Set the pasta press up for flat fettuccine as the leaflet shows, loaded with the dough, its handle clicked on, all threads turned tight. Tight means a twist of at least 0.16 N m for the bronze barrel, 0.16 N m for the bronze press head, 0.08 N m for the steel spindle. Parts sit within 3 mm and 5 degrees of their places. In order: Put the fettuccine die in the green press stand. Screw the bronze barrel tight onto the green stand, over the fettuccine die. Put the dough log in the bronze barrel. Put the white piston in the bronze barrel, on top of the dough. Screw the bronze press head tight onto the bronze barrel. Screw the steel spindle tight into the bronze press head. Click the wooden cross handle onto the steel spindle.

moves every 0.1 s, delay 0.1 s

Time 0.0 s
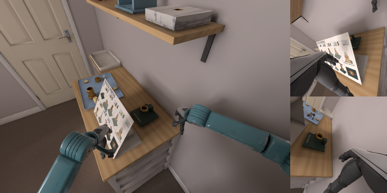C544 R545640348500600500500500600096t515488623i521606624m504606625e601583277 L455636318500600500500500400096t515512623i521394624m504394625e423614234 E500544

hold
R493500500t500506501i500494501m500494500 L495496500
R481500500t500511501i500489501m500488500 L488491500
R468492500t500511501i500488501m500488500 L482487500
R458480500t500512500i500489500m500488500 L480485500
R460465500t500507501i500496501m500498500 L479484500
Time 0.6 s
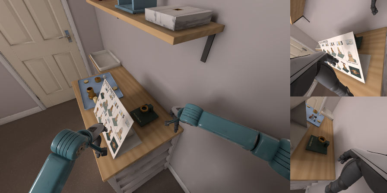C544 R535638348500600500500500600080t515499624i521593626m504594625e597585280 L449632318500600500500500400096t515512623i521394624m504394625e420613234 E500544

R471451500t501525499i500485500m500492499e483487521 L479484500
R480444500t500502500i500498500m500497500e489481521 L480484500
R484444500t501516498i500491499m500493499e489480520 L483486500
R487455500t500490499i500505499m500500501e490484516 L488491500
R491469500
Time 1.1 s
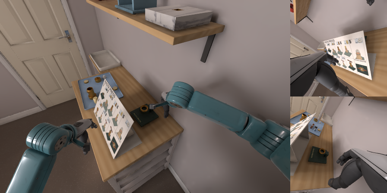C544 R522612348500600500500500600053t516516624i521582626m504586625e587579290 L439624318500600500500500400096t515512623i521394624m504394625e414611236 E500544

R495483500t499489500
R498493500m500501500
R500499500
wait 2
B499503499
B498510495
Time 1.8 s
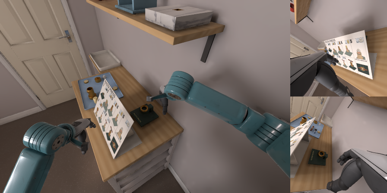C544 R520605348500600500500500600067t515505624i521587625m504588626e585576294 L438624318500600500500500400096t515512623i521394624m504394625e413611236 E500544

L499500500 B496519490
B494528484
B493537480
B492545476
B490552472
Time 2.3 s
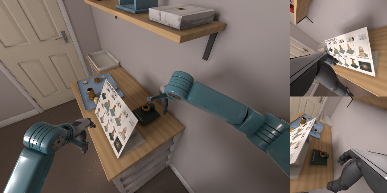C543 R520606348500600500500500600067t515505624i521587625m504588626e584576294 L438624318500600500500500400096t515512623i521394624m504394625e412611236 E500544

B489558469
B488562467
B488564466
B488566465
B488566464
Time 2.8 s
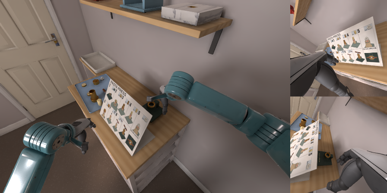C543 R520605348500600500500500600067t515505624i521587625m504588626e585576294 L438624318500600500500500400096t515512623i521394624m504394625e413611237 E500544

B488565465
B489562467
B490558469
B490552472
B491546475
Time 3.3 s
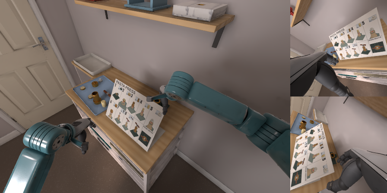C543 R520605348500600500500500600067t515505624i521587625m504588626e585576294 L439624318500600500500500400096t515512623i521394624m504394625e413611237 E500544

B492539479
B494530483
B496521488
B498512494
B500505498
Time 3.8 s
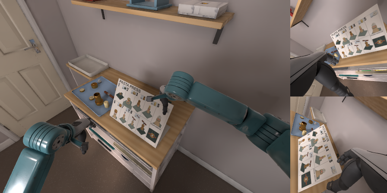C543 R520605348500600500500500600067t515505624i521587625m504588626e585576294 L439624318500600500500500400096t515512623i521394624m504394625e414611236 E500544

B502503500
B506508500
B510514500
B514519500
B518524500
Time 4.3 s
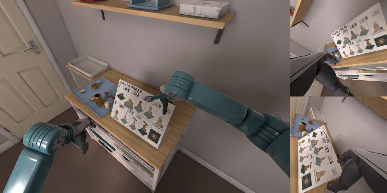C543 R520605348500600500500500600067t515505624i521587625m504588626e583576295 L438624318500600500500500400096t515512623i521394624m504394625e411611237 E500544

B521529500
B524533500
B527537500
B530540500
B532544499
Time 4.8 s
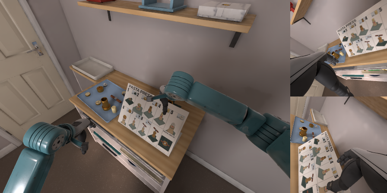C543 R520605348500600500500500600067t515505624i521587625m504588626e584576294 L438624318500600500500500400096t515512623i521394624m504394625e413611236 E500544

B535547499
B537550500
B539552500
B540554500
R500500500 B541555500
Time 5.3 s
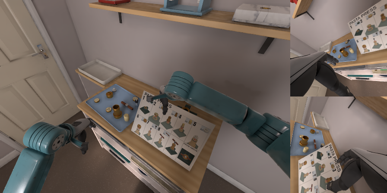C543 R520606348500600500500500600067t515505624i521587625m504588626e585576294 L438624318500600500500500400096t515512623i521394624m504394625e413611236 E500544

B542556500
B542557500
B543558500
B543557499
B542556499
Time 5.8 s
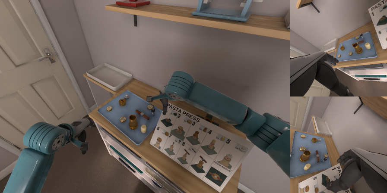C544 R520605348500600500500500600067t515505624i521587625m504588626e585576294 L438624318500600500500500400096t515512623i521394624m504394625e413611236 E500544

B541555500
B540554500
B538552500
B536550500
B535547500
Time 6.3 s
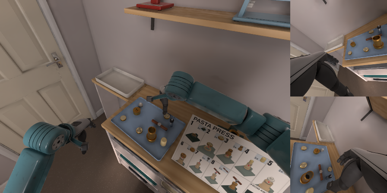C544 R520606348500600500500500600067t515505624i521587625m504588626e585576293 L439624318500600500500500400096t515512623i521394624m504394625e413611236 E500544

B533543500
B530540500
B526536499
B523532499
B520527500
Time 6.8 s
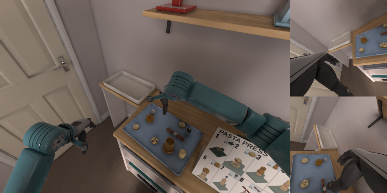C544 R520606348500600500500500600067t515505624i521587625m504588626e583576295 L439624318500600500500500400096t515512623i521394624m504394625e412611237 E500544

B517523500
B514518500
B511514500
B506509500
hold
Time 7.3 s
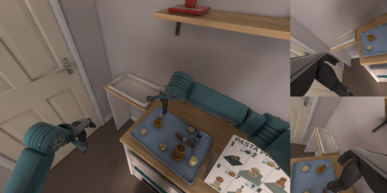C544 R520606348500600500500500600067t515505624i521587625m504588626e585576293 L439624318500600500500500400096t515512623i521394624m504394625e413611236 E500544

hold
hold
hold
hold
hold
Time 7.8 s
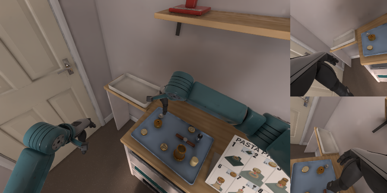C543 R520605348500600500500500600067t515505624i521587625m504588626e584576294 L438624318500600500500500400096t515512623i521394624m504394625e413611236 E500544

hold
hold
hold
hold
L500501500
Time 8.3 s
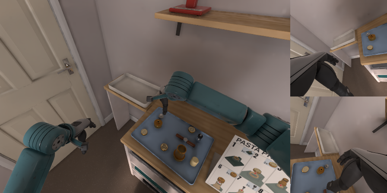C544 R520606348500600500500500600067t515505624i521587625m504588626e585576294 L438624318500600500500500400096t515512623i521394624m504394625e413611236 E500544

R500499500 L500503500
Re500503502 L500505500e500505500
Re500505503 L500507500e500509501
Re500507504 L500509500e499511502
Re499507504 L500511500e499512501
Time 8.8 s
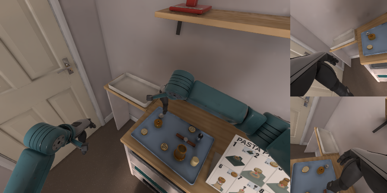C543 R520604348500600500500500600067t515505624i521587625m504588626e585575294 L438624318500600500500500400096t515512623i521394624m504394625e413611236 E500544

Re499508505 L500513500e500513501
Re499508506 L500514500e500515501
R500499500e499509506 L500516500e500516501
Re498511507 L500518500e499518501
Re498511508 L500519500e499519501
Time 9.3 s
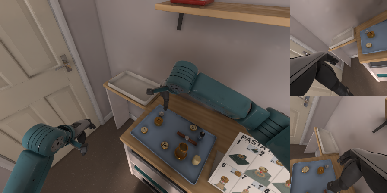C544 R520596347500600500500500600067t515505624i521587625m504588626e584572296 L438624317500600500500500400096t515512623i521394624m504394625e413611235 E500544

Re498511508 L500520500e500521501
R500499500e497511509 L500521500e500521501
Re497512509 L500522500e500521500
Re496511509 L500523500e499521500
Re496511509 L500523500e500521500
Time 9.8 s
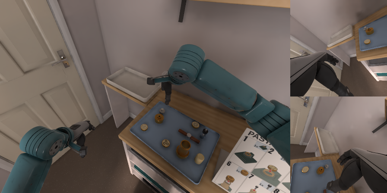C544 R520585345500600500500500600067t515505624i521587625m504588626e583567298 L439624315500600500500500400096t515512623i521394624m504394625e412611233 E500544

Re496511509 L500523500e500521500
Re496511509 L500522500e500521500
Re496511509 L499522500e499521500
Re495510509 L499522500e499521500
Re496509510 L500522500e500521501
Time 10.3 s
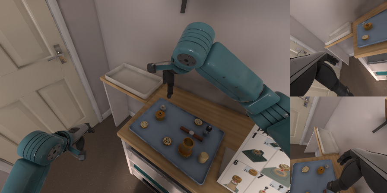C544 R520573342500600500500500600067t515505624i521587625m504588626e581561300 L438625312500600500500500400096t515512623i521394624m504394625e412611230 E500544

Re498505510 L500520500e500521501
Re502501509 L500519500e500521502
Re503499509 L500518500e499521503
Re503498507 L500516500e499519503
R500501500e503498506 L500514500e500515501
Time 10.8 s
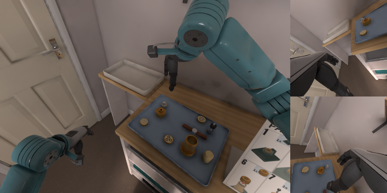C543 R520561338500600500500500600067t515505624i521587625m504588626e580552302 L438624308500600500500500400096t515512623i521394624m504394625e412611227 E500544

Re502498504 L500512500e500512500
Re502499503 L500511500e500510500
Re501499503 L500509500e500509500
L500507500e500507500
L500505500e500504500
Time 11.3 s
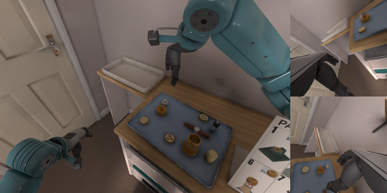C544 R520555336500600500501500600067t515505624i521587625m504588626e582544302 L438623306500600500500500400096t515512623i521394624m504394625e411610224 E500544

Le500502500
R500501500
hold
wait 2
E490499
E464495
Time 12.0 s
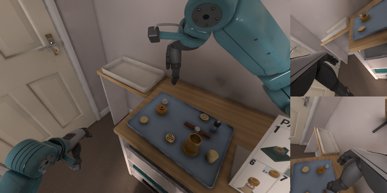C544 R520554335500600500501500600067t515505624i521587625m504588626e581544302 L438623306500600500500500400096t515512623i521394624m504394625e411610224 E500544

E431491
E404487
E393485
E402487
E431491
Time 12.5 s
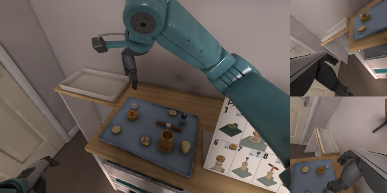C541 R482555336500600500465500594067t515505624i521587625m504588626e551545326 L416624279500600500535500406096t515512623i521394624m504394625e419611193 E479541

hold
hold
hold
hold
hold
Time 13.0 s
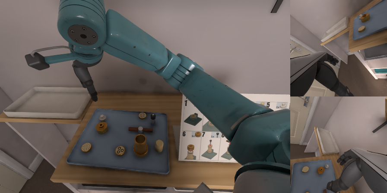C539 R457555328500600500444500583067t515505624i521587625m504588626e527545335 L406625258500600500556500417096t515512623i521394624m504394625e431612175 E465539

hold
R500500501
R504497505e509492503
R508497511500502500500e517486505
R514509517500511500500e520488505 L501500500
R517524521500522500500e521493505
R518532523500529500500e519493504
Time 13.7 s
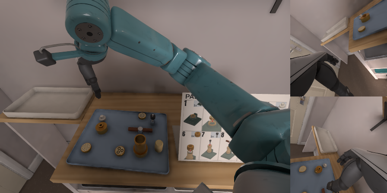C539 R460556333500600500449500586067t515505624i521587625m504588626e532541337 L406625258500600500556500417096t515512623i521394624m504394625e430612175 E465539

R517533523500531500500e513490502
R517534522500531500500e509489501
R517534522500532500500e504489500
R517534522500532500500e500490499
R516534521500532500500e498492499
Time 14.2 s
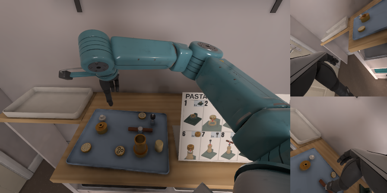C539 R470574345500600500503500600067t515505624i521587625m504588626e539536338 L407625257500600500556500417096t515512623i521394624m504394625e431612175 E465539

R516535521500532500500e493491498
R517535522500532500500e492493498
R517533522501532500500e491496498
R517534521501531500500e486496497
R516534521500531500500e486502497
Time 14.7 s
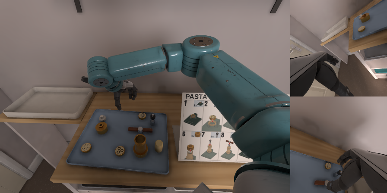C539 R479593356500600500559500581067t515505624i521587625m504588626e535533337 L407625257500600500556500417096t515512623i521394624m504394625e431612175 E465539

R516533522500532500500
R517535521500532500500
R517536521500531500500
R516535521500531500500
R515533520501530500500
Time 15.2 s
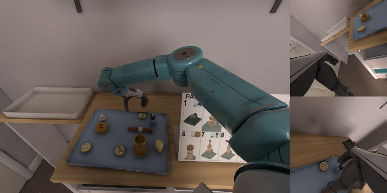C539 R488612368500600499594500534067t515505624i521587625m504588626e528542336 L406625258500600500556500417096t515512623i521394624m504394625e431612175 E465539

R512528516501525500500
R509522513501519500500
R507519509500511500500
R505517505
R502510503501501500500
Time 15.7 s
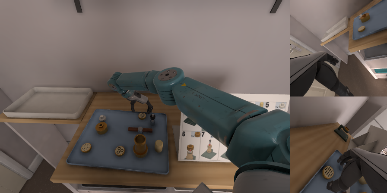C539 R494626375500600499600500494067t515505624i521587625m504588626e518555331 L407625258500600500556500417096t515512623i521394624m504394625e431612175 E465539

R500503501501500500500
hold
R500500500
R501501501t500504500i500496500m500497499
R501508502t500510500i500491500m500492499
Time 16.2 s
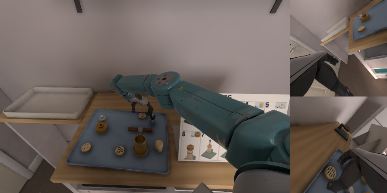C539 R494628376500600500600500493067t515505624i521587625m504588626e517557330 L406625258500600500556500417096t515512623i521394624m504394625e431612175 E465539

R502515502t500513500i500487500m500488500
R502517501t500512500i500488500m500488500
R501514501t500510500i500489500m500489500
R500509501t500509500i500496500m500495500
Rt500497500i500501500m500496500
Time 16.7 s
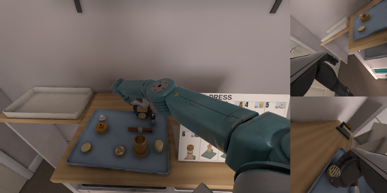C539 R495635377500600500600500493039t515519624i521573625m504573625e514562327 L406625258500600500556500417096t515512623i521394624m504394625e431612175 E465539

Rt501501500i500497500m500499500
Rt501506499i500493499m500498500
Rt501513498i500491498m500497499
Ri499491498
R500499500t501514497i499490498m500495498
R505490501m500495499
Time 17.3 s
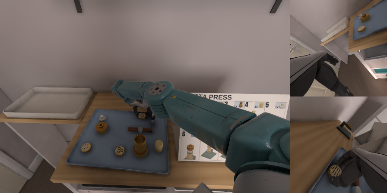C539 R495636377500600500600500493037t515520624i521571625m504572625e512563326 L406625258500600500556500417096t515512623i521394624m504394625e431612175 E465539

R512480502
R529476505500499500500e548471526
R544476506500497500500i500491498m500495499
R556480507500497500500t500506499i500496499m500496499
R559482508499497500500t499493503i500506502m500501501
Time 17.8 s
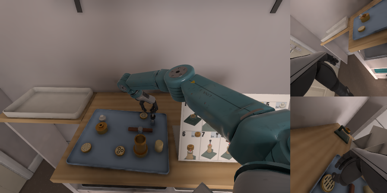C539 R506626379500600501600500495017t516532622i521562624m504567624e532552336 L407625258500600500556500417096t515512623i521394624m504394625e431612175 E465539

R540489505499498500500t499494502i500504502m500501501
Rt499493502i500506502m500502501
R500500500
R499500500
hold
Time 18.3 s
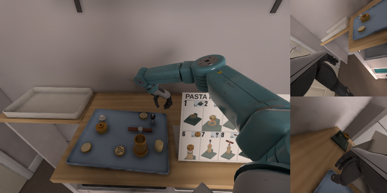C539 R523621381500600500600500498026t515527624i521567626m504567625e549547338 L407625258500600500556500417096t515512623i521394624m504394625e431612175 E465539

R500498500t500497500i500503500m500503500
R497491500t500492500i500508500m500509500
R491486499t500486500i500513500m500514500
R476492496500501500500t500483500i500517500m500517500
R462503494500502500500
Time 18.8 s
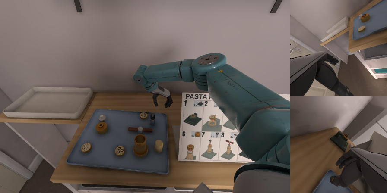C539 R521618381500600500600500498041t515519624i521575626m504575625e548546339 L407625258500600500556500417096t515512623i521394624m504394625e431612175 E465539

R456512493500503500500
R458517493500503500500
R467516494500502500500
R476514496500501500500
R486513499
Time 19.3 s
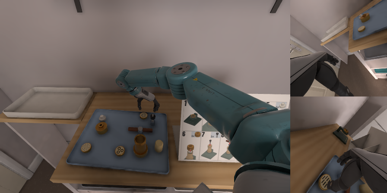C539 R501623377500600500600500494066t515507624i521587626m504587625e527553335 L407625258500600500556500417096t515512623i521394624m504394625e431612175 E465539

R493513499
R498508500
hold
hold
R500501500t500502500m500499500
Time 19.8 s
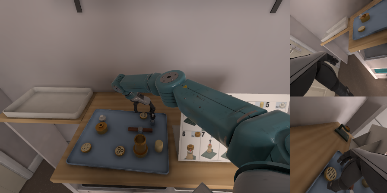C539 R497628377500600500600500494066t515507624i521588626m504587625e521557332 L407625258500600500556500417096t515512623i521394624m504394625e431612175 E465539

R500508501t500508500i500495499m500494500
R500515501t500513500i500490499m500488500
R500517500t500512500i500489500m500488500
R500514500t500511500i500488500m500488500
R501508500t500505500m500497500
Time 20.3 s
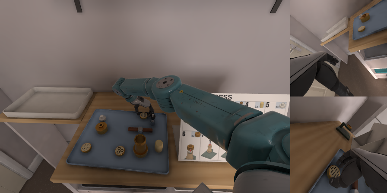C539 R497634377500600500600500493043t515519624i521577625m504575625e518560330 L407625258500600500556500417096t515512623i521394624m504394625e431612175 E465539

R500503500t501501500i500499500m500501500
R501501500500501500500t501505499i500499500m500501500
R500501500t501507498
Rt500511498i500494499m500495499
Rt500509499
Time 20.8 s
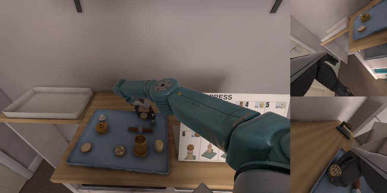C539 R497635377500600500600500493038t515521624i521574625m504574625e517562328 L407625258500600500556500417096t515512623i521394624m504394625e431612175 E465539

Rt500509499i500493499
R500499500t501511498i500492499
R500496500t501513498
R500490501t501514497i499491498m501495499
R501484501t501514497m501494499
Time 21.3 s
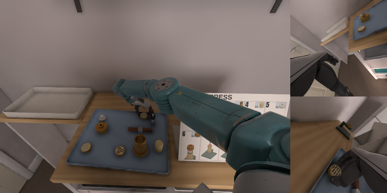C539 R497634377500600500600500493037t515521624i521573625m504573625e517561329 L407625257500600500556500417096t515512623i521394624m504394625e431612175 E465539

R504480500t501514497i499490498e516482511
R512478501t501516497i500490498e523479514
R528478504500498500500t501518496i500489498m500494498
R545480506500496500500t501519496i500488498m500493498
R556483508500494500500
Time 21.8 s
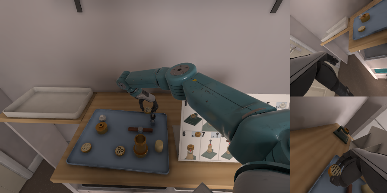C539 R506624378500600501600500495036t515522624i522573625m504572625e529552335 L407625258500600500556500417096t515512623i521394624m504394625e431612175 E465539

R559486508499494500500
R559488508499494500500e557483500
R560489508500494500500
R560490508500494500500
R560490508500494500500
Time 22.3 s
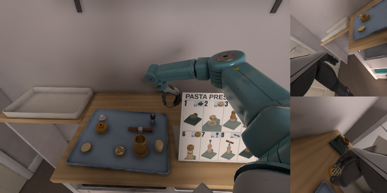C539 R538617382500600500600500506036t515522624i522573626m504572625e561543338 L407625258500600500556500417096t515512623i521394624m504394625e431612175 E465539

R560490508500494499500
R560490508500494499500
R560490508500494500500e541494480
R560490508500494500500
R560490507500494500500
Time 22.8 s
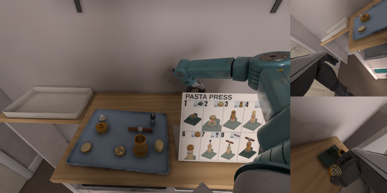C539 R570612387500600500598500517036t515522624i522573626m504572625e586541329 L406625258500600500556500417096t515512623i521394624m504394625e431612175 E465539

R558492507500494499500
R549494507500495499500t503518495i499488497
R537497506500496500500
R524502503
R514507501
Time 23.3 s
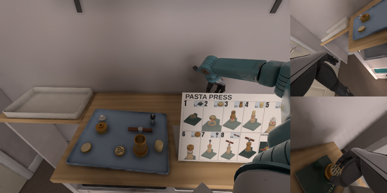C539 R595609390500600499596501526036t516522624i522573625m504572625e600542319 L407625258500600500556500417096t515512623i521394624m504394625e431612175 E465539

R506506501
R501502501501500499500
hold
R500499499
hold
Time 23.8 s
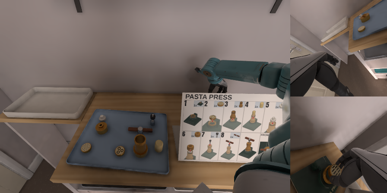C539 R598611390500600500596499527036t516521624i522573625m504572625e600542318 L407625258500600500556500417096t515512623i521394624m504394625e431612175 E465539

hold
R499502501t501518496
R499504500
R500505500
R500506500
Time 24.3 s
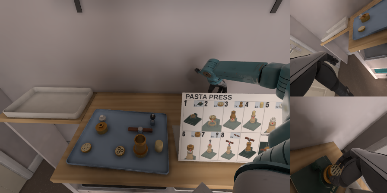C539 R598612390500600500596499527036t516521624i522573625m504572625e600542318 L407625258500600500556500417096t515512623i521394624m504394625e431612175 E465539

R500506500
R500505500500500501500
R500503500
hold
hold
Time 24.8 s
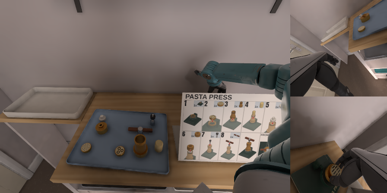C539 R598615390500600500596500527036t516521624i521572625m504572625e600543319 L406625258500600500556500417096t515512623i521394624m504394625e431612175 E465539

Rt500517497i499490498m501495499
Rt500508499i499495499m500498499
R500499500t501500500i500501500m500501500
R500496500t501499500
R500486500t500499500i500502500m500502500
R500473499500499500500t500498500i500502500m500502500
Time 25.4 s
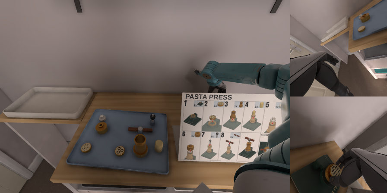C539 R598614390500600500596500527039t516520625i521574625m504573625e600543319 L407625258500600500556500417096t515512623i521394624m504394625e431612175 E465539

R499458499500496500500t500494500i500506500m500507500
R498446499500492500500t500489500i500511500m500511500
R495440497499489500500t499485500i500515500m500515500
R493438495499488499500t499486500i500513500m500513500
R489438493500488499500
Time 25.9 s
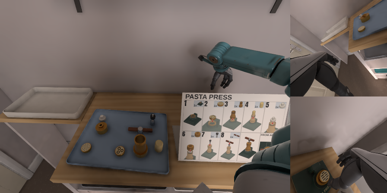C539 R597591389499600500593501536060t515510625i521585625m504584625e605541314 L406625258500600500556500417096t515512623i521394624m504394625e431612175 E465539

R484439490500488500500t500496500
R477443485500488500500
R472451482499488500500
R476469485499491500500
R484486491500495500500
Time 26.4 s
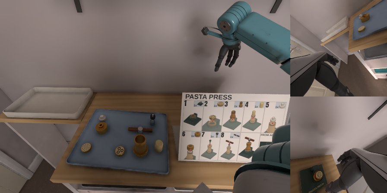C539 R587560383500600500583500556077t515501625i521593625m504592625e606538313 L407625258500600500556500417096t515512623i521394624m504394625e431612175 E465539

R488495493500497500500
R488497493499498500500e498497501
R488496493499498500500e498496501
R489496493500497500500e501489497 Le501500499
R489496493500497500500e501488495
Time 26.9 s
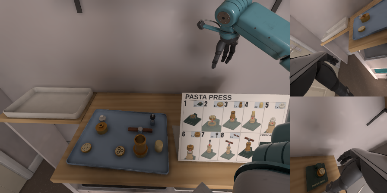C539 R579556379500600500579500562077t515501625i521593625m504592625e605536314 L406625258500600500556500417096t515512623i521394624m504394625e431612175 E465539

R488495492500497500500e501488496
R482495488500496500500e501488497
R468500479500493501500e499488497
R454507470500489501500
R448512466500488500500
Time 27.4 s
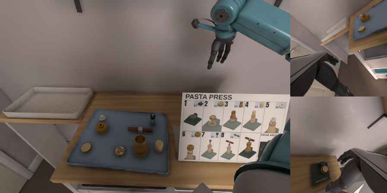C539 R570554373500600500573500568077t515501625i521593625m504592625e605530312 L406625258500600500556500417096t515512623i521394624m504394625e431612175 E465539

R446512465499488500500e488491511
R446513465499488500500e483490515
R446514466499487501500
R445513467499487501500
R445513466499487501500
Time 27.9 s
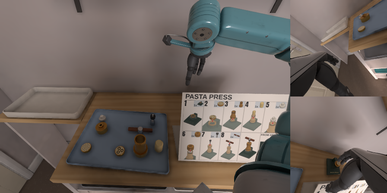C539 R542560355501600501556499583077t515501625i521593625m504592625e597524318 L407625257500600500556500417096t515512623i521394624m504394625e431612175 E465539

R445513466499487501500
R445515466499488501500e452471515
R446519467499488501500
R449526469499487501500
R454536473499487501500
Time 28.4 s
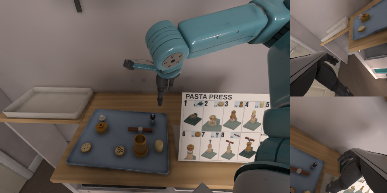C539 R513568337501600500536499593077t515501625i521593625m504592625e574509326 L407625258500600500556500417096t515512623i521394624m504394625e431612175 E465539

R460545476500487501500
R470553482500487501500
R479556487499488501500
R489550492499490502500
R496540495499492502500
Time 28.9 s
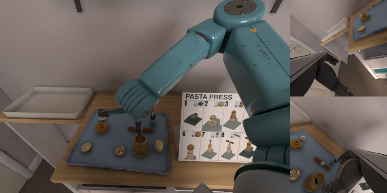C539 R495593326501600500514499599077t515501625i521593625m504592625e548516334 L407625258500600500556500417096t515512623i521394624m504394625e431612175 E465539

R499529497
R500520499500499500500
R500510500
R500503500
hold
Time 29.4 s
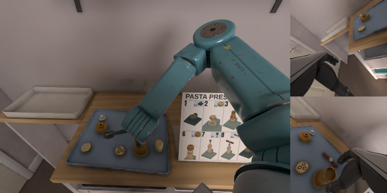C539 R494607324500600500507500600077t515501625i521593625m504592625e544525337 L407625257500600500556500417096t515512623i521394624m504394625e431612175 E465539

hold
R499508500t500502500i500497500m500497500
R499516500t500507500i500491500m500491500
R500521500t500511500i500488500m500488500e499523504
R500522500t500510500i500488500m500488500
R500519500t500510500i500488500m500488500
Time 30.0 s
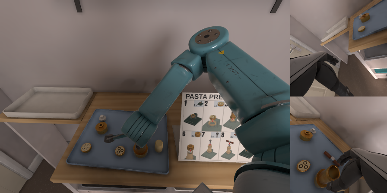C539 R494613324500600500507500600063t515507625i521585625m504585625e543531338 L407625258500600500556500417096t515512623i521394624m504394625e431612175 E465539

R500513500t500510500i500488500m500488500e500515501
R500507500t500509500i500495500m500495500
Rt500502500i500499500m500499500
Rt501509498i499493498m500497498
Rt501519496i499485497m501493498
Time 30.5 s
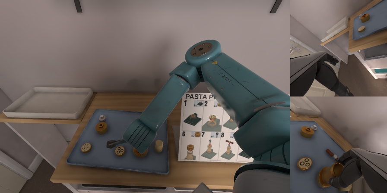C539 R494619325500600500507500600043t515516625i522575626m504574626e542537338 L406625258500600500556500417096t515512623i521394624m504394625e431612175 E465539

Rt502527493i499480495m501490497
Ri499481495
R500498500t502528493i499479495m500488497
R500488502
R501475507500499500500
R507462521501493500500
R516456534500487500500
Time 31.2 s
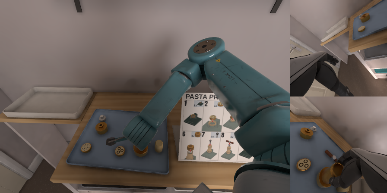C539 R494614326500600500507500600040t515517625i522572626m503572625e545534338 L407625257500600500556500417096t515512623i521394624m504394625e431612175 E465539

R525461545500484501500
R532470550500483501500e587505477
R537478551501482500500e581520470
R541482550501481499500e569523465
R543485548501481500500
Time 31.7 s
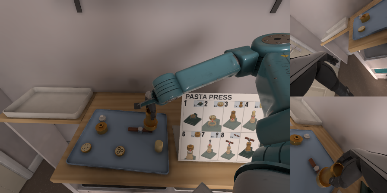C539 R507597349500600499479500598040t515517625i522572626m503572625e585531329 L406625258500600500556500417096t515512623i521394624m504394625e431612175 E465539

R545486546501482500500
R548486542501482500500
R551486539501482499500
R554486535501482499500
R556486531501481499500
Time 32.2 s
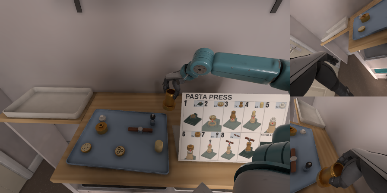C539 R533590372499600500448500585040t515517625i522572626m503572626e607541311 L406625258500600500556500417096t515512623i521394624m504394625e431612175 E465539

R559486526500481499500
R561486521500481499500
R562487516501482500500e500502499
R562488513501482500500e497499503
R563490511500481499500e492493510
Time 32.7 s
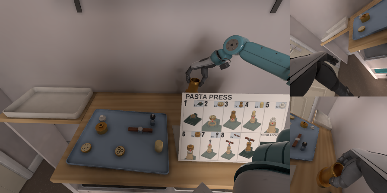C539 R565584385499600500423499563040t515517625i522572626m503572625e611544306 L407625257500600500556500417096t515512623i521394624m504394625e431612175 E465539

R561492509500482499500
R552498506500485499500
R540503504500488498500
R525508502500492498500
R512511501
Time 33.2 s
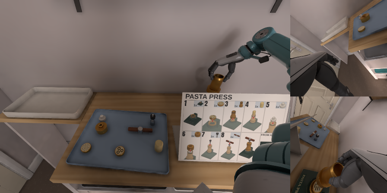C539 R594582390499600500408499539040t515517625i522572626m503572625e603538315 L407625257500600500556500417096t515512623i521394624m504394625e431612175 E465539

R504508500
hold
hold
R499498500
R499499500
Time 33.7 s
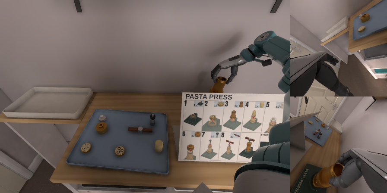C539 R598586390500600500407500536040t515517625i522572626m503572625e601538317 L407625257500600500556500417096t515512623i521394624m504394625e431612175 E465539

R499505500
R499510500
R499512500
R499512499
R500510499
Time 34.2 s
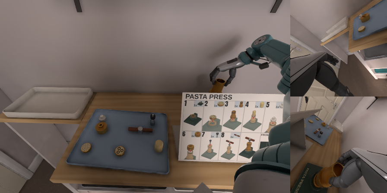C539 R597590390500600500407500536040t515517625i522572626m503572625e601539318 L407625257500600500556500417096t515512623i521394624m504394625e431612175 E465539

R500507499
hold
R500499500
R500498500
hold
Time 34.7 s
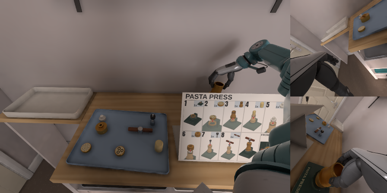C539 R597594390500600500407500536040t515517625i522572626m503572625e601540317 L407625257500600500556500417096t515512623i521394624m504394625e431612175 E465539

hold
R500500500
R500503500
R500504500
R499503499
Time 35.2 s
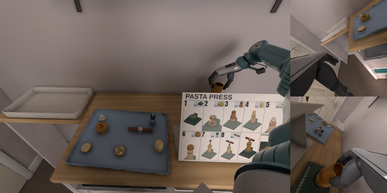C539 R597595390500600500407500536040t515517625i522572626m503572625e601541318 L407625257500600500556500417096t515512623i521394624m504394625e431612175 E465539

R499503499
R500504500
R500504500
R500498500
hold
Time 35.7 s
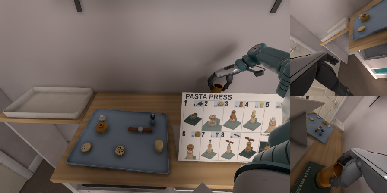C539 R597597390500600500407500536040t516517625i522572626m503571625e601541318 L407625258500600500556500417096t515512623i521394624m504394625e431612175 E465539

hold
hold
hold
hold
hold
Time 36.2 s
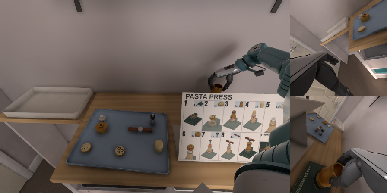C539 R597597390500600500407500536040t515517625i522572626m503571625e601541317 L407625257500600500556500417096t515512623i521394624m504394625e431612175 E465539

R500499500
R500501500
R499502500
R499501500
R500501500
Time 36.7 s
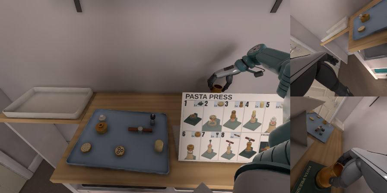C539 R597598390500600500407500536040t515517625i522572626m503571625e601542318 L407625257500600500556500417096t515512623i521394624m504394625e431612175 E465539

R499501500
R499502500
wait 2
R500500500
R499499500
R499500500
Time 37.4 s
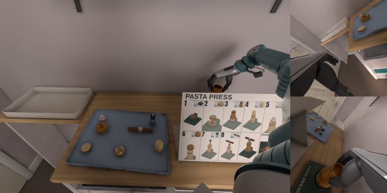C539 R597599390500600500407500536040t515516625i522571626m503571625e600542318 L407625257500600500556500417096t515512623i521394624m504394625e431612175 E465539

R500499501
R501498500
R500499500
R500498499
hold
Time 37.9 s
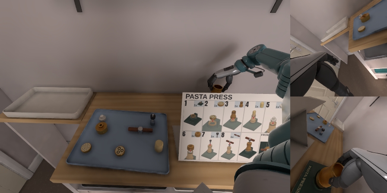C539 R597598390500600500407500536040t515516625i522571626m503571625e600542318 L407625257500600500556500417096t515512623i521394624m504394625e431612175 E465539

R500499499
R500500499
hold
R501501499
R501501498
R500500498
R499499499
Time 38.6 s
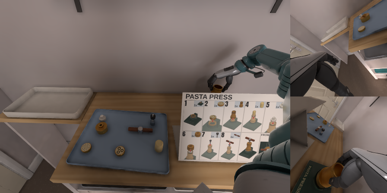C539 R597599390500600500407500536040t514516624i522571626m503571625e601542318 L407625257500600500556500417096t515512623i521394624m504394625e431612175 E465539

R501500499
hold
R501501499
hold
R501502500
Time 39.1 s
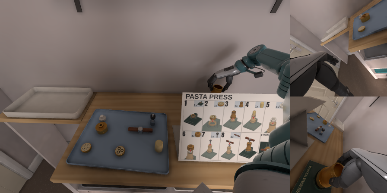C539 R597599390500600500407500536040t514516624i522571626m503571625e601542318 L407625257500600500556500417096t515512623i521394624m504394625e431612175 E465539

hold
R499500499t503530492i498480494m502490497
R499500500
R500500501
R500499502
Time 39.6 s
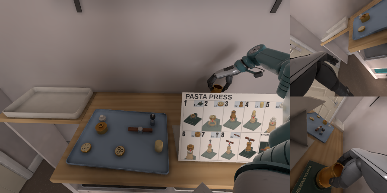C539 R597599390500600500407500536040t515516624i521571626m504571625e601542318 L407625257500600500556500417096t515512623i521394624m504394625e431612175 E465539

R499499502
R499498501
R500497502
R501498503
R501497502
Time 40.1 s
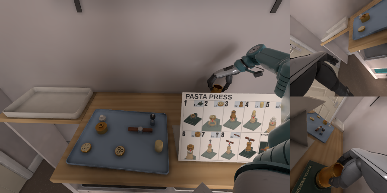C539 R597598390500600500407500536040t516516625i521571626m505571625e600542319 L407625257500600500556500417096t515512623i521394624m504394625e431612175 E465539

R500497501
R499498500
R499499500
R500501501
R500502500
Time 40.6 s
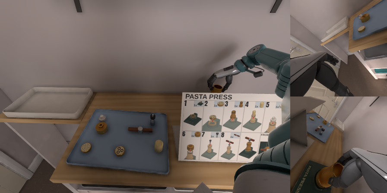C539 R597599390500600500407500536040t516516624i521571626m505571625e600542318 L407625257500600500556500417096t515512623i521394624m504394625e431612175 E465539

hold
R501501501
R502500500
R503500499
R502499499
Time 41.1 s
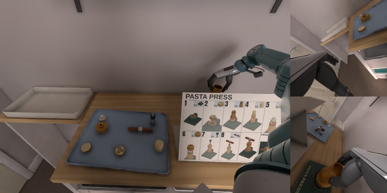C539 R597599390500600500407500536040t516516624i521572626m505571625e600542319 L407625257500600500556500417096t515512623i521394624m504394625e431612175 E465539

R502498498
R503499498
R503499497
R501498497
R500499499t501529493
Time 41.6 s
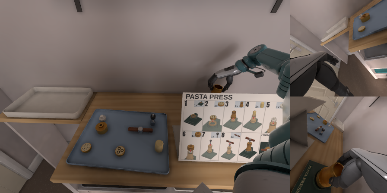C539 R598598390500600500407500536040t515517624i521572626m504572626e601542318 L407625257500600500556500417096t515512623i521394624m504394625e431612175 E465539

R500500499
R500501499
R501502499
R501502499
R500502498
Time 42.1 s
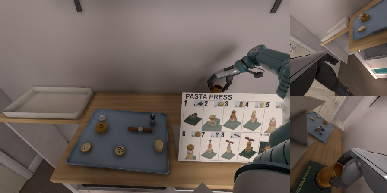C539 R597599390500600500407500536040t515517624i521572626m504572626e601542318 L407625258500600500556500417096t515512623i521394624m504394625e431612175 E465539

R500500497
R500500497
R499500498
R499499498
R500499499t505530492i499481494
R500500499
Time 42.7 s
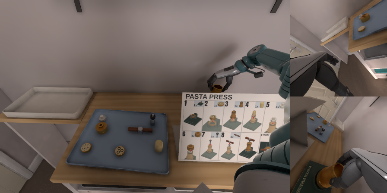C539 R597598389500600500407500536040t513516624i521571625m504572626e602542317 L407625257500600500556500417096t515512623i521394624m504394625e431612175 E465539

R500501499
R500501500
hold
R499500499
R497500500t505530493
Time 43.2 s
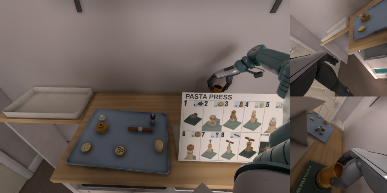C539 R597599390500600500407500536040t514516624i521571625m504572626e601542318 L407625257500600500556500417096t515512623i521394624m504394625e431612175 E465539

hold
R498498501
hold
R498499500
R498500500
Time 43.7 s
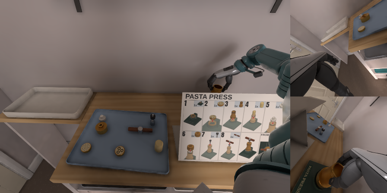C539 R597599390500600500407500536040t515516625i521571625m505571625e601542318 L407625257500600500556500417096t515512623i521394624m504394625e431612175 E465539

R499500500
R499501500
R498501501
R498499502
R498499503
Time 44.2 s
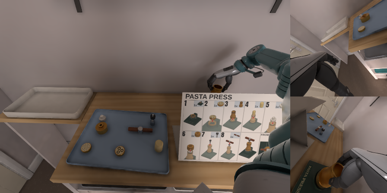C539 R597599390500600500407500536040t515515625i521571625m505571625e600542318 L407625258500600500556500417096t515512623i521394624m504394625e431612175 E465539

hold
R498498502
R499498501
R499499501
R499500501
R499501500
hold
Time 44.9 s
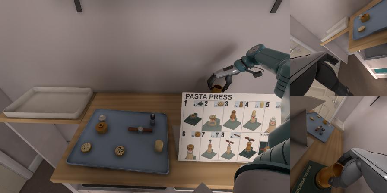C539 R597599390500600500407500536040t517515625i521571625m505570625e600542319 L407625258500600500556500417096t515512623i521394624m504394625e431612175 E465539

R500500502
R501499503
hold
hold
R501498501t500531492i499482495m500492497
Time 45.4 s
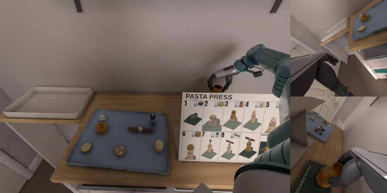C539 R597599391500600500407500536040t518515625i521571625m505570625e599542320 L407625258500600500556500417096t515512623i521394624m504394625e431612175 E465539

hold
R501500501
R500500500
R500501500
Rt499530492i499481495m500491497
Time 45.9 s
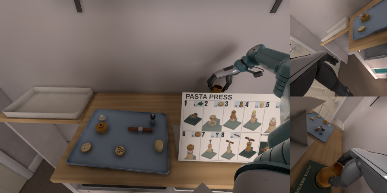C539 R597599390500600500407500536040t517516625i521572625m504571625e599542319 L407625258500600500556500417096t515512623i521394624m504394625e431612175 E465539

R502500501
R503499500
hold
R503499500
R502498500
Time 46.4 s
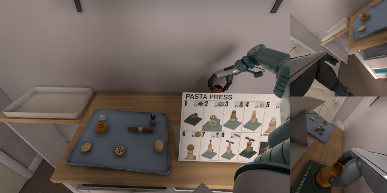C539 R598598390500600500407500536040t517517624i522572626m504571625e600542319 L407625257500600500556500417096t515512623i521394624m504394625e431612175 E465539

R501499500t498529493i499479494m501489497
R500501499
hold
R501501500
hold
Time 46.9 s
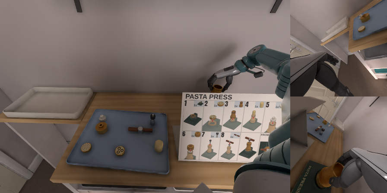C539 R597599390500600500407500536040t515517624i522572625m504572626e600542318 L407625258500600500556500417096t515512623i521394624m504394625e431612175 E465539

R502500499
R503500498
R503500499
R502498498
R501499498
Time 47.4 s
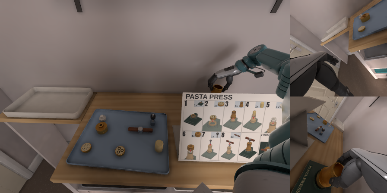C539 R598598390500600500407500536040t514517624i522572625m504572626e601542318 L407625257500600500556500417096t515512623i521394624m504394625e431612175 E465539

R500501499
Rt503529493m501488496
R501502499
hold
R501501498
R500500497
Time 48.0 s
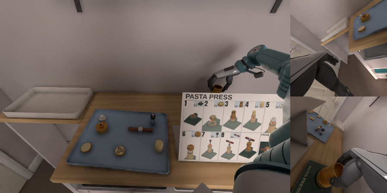C539 R597599390500600500407500536040t513517624i522572625m504572626e601542318 L407625258500600500556500417096t515512623i521394624m504394625e431612175 E465539

R501500496
R501499497t505529493
R499499498
R499500499
R499500499
R499501499
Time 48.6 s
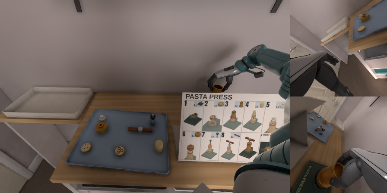C539 R597598389500600501407500536040t513517624i522572625m504572626e602542317 L407625257500600500556500417096t515512623i521394624m504394625e431612175 E465539

Rt506530493
R499501499
R498500499
hold
R499500499
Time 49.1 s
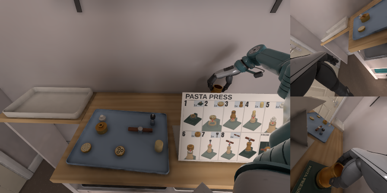C539 R597599390500600500407500536040t514516625i522571625m504571626e601542317 L407625257500600500556500417096t515512623i521394624m504394625e431612175 E465539

R500500500
R500501500
Rt506531492i498481495
R498501499
R497499499
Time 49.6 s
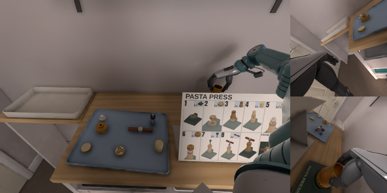C539 R597599390500600500407500536040t515516625i522571625m504571625e601542318 L407625257500600500556500417096t515512623i521394624m504394625e431612175 E465539

hold
R497499499
R497498500
R498499500
R498499501
R498500501
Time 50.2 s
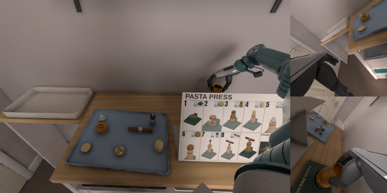C539 R597598390500600500407500536040t516516625i522571625m504571625e601542318 L407625257500600500556500417096t515512623i521394624m504394625e431612175 E465539

hold
R498501500t503531492m500491496
R498499501
R497499501
R498500501
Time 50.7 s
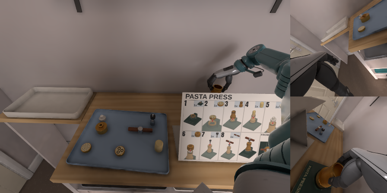C539 R597599390500600500407500536040t517516625i521571625m504570625e600542318 L407625257500600500556500417096t515512623i521394624m504394625e431612175 E465539

hold
R499500501
R499501501t502531492m501491497
hold
R498499502
R498499503
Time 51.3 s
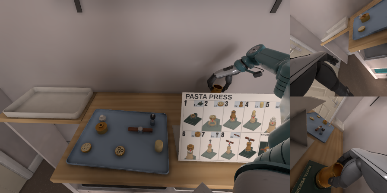C539 R597599390500600500407500536040t517516625i521571625m504570625e600542319 L407625258500600500556500417096t515512623i521394624m504394625e431612175 E465539

Rt501531492
R499498502
hold
R499500501t499530492
hold
R499501501
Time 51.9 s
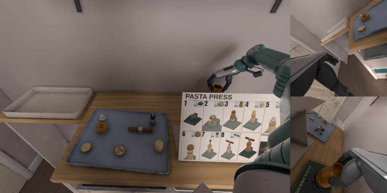C539 R597599390500600500407500536040t517516625i522571626m504570625e599542319 L407625258500600500556500417096t515512623i521394624m504394625e431612175 E465539

hold
R500500502
R501499502
hold
R501498502
R501498501
R500499500t498531492
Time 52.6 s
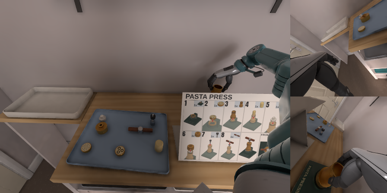C539 R597598390500600500407500536040t517516624i522571626m504570625e599542319 L407625257500600500556500417096t515512623i521394624m504394625e431612175 E465539

R500500500
R500501500
hold
R501501501t500530492
R502500501
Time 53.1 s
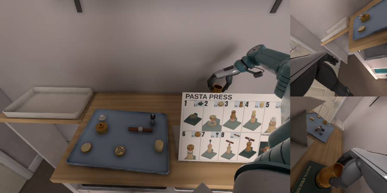C539 R597599390500600500407500536040t515516624i522571626m504571625e600542319 L407625258500600500556500417096t515512623i521394624m504394625e431612175 E465539

R502499500
hold
hold
R500498500
hold
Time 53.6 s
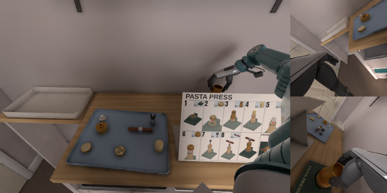C539 R597598390500600500407500536040t515516624i522572626m504571625e600542318 L407625257500600500556500417096t515512623i521394624m504394625e431612175 E465539

hold
hold
R500498500
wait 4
R501499500500508500500t501525495i499483495m501491498
R502500500500517500500t500522496i499485496m501493498
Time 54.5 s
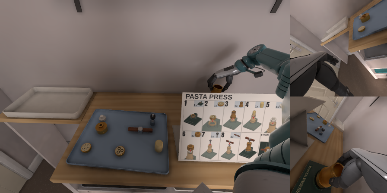C539 R597598390500600500407500537040t515516624i522571626m504571625e601542318 L407625257500600500556500417096t515512623i521394624m504394625e431612175 E465539

R502501501500530499500t501520496i499487496
R502501501500541499500t501518497i498488497m500493498
R502501501500545500500
R502500501501544500500t502521496i498486497
R502500500501543500500
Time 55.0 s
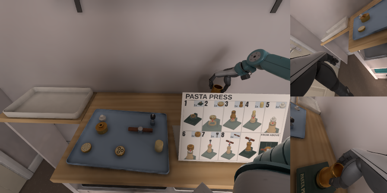C539 R597599390500600499448501585041t514516624i521572625m504572625e613544302 L407625258500600500556500417096t515512623i521394624m504394625e431612175 E465539

R502500500501541500500
R502500500500540500500e503500496
R502500500500542500500
R502500500500545501500
R502500500500547500500
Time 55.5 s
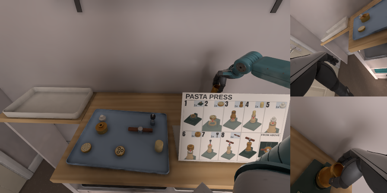C539 R598599390500600500522500598041t515516624i521572626m504572625e616543297 L407625257500600500556500417096t515512623i521394624m504394625e431612175 E465539

R502500500500549500500
R502500500500550500500
R502500500500550500500
R502500500500550500500
R502500499500549500500
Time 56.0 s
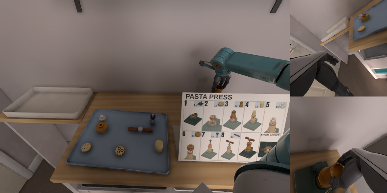C539 R598599391500600500590500543041t515516624i521571625m504571625e607542311 L407625257500600500556500417096t515512623i521394624m504394625e431612175 E465539

R501500499500549500500
R501500499500549500500e460500533
R500500499500544500500
R500500499500538500500
R500500499500531500500
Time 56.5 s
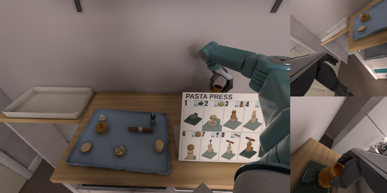C539 R599598390500600500592500460041t514516624i521571625m504571625e589543327 L407625257500600500556500417096t515512623i521394624m504394625e431612175 E465539

R500500500500517500500
R500500500500505500500
hold
R500500500500500500500
hold
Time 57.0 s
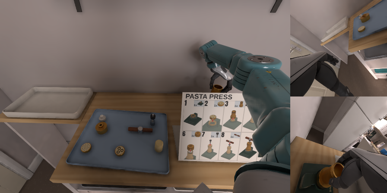C539 R599599390500600500581500441041t514516624i521571626m504571625e578544332 L407624257500600500556500417096t515512623i521394624m504394625e431612175 E465539

hold
R500502500500499500500t502514498i500491498m500496499
R499502500500497500500t500503500i500498500m500499500
R499501501500492500500t500499500i500501500m500501500
R499501501500485500500t499499500i499501500m500502500
R500501501500473501500t499498500i500501500m500502500
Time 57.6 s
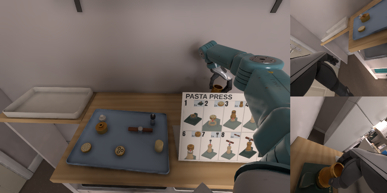C539 R599599390501600500584500445043t515515625i521573626m504572626e580544332 L407625257500600500556500417096t515512623i521394624m504394625e431612175 E465539

R500501500500462501500t499497500i500502500m500502500
R500500500500455500500t500494500i500508500m500508500
R500500500500452500500t500497500i500509500
R500500500500451500500t501500500i500505500
R499500500500451501500t501502500m500501500
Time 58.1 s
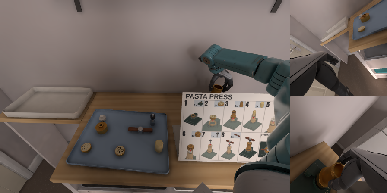C539 R599599390500600500599500512056t514510625i521581626m504580626e599543319 L407625257500600500556500417096t515512623i521394624m504394625e431612175 E465539

R499500500500451501500t501502500
R500500500500450500500
R500500500500450500500t500501500e522500469
R500500500500451501500
R500500500500454501500
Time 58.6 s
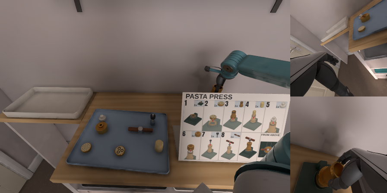C539 R598599390501600500550500586055t515512625i521582626m504581626e614542302 L407624257500600500556500417096t515512623i521394624m504394625e431612175 E465539

R500500500500457501500
R500500501500459501500e502504497
R501500501500460500500
R500500501500460500500
R500501499500458500500
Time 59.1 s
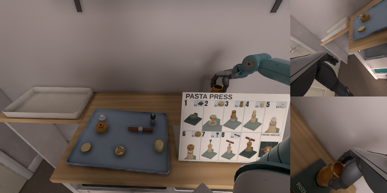C539 R598599390500600500474500596055t515512625i521582626m504581626e616543297 L407624257500600500556500417096t515512623i521394624m504394625e431612175 E465539

R499500500500457500500
R499499500501459500500
R499499500500462500500
R500500500500466500500
R499500501501478500500
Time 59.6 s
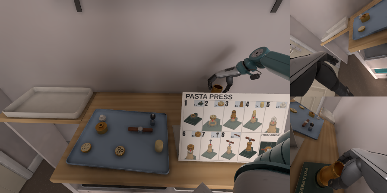C539 R598599390500600500415500553055t515512625i521582626m504581626e607543312 L407624257500600500556500417096t515512623i521394624m504394625e431612175 E465539

hold
R501500499
hold
hold
R500499501499502500500t500502500i500499500m500497500
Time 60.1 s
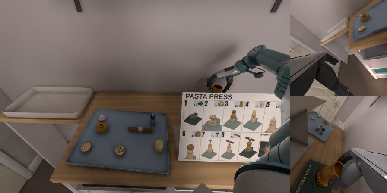C539 R598599390500600501407500536055t515512625i521582626m504581626e600543318 L407624257500600500556500417096t515512623i521394624m504394625e431612175 E465539

R499499500499505500500t500508500i500493500m500494500
R499499500499512500500t500511500i500489500
R501500500500519499500t500505500i500494500m500494500
R500500500500531499500t500500499i500498499m500499499
R500500500500541500500t501507499i499494499m500497499
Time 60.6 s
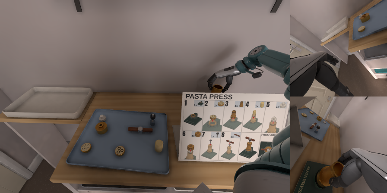C539 R598599390501600499414501551043t514517625i521576626m504575626e606542313 L407624257500600500556500417096t515512623i521394624m504394625e431612175 E465539

R501500500501544500500t502515497i499489497m500496498e523505465 Le500499500
R501500500501543500500t502520496i499486497m500494498
R500500500501542501500
R500499500500541501500t502519496i499485497m501494499
R500499501500541500500
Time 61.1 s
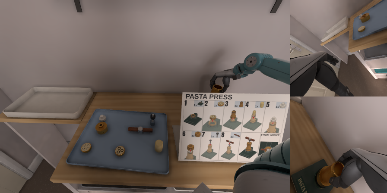C539 R598599390501600499473501596041t515518624i521575625m503574625e616543297 L407625257500600500556500417096t515512623i521394624m504394625e431612175 E465539

R500499501501544500500
R500499501501548500500
R500499501501551500500
R501499501500554500500
R501499501500556500500
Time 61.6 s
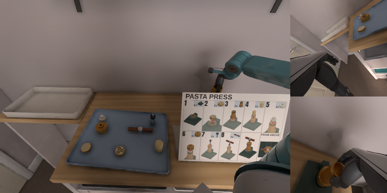C539 R598599390500600499553501585041t515518624i521574625m504573625e613542302 L407625257500600500556500417096t515512623i521394624m504394625e431612175 E465539

R501499500500556499500
R500499500500556499500e463500540
R500499500500556499500
R500499500499552499500
R500499500499545500500
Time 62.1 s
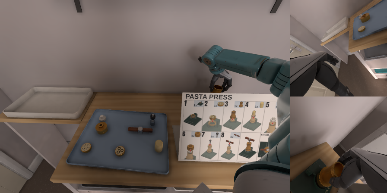C539 R598600390500600500600500499041t514517624i521574625m504573625e597543321 L406625258500600500556500417096t515512623i521394624m504394625e431612175 E465539

R500499500500539500500
R500499500500531499500
R500499500500517500500t505521496
R500499500500506500500
hold
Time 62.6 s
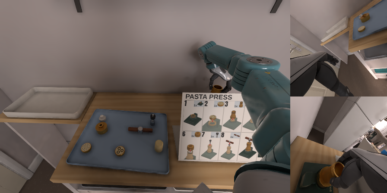C539 R598600390500600500581500442041t513518624i521574625m504573625e578545333 L407625257500600500556500417096t515512623i521394624m504394625e431612175 E465539

hold
R500499500500499500500t503512498i500492498m500497499
R500499500500497500500t500502500i500498500m500499500
R500499500499492501500t500499500i500501500m500501500
R500499500499485501500t499499500i500501500m500502500e519494491
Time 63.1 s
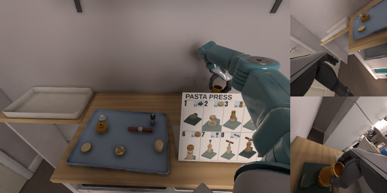C539 R598599390501600500582499442042t514517624i522575625m504574625e579545332 L407625258500600500556500417096t515512623i521394624m504394625e431612175 E465539

R500500500500473500500t500498500i500502500m500502500
R500500500500463500500t500498500i500502500m500502500
R501500500500456501500t500495500i500505500m500506500
R500500500500452501500t501496500m500505500
R499500500500450501500t501498500
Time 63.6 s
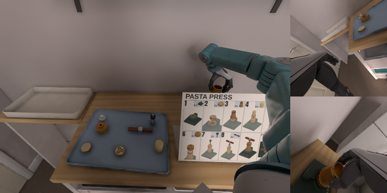C539 R598599390500600500600500493049t514514624i521578626m504578626e595543323 L407625257500600500556500417096t515512623i521394624m504394625e431612175 E465539

R499500500500450500500t501500500
R499500500500451500500
R499500500499451501500t500501500
R499500500499450501500e521501469
R500500500500451501500
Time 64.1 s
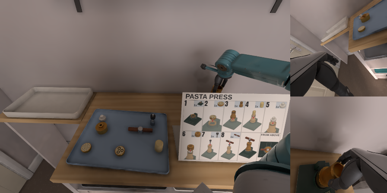C539 R598599390501600499566500575054t515512624i521581625m504581626e611542305 L407625257500600500556500417096t515512623i521394624m504394625e431612175 E465539

R500500500500454501500
R500500500500457501500e506503489 Le500499500
R500500501500459501500
R500500501500460501500
R501501500500460500500
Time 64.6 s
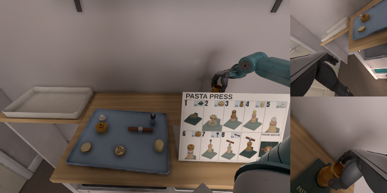C539 R598599390500600499488501599054t515512624i521581625m504581626e616543297 L407624257500600500556500417096t515512623i521394624m504394625e430612175 E465539

R500500500500458500500
R499500500500457500500
R499500500500459500500
R499500500500463500500
R499499500500467501500
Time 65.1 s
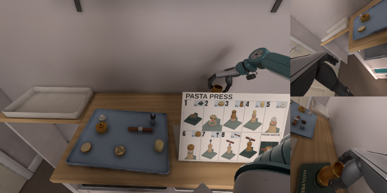C539 R598599390501600499424501565054t515512624i521581625m504581626e610543308 L407624257500600500556500417096t515512623i521394624m504394625e431612175 E465539

R499499500501478500500
R500500500501491500500
R502500499500498500500
R501500500
hold
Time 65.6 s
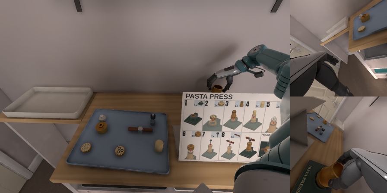C539 R598599390500600500407500536054t515512624i521581625m504581626e600543319 L407624257500600500556500417096t515512623i521394624m504394625e430612175 E465539

Rt500502500i500498500m500498500
R500500500500502500500t500507500i500493500m500492500
R500500500500504500500t500502500i500499500m500499500
R501500500500510499500t500507499i499496499m500498499
R500500500500517499500t501513498i499493499m500498499
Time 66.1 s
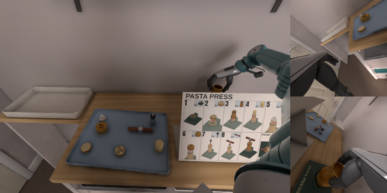C539 R598599390500600500408500539046t515515624i521577626m504576626e601543318 L407624257500600500556500417096t515512623i521394624m504394625e431612175 E465539

R500501500500529500500t502520496i499488498m501494498
R500501500500540500500t502518497
R500500500501544500500t502520496i500487498m500494499e524504464 Le500499500
R499500501501543500500
R499500501501541501500
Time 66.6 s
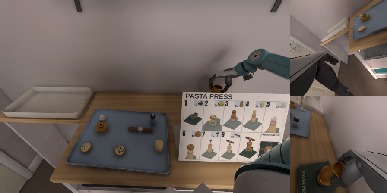C539 R598599390501600499450501586041t514519624i522576625m504575624e615544299 L407624257500600500556500417096t515512623i521394624m504394625e431612175 E465539

R499500501500541501500
R499500501500541500500e502499498
R500500501500543500500
R500500501501547500500
R500500501500551500500
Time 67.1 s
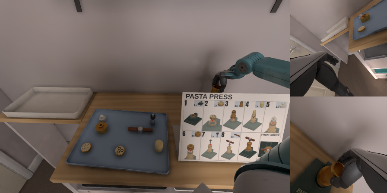C539 R598599390500600499515501599041t513519624i522575625m504574625e616543297 L407624257500600500556500417096t515512623i521394624m504394625e430612175 E465539

R501500501500554500500t504519496
R501500501500555499500
R501500501500556499500
R501500501499557499500e463498541
R501500501499557499500t505520496
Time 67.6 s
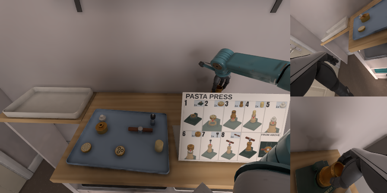C539 R598599390499600501594500534041t513518624i522575625m504574625e602542317 L407624257500600500556500417096t515512623i521394624m504394625e431612175 E465539

R501500500499554499500
R500500499499547499500
R501500500499540500500
R501500500499533500500
R500500499499520499500
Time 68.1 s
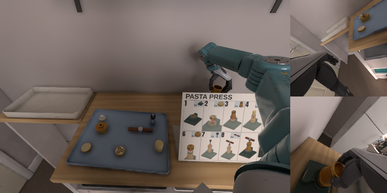C539 R598600390500600500590500456041t513518624i522575625m503574625e585543330 L407625257500600500556500417096t515512623i521394624m504394625e431612175 E465539

Rt507520496i499488498
R501500499500502500500
R501500500
R501500500
hold
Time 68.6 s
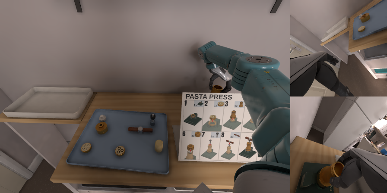C539 R598600390501600501581500441041t514519624i521575625m503574625e578545333 L407625258500600500556500417096t515512623i521394624m504394625e431612175 E465539

R500500500500500500500
hold
hold
hold
R501500500499500501500t504516497i499490498m501496499
R501500500498498501500t502506499i500496499m500499499
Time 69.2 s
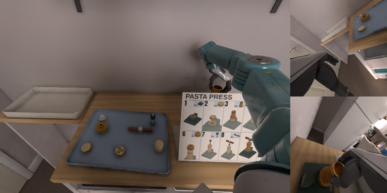C539 R598600390501600501581500441041t515519624i521575626m503574625e578544333 L407625258500600500556500417096t515512623i521394624m504394625e431612175 E465539

R501500500499492501500t500499500i500501500m500501500
R501500500499485500500t500499500i500501500m500501500
R501500500499474500500t500498500i500502500m500501500
R500500499499463501500t500499500i500503500m500502500
R500499499499455501500t500496500i500505500m500505500
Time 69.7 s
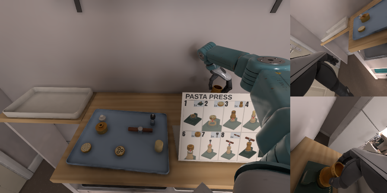C539 R598600390501600500592499461045t515516624i521577625m503576625e586544329 L407625257500600500556500417096t515512623i521394624m504394625e431612175 E465539

R500500499500452500500t500496500
R499500500500451500500t500496500i500502500m501503500
R499500500499450501500t500499500
R499500500499450501500
R499500499500450501500
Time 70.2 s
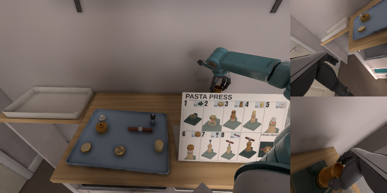C539 R598599390501600499584500554055t515511624i521581625m504581625e609542309 L407625257500600500556500417096t515512623i521394624m504394625e431612175 E465539

R499500499500451501500e522501469
R500500500500451501500
R500501501500454501500
R500500501500457501500
R500500500500459501500
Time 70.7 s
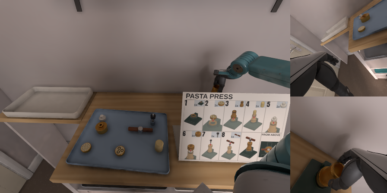C539 R598599390501600499519501598054t515512624i521581625m504581625e616541297 L407624257500600500556500417096t515512623i521394624m504394625e430612175 E465539

R501500500500460500500
R501500500500460500500
R500500500500458500500
R499500500500457500500
R498500500500459500500
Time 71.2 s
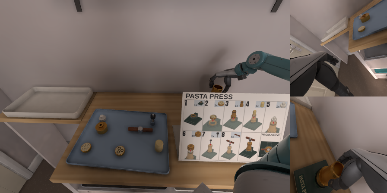C539 R598599390501600499447501585054t515512624i521581625m504581625e614542301 L407624257500600500556500417096t515512623i521394624m504394625e430612175 E465539

R499500500500462500500
R500500500500466500500e466497540
R500500500500478500500
R500498501
hold
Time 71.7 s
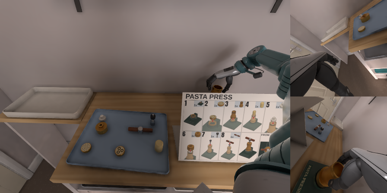C539 R597599390500600500407500537054t515512624i521581625m504581625e600542318 L407625257500600500556500417096t515512623i521394624m504394625e431612175 E465539

R501500500500500500500
hold
hold
R500500500500502500500t500503500i500498500m500498500
R500500500500505500500t500509500i500492500m500493500
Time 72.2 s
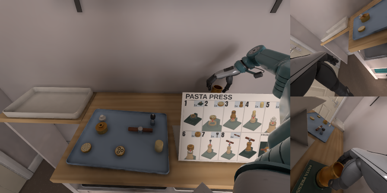C539 R598599390500600500407500536054t515512624i521581625m504581625e599543319 L407625257500600500556500417096t515512623i521394624m504394625e431612175 E465539

R500500500500512500500t500502500i500499500m500500501
R500500500500520500500t501508499i500495499m500498500
R500501500500531500500t501514498i500492499m500497499
R500500500500541499500t502520496i500488498m500494498
R500499500501543500500t502518497
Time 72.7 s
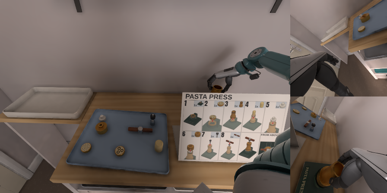C539 R598600390501600499422501562043t514518624i521576625m504577625e609543309 L407625257500600500556500417096t515512623i521394624m504394625e431612175 E465539

R499499500501541501500t502519496i499487497m500494499
R499499501501540501500i499486498e510499483
R499499501500540500500
R499499501500540500500t503519496
R500500501500542500500
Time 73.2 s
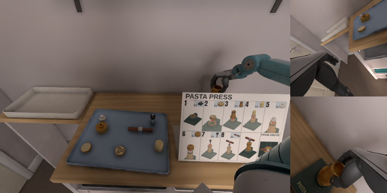C539 R598600390501600499486501599041t514519624i522575625m504575625e616543297 L407625257500600500556500417096t515512623i521394624m504394625e431612175 E465539

R500500501501546500500
R500500501501550500500
R501500501500554500500
R501500501499556500500
R501500501499556499500
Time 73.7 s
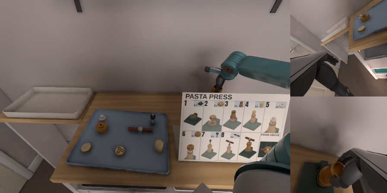C539 R598600390499600500566500575041t514519624i522575625m504574625e612542305 L407625258500600500556500417096t515512623i521394624m504394625e431612175 E465539

R501500501499556499500
R501500500499557499500e459500538
R501500500499554499500t506521496i498489497m500496499
R501499500499547499500
R500500499499540499500
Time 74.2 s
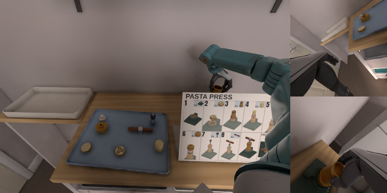C539 R598600390500600500597500476041t513518624i521575625m504574625e589543327 L407625257500600500556500417096t515512623i521394624m504394625e431612175 E465539

R501500499499534500500
R501499499499521500500
hold
hold
R501500499
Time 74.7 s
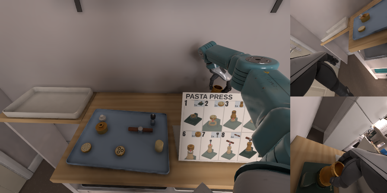C539 R598600390500600500581500441041t514519624i520576625m503575625e578545333 L407625257500600500556500417096t515512623i521394624m504394625e431612175 E465539

R500500500500500500500
hold
hold
hold
R501500499499500500500t503515497i500489498m501496499
R501500499499498500500t501506500i500496500m500498500
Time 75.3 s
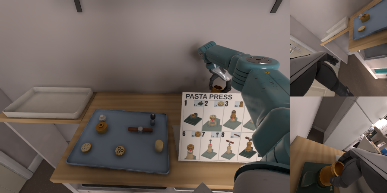C539 R598600390500600501581500441041t514520624i520576625m503575625e578545333 L407625257500600500556500417096t515512623i521394624m504394625e431612175 E465539

R502499499499492500500t500499500i500501500m500501500
R501499499499485500500t500499500
R501500499499474500500t500499500i500502500m500502500
R500500499499463500500t500499500i500503500m500502500
R500500499499455500500t500496500i500505500m500505500
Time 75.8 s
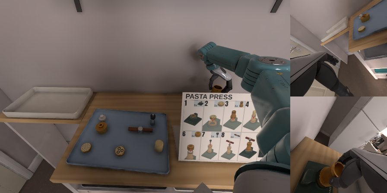C539 R598600390501600500592500461045t515516624i521577625m503576625e586544328 L407625257500600500556500417096t515512623i521394624m504394625e431612175 E465539

R500500499499452501500t500495500i500503500
R500501499499450501500m501503500
R499500500500450501500t500499500
R499500500500450500500
R499500500500451500500
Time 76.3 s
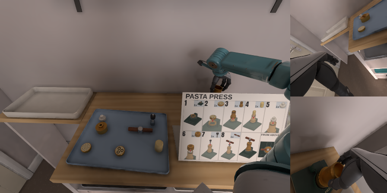C539 R598600390500600500589500546055t515512625i521581625m504581625e606542312 L407625257500600500556500417096t515512623i521394624m504394625e431612175 E465539

R500500500499451501500e521500469
R500500500499451501500
R500500500500454501500
R500500500500457501500
R500500500500459501500e503503496
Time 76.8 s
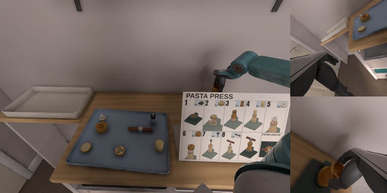C539 R598599390501600499519501598054t515512625i521581625m504581625e616541297 L407624257500600500556500417096t515512623i521394624m504394625e430612175 E465539

R500500500500460501500
R500500501500459500500
R500502500500458500500
R499500500500457500500
R499499500500459500500
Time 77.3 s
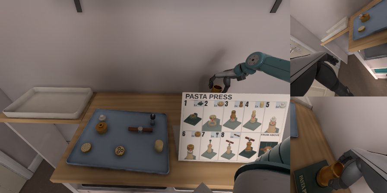C539 R598600390500600499447501584054t515512625i521581625m504581625e614543301 L407625257500600500556500417096t515512623i521394624m504394625e431612175 E465539

R499499500500462500500
R500500500500466500500
R500500500501478500500
R500500500
hold
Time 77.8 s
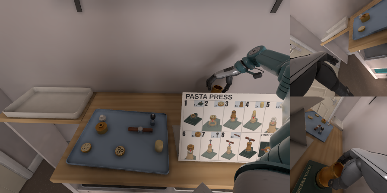C539 R598600390500600500407500537054t515512625i521581625m504581625e601543318 L407625257500600500556500417096t515512623i521394624m504394625e431612175 E465539

hold
R500500501500502500500t500503500i500498500m500498500
R500500500500505500500t500508500i500492500m500493500
R501500500499512500500t501502500i500499500m500499500
R501501500499520500500t501508499i500496500m500498500
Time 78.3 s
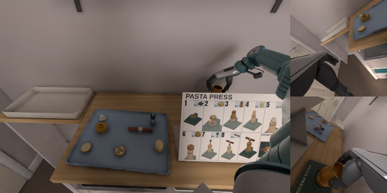C539 R598600390500600500409500541046t514516625i521577625m504577625e603543315 L407625257500600500556500417096t515512623i521394624m504394625e431612175 E465539

R500501500500531500500t501514498i500493499m500498499
R500500500501541500500t502519496i500489498m500495499
R500499500501543500500t502517497e524503465
R499499501501541500500t502519496i499486497m500494499
R499499501500540500500i499485497
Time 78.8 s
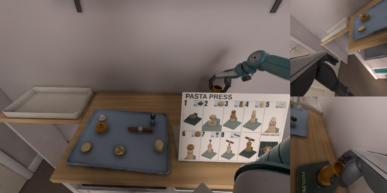C539 R598600390501600499452501588041t515520624i521577625m504576624e615543299 L407624257500600500556500417096t515512623i521394624m504394625e430612175 E465539

R499499501500540501500i499486498
R499499501501540501500e502499498
R500499501501542500500
R500499501500546500500
R500499501500550500500
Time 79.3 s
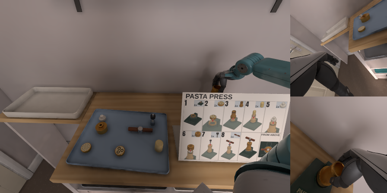C539 R598600390500600499516501599041t514519624i521576625m504575625e616542297 L407624257500600500556500417096t515512623i521394624m504394625e430612175 E465539

R501499501500554499500
R501499501500556499500
R501499501500556499500
R501499501500556499500t504520496
R501499500499557499500e458501539
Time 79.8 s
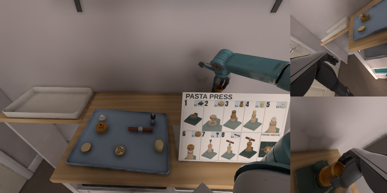C539 R598600390499600500590500543041t513519624i521575625m504574625e606543313 L407624257500600500556500417096t515512623i521394624m504394625e431612175 E465539

R501499499499554499500
R501499499499547499500
R501499499499540500500
R501499499499534500500t506520496
R500499499499520499500
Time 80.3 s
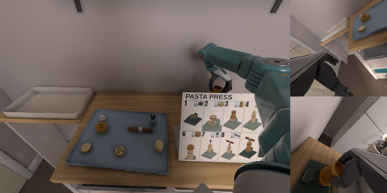C539 R598600390500600500590500456041t513519624i521575625m504574625e585545329 L407625257500600500556500417096t515512623i521394624m504394625e431612175 E465539

R500499499499508499500
R501499499500502500500
hold
hold
R500500500500500500500
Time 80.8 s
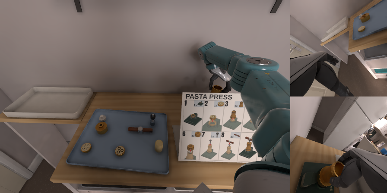C539 R598600390500600501581500441041t514519624i521575625m504574625e578545333 L407625257500600500556500417096t515512623i521394624m504394625e431612175 E465539

hold
hold
hold
R501499500499499500500t504516497i499489498m501496499
R501499500498497500500t502506499i500496499m500499499
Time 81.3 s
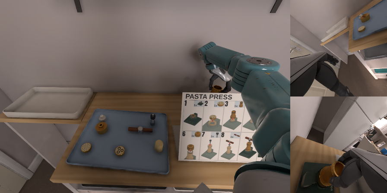C539 R598600390501600501581500441041t514519624i521575625m504574625e578546333 L407625258500600500556500417096t515512623i521394624m504394625e431612175 E465539

R501499500499492500500t500499500i500501500m500501500
R501499499499485500500t500499500m500501500
R501499499499474501500t500498500i500502500m500501500
R500500499499463501500t500499500i500503500m500502500
R500500499499456501500t499496500i500505500m500505500
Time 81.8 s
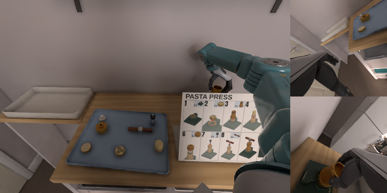C539 R598600390500600500595500468046t515516624i521577625m504576625e586545328 L407625257500600500556500417096t515512623i521394624m504394625e431612175 E465539

R500500499499452500500t500495500
R499500500500450500500
R499500500500450501500t500499500
R499500500500451501500m501501501
R499500500500451501500t500501500
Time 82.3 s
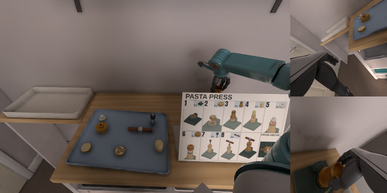C539 R598600390501600500579500562055t515511624i521582625m504581625e609542309 L407625257500600500556500417096t515512623i521394624m504394625e431612175 E465539

R499500500500450501500e522497469
R499500500500451501500
R499500500500454501500
R500500500500457501500
R501500500500459500500e503504495
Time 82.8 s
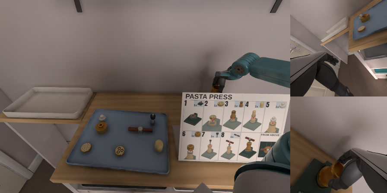C539 R598600390500600499511500599055t515512624i521582625m504582626e616541298 L407625257500600500556500417096t515512623i521394624m504394625e431612175 E465539

R501500500500461500500
R500500501500461500500
R500501500499459500500
R499500500499457500500
R499499500500459501500
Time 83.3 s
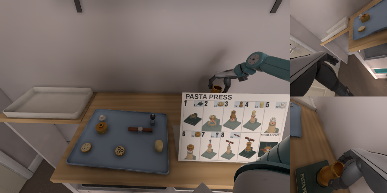C539 R598600390501600499441501581055t515512624i521582625m504582626e614543301 L407625258500600500556500417096t515512623i521394624m504394625e431612175 E465539

R499500500501462501500
R500500500501465500500
R499500501500477500500
R499500500500491500500
R501500499
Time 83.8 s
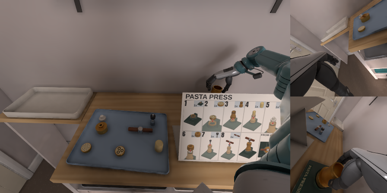C539 R597600390500600500407500537055t515512624i521582625m504582626e600543318 L407625257500600500556500417096t515512623i521394624m504394625e431612175 E465539

hold
Rt500502500i500498500m500498500
R500500501500501499500t500507500i500493500m500492500
R500500500500504499500t500503500i500496500m500496500
R501500500500510500500t501507499i500496499m500498499
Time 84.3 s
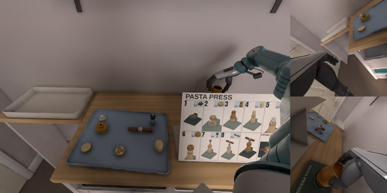C539 R598600390501600500407501538047t515515624i521578625m504577626e600543318 L407625257500600500556500417096t515512623i521394624m504394625e431612175 E465539

R501500500500517500500t501513498i500494499m500498499
R501500500500529500500t502520496i500489498m500495498
R500500500500540500500t502518497
R499500500500544500500t502519497i500487498m500493499e525501465
R499499500501542500500i499486498
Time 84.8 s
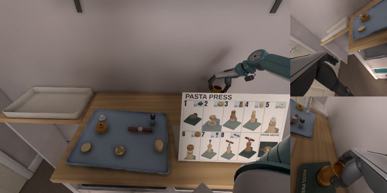C539 R598600390501600499437502577042t515519624i521576625m504576625e611543305 L407625258500600500556500417096t515512623i521394624m504394625e431612175 E465539

R499499501501540501500
R499500501500539501500
R499500500500540500500e502498497
R500500501501542500500
R500500501501544500500
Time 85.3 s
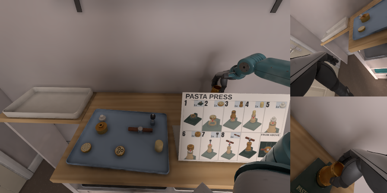C539 R598600390501600499505501600041t514518624i521575625m504575625e616541297 L407625257500600500556500417096t515512623i521394624m504394625e430612175 E465539

R500500501500545500500
R501500501500542500500t504520496i500488498
R501499501500535499500
R501499501500529499500
R500500501500527500500
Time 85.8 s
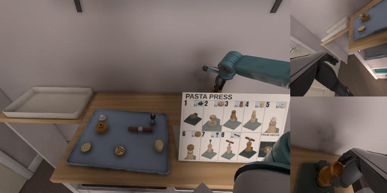C539 R598600390500600500570500572041t514518624i522575625m504574625e612541305 L407625257500600500556500417096t515512623i521394624m504394625e431612175 E465539

R501500501500528500500
R501500501500528500500
R501500501499527499500
R501500501499527499500
R501500501500528500500
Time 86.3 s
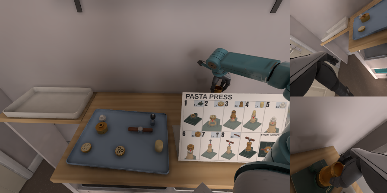C539 R598600390500600500595500531041t514518624i522574625m504574625e604543314 L407625257500600500556500417096t515512623i521394624m504394625e431612175 E465539

R501500500500528500500e479501520
R501500500499527500500t506520496m500495499
R501500500499527500500
R501500499499524500500
R501500499499517499500t508520496i498489498
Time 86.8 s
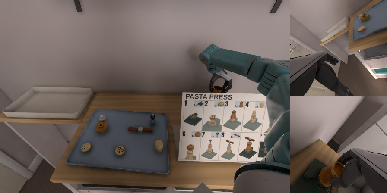C539 R598600390500600500598500483041t512518624i522574625m504575625e594544324 L407625257500600500556500417096t515512623i521394624m504394625e431612175 E465539

R501500499499512499500
R500500500500498500500
hold
hold
R501500500
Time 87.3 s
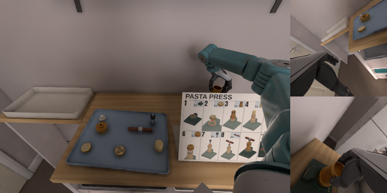C539 R598600390500600500597500477041t514518624i522574626m504574625e591545326 L407625258500600500556500417096t515512623i521394624m504394625e431612175 E465539

hold
Rt505515497i499491498m500496499
Rt502505500i499497500m500499500
R500499500t500499500i500501500m500501500
R500498500t500499500i500502500m500502500
R500496500t500499500i500502500m500502500
R500487500t500499500i500502500m500503500
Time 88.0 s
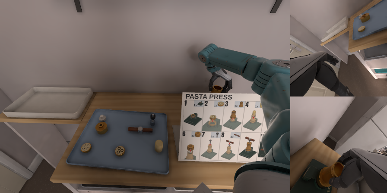C539 R598600390500600500597500476045t514516625i522576626m504575625e591545326 L407625257500600500556500417096t515512623i521394624m504394625e431612175 E465539

R500475500500499501500t500495500i500505500m500505500
R498459500500494501500t501493500i500507500m500507500
R496448499500488500500t501495500
R493450499500487500500t501498500e508483494
R491457499500488500500e505480496
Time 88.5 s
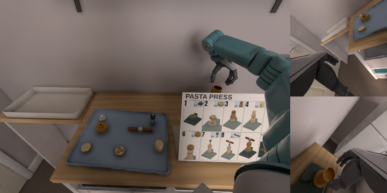C539 R597583390499600500599501485058t515510625i522583626m504583625e593540324 L407625257500600500556500417096t515512623i521394624m504394625e431612175 E465539

R490461499500488500500e503476496 Le501498499
R483463498500487500500e500473495
R474463496500486500500e497470497
R464468495500485500500e495475498
R453482492500484500500e493484501
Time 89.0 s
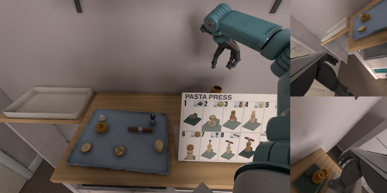C539 R589562389499600500600501509059t515510625i522584626m504584625e594528322 L407625258500600500556500417096t515512623i521394624m504394625e431612175 E465539

R444501489500483500500e492490503
R443517487500482500500
R446527484499481500500
R448532480499481501500
R451535477500482501500
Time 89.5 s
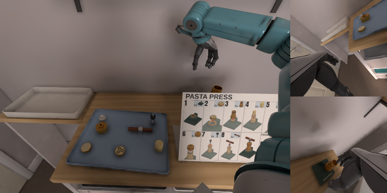C539 R561564383501600500592499540059t515510625i522584626m504584625e591523323 L407625257500600500556500417096t515512623i521394624m504394625e431612175 E465539

R454535473500482501500
R457535468500482501500e493502505
R460535464500482501500e490501506
R463535462499482501500e489502507
R465534461499481501500
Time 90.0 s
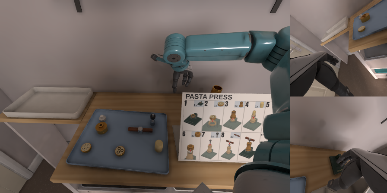C539 R537582368500600501573499568059t515510625i522584626m504584625e587525326 L407625258500600500556500417096t515512623i521394624m504394625e431612175 E465539

R466533461499481501500
R466533463500482501500
R467534463500482500500e469505515
R471535458499482500500e466506514
R480533454499483501500e470513511
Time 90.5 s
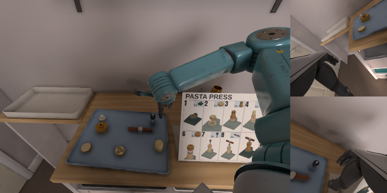C539 R519601347500600501546499589059t515510625i522584626m504584625e575528333 L406625258500600500556500417096t515512623i521394624m504394625e431612175 E465539

R492530455500486501500e481525509
R501526464500490500500
R503522478499495500500
R501515491e497515501
R501508497
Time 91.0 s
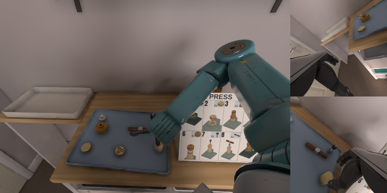C539 R514615327500600500525500597059t515510625i522584626m504584625e563537337 L407624257500600500556500417096t515512623i521394624m504394625e431612175 E465539

hold
hold
hold
hold
R500506500t500502500i499499500m501498500
R500513500t500508500i499493500m501493500e500513500
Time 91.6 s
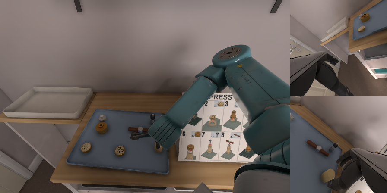C539 R514618326500600500525500597059t515510625i522584626m504584625e564540337 L407625257500600500556500417096t515512623i521394624m504394625e431612175 E465539

R500516500500499500500t500512500i500488500m500488500e502518499
R501515500t500511500i500488500m500488500e502515499
R501513500t500511500i500487500m500488500
R500510500t500510500i500493500m500494500
R500506500t500498500m500494500
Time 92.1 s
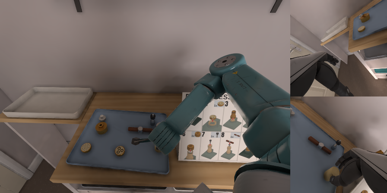C539 R514625326500600500524500597032t515522625i521570626m504570626e564546337 L407625257500600500556500417096t515512623i521394624m504394625e431612175 E465539

Rt501503499i500496499m500499499
Rt501506498i500494498m500498499
Ri500496499m500500499
R500498500t500508499i500495499m500498500
R499489505t500507499
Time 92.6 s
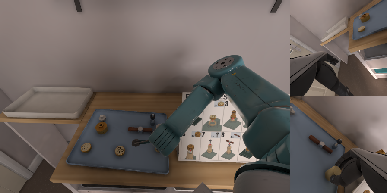C539 R514626326500600500524500597029t515523624i521567626m504567625e563547337 L407625257500600500556500417096t515512623i521394624m504394625e431612175 E465539

R498478513
R497465523
R498456532501501500500e524470494
R501455541501502500500
R503458547500502500500
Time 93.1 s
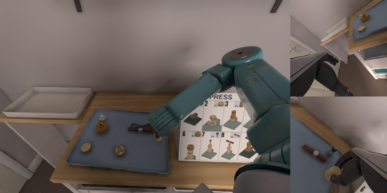C539 R514613336500600500525500597027t515524624i522566626m504566626e571538335 L407625257500600500556500417096t515512623i521394624m504394625e431612175 E465539

R506461551500502500500
R510463553500502500500
R518467551
R528470548501502500500e523496486
R540474541e530500482
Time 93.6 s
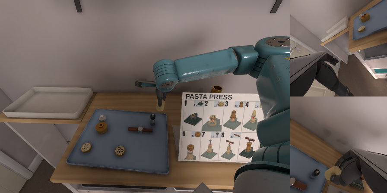C539 R519592362500600499528501596027t515524624i522566626m504566626e584532329 L407625257500600500556500417096t515512623i521394624m504394625e431612175 E465539

R549478534501502500500
R556484526
R559488520500502499500
R562491516
R563492515501502499500
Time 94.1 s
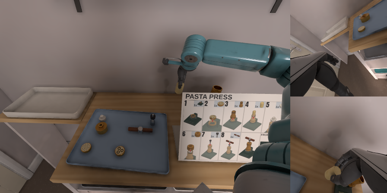C539 R545582379499600500531501595027t515524624i522566626m504566626e601536318 L407625257500600500556500417096t515512623i521394624m504394625e431612175 E465539

R563492514501502500500
R562492513500502500500
R562493513
R560495513500501499500e508513485
R551498511501502499500
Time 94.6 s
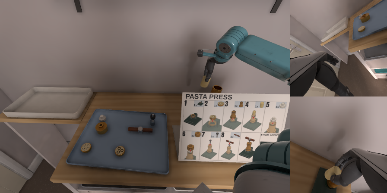C539 R579577387499600500534501594026t515524624i522566626m504566626e612544304 L407625257500600500556500417096t515512623i521394624m504394625e431612175 E465539

R539501509
R525507505t502505499i499496499m500498499
R513510503
R505508501
hold
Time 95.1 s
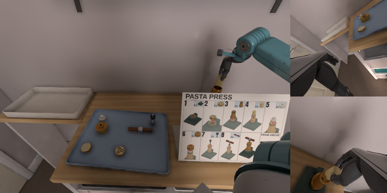C539 R597579391500600501536500593026t516525624i521566626m504566625e614548301 L407625257500600500556500417096t515512623i521394624m504394625e431612175 E465539

hold
hold
R499503500t499505499
R499506499
R499507499
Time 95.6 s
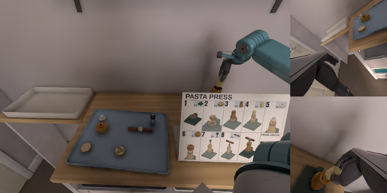C539 R598581390500600501536499593026t516525624i521566626m504566625e614548300 L407625257500600500556500417096t515512623i521394624m504394625e431612175 E465539

R499506499
R499506499499500500500
R500506500
R500509500
R500513500
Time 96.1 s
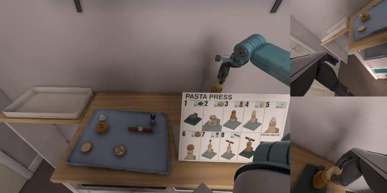C539 R597585390500600500536500593026t515525624i521566626m504566625e614549300 L407625257500600500556500417096t515512623i521394624m504394625e431612175 E465539

R500515500
R500514500
R500512500
R500509500
R500505500
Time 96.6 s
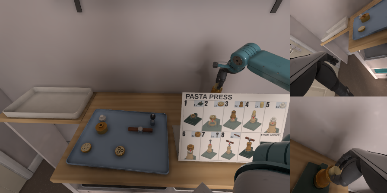C539 R597592390500600500536500593026t515525624i521566626m504566625e615549299 L407625257500600500556500417096t515512623i521394624m504394625e431612175 E465539

hold
hold
Rt500504499i500497499
R500499500t500501500i500499500m500499500
R500498500t500499500i500501500m500501500
R499497500t500499500i500502500m500502500
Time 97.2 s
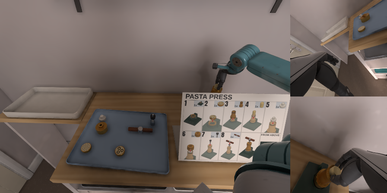C539 R597593390500600500536500593027t515524624i521566626m504566625e615549299 L407625257500600500556500417096t515512623i521394624m504394625e431612175 E465539

R494491499t500498500i500502500m500503500
R485485498t500498500i500503500m500503500
R466490496500499500500t500493500i500508500m500508500e494498510
R449499495500498500500t500495500
R440506493500497500500
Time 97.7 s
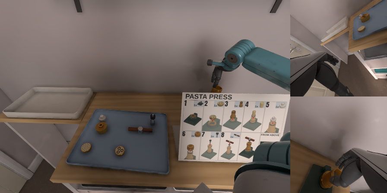C539 R587588389500600500535500594038t515519624i521573626m504572625e614548301 L407625257500600500556500417096t515512623i521394624m504394625e431612175 E465539

R437511492500496500500
R437513492500496500500m500501500
R437514493500497501500
R437514493500497501500
R438514492499496500500e466481533
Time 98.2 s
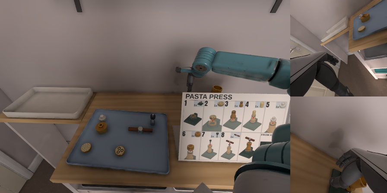C539 R553594385500600501529499596043t515517624i521576626m504576625e605541313 L407625257500600500556500417096t515512623i521394624m504394625e431612175 E465539

R438514492499496500500e460482531
R438513493500496501500e455485530
R437514493500497501500
R438513493500497501500
R438514492500496500500
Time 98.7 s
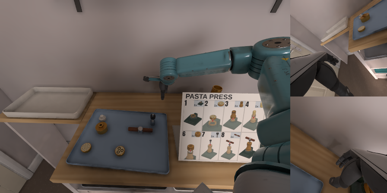C539 R520602381500600500523500597043t515517624i521576626m504576625e583532330 L407625257500600500556500417096t515512623i521394624m504394625e431612175 E465539

R438514493500496500500e445499516
R437514493500496501500e442502512
R437514493500496501500e442505507
R438514492500496500500
R438513492501496500500
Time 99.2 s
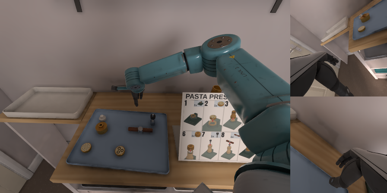C539 R486610378500600499516501599043t515517624i521576626m504576625e552533338 L407625257500600500556500417096t515512623i521394624m504394625e431612175 E465539

R438514492501497501500
R438514493500497501500
R438514493500496500500e441518481
R441514493501496500500e442518475
R450513494501497501500
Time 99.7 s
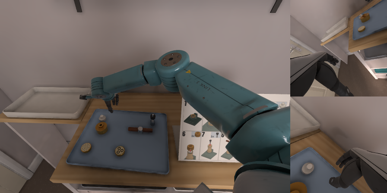C539 R453617374500600499510501600043t515517624i521576626m504576625e520542333 L407625257500600500556500417096t515512623i521394624m504394625e431612175 E465539

R462512496501498501500
R476512499501498500500
R487512500
R495508500
hold
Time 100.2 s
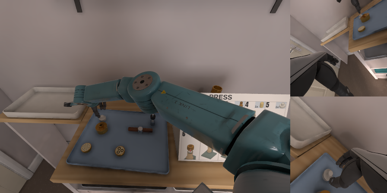C539 R438624372501600500507500600043t515517624i521576626m504576625e501552321 L407625258500600500556500417096t515512623i521394624m504394625e431612175 E465539

hold
R500500501
hold
hold
R500508500t500503500i500497500m500497500
R500517501t500505500i500494500m500495500
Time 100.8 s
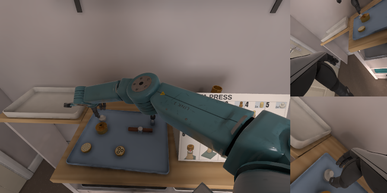C539 R438624372500600500507500600043t515517624i521576626m504576625e501553320 L407625258500600500556500417096t515512623i521394624m504394625e431612175 E465539

R500519500t500505500m500495500
R500514500t500505500i500494500m500495500
R500508500t500504500i500494500m500495500
Rt500504500i500494500m500495500
Rt500504500i500494500m500495500
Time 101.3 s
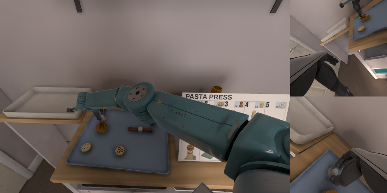C539 R438632372500600500507500600029t515524624i521567626m504569625e498559317 L407625258500600500556500417096t515512623i521394624m504394625e431612175 E465539

Rt500505500i500494500m500495500
Rt500505500i500494500m500495500
Rt500505500i500494500m500495500
Rt500505500i500493500m500495500
Rt500500499i500498500m500495500
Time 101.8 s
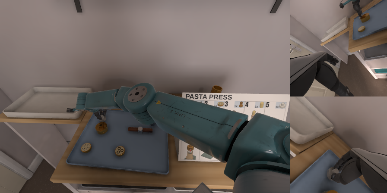C539 R438632372500600500507500600015t515530625i521559626m504561625e498559317 L407625258500600500556500417096t515512623i521394624m504394625e431612175 E465539

Ri500499499m500495500
Rm500495500
Rt500501500m500494500
Rt500504500i500496499m500499499
R501498500t501509498i500493498m500499498
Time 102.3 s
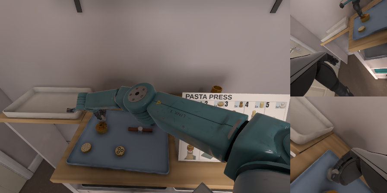C539 R438632372500600500507500600013t515528624i521557626m504554626e498559317 L407625258500600500556500417096t515512623i521394624m504394625e431612175 E465539

R505490501t501510497
R512480502t501510497i499493498
R528476504m501498499
R542476505t501510498i499492497m501497499
R553477507499501500500t501511498i499491497
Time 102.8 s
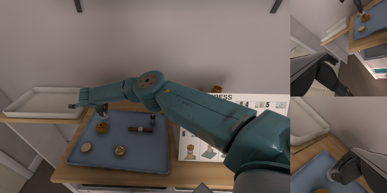C539 R443625373500600501506499600010t515530624i521556626m504555625e508552326 L407625258500600500556500417096t515512623i521394624m504394625e431612175 E465539

R559478507t501512497i499490496m500496498
R562480507t501513496
R564482508
R564482508
R564482508499501500500e563485500
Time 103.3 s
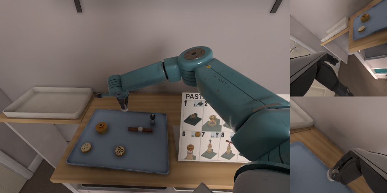C539 R474614377500600500507500600010t514530624i521556625m504555625e540540338 L407625258500600500556500417096t515512623i521394624m504394625e431612175 E465539

R563482508
R563482507
R563483507500501499500
R563482508
R563482508
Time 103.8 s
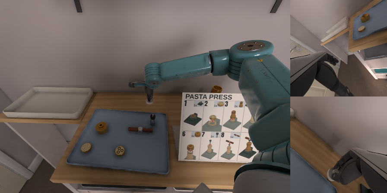C539 R508604380499600500508500600010t514530624i521556625m504555625e574535334 L407625257500600500556500417096t515512623i521394624m504394625e431612175 E465539

R563482508
R563482508
R563482508
R563483507
R563482508500501499500
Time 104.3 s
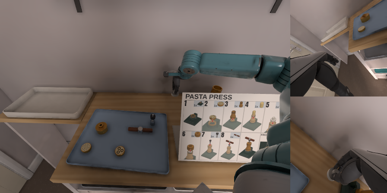C539 R542594384500600500509500600010t514530624i521556625m504555625e601539318 L407625258500600500556500417096t515512623i521394624m504394625e431612175 E465539

R563482508
R562482507500501500500e518515473
R563484507e514515477
R563486508t503513496m500497499e511512481
R556490507e507507487
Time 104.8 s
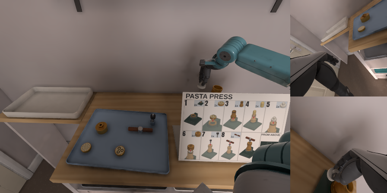C539 R576584388499600500510500599010t514530624i521556625m504555625e613546302 L407624257500600500556500417096t515512623i521394624m504394625e431612175 E465539

R546497505500501499500e504506492
R531504504
R517511502
R507511501t502512497m500498499
Rt502508498i500493497m500499499
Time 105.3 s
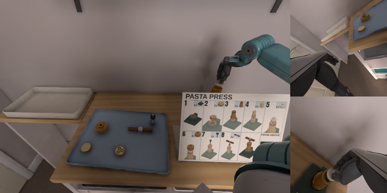C539 R597585390500600500511500599010t515531624i521556626m504555625e616549297 L407625257500600500556500417096t515512623i521394624m504394625e431612175 E465539

hold
hold
Rt501509498
R499502500
R499504501
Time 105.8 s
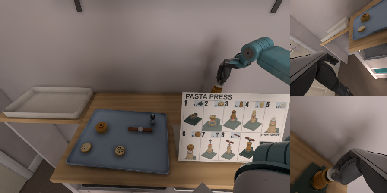C539 R598586390500600500511500599010t515530624i521556625m504555625e616549297 L407625257500600500556500417096t515512623i521394624m504394625e431612175 E465539

R499505501
R499506501
R500506500
R500506500
R500506500
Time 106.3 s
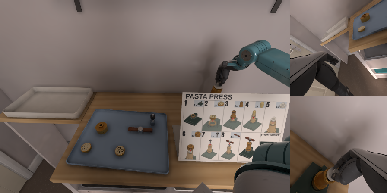C539 R597588391500600500511500599010t515530624i521556625m504555625e616549297 L407625257500600500556500417096t515512623i521394624m504394625e431612175 E465539

R500505500
R500505500
R500506500
R500506500
R500506500
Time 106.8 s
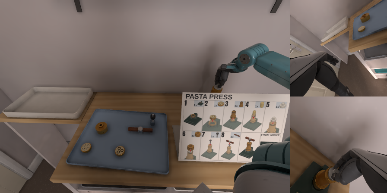C539 R597592391500600500511500599010t515530624i521556625m504555625e616549297 L407625257500600500556500417096t515512623i521394624m504394625e431612175 E465539

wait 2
R500500500
hold
Rt502508498i499494498m501499500
Rt501503499i500497499m500499500
R500499500t500499500i500501500m500501500
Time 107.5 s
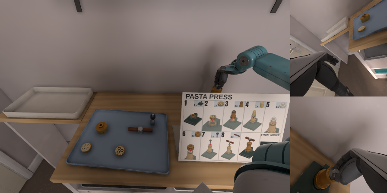C539 R597593391500600500511500599010t515530624i521556625m504555625e616549297 L407625257500600500556500417096t515512623i521394624m504394625e431612175 E465539

R500498500t500499500i500501500
R500497500t500498500i500502500m500502500
R499489500t500498500i500502500m500503500
R497478500t500496500i500505500m500505500
R479478499500496500500t500491500i500512500m500513500
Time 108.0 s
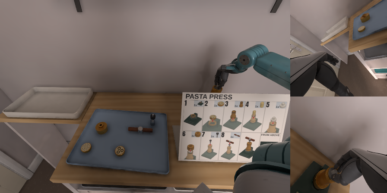C539 R597591391500600500511500599015t514528624i521559625m504558625e616549297 L407625257500600500556500417096t515512623i521394624m504394625e431612175 E465539

R456485498500491500500t501487500i500517500m500518500
R442496497500489500500t501484500i500519500m500520500
R436506496499488500500t501482500i500519500m500519500
R435512496499487500500t500482500i500518500m500518500
R435514495500487500500t500483500i500516500m500516500
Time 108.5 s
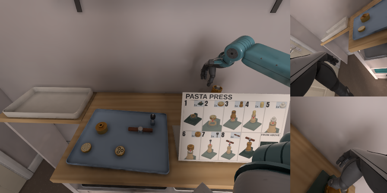C539 R575585390500600500496500600057t515510624i522581626m504582625e613545303 L407625257500600500556500417096t515512623i521394624m504394625e431612175 E465539

R436515494500487501500t500491500
R437515492500487501500t500498500
R437515491500487500500t500501500e476489527
R436515490500488500500e473487527
R436515488500488501500e470487527
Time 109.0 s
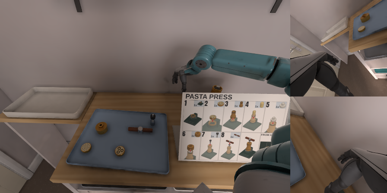C539 R540594386501600500472500596086t515496625i522597626m504597625e603540316 L407625258500600500556500417096t515512623i521394624m504394625e431612175 E465539

R438515487500487501500e465490526
R438514486500487501500e462493525
R438515483500487500500e460495523
R439515481500487500500e457497521
R439514480500488501500e457501518
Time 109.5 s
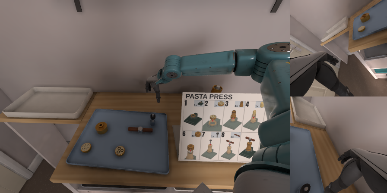C539 R506601379501600500451501587086t515496625i522597626m504597625e583534330 L407624257500600500556500417096t515512623i521394624m504394625e431612175 E465539

R440515479500488501500e453503516
R440515478500487500500e451505513
R440515476500487501500e452505509
R441515475500487501500e449508506
R442515475500487501500e451508502
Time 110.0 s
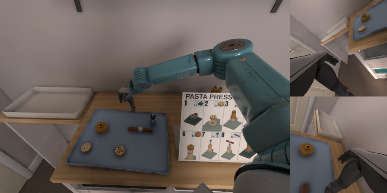C539 R474610368500600500432501573086t515496625i522597626m504597625e558536338 L407625257500600500556500417096t515512623i521394624m504394625e431612175 E465539

R443515475500488501500
R451514478501490500500
R461514482501491500500
R474513488
R485513493500498501500
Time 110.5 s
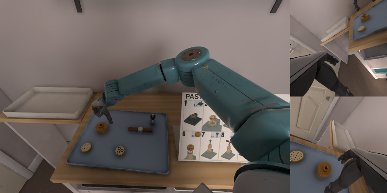C539 R446618356501600500418501557086t515496625i522597626m504597625e533542337 L407625258500600500556500417096t515512623i521394624m504394625e431612175 E465539

R494509497
hold
hold
hold
R500500500
R500503500t500503500i500497500m501495500
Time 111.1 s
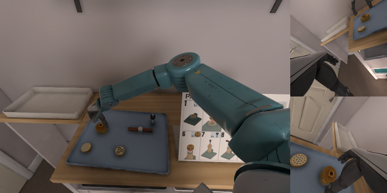C539 R442621354500600500417500556086t515496625i522597626m504597625e529545336 L407625258500600500556500417096t515512623i521394624m504394625e431612175 E465539

R500511500t500509500i500491500m501490500e496503499
R500518501t500511500i500489500m500488500
R499522501t500510500i500490500m500488500
R500522500t500510500i500490500m500488500
R500517499t500510500i500489500m500489500
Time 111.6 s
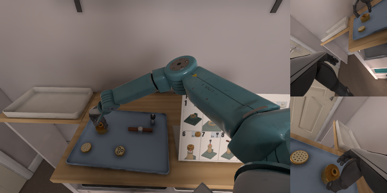C539 R442628354500600500417500556064t515506625i521586626m504585625e528548335 L407625257500600500556500417096t515512623i521394624m504394625e431612175 E465539

R500511500t500509500i500494500m500495500
R500506500t500498500i500499500m500499500
Rt501504499i499496499m500499499
Rt501512499i499492499m500496499
Rt501519498i499488498m500494499
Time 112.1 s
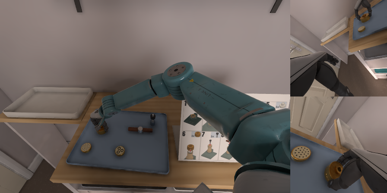C539 R442633354500600500417500556053t515510625i521579626m504578625e527552335 L407625257500600500556500417096t515512623i521394624m504394625e431612175 E465539

hold
Rt501520497i500486498m500493499
R500496500
R502484501
R509469503
R523458506500499500500e529469509
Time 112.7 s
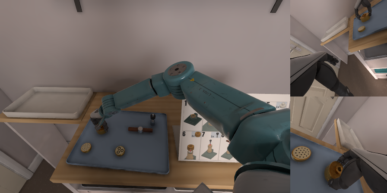C539 R442631354500600500417500556050t515512624i522578625m504577625e528550335 L407625257500600500556500417096t515512623i521394624m504394625e431612175 E465539

R538455509500498500500e543466509
R551461512500497500500e554471506
R559469514500497500500e561478501
R562475515499497500500e562484496
R563480515499497499500e560489491
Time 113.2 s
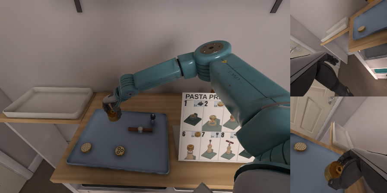C539 R463612359500600501415499553050t515512624i522578625m504577625e552536338 L407625258500600500556500417096t515512623i521394624m504394625e431612175 E465539

R564482515500497499500e559495486
R564482515500497500500e558497481
R565483515
R564483515500498500500
R564483516500497499500
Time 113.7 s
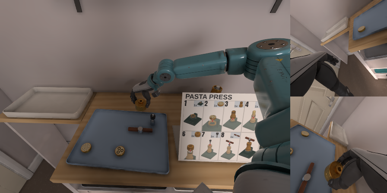C539 R497602367500600500413499549050t515512624i522578625m504577625e583534330 L407625257500600500556500417096t515512623i521394624m504394625e431612175 E465539

R564482516500497499500
R565482516499497500500
R565483516499497500500
R565483516500497499500
R564483515500498499500
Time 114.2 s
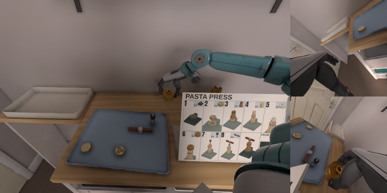C539 R531593375499600500410500544050t515512624i522578625m504577625e604540315 L407625257500600500556500417096t515512623i521394624m504394625e431612175 E465539

R564482516500498500500
R564482516500497500500
R564483516500497499500
R565484516500498499500
R565485516500498499500
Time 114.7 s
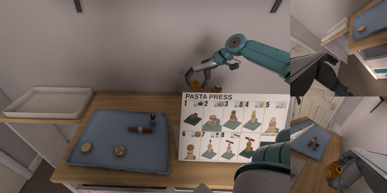C539 R566585383499600500408500540050t515512624i522578625m504577625e609542308 L407625257500600500556500417096t515512623i521394624m504394625e431612175 E465539

R561488514500498499500
R551495513500498499500
R539501510
R523509506500499499500
R510511503
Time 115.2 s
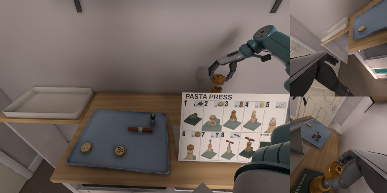C539 R595581389499600500407499536050t515512624i522578625m504577625e603538316 L407625257500600500556500417096t515512623i521394624m504394625e431612175 E465539

R503507501
hold
hold
hold
R500500501m501492498
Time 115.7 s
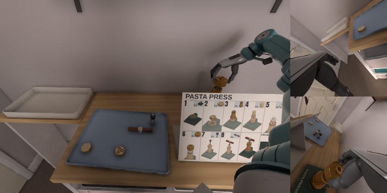C539 R597584390500600500407500536050t515512624i522578625m504577625e601539318 L407625257500600500556500417096t515512623i521394624m504394625e431612175 E465539

R500503501
R499505501
R500505501
R500504500
R500504500
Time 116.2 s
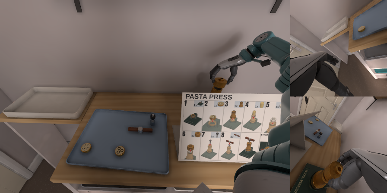C539 R597587390500600500407500536050t515512624i522578625m504577625e600539318 L407625257500600500556500417096t515512623i521394624m504394625e431612175 E465539

R500505500
R500505500
R500504500
R500504500
R500505500
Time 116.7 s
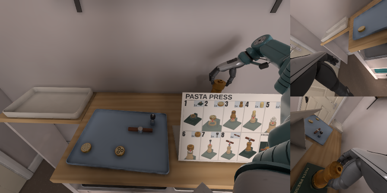C539 R597589390500600500407500536050t515512624i522578625m504577625e600540318 L407625257500600500556500417096t515512623i521394624m504394625e431612175 E465539

R500505499
R499504499
R500505500
R500503500
R500499500
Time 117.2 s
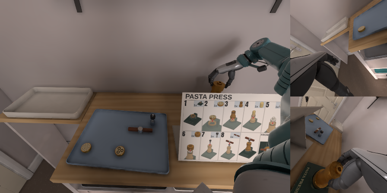C539 R597592391500600500407500536050t515512624i522577625m504576625e600541319 L407625258500600500556500417096t515512623i521394624m504394625e431612175 E465539

hold
R500499500
hold
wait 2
R500500500500508500500
R500500501500517500500
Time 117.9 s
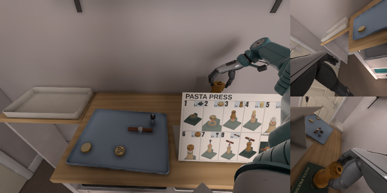C539 R597592390500600500407500537050t515511624i522577625m504576625e600541318 L407625257500600500556500417096t515512623i521394624m504394625e431612175 E465539

R501500500500530499500t501519498i499488498m500494499
R501500500500541499500
R501500500500546500500
R501500500500546501500
R501500500500545501500
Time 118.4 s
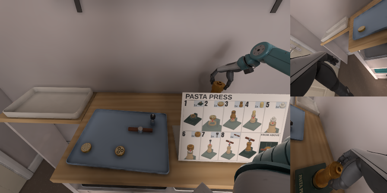C539 R598592391501600499456501590050t515511624i522577625m504576625e615543299 L407625257500600500556500417096t515512623i521394624m504394625e431612175 E465539

R501500500500545500500e507501489
R501500500500545500500
R501500500500546500500
R501500499500548500500
R500500499500549500500
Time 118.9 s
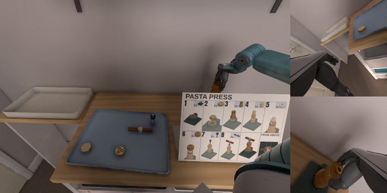C539 R598592390500600499529500596050t514511624i522577625m504576625e616543297 L407625257500600500556500417096t515512623i521394624m504394625e431612175 E465539

R500500499500550500500
R500500499500550500500t503519498m500493498
R500500499500550500500
R500500499500550500500
R500500499499550500500
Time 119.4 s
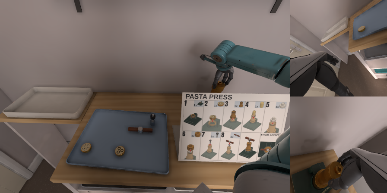C539 R598592390500600501593500536050t515511625i522577625m504576625e606542312 L407625257500600500556500417096t515512623i521394624m504394625e431612175 E465539

R499500499499550500500e461497534
R499500500499548500500
R499500500500544500500
R499500499500538500500
R499500499500523500500
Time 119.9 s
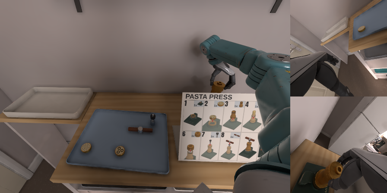C539 R598592390500600500588500453050t515511625i521577625m504576625e587541328 L407625257500600500556500417096t515512623i521394624m504394625e431612175 E465539

hold
R499500500500501500500
hold
hold
R500501501500499500500t501513499i499492499m501496499
R500501502500497500500t500504500i500498500m500499500
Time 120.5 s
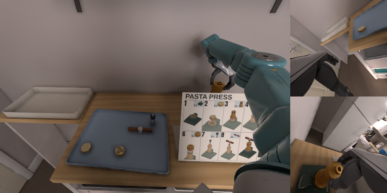C539 R598592389500600500581500441050t516511625i522577625m504576625e579542332 L407625257500600500556500417096t515512623i521394624m504394625e431612175 E465539

R499501502500492500500t500499500i500501500m500501500
R500501502500485500500t500498500i500501500m500501500
R500501502500473500500t500498500i500501500m500501500
R500500501500462500500t500497500i500501500m500501500
R500500500500455501500t500494500i500506500m500507500
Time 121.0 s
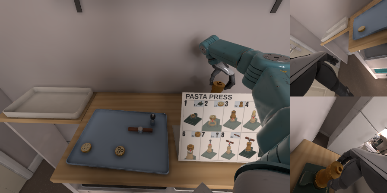C539 R598592390501600500592499461055t516510625i521580626m504579625e587542328 L407625257500600500556500417096t515512623i521394624m504394625e431612175 E465539

R500500500500452501500t500497500i500507500m501509500
R499500500500451500500t500499500i500505500m501507500
R499500500500451500500t500501500i500501500m500502500
R499500500500450501500
R500499500500450501500m500499500e526502465
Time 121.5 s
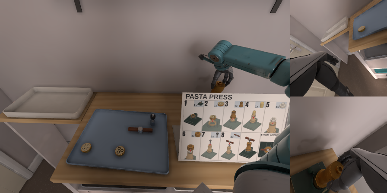C539 R598592390501600500589499546066t516506625i521587626m504587625e606542312 L407625257500600500556500417096t515512623i521394624m504394625e431612175 E465539

R500500500500451501500 Le500500500
R500500500500451501500t500501500e516503474
R500499500500452501500
R500500500500454501500
R500500501500456500500
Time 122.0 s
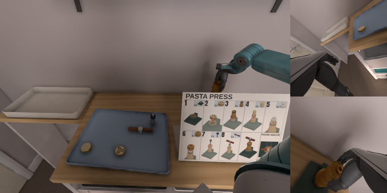C539 R598592390500600499517501598065t515507625i521586626m504587626e616542297 L407624257500600500556500417096t515512623i521394624m504394625e431612175 E465539

R501500501500456500500
R500500500500456500500
R500501500500455500500
R499500500500456500500
R499500500500459500500
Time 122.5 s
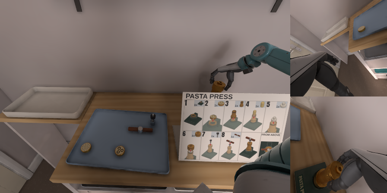C539 R598592390500600499440501580064t516507625i521586626m504587626e614542302 L407624257500600500556500417096t515512623i521394624m504394625e430612175 E465539

R500500500500462500500e469494539
R500500500500472500500
R500499500501486500500
hold
R501500500
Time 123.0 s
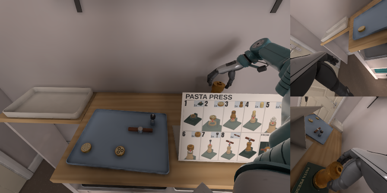C539 R597592390500600500407500536064t516507625i521586626m504587626e601541318 L407625257500600500556500417096t515512623i521394624m504394625e431612175 E465539

hold
hold
R500500500500502500500t500505500i500495500m500494500
R500500500500505500500t500510500i500490500m500489500
R500499500500512500500t500502500i500499500m500499500
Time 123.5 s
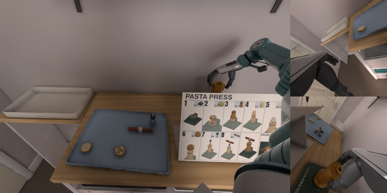C539 R597592390500600500407500537062t516508625i521585626m504585626e601541318 L407625257500600500556500417096t515512623i521394624m504394625e431612175 E465539

R500500501500520500500t500507499i500498499m500500499
R500500500500531500500t501513499i499495499m500500499
R500500500500541500500t501517498i499492499m500496499e526507463
R499499500500545500500t502518498i499489499m500493499
R499499501501545501500t502518498i500488499
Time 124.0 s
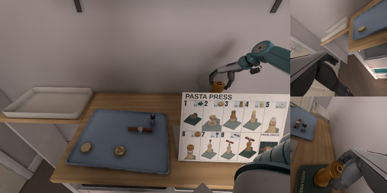C539 R598592390501600499433501574053t514513624i521581625m504581625e612543304 L407625257500600500556500417096t515512623i521394624m504394625e430612175 E465539

R499499501501545501500e510500483
R499499500501545501500
R499499501500545500500
R499500501500548500500t503519497
R499500501500551500500
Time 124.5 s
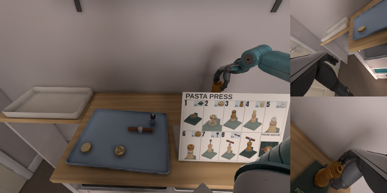C539 R598592390500600499508501600051t514513625i522580625m504579625e617542296 L407624257500600500556500417096t515512623i521394624m504394625e430612175 E465539

R500499501500554500500
R500500501500556500500
R500500501500557499500
R500500501500556499500e466498541
R500500501499556499500
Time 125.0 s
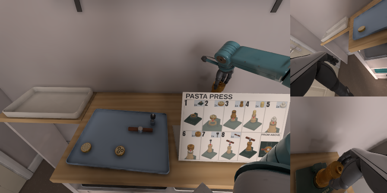C539 R598592390499600500587501548052t513513624i521580625m504579625e607542311 L407624257500600500556500417096t515512623i521394624m504394625e431612175 E465539

R500499501499556500500
R500500500499550500500t506519498e457498531
R500500500499542499500
R500499500499537499500
R500500500499524500500
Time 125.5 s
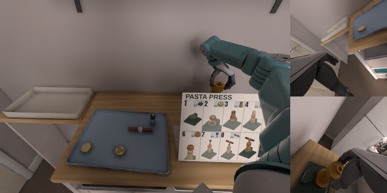C539 R598593390500600500592500460051t512513624i521579625m504579625e586541329 L407625258500600500556500417096t515512623i521394624m504394625e431612175 E465539

hold
R500500499500502500500
hold
hold
R500500500500500500500
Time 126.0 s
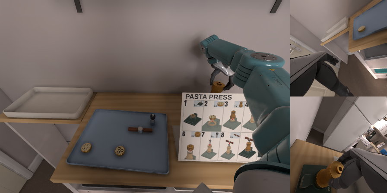C539 R598593391500600501581500441051t514514625i522580625m504580625e579542333 L407625258500600500556500417096t515512623i521394624m504394625e431612175 E465539

hold
hold
hold
R500500500499500501500t504516498i499490499
R500500499498498501500t502507500i500495500m500497500
R500500499498492500500t500499500i501500500m500501500
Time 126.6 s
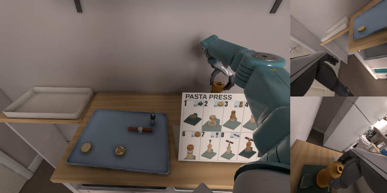C539 R598593391501600502581500442051t514514625i521580625m504580625e579542332 L407625258500600500556500417096t515512623i521394624m504394625e431612175 E465539

R500500499499485500500i500501500
R500500499499473501500t499499500i500502500m500502500
R500500499499463501500t499498500i500502500m500502500
R500499499499456500500t499497500i500504500m500504500
R500500500500452500500t500495500i500504500m500504500
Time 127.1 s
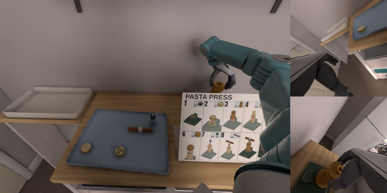C539 R598593390500600500597500476056t514511625i522582626m504582625e591542326 L407625258500600500556500417096t515512623i521394624m504394625e431612175 E465539

R499500500500450501500
R499500500499450501500t501498500
R499500500500451500500t501500500
R499500500500451500500
R499500499500450501500e521502469
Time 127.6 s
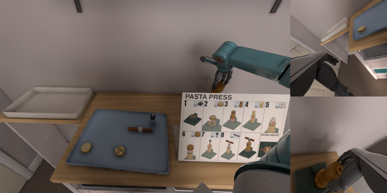C539 R598593391500600500578500562064t515507625i522586626m504586625e609542308 L407625258500600500556500417096t515512623i521394624m504394625e431612175 E465539

R500500500500451501500
R500500500500452501500
R500500500500454501500e506503490
R500500500500456501500
R500500501500456500500
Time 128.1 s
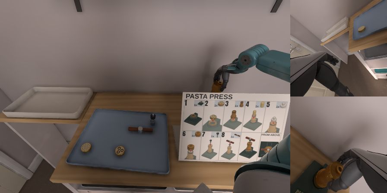C539 R598592390500600499501501600064t515507625i522586626m504586625e617542296 L407624257500600500556500417096t515512623i521394624m504394625e431612175 E465539

R500500501500456500500
R500501500500455500500
R500500500500456500500
R499500500500459500500
R499500500500462500500
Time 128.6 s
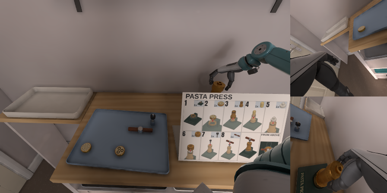C539 R598592390500600499428501570064t515507625i522586626m504586625e611542305 L407624257500600500556500417096t515512623i521394624m504394625e431612175 E465539

R499500500500472500500
R500500500500487500500
hold
hold
R500500500500500500500
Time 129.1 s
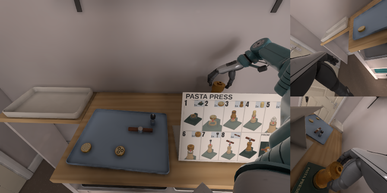C539 R598592390500600500407500536064t515507625i522586626m504586625e601541318 L407624257500600500556500417096t515512623i521394624m504394625e431612175 E465539

hold
hold
R500500500500502499500t500504500i499495500m500495500
R500501500500505499500t500510500i499490500
R501500500500511500500t500510500i500495500m500495500
R501500500500519501500t500498500i500495500m500495500
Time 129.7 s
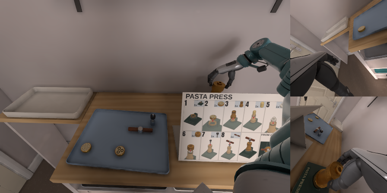C539 R598592390501600500408501539057t515510625i521581626m504582625e602541317 L407625257500600500556500417096t515512623i521394624m504394625e431612175 E465539

R500500501500532500500i500500499m500495500
R500500501500542499500t501503500i500497500m501500500
R501500500501545500500t501513499i500495500m501500500e523505465 Le500499500
R501500499501545500500t501518498i499489499m500497499
R500500500501545501500t502516498i499488498m500494499
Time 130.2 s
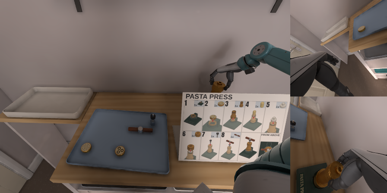C539 R598593390501600499446502584053t514512625i522580626m504580625e614543301 L407625257500600500556500417096t515512623i521394624m504394625e431612175 E465539

R500500501501544501500t502517498i499485498m500491499
R500499501501545500500
R500499500500548500500m500493499
R500500500500552500500
R500500500500554500500
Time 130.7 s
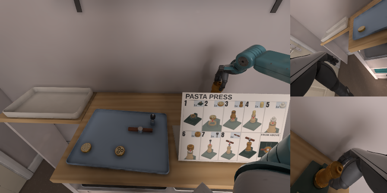C539 R598593390500600499526500597051t514513625i521579626m504578626e616541298 L407625257500600500556500417096t515512623i521394624m504394625e430612175 E465539

R500500500500556500500
R500500500500556500500
R500500500500556500500e466500540
R500500500499556500500t504518497
R499500500499556500500e455498539
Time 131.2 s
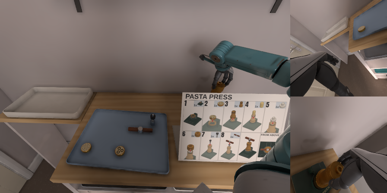C539 R598593390499600501595500530051t513512625i521578626m504578626e604542315 L406625258500600500556500417096t515512623i521394624m504394625e431612175 E465539

R499500500499550499500
R499499500499542499500
R499500500500536500500
R499500500500524501500
hold
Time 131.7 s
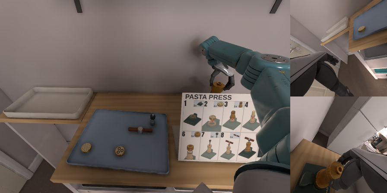C539 R598593390500600500586500448050t513512624i521578626m504578626e582543331 L406625258500600500556500417096t515512623i521394624m504394625e431612175 E465539

hold
hold
R500500500500500500500t506518498
hold
hold
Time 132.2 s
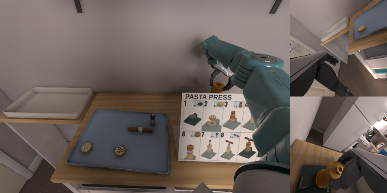C539 R598593390501600501581500441051t514512624i521578626m504578626e579543332 L406625258500600500556500417096t515512623i521394624m504394625e431612175 E465539

hold
R500500501t503512499i500492499m500496499
R499499501499498501500t501503500i500498500m500499500
R499499501499492501500t500499500i500501500m500501500
R499500501500485501500t500498500i500501500m500501500
R500500501500473501500t500498500i500501500m500502500
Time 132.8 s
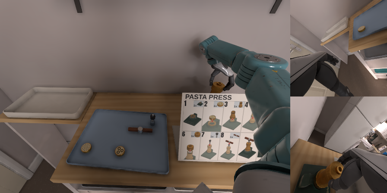C539 R598593390501600500585500448054t514511624i521580626m503579626e580543332 L406625258500600500556500417096t515512623i521394624m504394625e431612175 E465539

R500500500499462501500t500497500i500502500m500502500
R499500500499455500500t500495500i500507500m501507500
R499500500500452500500t501496500i500506500
R499500500500451501500t501498500m501504499
R499500499500451501500t501501500i500500499
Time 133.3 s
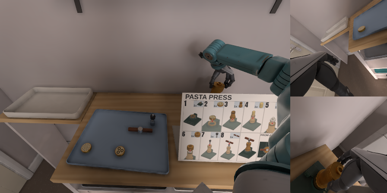C539 R598593391501600500598499521065t514506624i521587626m504586626e599542319 L406625258500600500556500417096t515512623i521394624m504394625e431612175 E465539

R499500499500450500500
R499500500500450500500
R499500500499451501500e521501470
R500500500499451501500
R500500500500453501500
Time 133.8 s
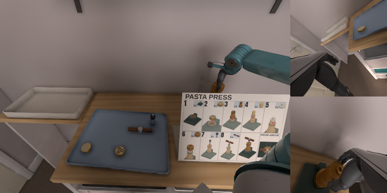C539 R597593390501600499543500590064t515507624i521586625m504586625e614541302 L407625258500600500556500417096t515512623i521394624m504394625e431612175 E465539

R500500500500456501500
R500500501500457501500
R501500501500458500500
R500500500501458500500
R500500500500456500500
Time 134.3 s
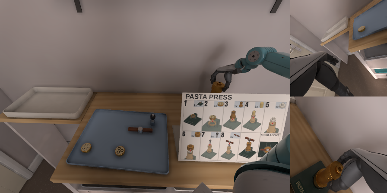C539 R598593390500600499457501590064t515507624i521586625m504586625e615542299 L407625258500600500556500417096t515512623i521394624m504394625e431612175 E465539

R500500500500456500500
R499500500500459500500
R499500500500463500500
R499500500500469500500
R499500500500482500500
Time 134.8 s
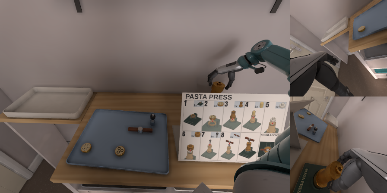C539 R598593390500600500411500545064t515507624i521586625m504586625e606542313 L407625258500600500556500417096t515512623i521394624m504394625e431612175 E465539

hold
hold
hold
R501500500500502500500t500504500i500495500m500496500
R501500500500505500500t500510500i500494500m500491500
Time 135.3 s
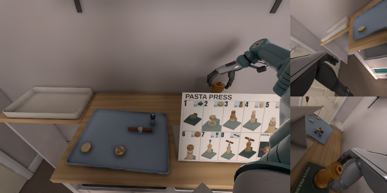C539 R597593390500600500407500536064t515507624i521586625m504586625e600542318 L407625258500600500556500417096t515512623i521394624m504394625e431612175 E465539

R501500500500512500500t500505500i500494500m500490500
R500500500500520500500t500499500i500495500m500495500
R500501500500531499500t501502500i500498500m500501500
R501501500500541499500t502510500i500496500m500499500
R501500500501545500500t502518498i500492499m500497499
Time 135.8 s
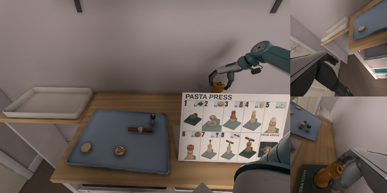C539 R598593390501600499427502568054t514511624i521580625m504580625e609542308 L407625258500600500556500417096t515512623i521394624m504394625e431612175 E465539

R500499500501544501500t502518498i499490499m500495499
R499499500501542501500t501518498i499488499m500493499
R499499501501541501500e505497491
R499499501500542501500
R500499501500545500500t503518497
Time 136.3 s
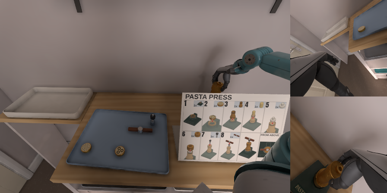C539 R598594390500600499496501600051t514513625i521579625m504579625e617540296 L406625258500600500556500417096t515512623i521394624m504394625e431612175 E465539

R500500501500548500500
R500499501501551500500
R500499501500554500500
R500499501500556500500
R500499501500557499500
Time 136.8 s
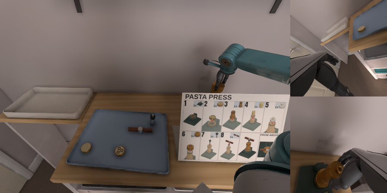C539 R598594390499600500577501564051t514513624i521579625m504578625e611540306 L406625258500600500556500417096t515512623i521394624m504394625e431612175 E465539

R500499500499557499500
R500499500499556500500
R500499500499552500500e457503533
R500499500499545500500
R500499500499540500500
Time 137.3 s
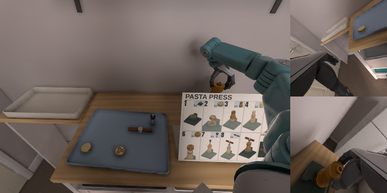C539 R598593390500600500596500472051t513512624i521579625m504578625e592544325 L407625258500600500556500417096t515512623i521394624m504394625e431612175 E465539

R500499500500530500500
R499499500500515500500t505519498
hold
R500499500
hold
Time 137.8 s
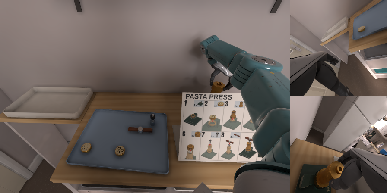C539 R598593390500600500581500441051t513513624i521579626m504578625e579544332 L407625258500600500556500417096t515512623i521394624m504394625e431612175 E465539

R500500500500500500500
hold
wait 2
R500500500499499501500t503511499i500493499m500496499
R500499500499498501500t501502500i500499500m500499500
R500499500499493501500t500499500i500501500m500501500
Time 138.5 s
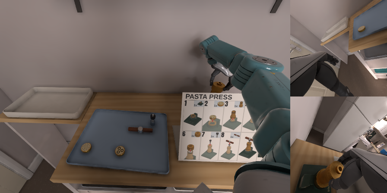C539 R598593390501600501581500442051t513513624i521579626m504579625e579545332 L407625258500600500556500417096t515512623i521394624m504394625e431612175 E465539

R500499500499485500500t500499500i500501500m500502500
R500500500499473500500t500498500i500502500m500502500
R500500500500463501500t500497500i500503500m500502500
R500500499500455501500t500495500i500506500m501506500
R499499499499452500500t501496500i500504500
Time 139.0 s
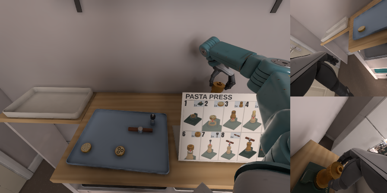C539 R598593390501600500597500476057t514510624i521582626m503581626e591544326 L407625257500600500556500417096t515512623i521394624m504394625e431612175 E465539

R499500500499451500500t501499500
R499500501500450501500m500501500
R499500500500450501500
R499500499500451501500e526494466
R499500500500451501500t501500500
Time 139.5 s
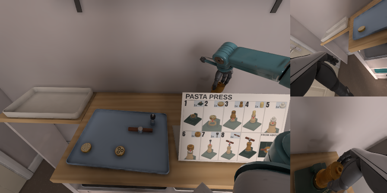C539 R598593390501600500572500569064t514507624i521586626m504587626e612540305 L407625257500600500556500417096t515512623i521394624m504394625e431612175 E465539

R499500500500451501500
R500499500500453501500e511500481
R501500501500456501500
R500500501500457501500
R501500500500458500500
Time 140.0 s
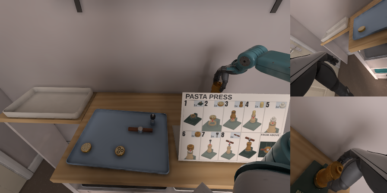C539 R597593390500600499502501600064t515507624i521586626m504587626e617540296 L406625258500600500556500417096t515512623i521394624m504394625e431612175 E465539

R500499501500458500500
R500500500500456500500
R499500500500455501500
R499500500500458500500
R499500500501462500500
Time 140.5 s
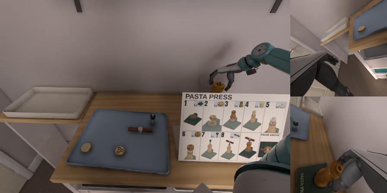C539 R598593390500600499425500566064t515507624i521586626m504587626e609542309 L407625257500600500556500417096t515512623i521394624m504394625e431612175 E465539

R499500500501470500500
R500500500500483500500
hold
hold
hold
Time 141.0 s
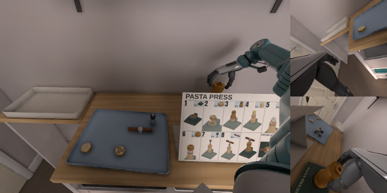C539 R598593390500600500407500536064t515507624i521586626m504587626e600542318 L407625257500600500556500417096t515512623i521394624m504394625e431612175 E465539

R500500500500502499500t500504500i500496500m500495500
R500500500500505500500t500510500i500491500m500490500
R501500500500512500500t500503500i500499500m500499500
R501501500500520500500t500508499i500497499m500499499
R500501500500532499500t501513499i500494499m500499499
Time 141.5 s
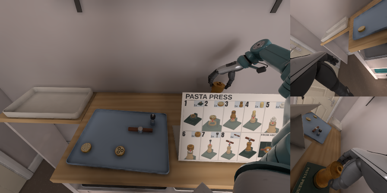C539 R598593390500600500410500544054t515512624i521581626m504580626e604542315 L407625257500600500556500417096t515512623i521394624m504394625e431612175 E465539

R500500500500541500500t501517498i500491499m500495499
R499499500501544501500e523499466
R499500500501543501500t502517498i499487499m500494500
R499499501500543501500
R499499501500543500500m500494499
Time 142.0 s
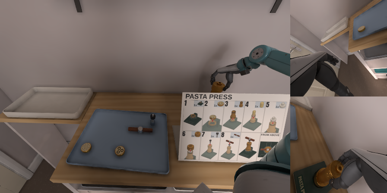C539 R598593390501600499460501591051t514515624i521581625m504580625e616541298 L407625257500600500556500417096t515512623i521394624m504394625e431612175 E465539

R499500501500543500500t503518498e501499498
R499500501501546501500
R500500501501549500500
R500500501500552500500
R500500501500554500500
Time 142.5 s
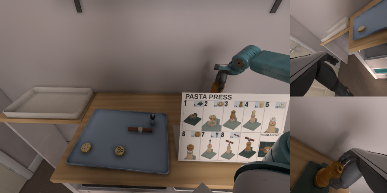C539 R598594390500600500539500592050t514514625i521580625m504579625e615540299 L406625258500600500556500417096t515512623i521394624m504394625e431612175 E465539

R500500501500556500500
R500500501500556499500
R500500501499556499500
R500500501499557499500
R500500500499552499500e456503534
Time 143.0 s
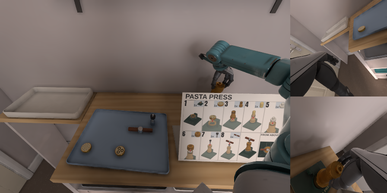C539 R598593390499600500599501516051t513513625i521579625m504578625e601543318 L407625258500600500556500417096t515512623i521394624m504394625e431612175 E465539

R500500500499544499500
R500500500499539500500t506520497i500490499m501496499
R500500500500529500500
hold
hold
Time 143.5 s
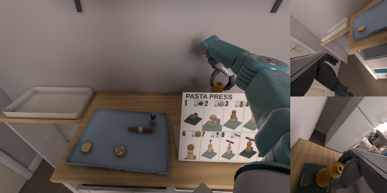C539 R598593390500600501583500443050t512514624i521580626m504579625e580544332 L407624257500600500556500417096t515512623i521394624m504394625e431612175 E465539

R501500500500500500500
hold
hold
Rt507518497i499488498
hold
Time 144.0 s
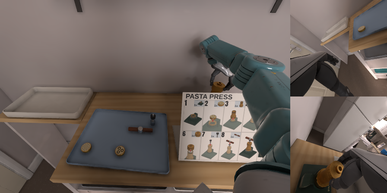C539 R598593390500600501581500442050t513514624i521580626m504579625e580544332 L407624257500600500556500417096t515512623i521394624m504394625e431612175 E465539

Rt504510499i500493499m500497499
R501500500499500500500t500501500i501499500m500499500
R501500500499496500500t499499500i501501500m500501500
R501500500499490501500t500499500i500502500m500502500
R501500499499481501500t500499500i500502500m500502500
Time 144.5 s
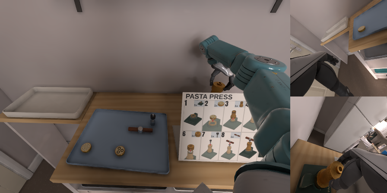C539 R598593390501600501584500445054t512512624i521581625m504581625e580544332 L407624257500600500556500417096t515512623i521394624m504394625e431612175 E465539

R500500499499469500500t500498500i500503500m500503500
R500500499499459500500t501494500i500505500m500506500
R500500499499454501500t502494500i500504500m500504500
R499500500499451501500t502496500i500502500
R499499500500450500500t501500500
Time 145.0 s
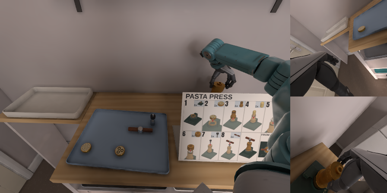C539 R598593390500600500600500510065t514506624i521586625m504586625e597544321 L407624257500600500556500417096t515512623i521394624m504394625e431612175 E465539

R499500500500451500500
R499500500500451501500
R499500500500450501500e524496468
R499500500500450501500
R499500500500452501500
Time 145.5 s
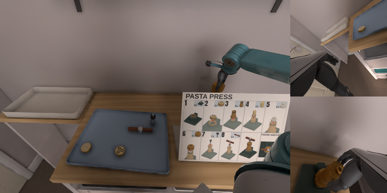C539 R598593390501600500552500585065t515506624i521586625m504586625e613540303 L407624257500600500556500417096t515512623i521394624m504394625e431612175 E465539

R500500500500455501500
R501500501500457501500
R501500501500457501500
R500500501500458500500
R500500500500457500500
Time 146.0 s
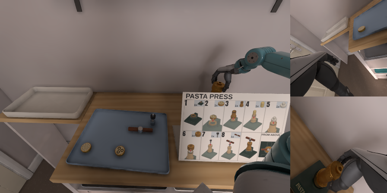C539 R598593390500600500466501594065t515506624i521586625m504586625e616540297 L407624257500600500556500417096t515512623i521394624m504394625e430612175 E465539

R500500500500455500500
R499499500501456501500
R498500500500460500500
R499500500500464499500
R500500500500475500500
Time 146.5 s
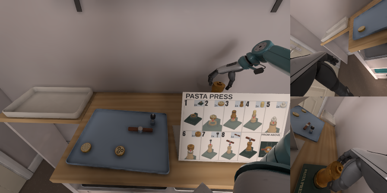C539 R598593390500600500414500551065t515506624i521586625m504586625e608542310 L407624257500600500556500417096t515512623i521394624m504394625e430612175 E465539

R500500500500489500500
hold
hold
R501501500500502500500t500501500i500499500m500499500
R500501500500505500500t500507500i500494500m500493500
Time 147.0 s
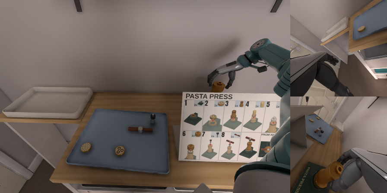C539 R598593390500600500407500536065t515506624i521586625m504586625e601542318 L407624257500600500556500417096t515512623i521394624m504394625e430612175 E465539

R501500500500512500500t500511500i500489500m500490500
R501500500500520499500t501505500i500498500m500499500
R501500500500531499500t501509499i500496499m500499499
R500500500500541500500t502515498i500492499m501498499
R499499500501544501500t502515498i499490499m501496499
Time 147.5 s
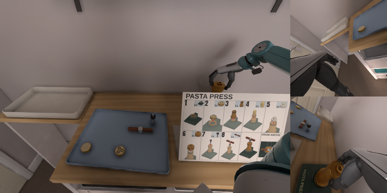C539 R598593390501600499427502568052t514514624i521581625m504580625e609541308 L407624257500600500556500417096t515512623i521394624m504394625e430612175 E465539

R499499500501542501500t502517498i499487499m500493500
R498499501501541501500i499486499
R498499501500541501500m500494499e504495492
R499499500500542501500t502518497
R499500500500544501500
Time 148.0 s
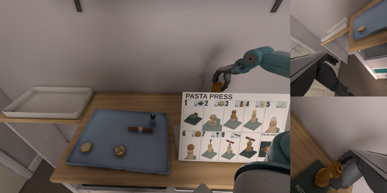C539 R598593390500600499495501600050t514514624i521579626m504578625e616538296 L407624257500600500556500417096t515512623i521394624m504394625e430612175 E465539

R499500501500546500500
R499499501500548500500
R500499501500550500500
R500499501500550500500
R500499501500548499500t505519497i499489498
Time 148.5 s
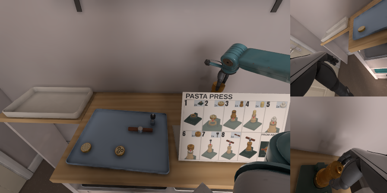C539 R598593390499600500573500569050t513513624i521579626m504578625e612539304 L407624257500600500556500417096t515512623i521394624m504394625e430612175 E465539

R500499501500539499500
R500499501499530500500
R500499501499525500500
R500499500500524500500
R500499500500524500500e481503518
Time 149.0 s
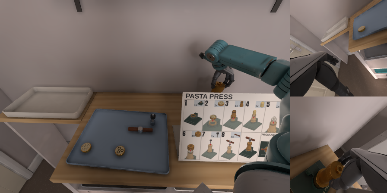C539 R598593390500600500599500515050t513513624i520579625m504578625e601544317 L407624257500600500556500417096t515512623i521394624m504394625e430612175 E465539

R500499501499525500500
R500499501499525500500
R500499500499524500500
R500499500500524500500
R500500500499524500500e474497517
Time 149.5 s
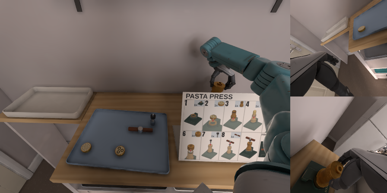C539 R598593390500600500596500471050t513513624i520579625m504578625e591546325 L407624257500600500556500417096t515512623i521394624m504394625e431612175 E465539

R500500501499524500500t506519497
R500499501499522500500e470492514
R501499500500514500500
R501499500
hold
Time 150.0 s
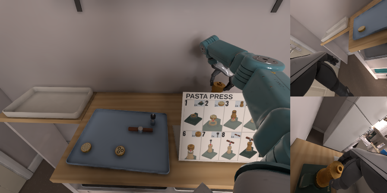C539 R598593390500600500581500442050t512514624i521579625m504579625e579544332 L407624257500600500556500417096t515512623i521394624m504394625e431612175 E465539

hold
R500500500500500500500t508518498
hold
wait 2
Rt507515499i500490499m500496500
R501499500499499501500t503506500i500496500m500498500
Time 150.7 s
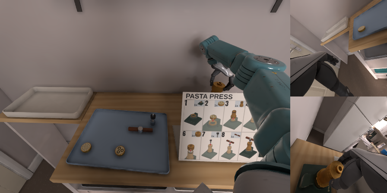C539 R598593390501600501582500442050t513514624i521580625m504579625e580544332 L407624257500600500556500417096t515512623i521394624m504394625e431612175 E465539

R501499500499493501500t500499500i500501500m500501500
R501499500499485500500t500499500i500501500
R501499500499474500500t500498500i500502500m500502500
R500500500499464500500t500498500i500502500m500502500
R499500499499460501500t500496500i500505500m500505500
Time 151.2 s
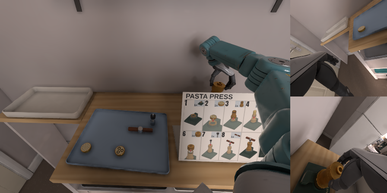C539 R598593390501600500595500468056t513510624i521582626m503581625e587544328 L407624257500600500556500417096t515512623i521394624m504394625e431612175 E465539

R500500499499459501500t501496500
R500500500500460501500t502497500m501504500
R499500500500463500500t502499500
R499500499500477500500
hold
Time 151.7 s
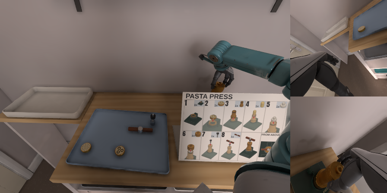C539 R598593390501600500593499538064t515507624i521586626m504586625e604542315 L407624257500600500556500417096t515512623i521394624m504394625e430612175 E465539

R499500501500499501500
hold
R500499500500500500500
Rt500503500i500498500m500497500
R500500500500502500500t500509500i500492500m500492500
R500500500500505500500t500502500i500499500m500499500
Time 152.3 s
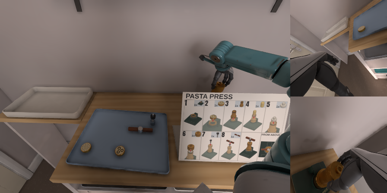C539 R598593390500600500591500541064t515507624i521586626m504586625e606542313 L407624257500600500556500417096t515512623i521394624m504394625e430612175 E465539

R500500500500512500500t500507500i500496500m500499500
R500500500500520500500t501512499i500494499m500498499
R501501500500531500500t501518498i500490499m500495499
R501501500500540500500e470502526
R501501499499537500500t503518498i499489499m500494500
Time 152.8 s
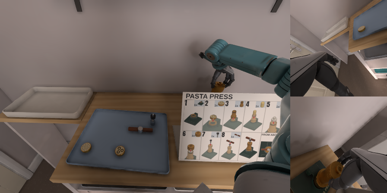C539 R598593390500600500599500512052t514513624i522580625m504581625e600543319 L407624257500600500556500417096t515512623i521394624m504394625e431612175 E465539

R500500499500527499500t505518498m500493500
R501500500500517499500t508518498i499488499
R501500500500511500500m500495499
R501500500500509500500
R500500500500497500500t511518498
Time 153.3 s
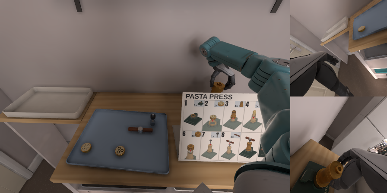C539 R598593390500600500595500467050t510514624i522579626m504579625e589544327 L407625257500600500556500417096t515512623i521394624m504394625e431612175 E465539

hold
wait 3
Rt505511499i499493499m500498499
R501499501t501502500i500499500m500499500
Rt500499500i500501500m500501500
R500496501t500498500i500501500m500502500
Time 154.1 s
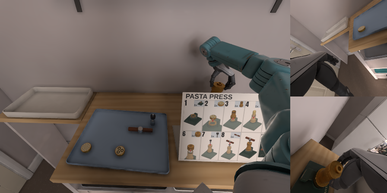C539 R598593390500600500595500470052t512513624i522580626m504579625e590544326 L407624257500600500556500417096t515512623i521394624m504394625e431612175 E465539

R500486501i500502500m500502500
R498476501500499499500t501498500i500503500m500503500
R487468501500490500500t501495500i500506500m500506500e503482499
R473469501500480500500t502495500i499505500e507479495
R457486500500474500500e505488496
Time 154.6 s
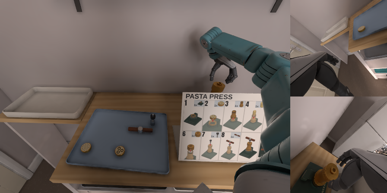C539 R594582390500600500598500479061t513509624i522585626m504584625e590540326 L407624257500600500556500417096t515512623i521394624m504394625e431612175 E465539

R444506499500471500500
R439518498500471500500t501500500
R439521496499471500500
R439521493499471501500
R440522489500471501500
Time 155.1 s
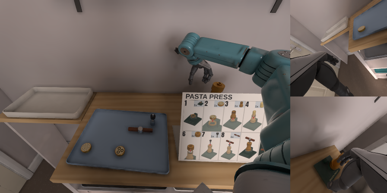C539 R564587389501600500595499532065t515507624i521587626m504586625e589539327 L407625257500600500556500417096t515512623i521394624m504394625e431612175 E465539

R442522484500471501500e490502506
R443522480500471501500e491501505
R444521476500471501500
R446522473499471500500
R448522470499471500500
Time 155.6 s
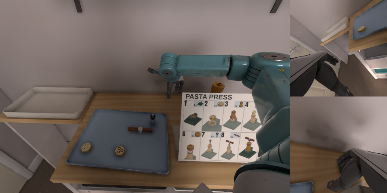C539 R533599379501600500565499576065t515507624i521587626m504586625e584541330 L407625258500600500556500417096t515512623i521394624m504394625e431612175 E465539

R451522469500472501500e487507506
R460520472500476501500e486503506
R469517478499481501500e488504505
R480515486499489501500
R489514493500496500500
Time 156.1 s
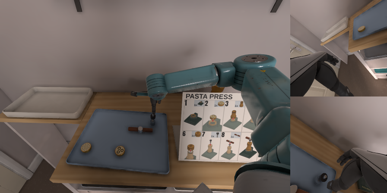C539 R512609365500600500526500597065t515507624i521587626m504586625e577544333 L407624257500600500556500417096t515512623i521394624m504394625e431612175 E465539

R496509497500499500500
hold
hold
hold
R500507499t500503500i500499500m500497500
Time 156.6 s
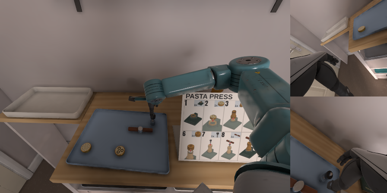C539 R510612364500600500524500597065t515507624i521587626m504586625e574546334 L407624257500600500556500417096t515512623i521394624m504394625e430612175 E465539

R499515498t500508500i500493500m500492500
R499520498t500512500i500490500m500488500
R500520499t500511500i500489500m500488500
R501518500t500510500i500488500m500488500
R500513500t500510500i500487500m500488500
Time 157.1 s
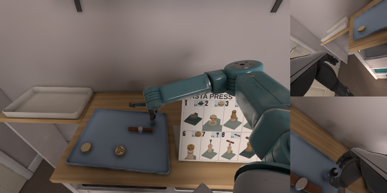C539 R510621363500600500524500597038t515520624i521574626m504572625e573550334 L407624257500600500556500417096t515512623i521394624m504394625e431612175 E465539

R500507500t500510500i500486500m500488500
Rt500510500i500493500m500495500
Rt500501500i500498499m500500499
Rt501506498i499495498m500499499
Rt501512496i499490497m500495498
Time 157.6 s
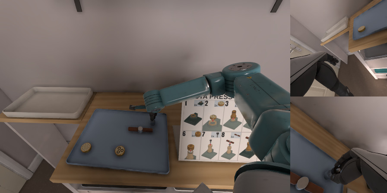C539 R510623363500600500524500597023t515526625i521565626m504564625e572550334 L407624257500600500556500417096t515512623i521394624m504394625e430612175 E465539

Rt502518494i499487496m500494498
Rt502517495
Rt502518495i500486496m501494498
hold
Ri499486496
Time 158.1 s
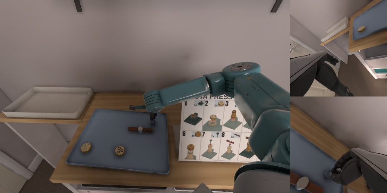C539 R510623363500600500524500597020t515528624i522563626m504562625e572551334 L407624257500600500556500417096t515512623i521394624m504394625e431612175 E465539

R500498500
R500487500
R500473500500499500500
R504457501500494500500e515478496
R511446503500489500500
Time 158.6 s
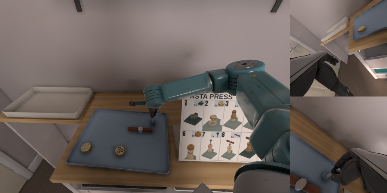C539 R510612363500600500521500598020t515528624i521563626m504562625e576546333 L407624257500600500556500417096t515512623i521394624m504394625e431612175 E465539

R528449509500487500500
R545459514500486500500
R555469517500485500500
R559474518500485500500
R560476519500485500500
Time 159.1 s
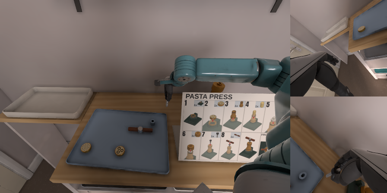C539 R530593369500600500497500600020t515528624i521563626m504562625e597541321 L407624257500600500556500417096t515512623i521394624m504394625e430612175 E465539

R560476519500485500500
R560477519500485499500
R560477519500485499500
R560477519500485499500e512505481
R560477519500485499500e507505489
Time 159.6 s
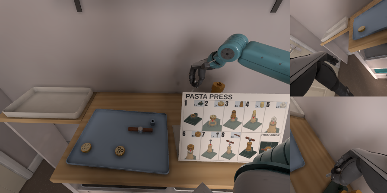C539 R562580379499600500471500596020t515528624i521563626m504562625e614542301 L407624257500600500556500417096t515512623i521394624m504394625e431612175 E465539

R560478518500485499500e501503498
R558479518501485499500
R550483516501487499500
R540488513500490499500
R527497508500494499500
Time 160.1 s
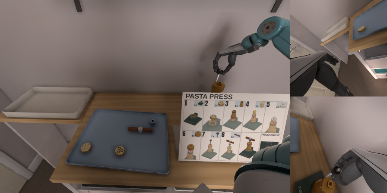C539 R592569388499600500448500585020t515528624i521563626m504562625e614543301 L407624257500600500556500417096t515512623i521394624m504394625e430612175 E465539

R516504505
R508505502
hold
hold
hold
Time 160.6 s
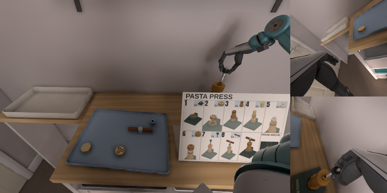C539 R598570390500600500445500583020t515528624i521563626m504562625e613542303 L407624257500600500556500417096t515512623i521394624m504394625e431612175 E465539

R500501500
R499503500
R498505501
R498506501
R499506500
R500505499
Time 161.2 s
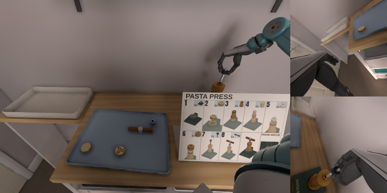C539 R597572390500600500445500583020t515528624i521563626m504562625e613542303 L407624257500600500556500417096t515512623i521394624m504394625e431612175 E465539

R501505500
R500506500
R500506500
R500506500
R500505500
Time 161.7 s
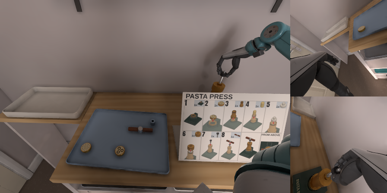C539 R597575390500600500445500583020t515528624i521563626m504562625e613542302 L407624257500600500556500417096t515512623i521394624m504394625e431612175 E465539

R500500500
hold
hold
hold
hold
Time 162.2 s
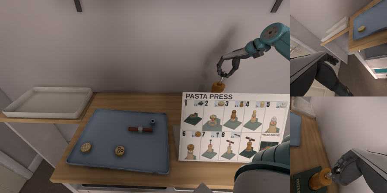C539 R598576390500600500445500583020t515527624i521563626m504562625e613542302 L407624257500600500556500417096t515512623i521394624m504394625e431612175 E465539

hold
R499500501500507500500
R499500501500517500500t503521494i499486495
R500501501500530500500
R500501501500541500500t503521493
R500501500500548500500
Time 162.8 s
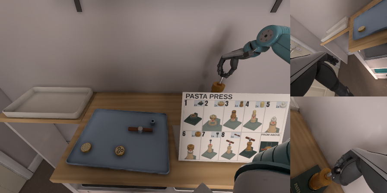C539 R598576390500600500474500597020t515527624i521563626m504562625e615543299 L407624257500600500556500417096t515512623i521394624m504394625e431612175 E465539

R500501500500551501500
R500501501500552501500
R500501501500553500500
R500501501500553500500
R501501501500552500500
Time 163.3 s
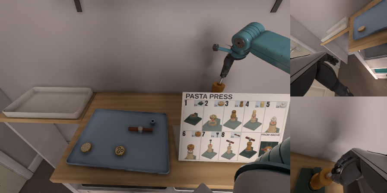C539 R598576390500600500563500578020t515527624i521563626m504562625e613541303 L407624257500600500556500417096t515512623i521394624m504394625e431612175 E465539

R501501500499552500500
R500501500499551500500e467495537
R500501500499543500500
R500501500499535500500
R499502500499530500500e475490520
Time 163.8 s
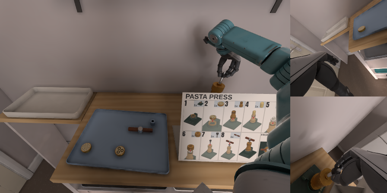C539 R598576390500600501600500503020t514527624i521563626m504562625e598539320 L407625258500600500556500417096t515512623i521394624m504394625e431612175 E465539

R499502500499530500500e474481518
R500501499499532500500e469478518 Le500501500
R500501499499533500500e462483519 Le500502501
R500501500500529501500
R500500500500516501500
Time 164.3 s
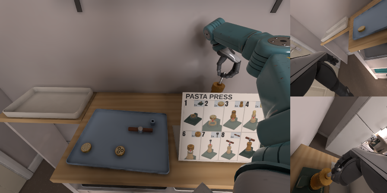C539 R598576390501600500586499448020t515528624i521563626m504562625e583531330 L407625257500600500556500417096t515512623i521394624m504394625e431612175 E465539

R500500500500505500500
hold
hold
R499501500500499501500t502513497i500491497m500496499
R499501500500497501500t500502500i500498500m500499500
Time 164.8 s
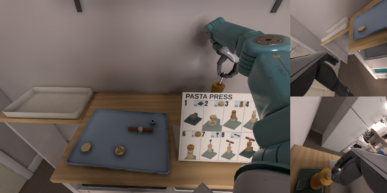C539 R598576390500600500581500441020t515527624i521563626m504562625e576531333 L407624257500600500556500417096t515512623i521394624m504394625e431612175 E465539

R499501501500492500500t500499500i500501500m500501500
R499501501500485500500t500499500i499501500m500502500e521495490 Le500501500
R499501501500473501500t500498500i500502500m500502500
R500500500500462501500t500497500i500502500m500502500
R500500500500455500500t500494500i500507499m500507500
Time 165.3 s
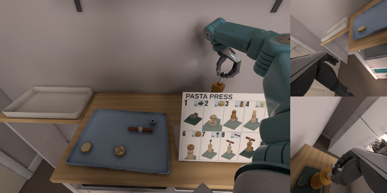C539 R598576390500600500595500469026t515525624i521567626m504565625e585530328 L407624257500600500556500417096t515512623i521394624m504394625e431612175 E465539

R499500500500452500500t500497500m500507500
R499500500500451500500i500504500
R500500500500451501500
R500500499500450501500
R500500499500450500500e522527470
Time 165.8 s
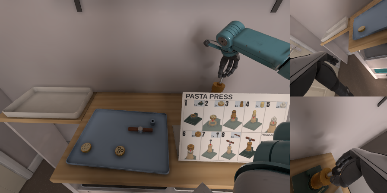C539 R598576390500600500584500554036t515522624i521572626m504572625e606539312 L407624257500600500556500417096t515512623i521394624m504394625e431612175 E465539

R500500500500451500500
R500500500500451500500e511523479
R500500500500450500500
R500501500500450500500
R500501500500450500500
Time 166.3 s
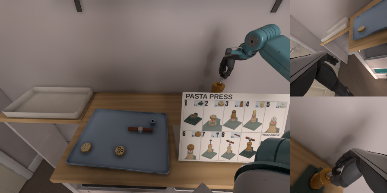C539 R597576390500600500508500600036t515522624i521572626m504572625e614551300 L407624257500600500556500417096t515512623i521394624m504394625e431612175 E465539

R501500499500450500500e495495510
R500500500500450500500
R500500500500451500500
R500500500501457500500
R500500500501463500500
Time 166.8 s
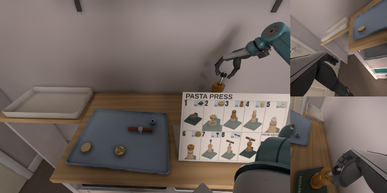C539 R598576390500600499427500568036t515522624i521572626m504572625e611545306 L407624257500600500556500417096t515512623i521394624m504394625e431612175 E465539

R500500500500468500500
R499499500500480500500
R499499501501492500500
hold
hold
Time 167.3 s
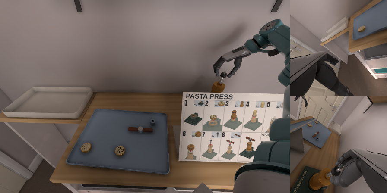C539 R598576390500600500407500536036t515522624i521572626m504572625e599534319 L407624257500600500556500417096t515512623i521394624m504394625e431612175 E465539

R500500500500503500500t500503500i500496500m500498500
R500500500500506500500t500508500i500494500m500492500
R501500499499512500500t500505500i500493500m500489500
R501501499499519500500t500504500i500493500m500495500
R500501500500531499500t501500500i500498500
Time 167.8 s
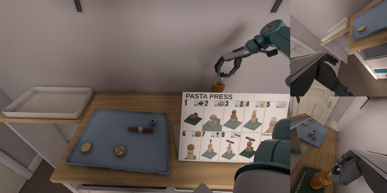C539 R598576390500600499412500548024t515526624i521566626m504565626e603536315 L407624257500600500556500417096t515512623i521394624m504394625e431612175 E465539

R501501500500542499500t501508498i500495498m500499499
R501499500501550500500t502516496i499490497m500496498
R500499500501554500500t502520494i499486495m500493497
R500499500501555500500e507512486
R500499501501555501500t502519494i499484495m500493498
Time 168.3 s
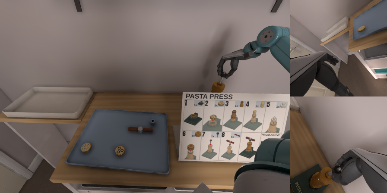C539 R598576390501600499486501599020t515529624i521565626m504564625e614551299 L407624257500600500556500417096t515512623i521394624m504394625e431612175 E465539

R500499501500556501500
R500499501500556500500
R500499501500556500500
R500499500500556500500
R501499500500556500500
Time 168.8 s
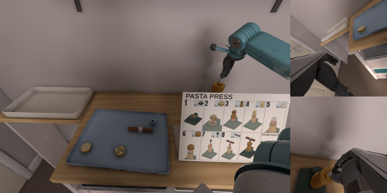C539 R598576390499600499571501571020t515529624i521564626m504563625e611545305 L407624257500600500556500417096t515512623i521394624m504394625e431612175 E465539

R501499500500556499500e466473535
R501499500500555499500
R500499500500554499500e456478532
R500499500500547499500
R500499500501539499500
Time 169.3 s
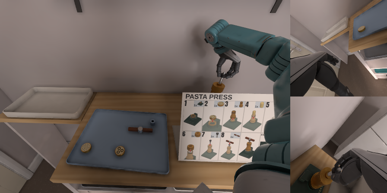C539 R598577390500600499598500478020t515528624i521564626m504563625e593532324 L407625257500600500556500417096t515512623i521394624m504394625e431612175 E465539

R501499500501534500500
R501499500500523500500
Rt501520493i499486495
Rt501519495i499487496m501495498
Rt501514496i499490497m501496498
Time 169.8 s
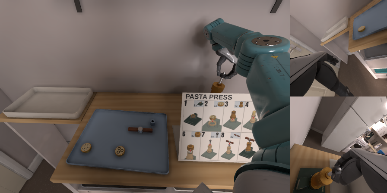C539 R598577390500600500581500441020t515529624i521564626m504563625e576532333 L407625257500600500556500417096t515512623i521394624m504394625e431612175 E465539

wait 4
R501498499
hold
hold
R500498500500499500500t500509498i500494498m500498499
R500498500500497500500t500502500i500499500m500499500
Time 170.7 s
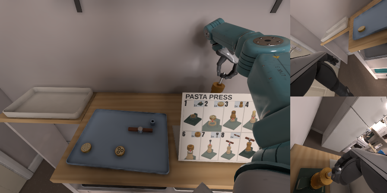C539 R598577390500600500581500441021t515528624i521564626m504563625e576532333 L407625257500600500556500417096t515512623i521394624m504394625e431612175 E465539

R501498500500492500500t500499500i500501500m500501500e513494494
R501499499500485500500t500499500i500502500m500502500 Le498502501
R500500499500474500500t500499500i500502500m500502500
R500500500500463500500t500498500i500503500m500503500
R500499500500455501500t500495500i500506500m500506500e542507472
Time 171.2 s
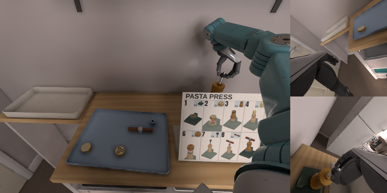C539 R598576390500600500592500461026t515525625i521566626m504565625e586530328 L407624257500600500556500417096t515512623i521394624m504394625e431612175 E465539

R500500499500452501500t500495500
R499501500500451500500m500504500
R499500500500450500500t501500500
R499500500500450501500
R500500500500451501500t500501500
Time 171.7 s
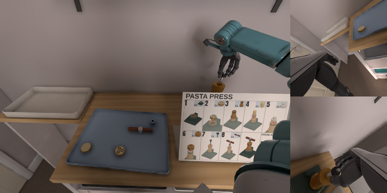C539 R598576390500600500589500547036t515520625i521572626m504572625e606539312 L407624257500600500556500417096t515512623i521394624m504394625e431612175 E465539

R500500500500451500500i500499500e516526474
R500500500500450500500
R500501499500450500500
R501500499500450500500e503510492
R501500500500450500500
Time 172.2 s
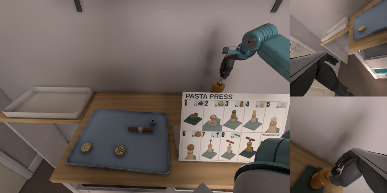C539 R598576390500600499517501599035t515521625i521572626m504572625e614551300 L407624257500600500556500417096t515512623i521394624m504394625e430612175 E465539

R500500500500450500500
R500500500500450500500
R500501500500451500500
R500500500501457500500
R500500500501463500500
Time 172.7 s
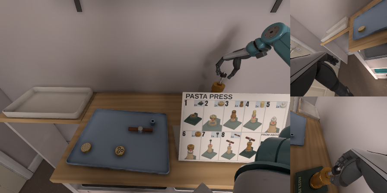C539 R598576390500600499432501574035t515521625i521571626m504572625e611545306 L407624257500600500556500417096t515512623i521394624m504394625e430612175 E465539

R500499500500468500500
R499499501501480500500
hold
R501500499500499500500
hold
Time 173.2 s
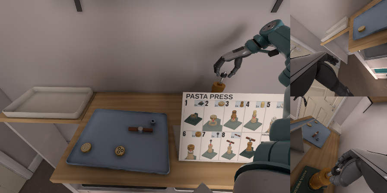C539 R598576390500600500407500536035t515521625i521571626m504572625e600534318 L407624257500600500556500417096t515512623i521394624m504394625e431612175 E465539

hold
hold
hold
hold
R500501500
hold
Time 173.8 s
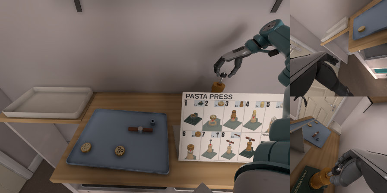C539 R598576390500600500407500536035t515521625i521571626m504572625e599534319 L407624257500600500556500417096t515512623i521394624m504394625e431612175 E465539

hold
hold
R500500500500502500500t500506500i500493500m500495500
R500500500500505500500m500490500
R500500500500511500500t500506500i500493500m500495500
R500500500500519500500t500505500i500498500m500495500
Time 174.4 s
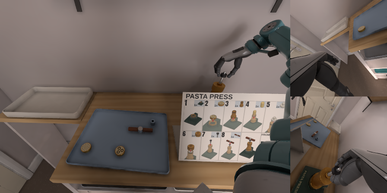C539 R598576390500600500408500539027t515525625i521567626m504567626e601535317 L407624257500600500556500417096t515512623i521394624m504394625e431612175 E465539

R501501500500531500500t500501499i499497499m500499499
R501501500500542500500t501509498i499492498m500496499
R500500500500550500500t502516495i499487496m500495498
R500499500500554500500t503521494i499484495m500493498e512524477
R500499500500556500500
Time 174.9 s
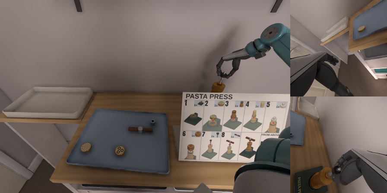C539 R598577390500600499448501586021t515528624i521565626m504563625e613548303 L407624257500600500556500417096t515512623i521394624m504394625e431612175 E465539

R500499500501556500500t502520494i499483495m501493498
R500499500501555500500
R500500500500556500500
R501500500500556500500
R500500500500556500500
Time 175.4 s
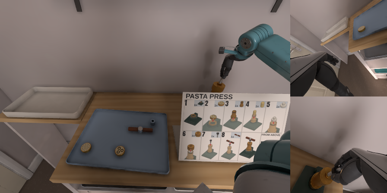C539 R598576390500600499546501589020t515529624i522564626m504563625e613547302 L407624257500600500556500417096t515512623i521394624m504394625e430612175 E465539

R500500500500556500500
R501500500500555500500e466473535
R501500500500555500500
R501500500500554499500e456478532
R500500500500547499500
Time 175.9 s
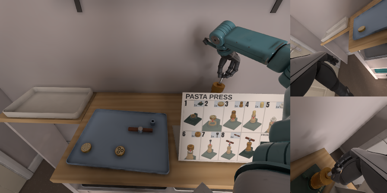C539 R598577390499600500600501507020t515528625i522564626m504562625e598535320 L407625257500600500556500417096t515512623i521394624m504394625e431612175 E465539

R500499500500539500500
R501500500500534500500t503520494i499486495
R500500500500523500500
hold
hold
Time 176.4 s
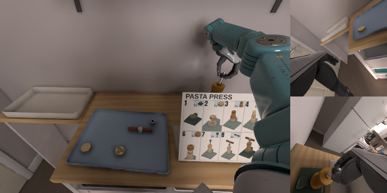C539 R598577390500600499581500442020t515528624i522564626m504562625e577531332 L407625257500600500556500417096t515512623i521394624m504394625e431612175 E465539

Rt503521493i498485495
Rt503518495i499487496m500495498
Rt501508498i500495498m500498499
R501499500501498500500t500499500i501500500m500501500
R501500500501493500500t500499500i500501500
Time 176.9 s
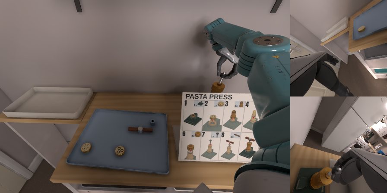C539 R598577390500600499581500441020t515528625i522564626m504563626e576531333 L407625257500600500556500417096t515512623i521394624m504394625e431612175 E465539

R500500500500487500500t500498500i500501500m500502500
R500500500500476500500t500498500i500502500m500502500
R500500500500465500500t500496500i500505500m500505500e538500477
R501500500500456500500t500494500i499507500m500508500
R500500500500452500500t500497500i499505500m500506500
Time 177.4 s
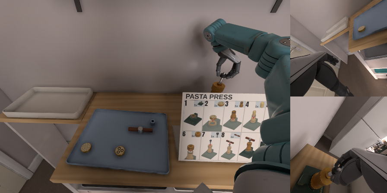C539 R598577390500600500596500473027t515524625i522568626m504566626e589531326 L407625257500600500556500417096t515512623i521394624m504394625e431612175 E465539

R499500500500451500500
R499500500500451500500
R500500500500450500500
R500500499500450501500e522529470
R500500499500451500500i500499500
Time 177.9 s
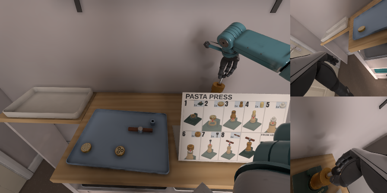C539 R598577390500600500581500559036t515521625i521573626m504572626e608541310 L407625257500600500556500417096t515512623i521394624m504394625e431612175 E465539

R500500500500450500500
R500500500500450500500e508515484
R501501499500450500500
R501501500500450500500e499505501
R500500500500450500500
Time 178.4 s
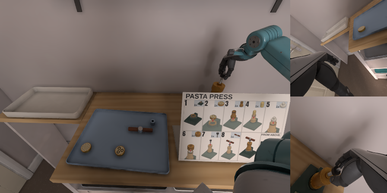C539 R598577390500600500502500600035t515521625i521572626m504572626e614551299 L407624257500600500556500417096t515512623i521394624m504394625e430612175 E465539

R499499500500450500500
R500501499500450499500
R500501500500456500500
R500500500500463500500
R500499500500467500500
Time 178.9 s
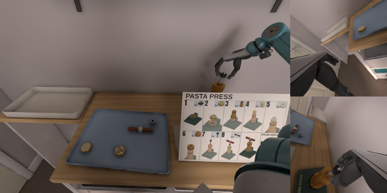C539 R598577390500600499424500565035t515521625i521572626m504572626e609542308 L407624257500600500556500417096t515512623i521394624m504394625e430612175 E465539

R500499501501477500500
R499499501501490500500
hold
hold
R500500501500503500500t500502500i500496500m500498500
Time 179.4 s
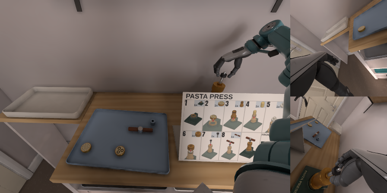C539 R598576390500600500407500536035t515521625i521572626m504572626e600534318 L407624257500600500556500417096t515512623i521394624m504394625e431612175 E465539

R500500501500505500500t500506500i500492500m500494500
R501500499500511500500i500492500
R501501499500520500500t500506499i500493499m500494499
R501501499500532500500t500505500i500497499m500494500
R501501500500542500500t501503499i499494498m500499499
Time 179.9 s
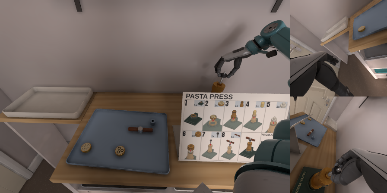C539 R598576390500600500414500551024t515527625i522565626m504566626e606538312 L407624257500600500556500417096t515512623i521394624m504394625e431612175 E465539

R501500501500549500500t502511498i499489497m500497499
R501500500500554500500t502518494i499484495m500495497
R501500500500556500500t502520493i499483494m500494497e507513485
R501500500501556500500t502521493i499482494m500494498
R501500500501556500500t502520494
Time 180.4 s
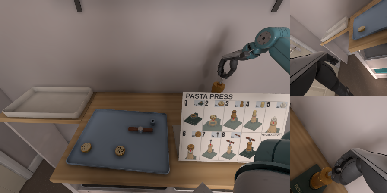C539 R598577390500600499486501599020t515529624i522564626m504564625e614550299 L407624257500600500556500417096t515512623i521394624m504394625e431612175 E465539

R501499500500556500500
R501500500500556500500m501495498
R501500500500556500500
R501500500500555500500
R501500500500555500500e466473535
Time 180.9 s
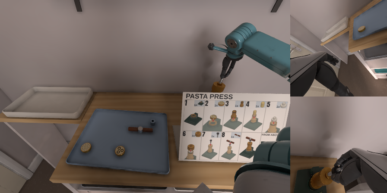C539 R598577390500600500578500563020t515528624i523563626m504563625e609542308 L407624257500600500556500417096t515512623i521394624m504394625e431612175 E465539

R501500500500556500500
R501500500500554499500e456477533 Le501500499
R500500500500547499500
R500500500500539500500
R501500500500534500500t505522493
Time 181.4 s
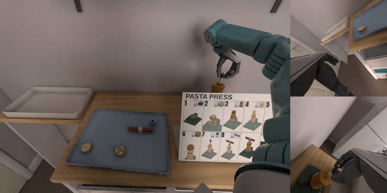C539 R598577390500600500596500471020t514528624i523563626m504563624e589531326 L407625257500600500556500417096t515512623i521394624m504394625e431612175 E465539

R501500499500523500500
hold
Rt504520494i497485495m500496499
Rt504519494
R500500500t503516495i498487496m500497499
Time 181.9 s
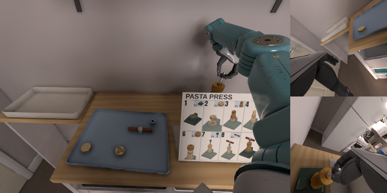C539 R598577390499600500581500441020t515528624i523563626m504563624e576531333 L407625257500600500556500417096t515512623i521394624m504394625e431612175 E465539

Rt501507499i500494499m500499500
R500500500500498500500t499500500i501500500m500501500
R501500500500493500500t499499500i501501500
R501500500500486500500t499499500m500502500
R500500500500475500500t499498500i500502500m500503500e532496483 Le500501500
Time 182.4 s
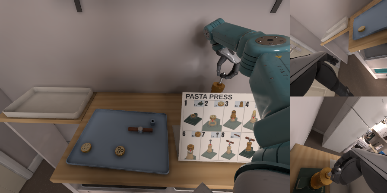C539 R598577390500600499583500445023t515526625i523565626m504564625e579531332 L407625257500600500556500417096t515512623i521394624m504394625e431612175 E465539

R500500500500465500500t500496500i500504500m500505500
R500500500500457500500t500494499i499507499m500506500
R500500500501453501500t500497499m500505500
R499500500501451501500
R499500500500450500500t500501500i499501500
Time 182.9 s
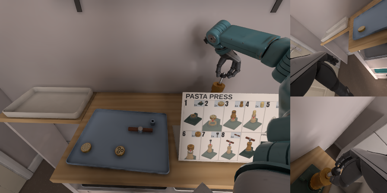C539 R598577390500600500600500507035t515521624i522571625m504570625e598534320 L407624257500600500556500417096t515512623i521394624m504394625e431612175 E465539

R499500500500450500500
R500500500500450500500e522529470
R501500499500451500500
R500500500500451500500
R500500500500450500500e507517485
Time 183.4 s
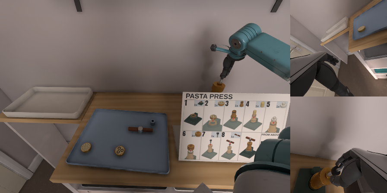C539 R598576390500600500554500584035t515522624i521572625m504571625e612547304 L407624257500600500556500417096t515512623i521394624m504394625e431612175 E465539

R500500499500450500500
R500501499500450500500
R501501500500450500500
R500500501500450500500
R500500500500450499500
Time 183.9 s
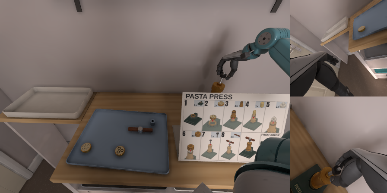C539 R598577390500600500466500594035t515522624i521572625m504571625e614551301 L407624257500600500556500417096t515512623i521394624m504394625e431612175 E465539

R500500499500455499500
R500500499500462500500
R500500500500466500500
R500499501501478500500
R499499501501491500500
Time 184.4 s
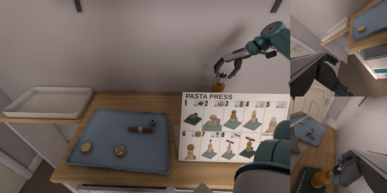C539 R598577389500600499410501543035t515522624i521572625m504571625e603536316 L407624257500600500556500417096t515512623i521394624m504394625e431612175 E465539

hold
hold
R500500501500502500500t500501500i500498500m500499500
R500500501500505500500t500507500i500492500m500493500
R500500500500512500500t500505500i500494500m500496500
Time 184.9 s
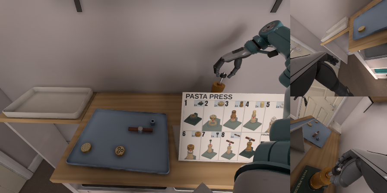C539 R598577390500600500407500537035t515522624i521572625m504571625e600535318 L407624257500600500556500417096t515512623i521394624m504394625e431612175 E465539

R501500499500520500500t501506499i500496499m500499500
R501500499500531500500t501512497i500493498m500498499
R500500500500542500500t502518495i499489496m500495498
R500499501500550500500t502517495i499487496e517532472
R500499501500554500500
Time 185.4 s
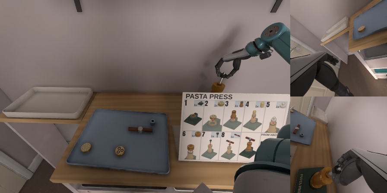C539 R598577390501600499433501574021t515530623i521566625m504566624e611545306 L407624257500600500556500417096t515512623i521394624m504394625e431612175 E465539

R500499501501555500500t501517495i499486496m501495499
R500499501501555500500
R500499501501556500500
R501500501501556500500
R501500501500556500500
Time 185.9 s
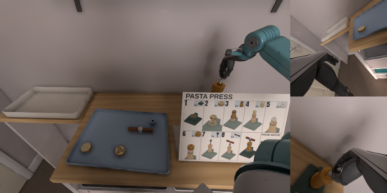C539 R598577390500600499527501596020t515530624i521566625m504564624e614549300 L407624257500600500556500417096t515512623i521394624m504394625e431612175 E465539

R501500501500556500500
R501500501500556500500
R502500500500556500500e467472535
R502500500500556500500 Le499500500
R502500500500555499500e455478533
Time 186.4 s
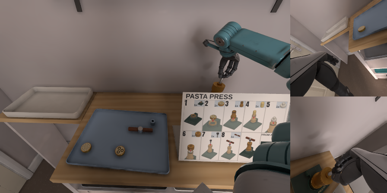C539 R598577390499600500596501527020t515529624i521565625m504564624e603537316 L407625257500600500556500417096t515512623i521394624m504394625e431612175 E465539

R501500499499548499500t503519494m500497499
R501499499500540500500
R501500499500534500500
R501500499500523500500
hold
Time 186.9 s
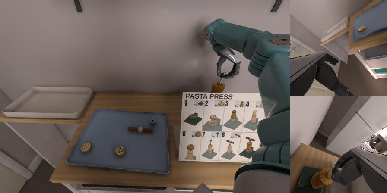C539 R598577390500600500585500448020t515529624i521565625m504564625e580531331 L407624257500600500556500417096t515512623i521394624m504394625e430612175 E465539

hold
hold
R500500500500500500500
hold
hold
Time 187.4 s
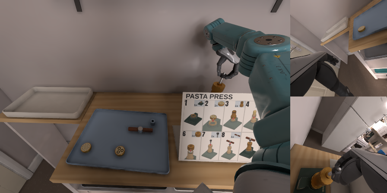C539 R598577390500600500580500440020t515529624i521565625m504564625e577531332 L407624257500600500556500417096t515512623i521394624m504394625e431612175 E465539

hold
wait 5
R500500500500499500500t502511497i500493498m500498499
R501500499500497500500t500501500i500499500m500499500
R501499499500492500500t500499500i500501500m500501500
R501500500500485500500t500499500i500502500m500502500
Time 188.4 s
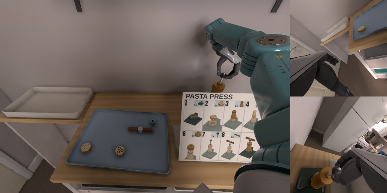C539 R598577390500600500582500443022t515528624i521566625m504564625e578531332 L407624257500600500556500417096t515512623i521394624m504394625e431612175 E465539

R501500500500473500500t500499500i500502500m500503500
R500500500500463500500t499498500i500503500m500503500
R500500499500456500500t499496500i500504500m500505500
R500500500500452500500t499495500
R499500500500450500500m500503501
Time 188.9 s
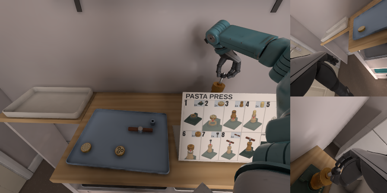C539 R598577390500600500600500502031t515524624i521570625m504569625e595533322 L407624257500600500556500417096t515512623i521394624m504394625e431612175 E465539

R499500500500450500500t500499500
R499500500500450500500i500501500
R500500500500450500500e521526470
R500500499500451500500
R500500499499451501500
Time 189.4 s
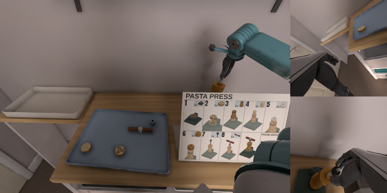C539 R598577390500600500559500581035t515522624i521572625m504571626e611544306 L407624257500600500556500417096t515512623i521394624m504394625e430612175 E465539

R500500500499450500500
R501500500500450500500e503509492
R501500500500450500500
R500501500500450500500
R500501500500450500500
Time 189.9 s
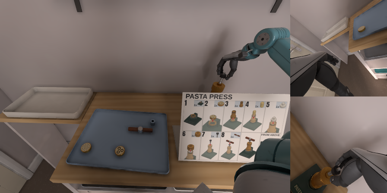C539 R598577390500600499472501596035t515522624i521572625m504571626e614551300 L407624257500600500556500417096t515512623i521394624m504394625e430612175 E465539

R500500500500451500500
R499500500501456500500
R499500500500462500500
R500500500500468500500
R500499501501481500500
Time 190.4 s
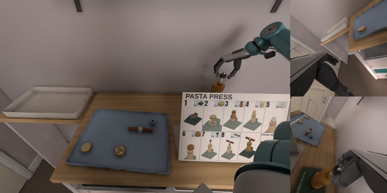C539 R598577390500600499411501547035t515522624i521572625m504571626e606539313 L407624257500600500556500417096t515512623i521394624m504394625e430612175 E465539

R500499500501493500500
hold
hold
R500500501500503500500t500503500i500498500m500497500
R500500501500505500500t500509500i500492500m500494500
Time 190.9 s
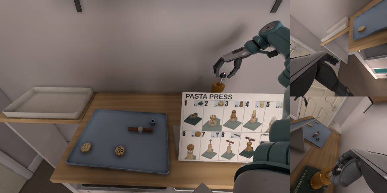C539 R598577390500600500407500536035t515522624i521572625m504571626e600535318 L407624257500600500556500417096t515512623i521394624m504394625e431612175 E465539

R501501500500511500500t500510500i500490500
R501501499499520500500t500504500i500495500m500494500
R500501499499532500500i500499500m500499500
R500501500500542499500t502508498i499494498m500498499
R500500501501549500500t503516495i499489497m500496498e519531469
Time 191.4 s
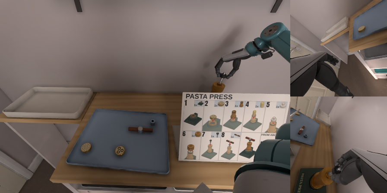C539 R598577390500600499427501568023t514528625i522566626m504565626e609541309 L407624257500600500556500417096t515512623i521394624m504394625e431612175 E465539

R500499500501554500500t503521493i499486495m500494497
R500499500501555500500
R500499501501555500500i499485495m501494498
R500499501500556501500
R500499501500556501500
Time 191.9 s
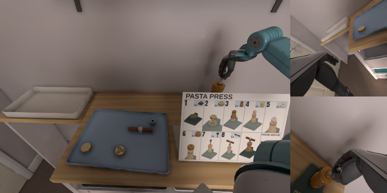C539 R598577390500600499527501596020t515530624i522565625m504564625e614548300 L407624257500600500556500417096t515512623i521394624m504394625e430612175 E465539

R500499501500556500500
R500499501500556499500
R501499501500556499500
R501499501500556500500e467474536 Le500500500
R501499501500556500500
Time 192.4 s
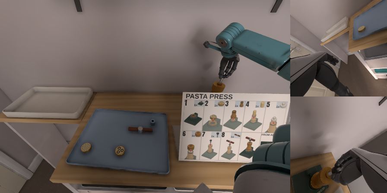C539 R598578390500600499593501537020t515529624i522565625m504563625e606540312 L407624257500600500556500417096t515512623i521394624m504394625e431612175 E465539

R501499500500555499500
R501499500500547499500e456484529
R501499500500539500500
R501499500500535500500
R501499500500524500500t504522493
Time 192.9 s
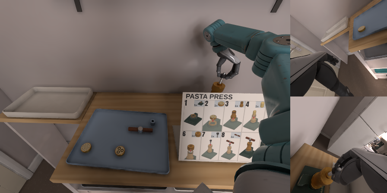C539 R598578390500600500588500453020t514529624i522564625m504563625e585530328 L407624257500600500556500417096t515512623i521394624m504394625e431612175 E465539

hold
hold
hold
R501499500500499500500t504518495i499489497m500496499
R501499500500497500500t502508498i499495498m500498499
R501499500500491500500t500499500i500500499m500501500
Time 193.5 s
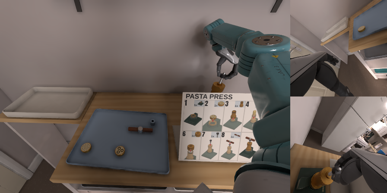C539 R598578390500600500581500441020t514529624i522564625m504564625e576531333 L407624257500600500556500417096t515512623i521394624m504394625e431612175 E465539

R501499500500484500500t500499500i500501500
R501499500500473500500t500499500i500502500m500502500
R500500500500463500500t500499500m500502500
R500500499500455501500t499496500i500504500m500505500
R500500499500452501500t500495499i500505500m500506500
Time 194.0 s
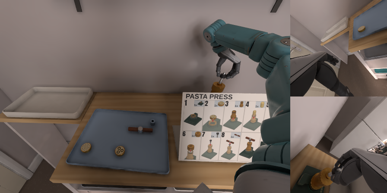C539 R598577390501600500597499476026t514526625i522567625m504566625e590531325 L407624257500600500556500417096t515512623i521394624m504394625e431612175 E465539

R500500499500451501500t501495499
R499500500500450500500t501498500
R499500500500450500500
R500500500500451500500e521527470
R500500500500451500500t500501500i499500500
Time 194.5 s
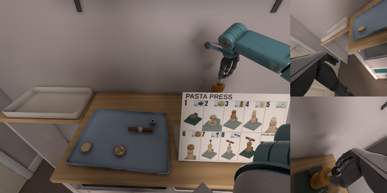C539 R598577390500600500579500562036t515521624i522572625m504572625e609542309 L407624257500600500556500417096t515512623i521394624m504394625e431612175 E465539

R500501500500450500500
R501500499500450500500
R501500499499450500500e502510494
R500500500500450500500
R500500501500450500500
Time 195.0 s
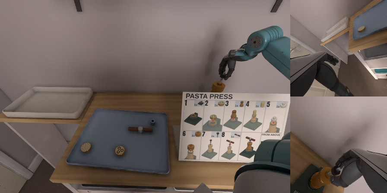C539 R598577390500600499499501600035t515521624i521572625m504572625e614551299 L407624257500600500556500417096t515512623i521394624m504394625e430612175 E465539

R501500500500450500500
R500501500500451500500
R499501500500457500500
R499499500500463500500
R500499499500468500500
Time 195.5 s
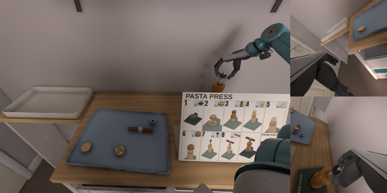C539 R598578390500600499422500563035t515521624i521572625m504572625e609542309 L407624257500600500556500417096t515512623i521394624m504394625e430612175 E465539

R500499500501480500500
hold
R501500500500499500500
hold
hold
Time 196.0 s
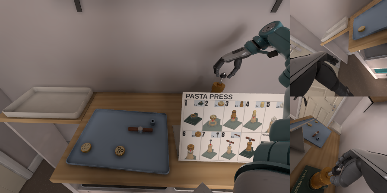C539 R598577390500600500407500536035t515521624i521572625m504572625e600535319 L407624257500600500556500417096t515512623i521394624m504394625e430612175 E465539

R500500500500502500500t500502500i500499500m500498500
R500500500500505500500t500507500i500493500m500492500
R500500500500511500500t500505500i500495500m500495500
R500501500500519500500t501506499m500499499
R501501500500532500500t500499500m500498500
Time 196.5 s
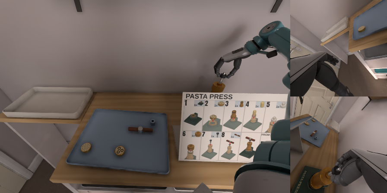C539 R598577390500600500410500544025t515526624i521567625m504566625e603536315 L407624257500600500556500417096t515512623i521394624m504394625e431612175 E465539

R500500500500542500500i500501500m500496500
R500499500500550500500
R500499500500554500500t500502500i500498500m500500499e513522475
R500500500501555500500t501511498i500493499m500498499
R499500500501555500500t502518495i500488497m500496498
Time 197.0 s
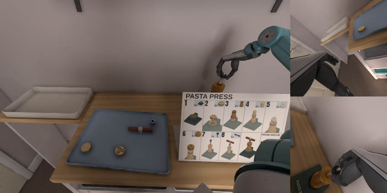C539 R598577390501600499467501594025t515526624i521568625m504564625e614549300 L407624257500600500556500417096t515512623i521394624m504394625e430612175 E465539

R499500500500556500500t502519494i500488496m500495498
R500500501500556500500t503519494i499486496m500494498
R500500501500556500500
R500500501500556500500
R500500501500556500500
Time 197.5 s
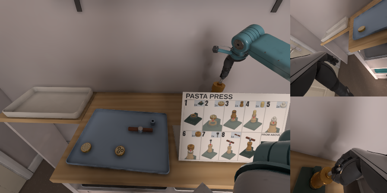C539 R598577390500600499563501578020t514529624i521565625m504563624e612545305 L407624257500600500556500417096t515512623i521394624m504394625e430612175 E465539

R500500501500556499500e466473536 Le500499500
R500500501499556499500
R501500501499555500500
R500500501500547500500e456486530
R501500501500540500500
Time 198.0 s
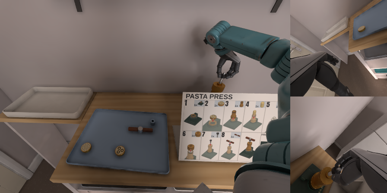C539 R598578390500600500599500487020t513529624i521565625m504562624e594533323 L407624257500600500556500417096t515512623i521394624m504394625e431612175 E465539

R501500501500535500500
R500500500500524500500t506520494
R500500500500510500500
hold
hold
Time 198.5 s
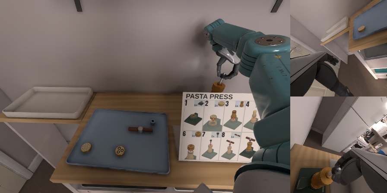C539 R598577390500600500581500441020t514529624i521565625m504562624e577531332 L407624257500600500556500417096t515512623i521394624m504394625e431612175 E465539

R501500501500499500500t504517495i499489497m501496499
R501500501500497500500t502507499i500495499m500498500
R501500500500492501500t500499500i501500500m500501500
R501500500500485501500t500499500i500501500
R501500501500473501500t500499500i500502500m500502500
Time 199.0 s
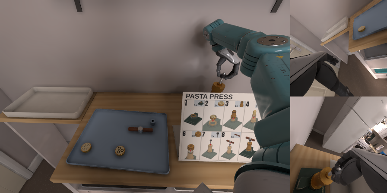C539 R598577390501600500584499445022t514527624i521565626m504563625e580531331 L407624257500600500556500417096t515512623i521394624m504394625e431612175 E465539

R501500500500463500500t500499500i499502500m500502500e538499477
R500500500500456500500t500496500i500504500m500505500
R499501499499452501500t501495500i500504500m500507500
R499500499499450501500
R499500500500450500500t501499500i500502500
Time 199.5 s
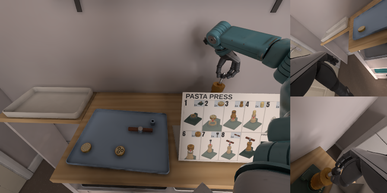C539 R598578390500600500599500511031t514523624i521570626m504569625e599534319 L407624257500600500556500417096t515512623i521394624m504394625e430612175 E465539

R500500500500450500500
R500500500500450500500
R500500500500451501500e516526474
R500500499500451500500
R500500500500450500500
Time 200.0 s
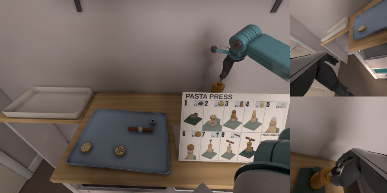C539 R598578390500600500551500586035t515522624i521572626m504572625e612548303 L407624257500600500556500417096t515512623i521394624m504394625e430612175 E465539

R501500500500450500500
R501500500500450500500e499502501
R500500500500450500500
R499500500500450500500
R500501499500451500500
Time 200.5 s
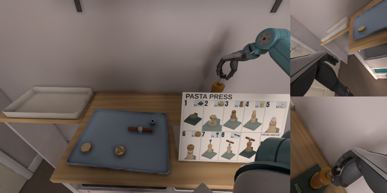C539 R598578390500600500463500593035t515522624i521572626m504572625e613550301 L407624257500600500556500417096t515512623i521394624m504394625e430612175 E465539

R500500499500456500500
R500500500500462500500
R500500500500468500500
R500499501501481500500
R500499501501493500500
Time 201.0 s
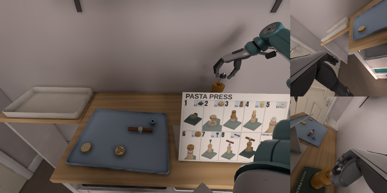C539 R598578390500600499409500542035t515522624i521572626m504572625e602536316 L407624257500600500556500417096t515512623i521394624m504394625e430612175 E465539

hold
R500500500
hold
hold
R500500500500502500500t500506500i500494500m501495500
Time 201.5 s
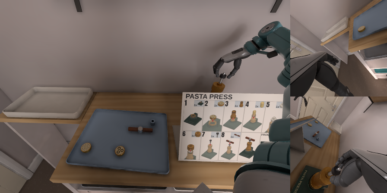C539 R598578390500600500407500536035t515522624i521572626m504572625e599535319 L407624257500600500556500417096t515512623i521394624m504394625e431612175 E465539

R500500500500505500500t500511500m501490500
R500500499500512500500t500505500i500494500
R500500499500520500500t500499500i500494500m500496500
R500501500500531500500t501504499i500496499m500501500
R501501500500542499500t502514497i500493498m500498499
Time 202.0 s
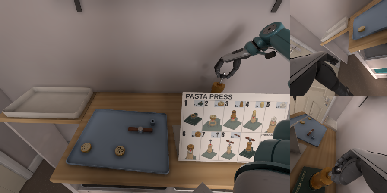C539 R598578390500600499414500552024t514526625i521566626m504564625e606539312 L407624257500600500556500417096t515512623i521394624m504394625e430612175 E465539

R501500500500549500500t503521494i499489496m500495498
R501499500501553500500t503521493i499487495m500494497e512523478
R500499501501554500500t502521493i499485495m500492497
R500499501501554500500
R500499501500554500500m500493498
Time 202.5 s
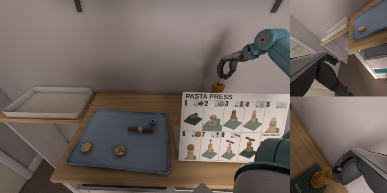C539 R598578390501600499485501599020t515529624i521565625m504564625e614551299 L407624257500600500556500417096t515512623i521394624m504394625e431612175 E465539

R500499501500555500500
R500499501501555500500
R501499501501554500500
R501499501500554500500
R501500500500554500500
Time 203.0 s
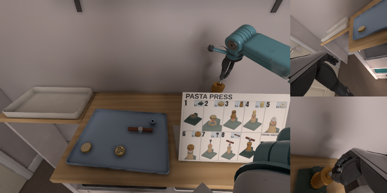C539 R598578390500600500575500566020t515529624i521565625m504563625e610543308 L407624257500600500556500417096t515512623i521394624m504394625e431612175 E465539

R501500500500554500500e463475534
R501499500500554500500 Le500501500
R501500500500549499500e456483529
R500500500500543499500
R501499500500535500500
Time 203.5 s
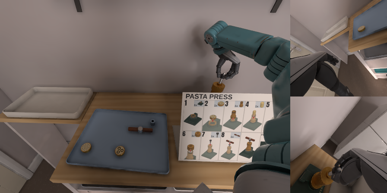C539 R598578390500600499597500476020t514529624i521564625m504563625e590532325 L407625257500600500556500417096t515512623i521394624m504394625e431612175 E465539

R500499499500523500500
R500500499500513499500
Rt503519494i499487496m501495498
Rt503521493m501494497
Ri499486495
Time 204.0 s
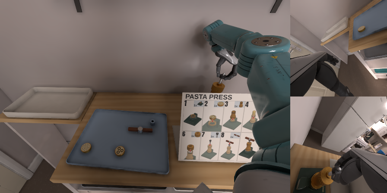C539 R598578390500600500580499441020t515529624i522565625m504563625e576532333 L407625257500600500556500417096t515512623i521394624m504394625e431612175 E465539

hold
R501499500t501513497i499491498m500496499
R501499500500499500500t500502500i500499500m500499500
R501499500500496500500t500499500i500501500m500501500
R500500500500490500500t500499500i500501500m500502500
R500500500500481500500t500499500i500502500m500502500
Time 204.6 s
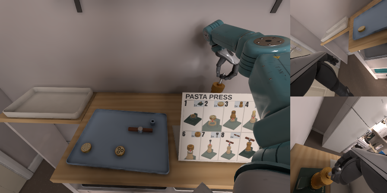C539 R598578390500600500583500444023t515527625i522566626m504564625e577532332 L407625258500600500556500417096t515512623i521394624m504394625e431612175 E465539

R500500500500469500500t500498500i500503500m500503500
R501500500500461501500t500494500i500506500m500506500
R500500499500458501500i500504500
R499500500500456500500t500497500
R499500500500456500500
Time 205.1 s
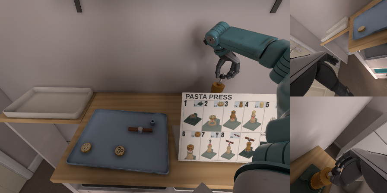C539 R598578390500600500600500505035t515521625i522572626m504571625e595534322 L407625258500600500556500417096t515512623i521394624m504394625e431612175 E465539

R500500500500456501500i499500500
R500500500500456501500e526524471
R500500500500456500500
R500500500500456500500e516526476 Le499501501
R500499499500463500500
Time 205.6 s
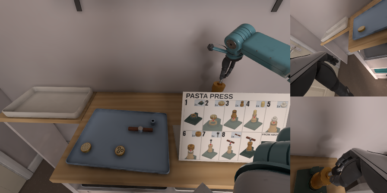C539 R598577390501600500565500576035t515521625i521572626m504571625e610543307 L407624257500600500556500417096t515512623i521394624m504394625e431612175 E465539

R500500499500480500500
R500501500500494500500
hold
hold
R501500500500502500500t500506500i500494500m500495500
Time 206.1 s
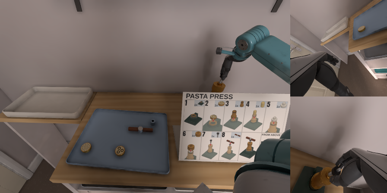C539 R598577390500600500543500590035t515521625i521572626m504571625e613549302 L407624257500600500556500417096t515512623i521394624m504394625e430612175 E465539

R500500500500505500500i500493500
R499500500500512500500t500506500i500493500m500495500
R499500500500520500500t500506500i500494500m500495500
R500500500499531500500t500500499i500498500m500495500
R500500500499540500500t501508498i500493498m500499499
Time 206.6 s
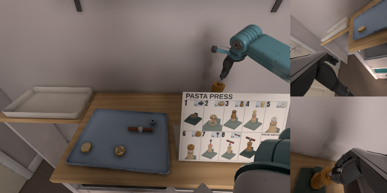C539 R598577390500600500562500578023t514527625i521565626m504565626e612547304 L407624257500600500556500417096t515512623i521394624m504394625e430612175 E465539

R500500500500538500500t502516495i500488496m500497498
R500500500500532499500t503522493i499485494m500496497
R500500500500528500500m500495498
R500500500500527500500i499485495e481484517
R500499500500527500500t503514497i499488497m501497500
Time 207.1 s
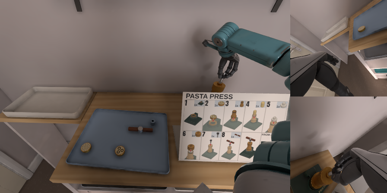C539 R598578390500600500596500527020t514529624i521564625m504564624e603537315 L407624257500600500556500417096t515512623i521394624m504394625e430612175 E465539

R500499500500527500500
R500500500500527500500t503515496
R500500500500527499500e475490516
R500500500500527499500
R500500500500527500500t504516495m500496498
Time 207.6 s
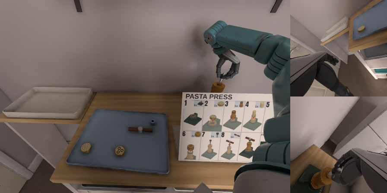C539 R598578390500600500597500477021t514528624i521564626m504564625e592531324 L407624257500600500556500417096t515512623i521394624m504394625e431612175 E465539

R500500499500528500500t505518495i499486496
R500500499500526500500t506520494i499485495m500494498
R499500499500516500500t506521494m500494498
hold
R500500499500498500500t508521493
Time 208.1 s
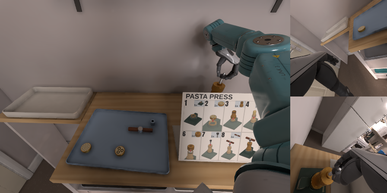C539 R598578390500600500581500441020t512529624i522564626m504564625e577531332 L407624257500600500556500417096t515512623i521394624m504394625e430612175 E465539

R500500500500497500500
hold
hold
Rt509521493i498484494
R500499499t506513497i498490497m500496499
Rt501502500i500498500m500499500
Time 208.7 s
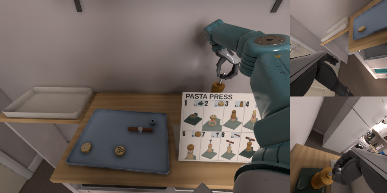C539 R598578390500600500582500443020t512529624i522564626m504564625e577531332 L407624257500600500556500417096t515512623i521394624m504394625e430612175 E465539

R500498499t500499500i500501500m500501500
Rt499499500i500502500m500502500
R500494500t500499500i500502500m500502500
R500483500t500498500i500502500m500503500
R497474499500496500500t501493500i500508500m500507500e499482497
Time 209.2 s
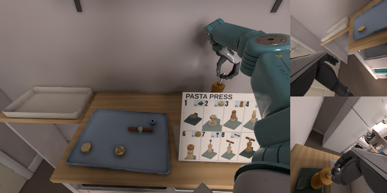C539 R598577390500600500582500443025t512526625i522566626m504566625e578531332 L407624257500600500556500417096t515512623i521394624m504394625e430612175 E465539

R490472497500486500500t502490500i499511499m500510500e514475488
R481478493500477500500t502492500e527478481
R472491488500472500500t502496500i499504500e532489480
R466502486500469500500i499501500e530500482
R463510486499469501500e524508486
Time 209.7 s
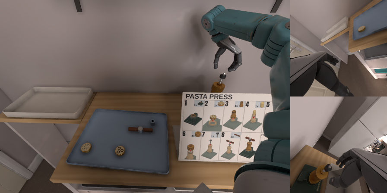C539 R590566387500600500595500469045t514517625i521577626m504577625e586521326 L407624257500600500556500417096t515512623i521394624m504394625e430612175 E465539

R462513486499469501500e518515492
R461515486500469500500e514515494
R460517485500469500500e511510494
R458518484499469501500e507507496
R456519484499469501500e504509499
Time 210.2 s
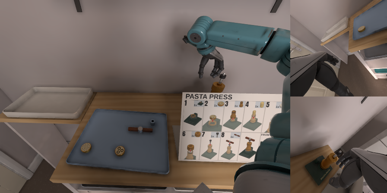C539 R570573380501600501596499527045t515516625i521577626m504577625e596527321 L407625257500600500556500417096t515512623i521394624m504394625e430612175 E465539

R454521483500469501500
R452522482500470501500
R449524480499470501500
R446525480499471500500
R445525480500473500500
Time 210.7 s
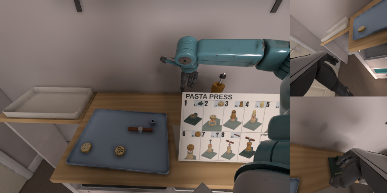C539 R545584370500600500567500575045t515516625i521577626m504577625e594530322 L407624257500600500556500417096t515512623i521394624m504394625e430612175 E465539

R444525480500475501500
R445525480500478501500
R446527480500481501500e463505520
R447530480499484501500e458510519 Le499501501
R450535482499487501500e455513517
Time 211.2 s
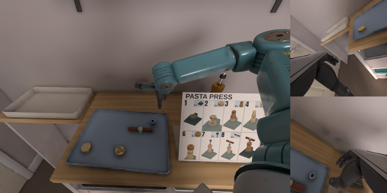C539 R515597360501600501528499596045t515516625i521577626m504577625e578529331 L407624257500600500556500417096t515512623i521394624m504394625e430612175 E465539

R456540484500489501500e452514513
R465543487500492501500 Le501499499
R477540491500495501500
R488534496500497500500
R495524499
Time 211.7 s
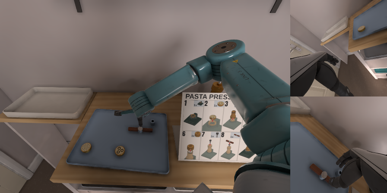C539 R494618352500600500510500599045t515516625i521577626m504577625e556538338 L407625257500600500556500417096t515512623i521394624m504394625e431612175 E465539

R499517499
R500508500
hold
R501500501
hold
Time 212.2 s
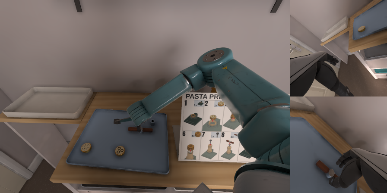C539 R493626351500600500509500600045t515516625i521577626m504577625e553542338 L407624257500600500556500417096t515512623i521394624m504394625e431612175 E465539

R500504500t500506500i500495500m500495500
R499512501t500511500i500490500m500490500e493505500
R499519502t500513500i500487500m500488500e492507500
R499519502t500512500i500487500m500487500
R500514500t500502499i500498499m500499499
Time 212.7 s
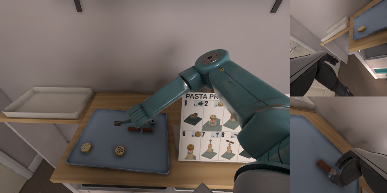C539 R493631352500600500509500600027t515526625i521568626m504568626e551544338 L407625257500600500556500417096t515512623i521394624m504394625e431612175 E465539

R500507500t500505498i500497499m500499499
Rt501510497i500495498m500499499
Rt501511497i500493498m500496499
Ri500493498
Rm501496499
hold
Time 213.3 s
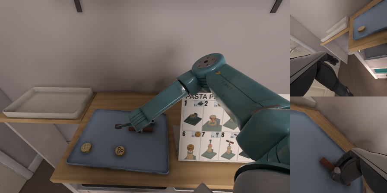C539 R493635352500600500509500600018t515530624i521563625m504564625e550547338 L407625257500600500556500417096t515512623i521394624m504394625e431612175 E465539

R500496500
R500485500
R501470501
R503454501e517473500
R507444502500499500500e521467497
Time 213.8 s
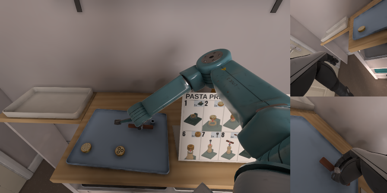C539 R493626352500600500509500600018t515530624i521563625m504564625e553543338 L407625257500600500556500417096t515512623i521394624m504394625e431612175 E465539

R512440504500498500500e530468494
R518440507e536472491
R525443509500499500500e540478487
R532447512e544485483
R540454514500499499500e551492479
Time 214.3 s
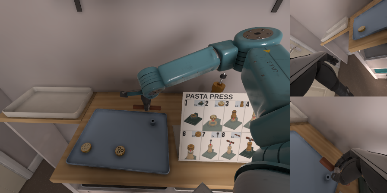C539 R502594356499600500507500600018t515530624i521563625m504564625e570528334 L407625257500600500556500417096t515512623i521394624m504394625e431613175 E465539

R547463517500498499500e551505476
R551471520e552513472
R556477521500499500500
R557483520
R557484522500499499500
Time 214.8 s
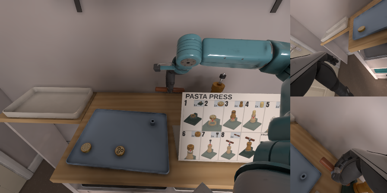C539 R529577365499600500504500600018t515530624i521563625m504564625e597531321 L407625257500600500556500417096t515512623i521394624m504394625e430612175 E465539

R558485522500498499500
R559485521
R558485521
R558485522500499499500e510517484
R558485522500498499500e506515489
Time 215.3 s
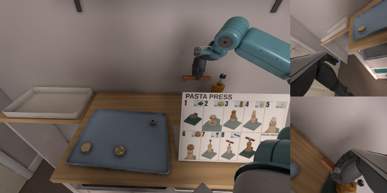C539 R560569376499600500502500600018t515530624i521563625m504564625e611544306 L407624257500600500556500417096t515512623i521394624m504394625e430612175 E465539

R558485521t502510498i499493498m500495498
R557487521501499499500
R554492520501499499500
R545497517
R533503512500499499500
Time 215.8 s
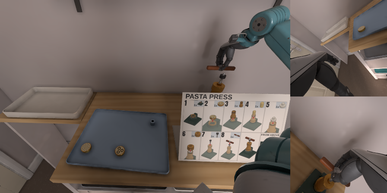C539 R591563387499600500500500600018t516530624i521563625m504564625e613548302 L407625257500600500556500417096t515512623i521394624m504394625e431612175 E465539

R518509507
R508511503
R502507501
hold
hold
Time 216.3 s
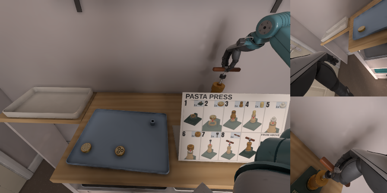C539 R598567390500600500499500600018t516530624i521563625m504563625e613548302 L407625257500600500556500417096t515512623i521394624m504394625e431612175 E465539

R500500500
R500501500500499500500
R499503500500497500500
R498505500500496500500t500510497
R499505500500496500500
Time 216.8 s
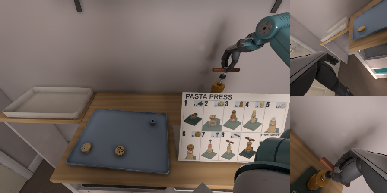C539 R598568390500600500496500600018t516530624i521563625m504563625e613548302 L407625257500600500556500417096t515512623i521394624m504394625e431612175 E465539

R500505500
R500506500
R500506500
R500506500
R500506500
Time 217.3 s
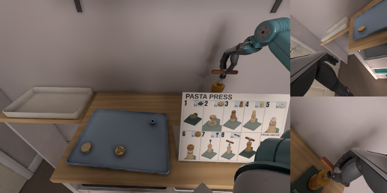C539 R597571390500600500494500600018t516530624i521563625m504563625e614549301 L407625257500600500556500417096t515512623i521394624m504394625e431612175 E465539

R500506500
R500505500
R500504500
R501500500
hold
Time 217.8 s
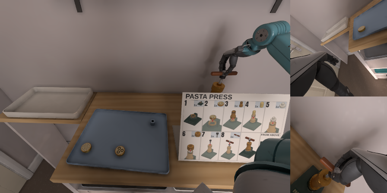C539 R597572390500600500494500600018t516530624i521563625m504563625e614550300 L407625258500600500556500417096t515512623i521394624m504394625e431612175 E465539

hold
R500500500
hold
Rt499511497m500497499
Rt500517495i500490497m500495498
R501501501500502500500t501527490i499483494m500491497
R501502501t502529488i499482493m501490496
R501503500t502529488i499482493m501490496
R501505500
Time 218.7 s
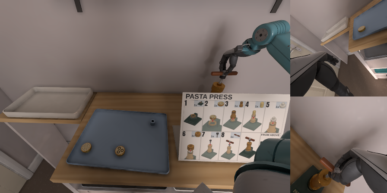C539 R597572390500600500495500600017t515531624i521562625m504563625e614550300 L407625258500600500556500417096t515512623i521394624m504394625e431612175 E465539

R501507500i499482493
R501509500
R501512501
R501514501
R502515500
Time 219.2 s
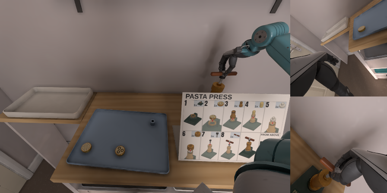C539 R597573391500600501495499600017t515530624i521562625m504563624e614550300 L407625258500600500556500417096t515512623i521394624m504394625e431612176 E465539

R502516500
R502513500
R503515500
R503518500
R503519499
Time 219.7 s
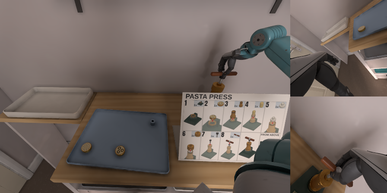C539 R597575391500600502495498600014t518531624i521559624m504561623e615551300 L407625258500600500556500417096t515512623i521394624m504394625e431612176 E465539

R503521499t500529488m500493499
R503523499
R501502502500500500500
hold
hold
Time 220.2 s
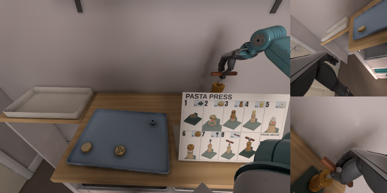C539 R597575391500600503495497600014t519530624i521558624m504560623e615551299 L407625257500600500556500417096t515512623i521394624m504394625e431612175 E465539

hold
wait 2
R501503502
R501501502
R501500502
R501498502
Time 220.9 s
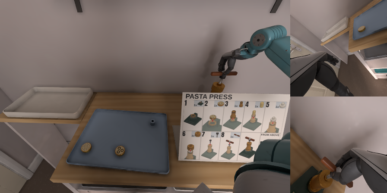C539 R597575391500600503495497600014t519530624i521558624m504560623e615551299 L407625258500600500556500417096t515512623i521394624m504394625e431612175 E465539

R501497501
R501496502
R501495502
R500500500500500500500
R501500501
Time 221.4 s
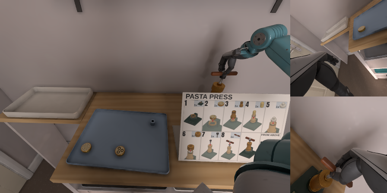C539 R597575390500600502495498600014t520531624i521558624m504560624e615550299 L407625257500600500556500417096t515512623i521394624m504394625e431612175 E465539

R501500501
Rm501492497
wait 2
Rt499528489i499487495m500493497
R501499502t499514496i500493498m500496499
Rt500499500i501500500m500500501
R501498501i500501500m500501500
R501496501t500499500i500502500m500502500
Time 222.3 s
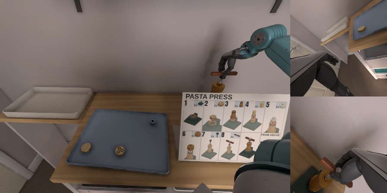C539 R597575391500600502495498600015t520529624i521559624m504560624e615550299 L407625257500600500556500417096t515512623i521394624m504394625e431612175 E465539

R501487500i499502500m500503500
R500476498t499499499i500503500m500504500
R496463490t497493499i500511500m500510500
R492457478t496487500i500517501m500515501
R486465463t496483500i500520501m500519501
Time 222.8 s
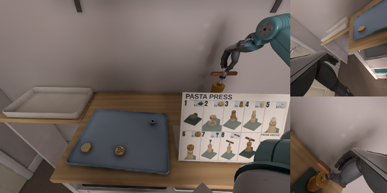C539 R596565389500600503495497600025t519525624i521564624m504566624e614548300 L407625257500600500556500417096t515512623i521394624m504394625e430612175 E465539

R483479452t497488500m500513501e506514486
R484491454e505518486
R487498463t499498500
R491505476
R495510487
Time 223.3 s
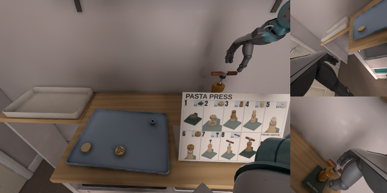C539 R589554368500600504495496600060t515509624i521584625m504584625e616554295 L407624257500600500556500417096t515512623i521394624m504394625e431612175 E465539

R498508495
hold
hold
hold
hold
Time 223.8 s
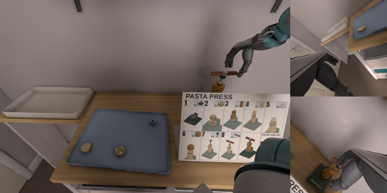C539 R588556365500600503495497600060t515509624i521584625m504584625e617556292 L407624257500600500556500417096t515512623i521394624m504394625e431612175 E465539

hold
hold
hold
hold
hold
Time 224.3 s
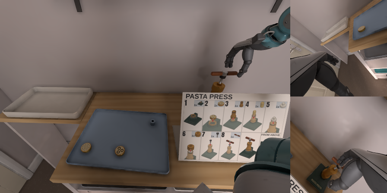C539 R587556365500600502495498600060t515509624i521584625m504584625e617556292 L407624257500600500556500417096t515512623i521394624m504394625e430612175 E465539

done
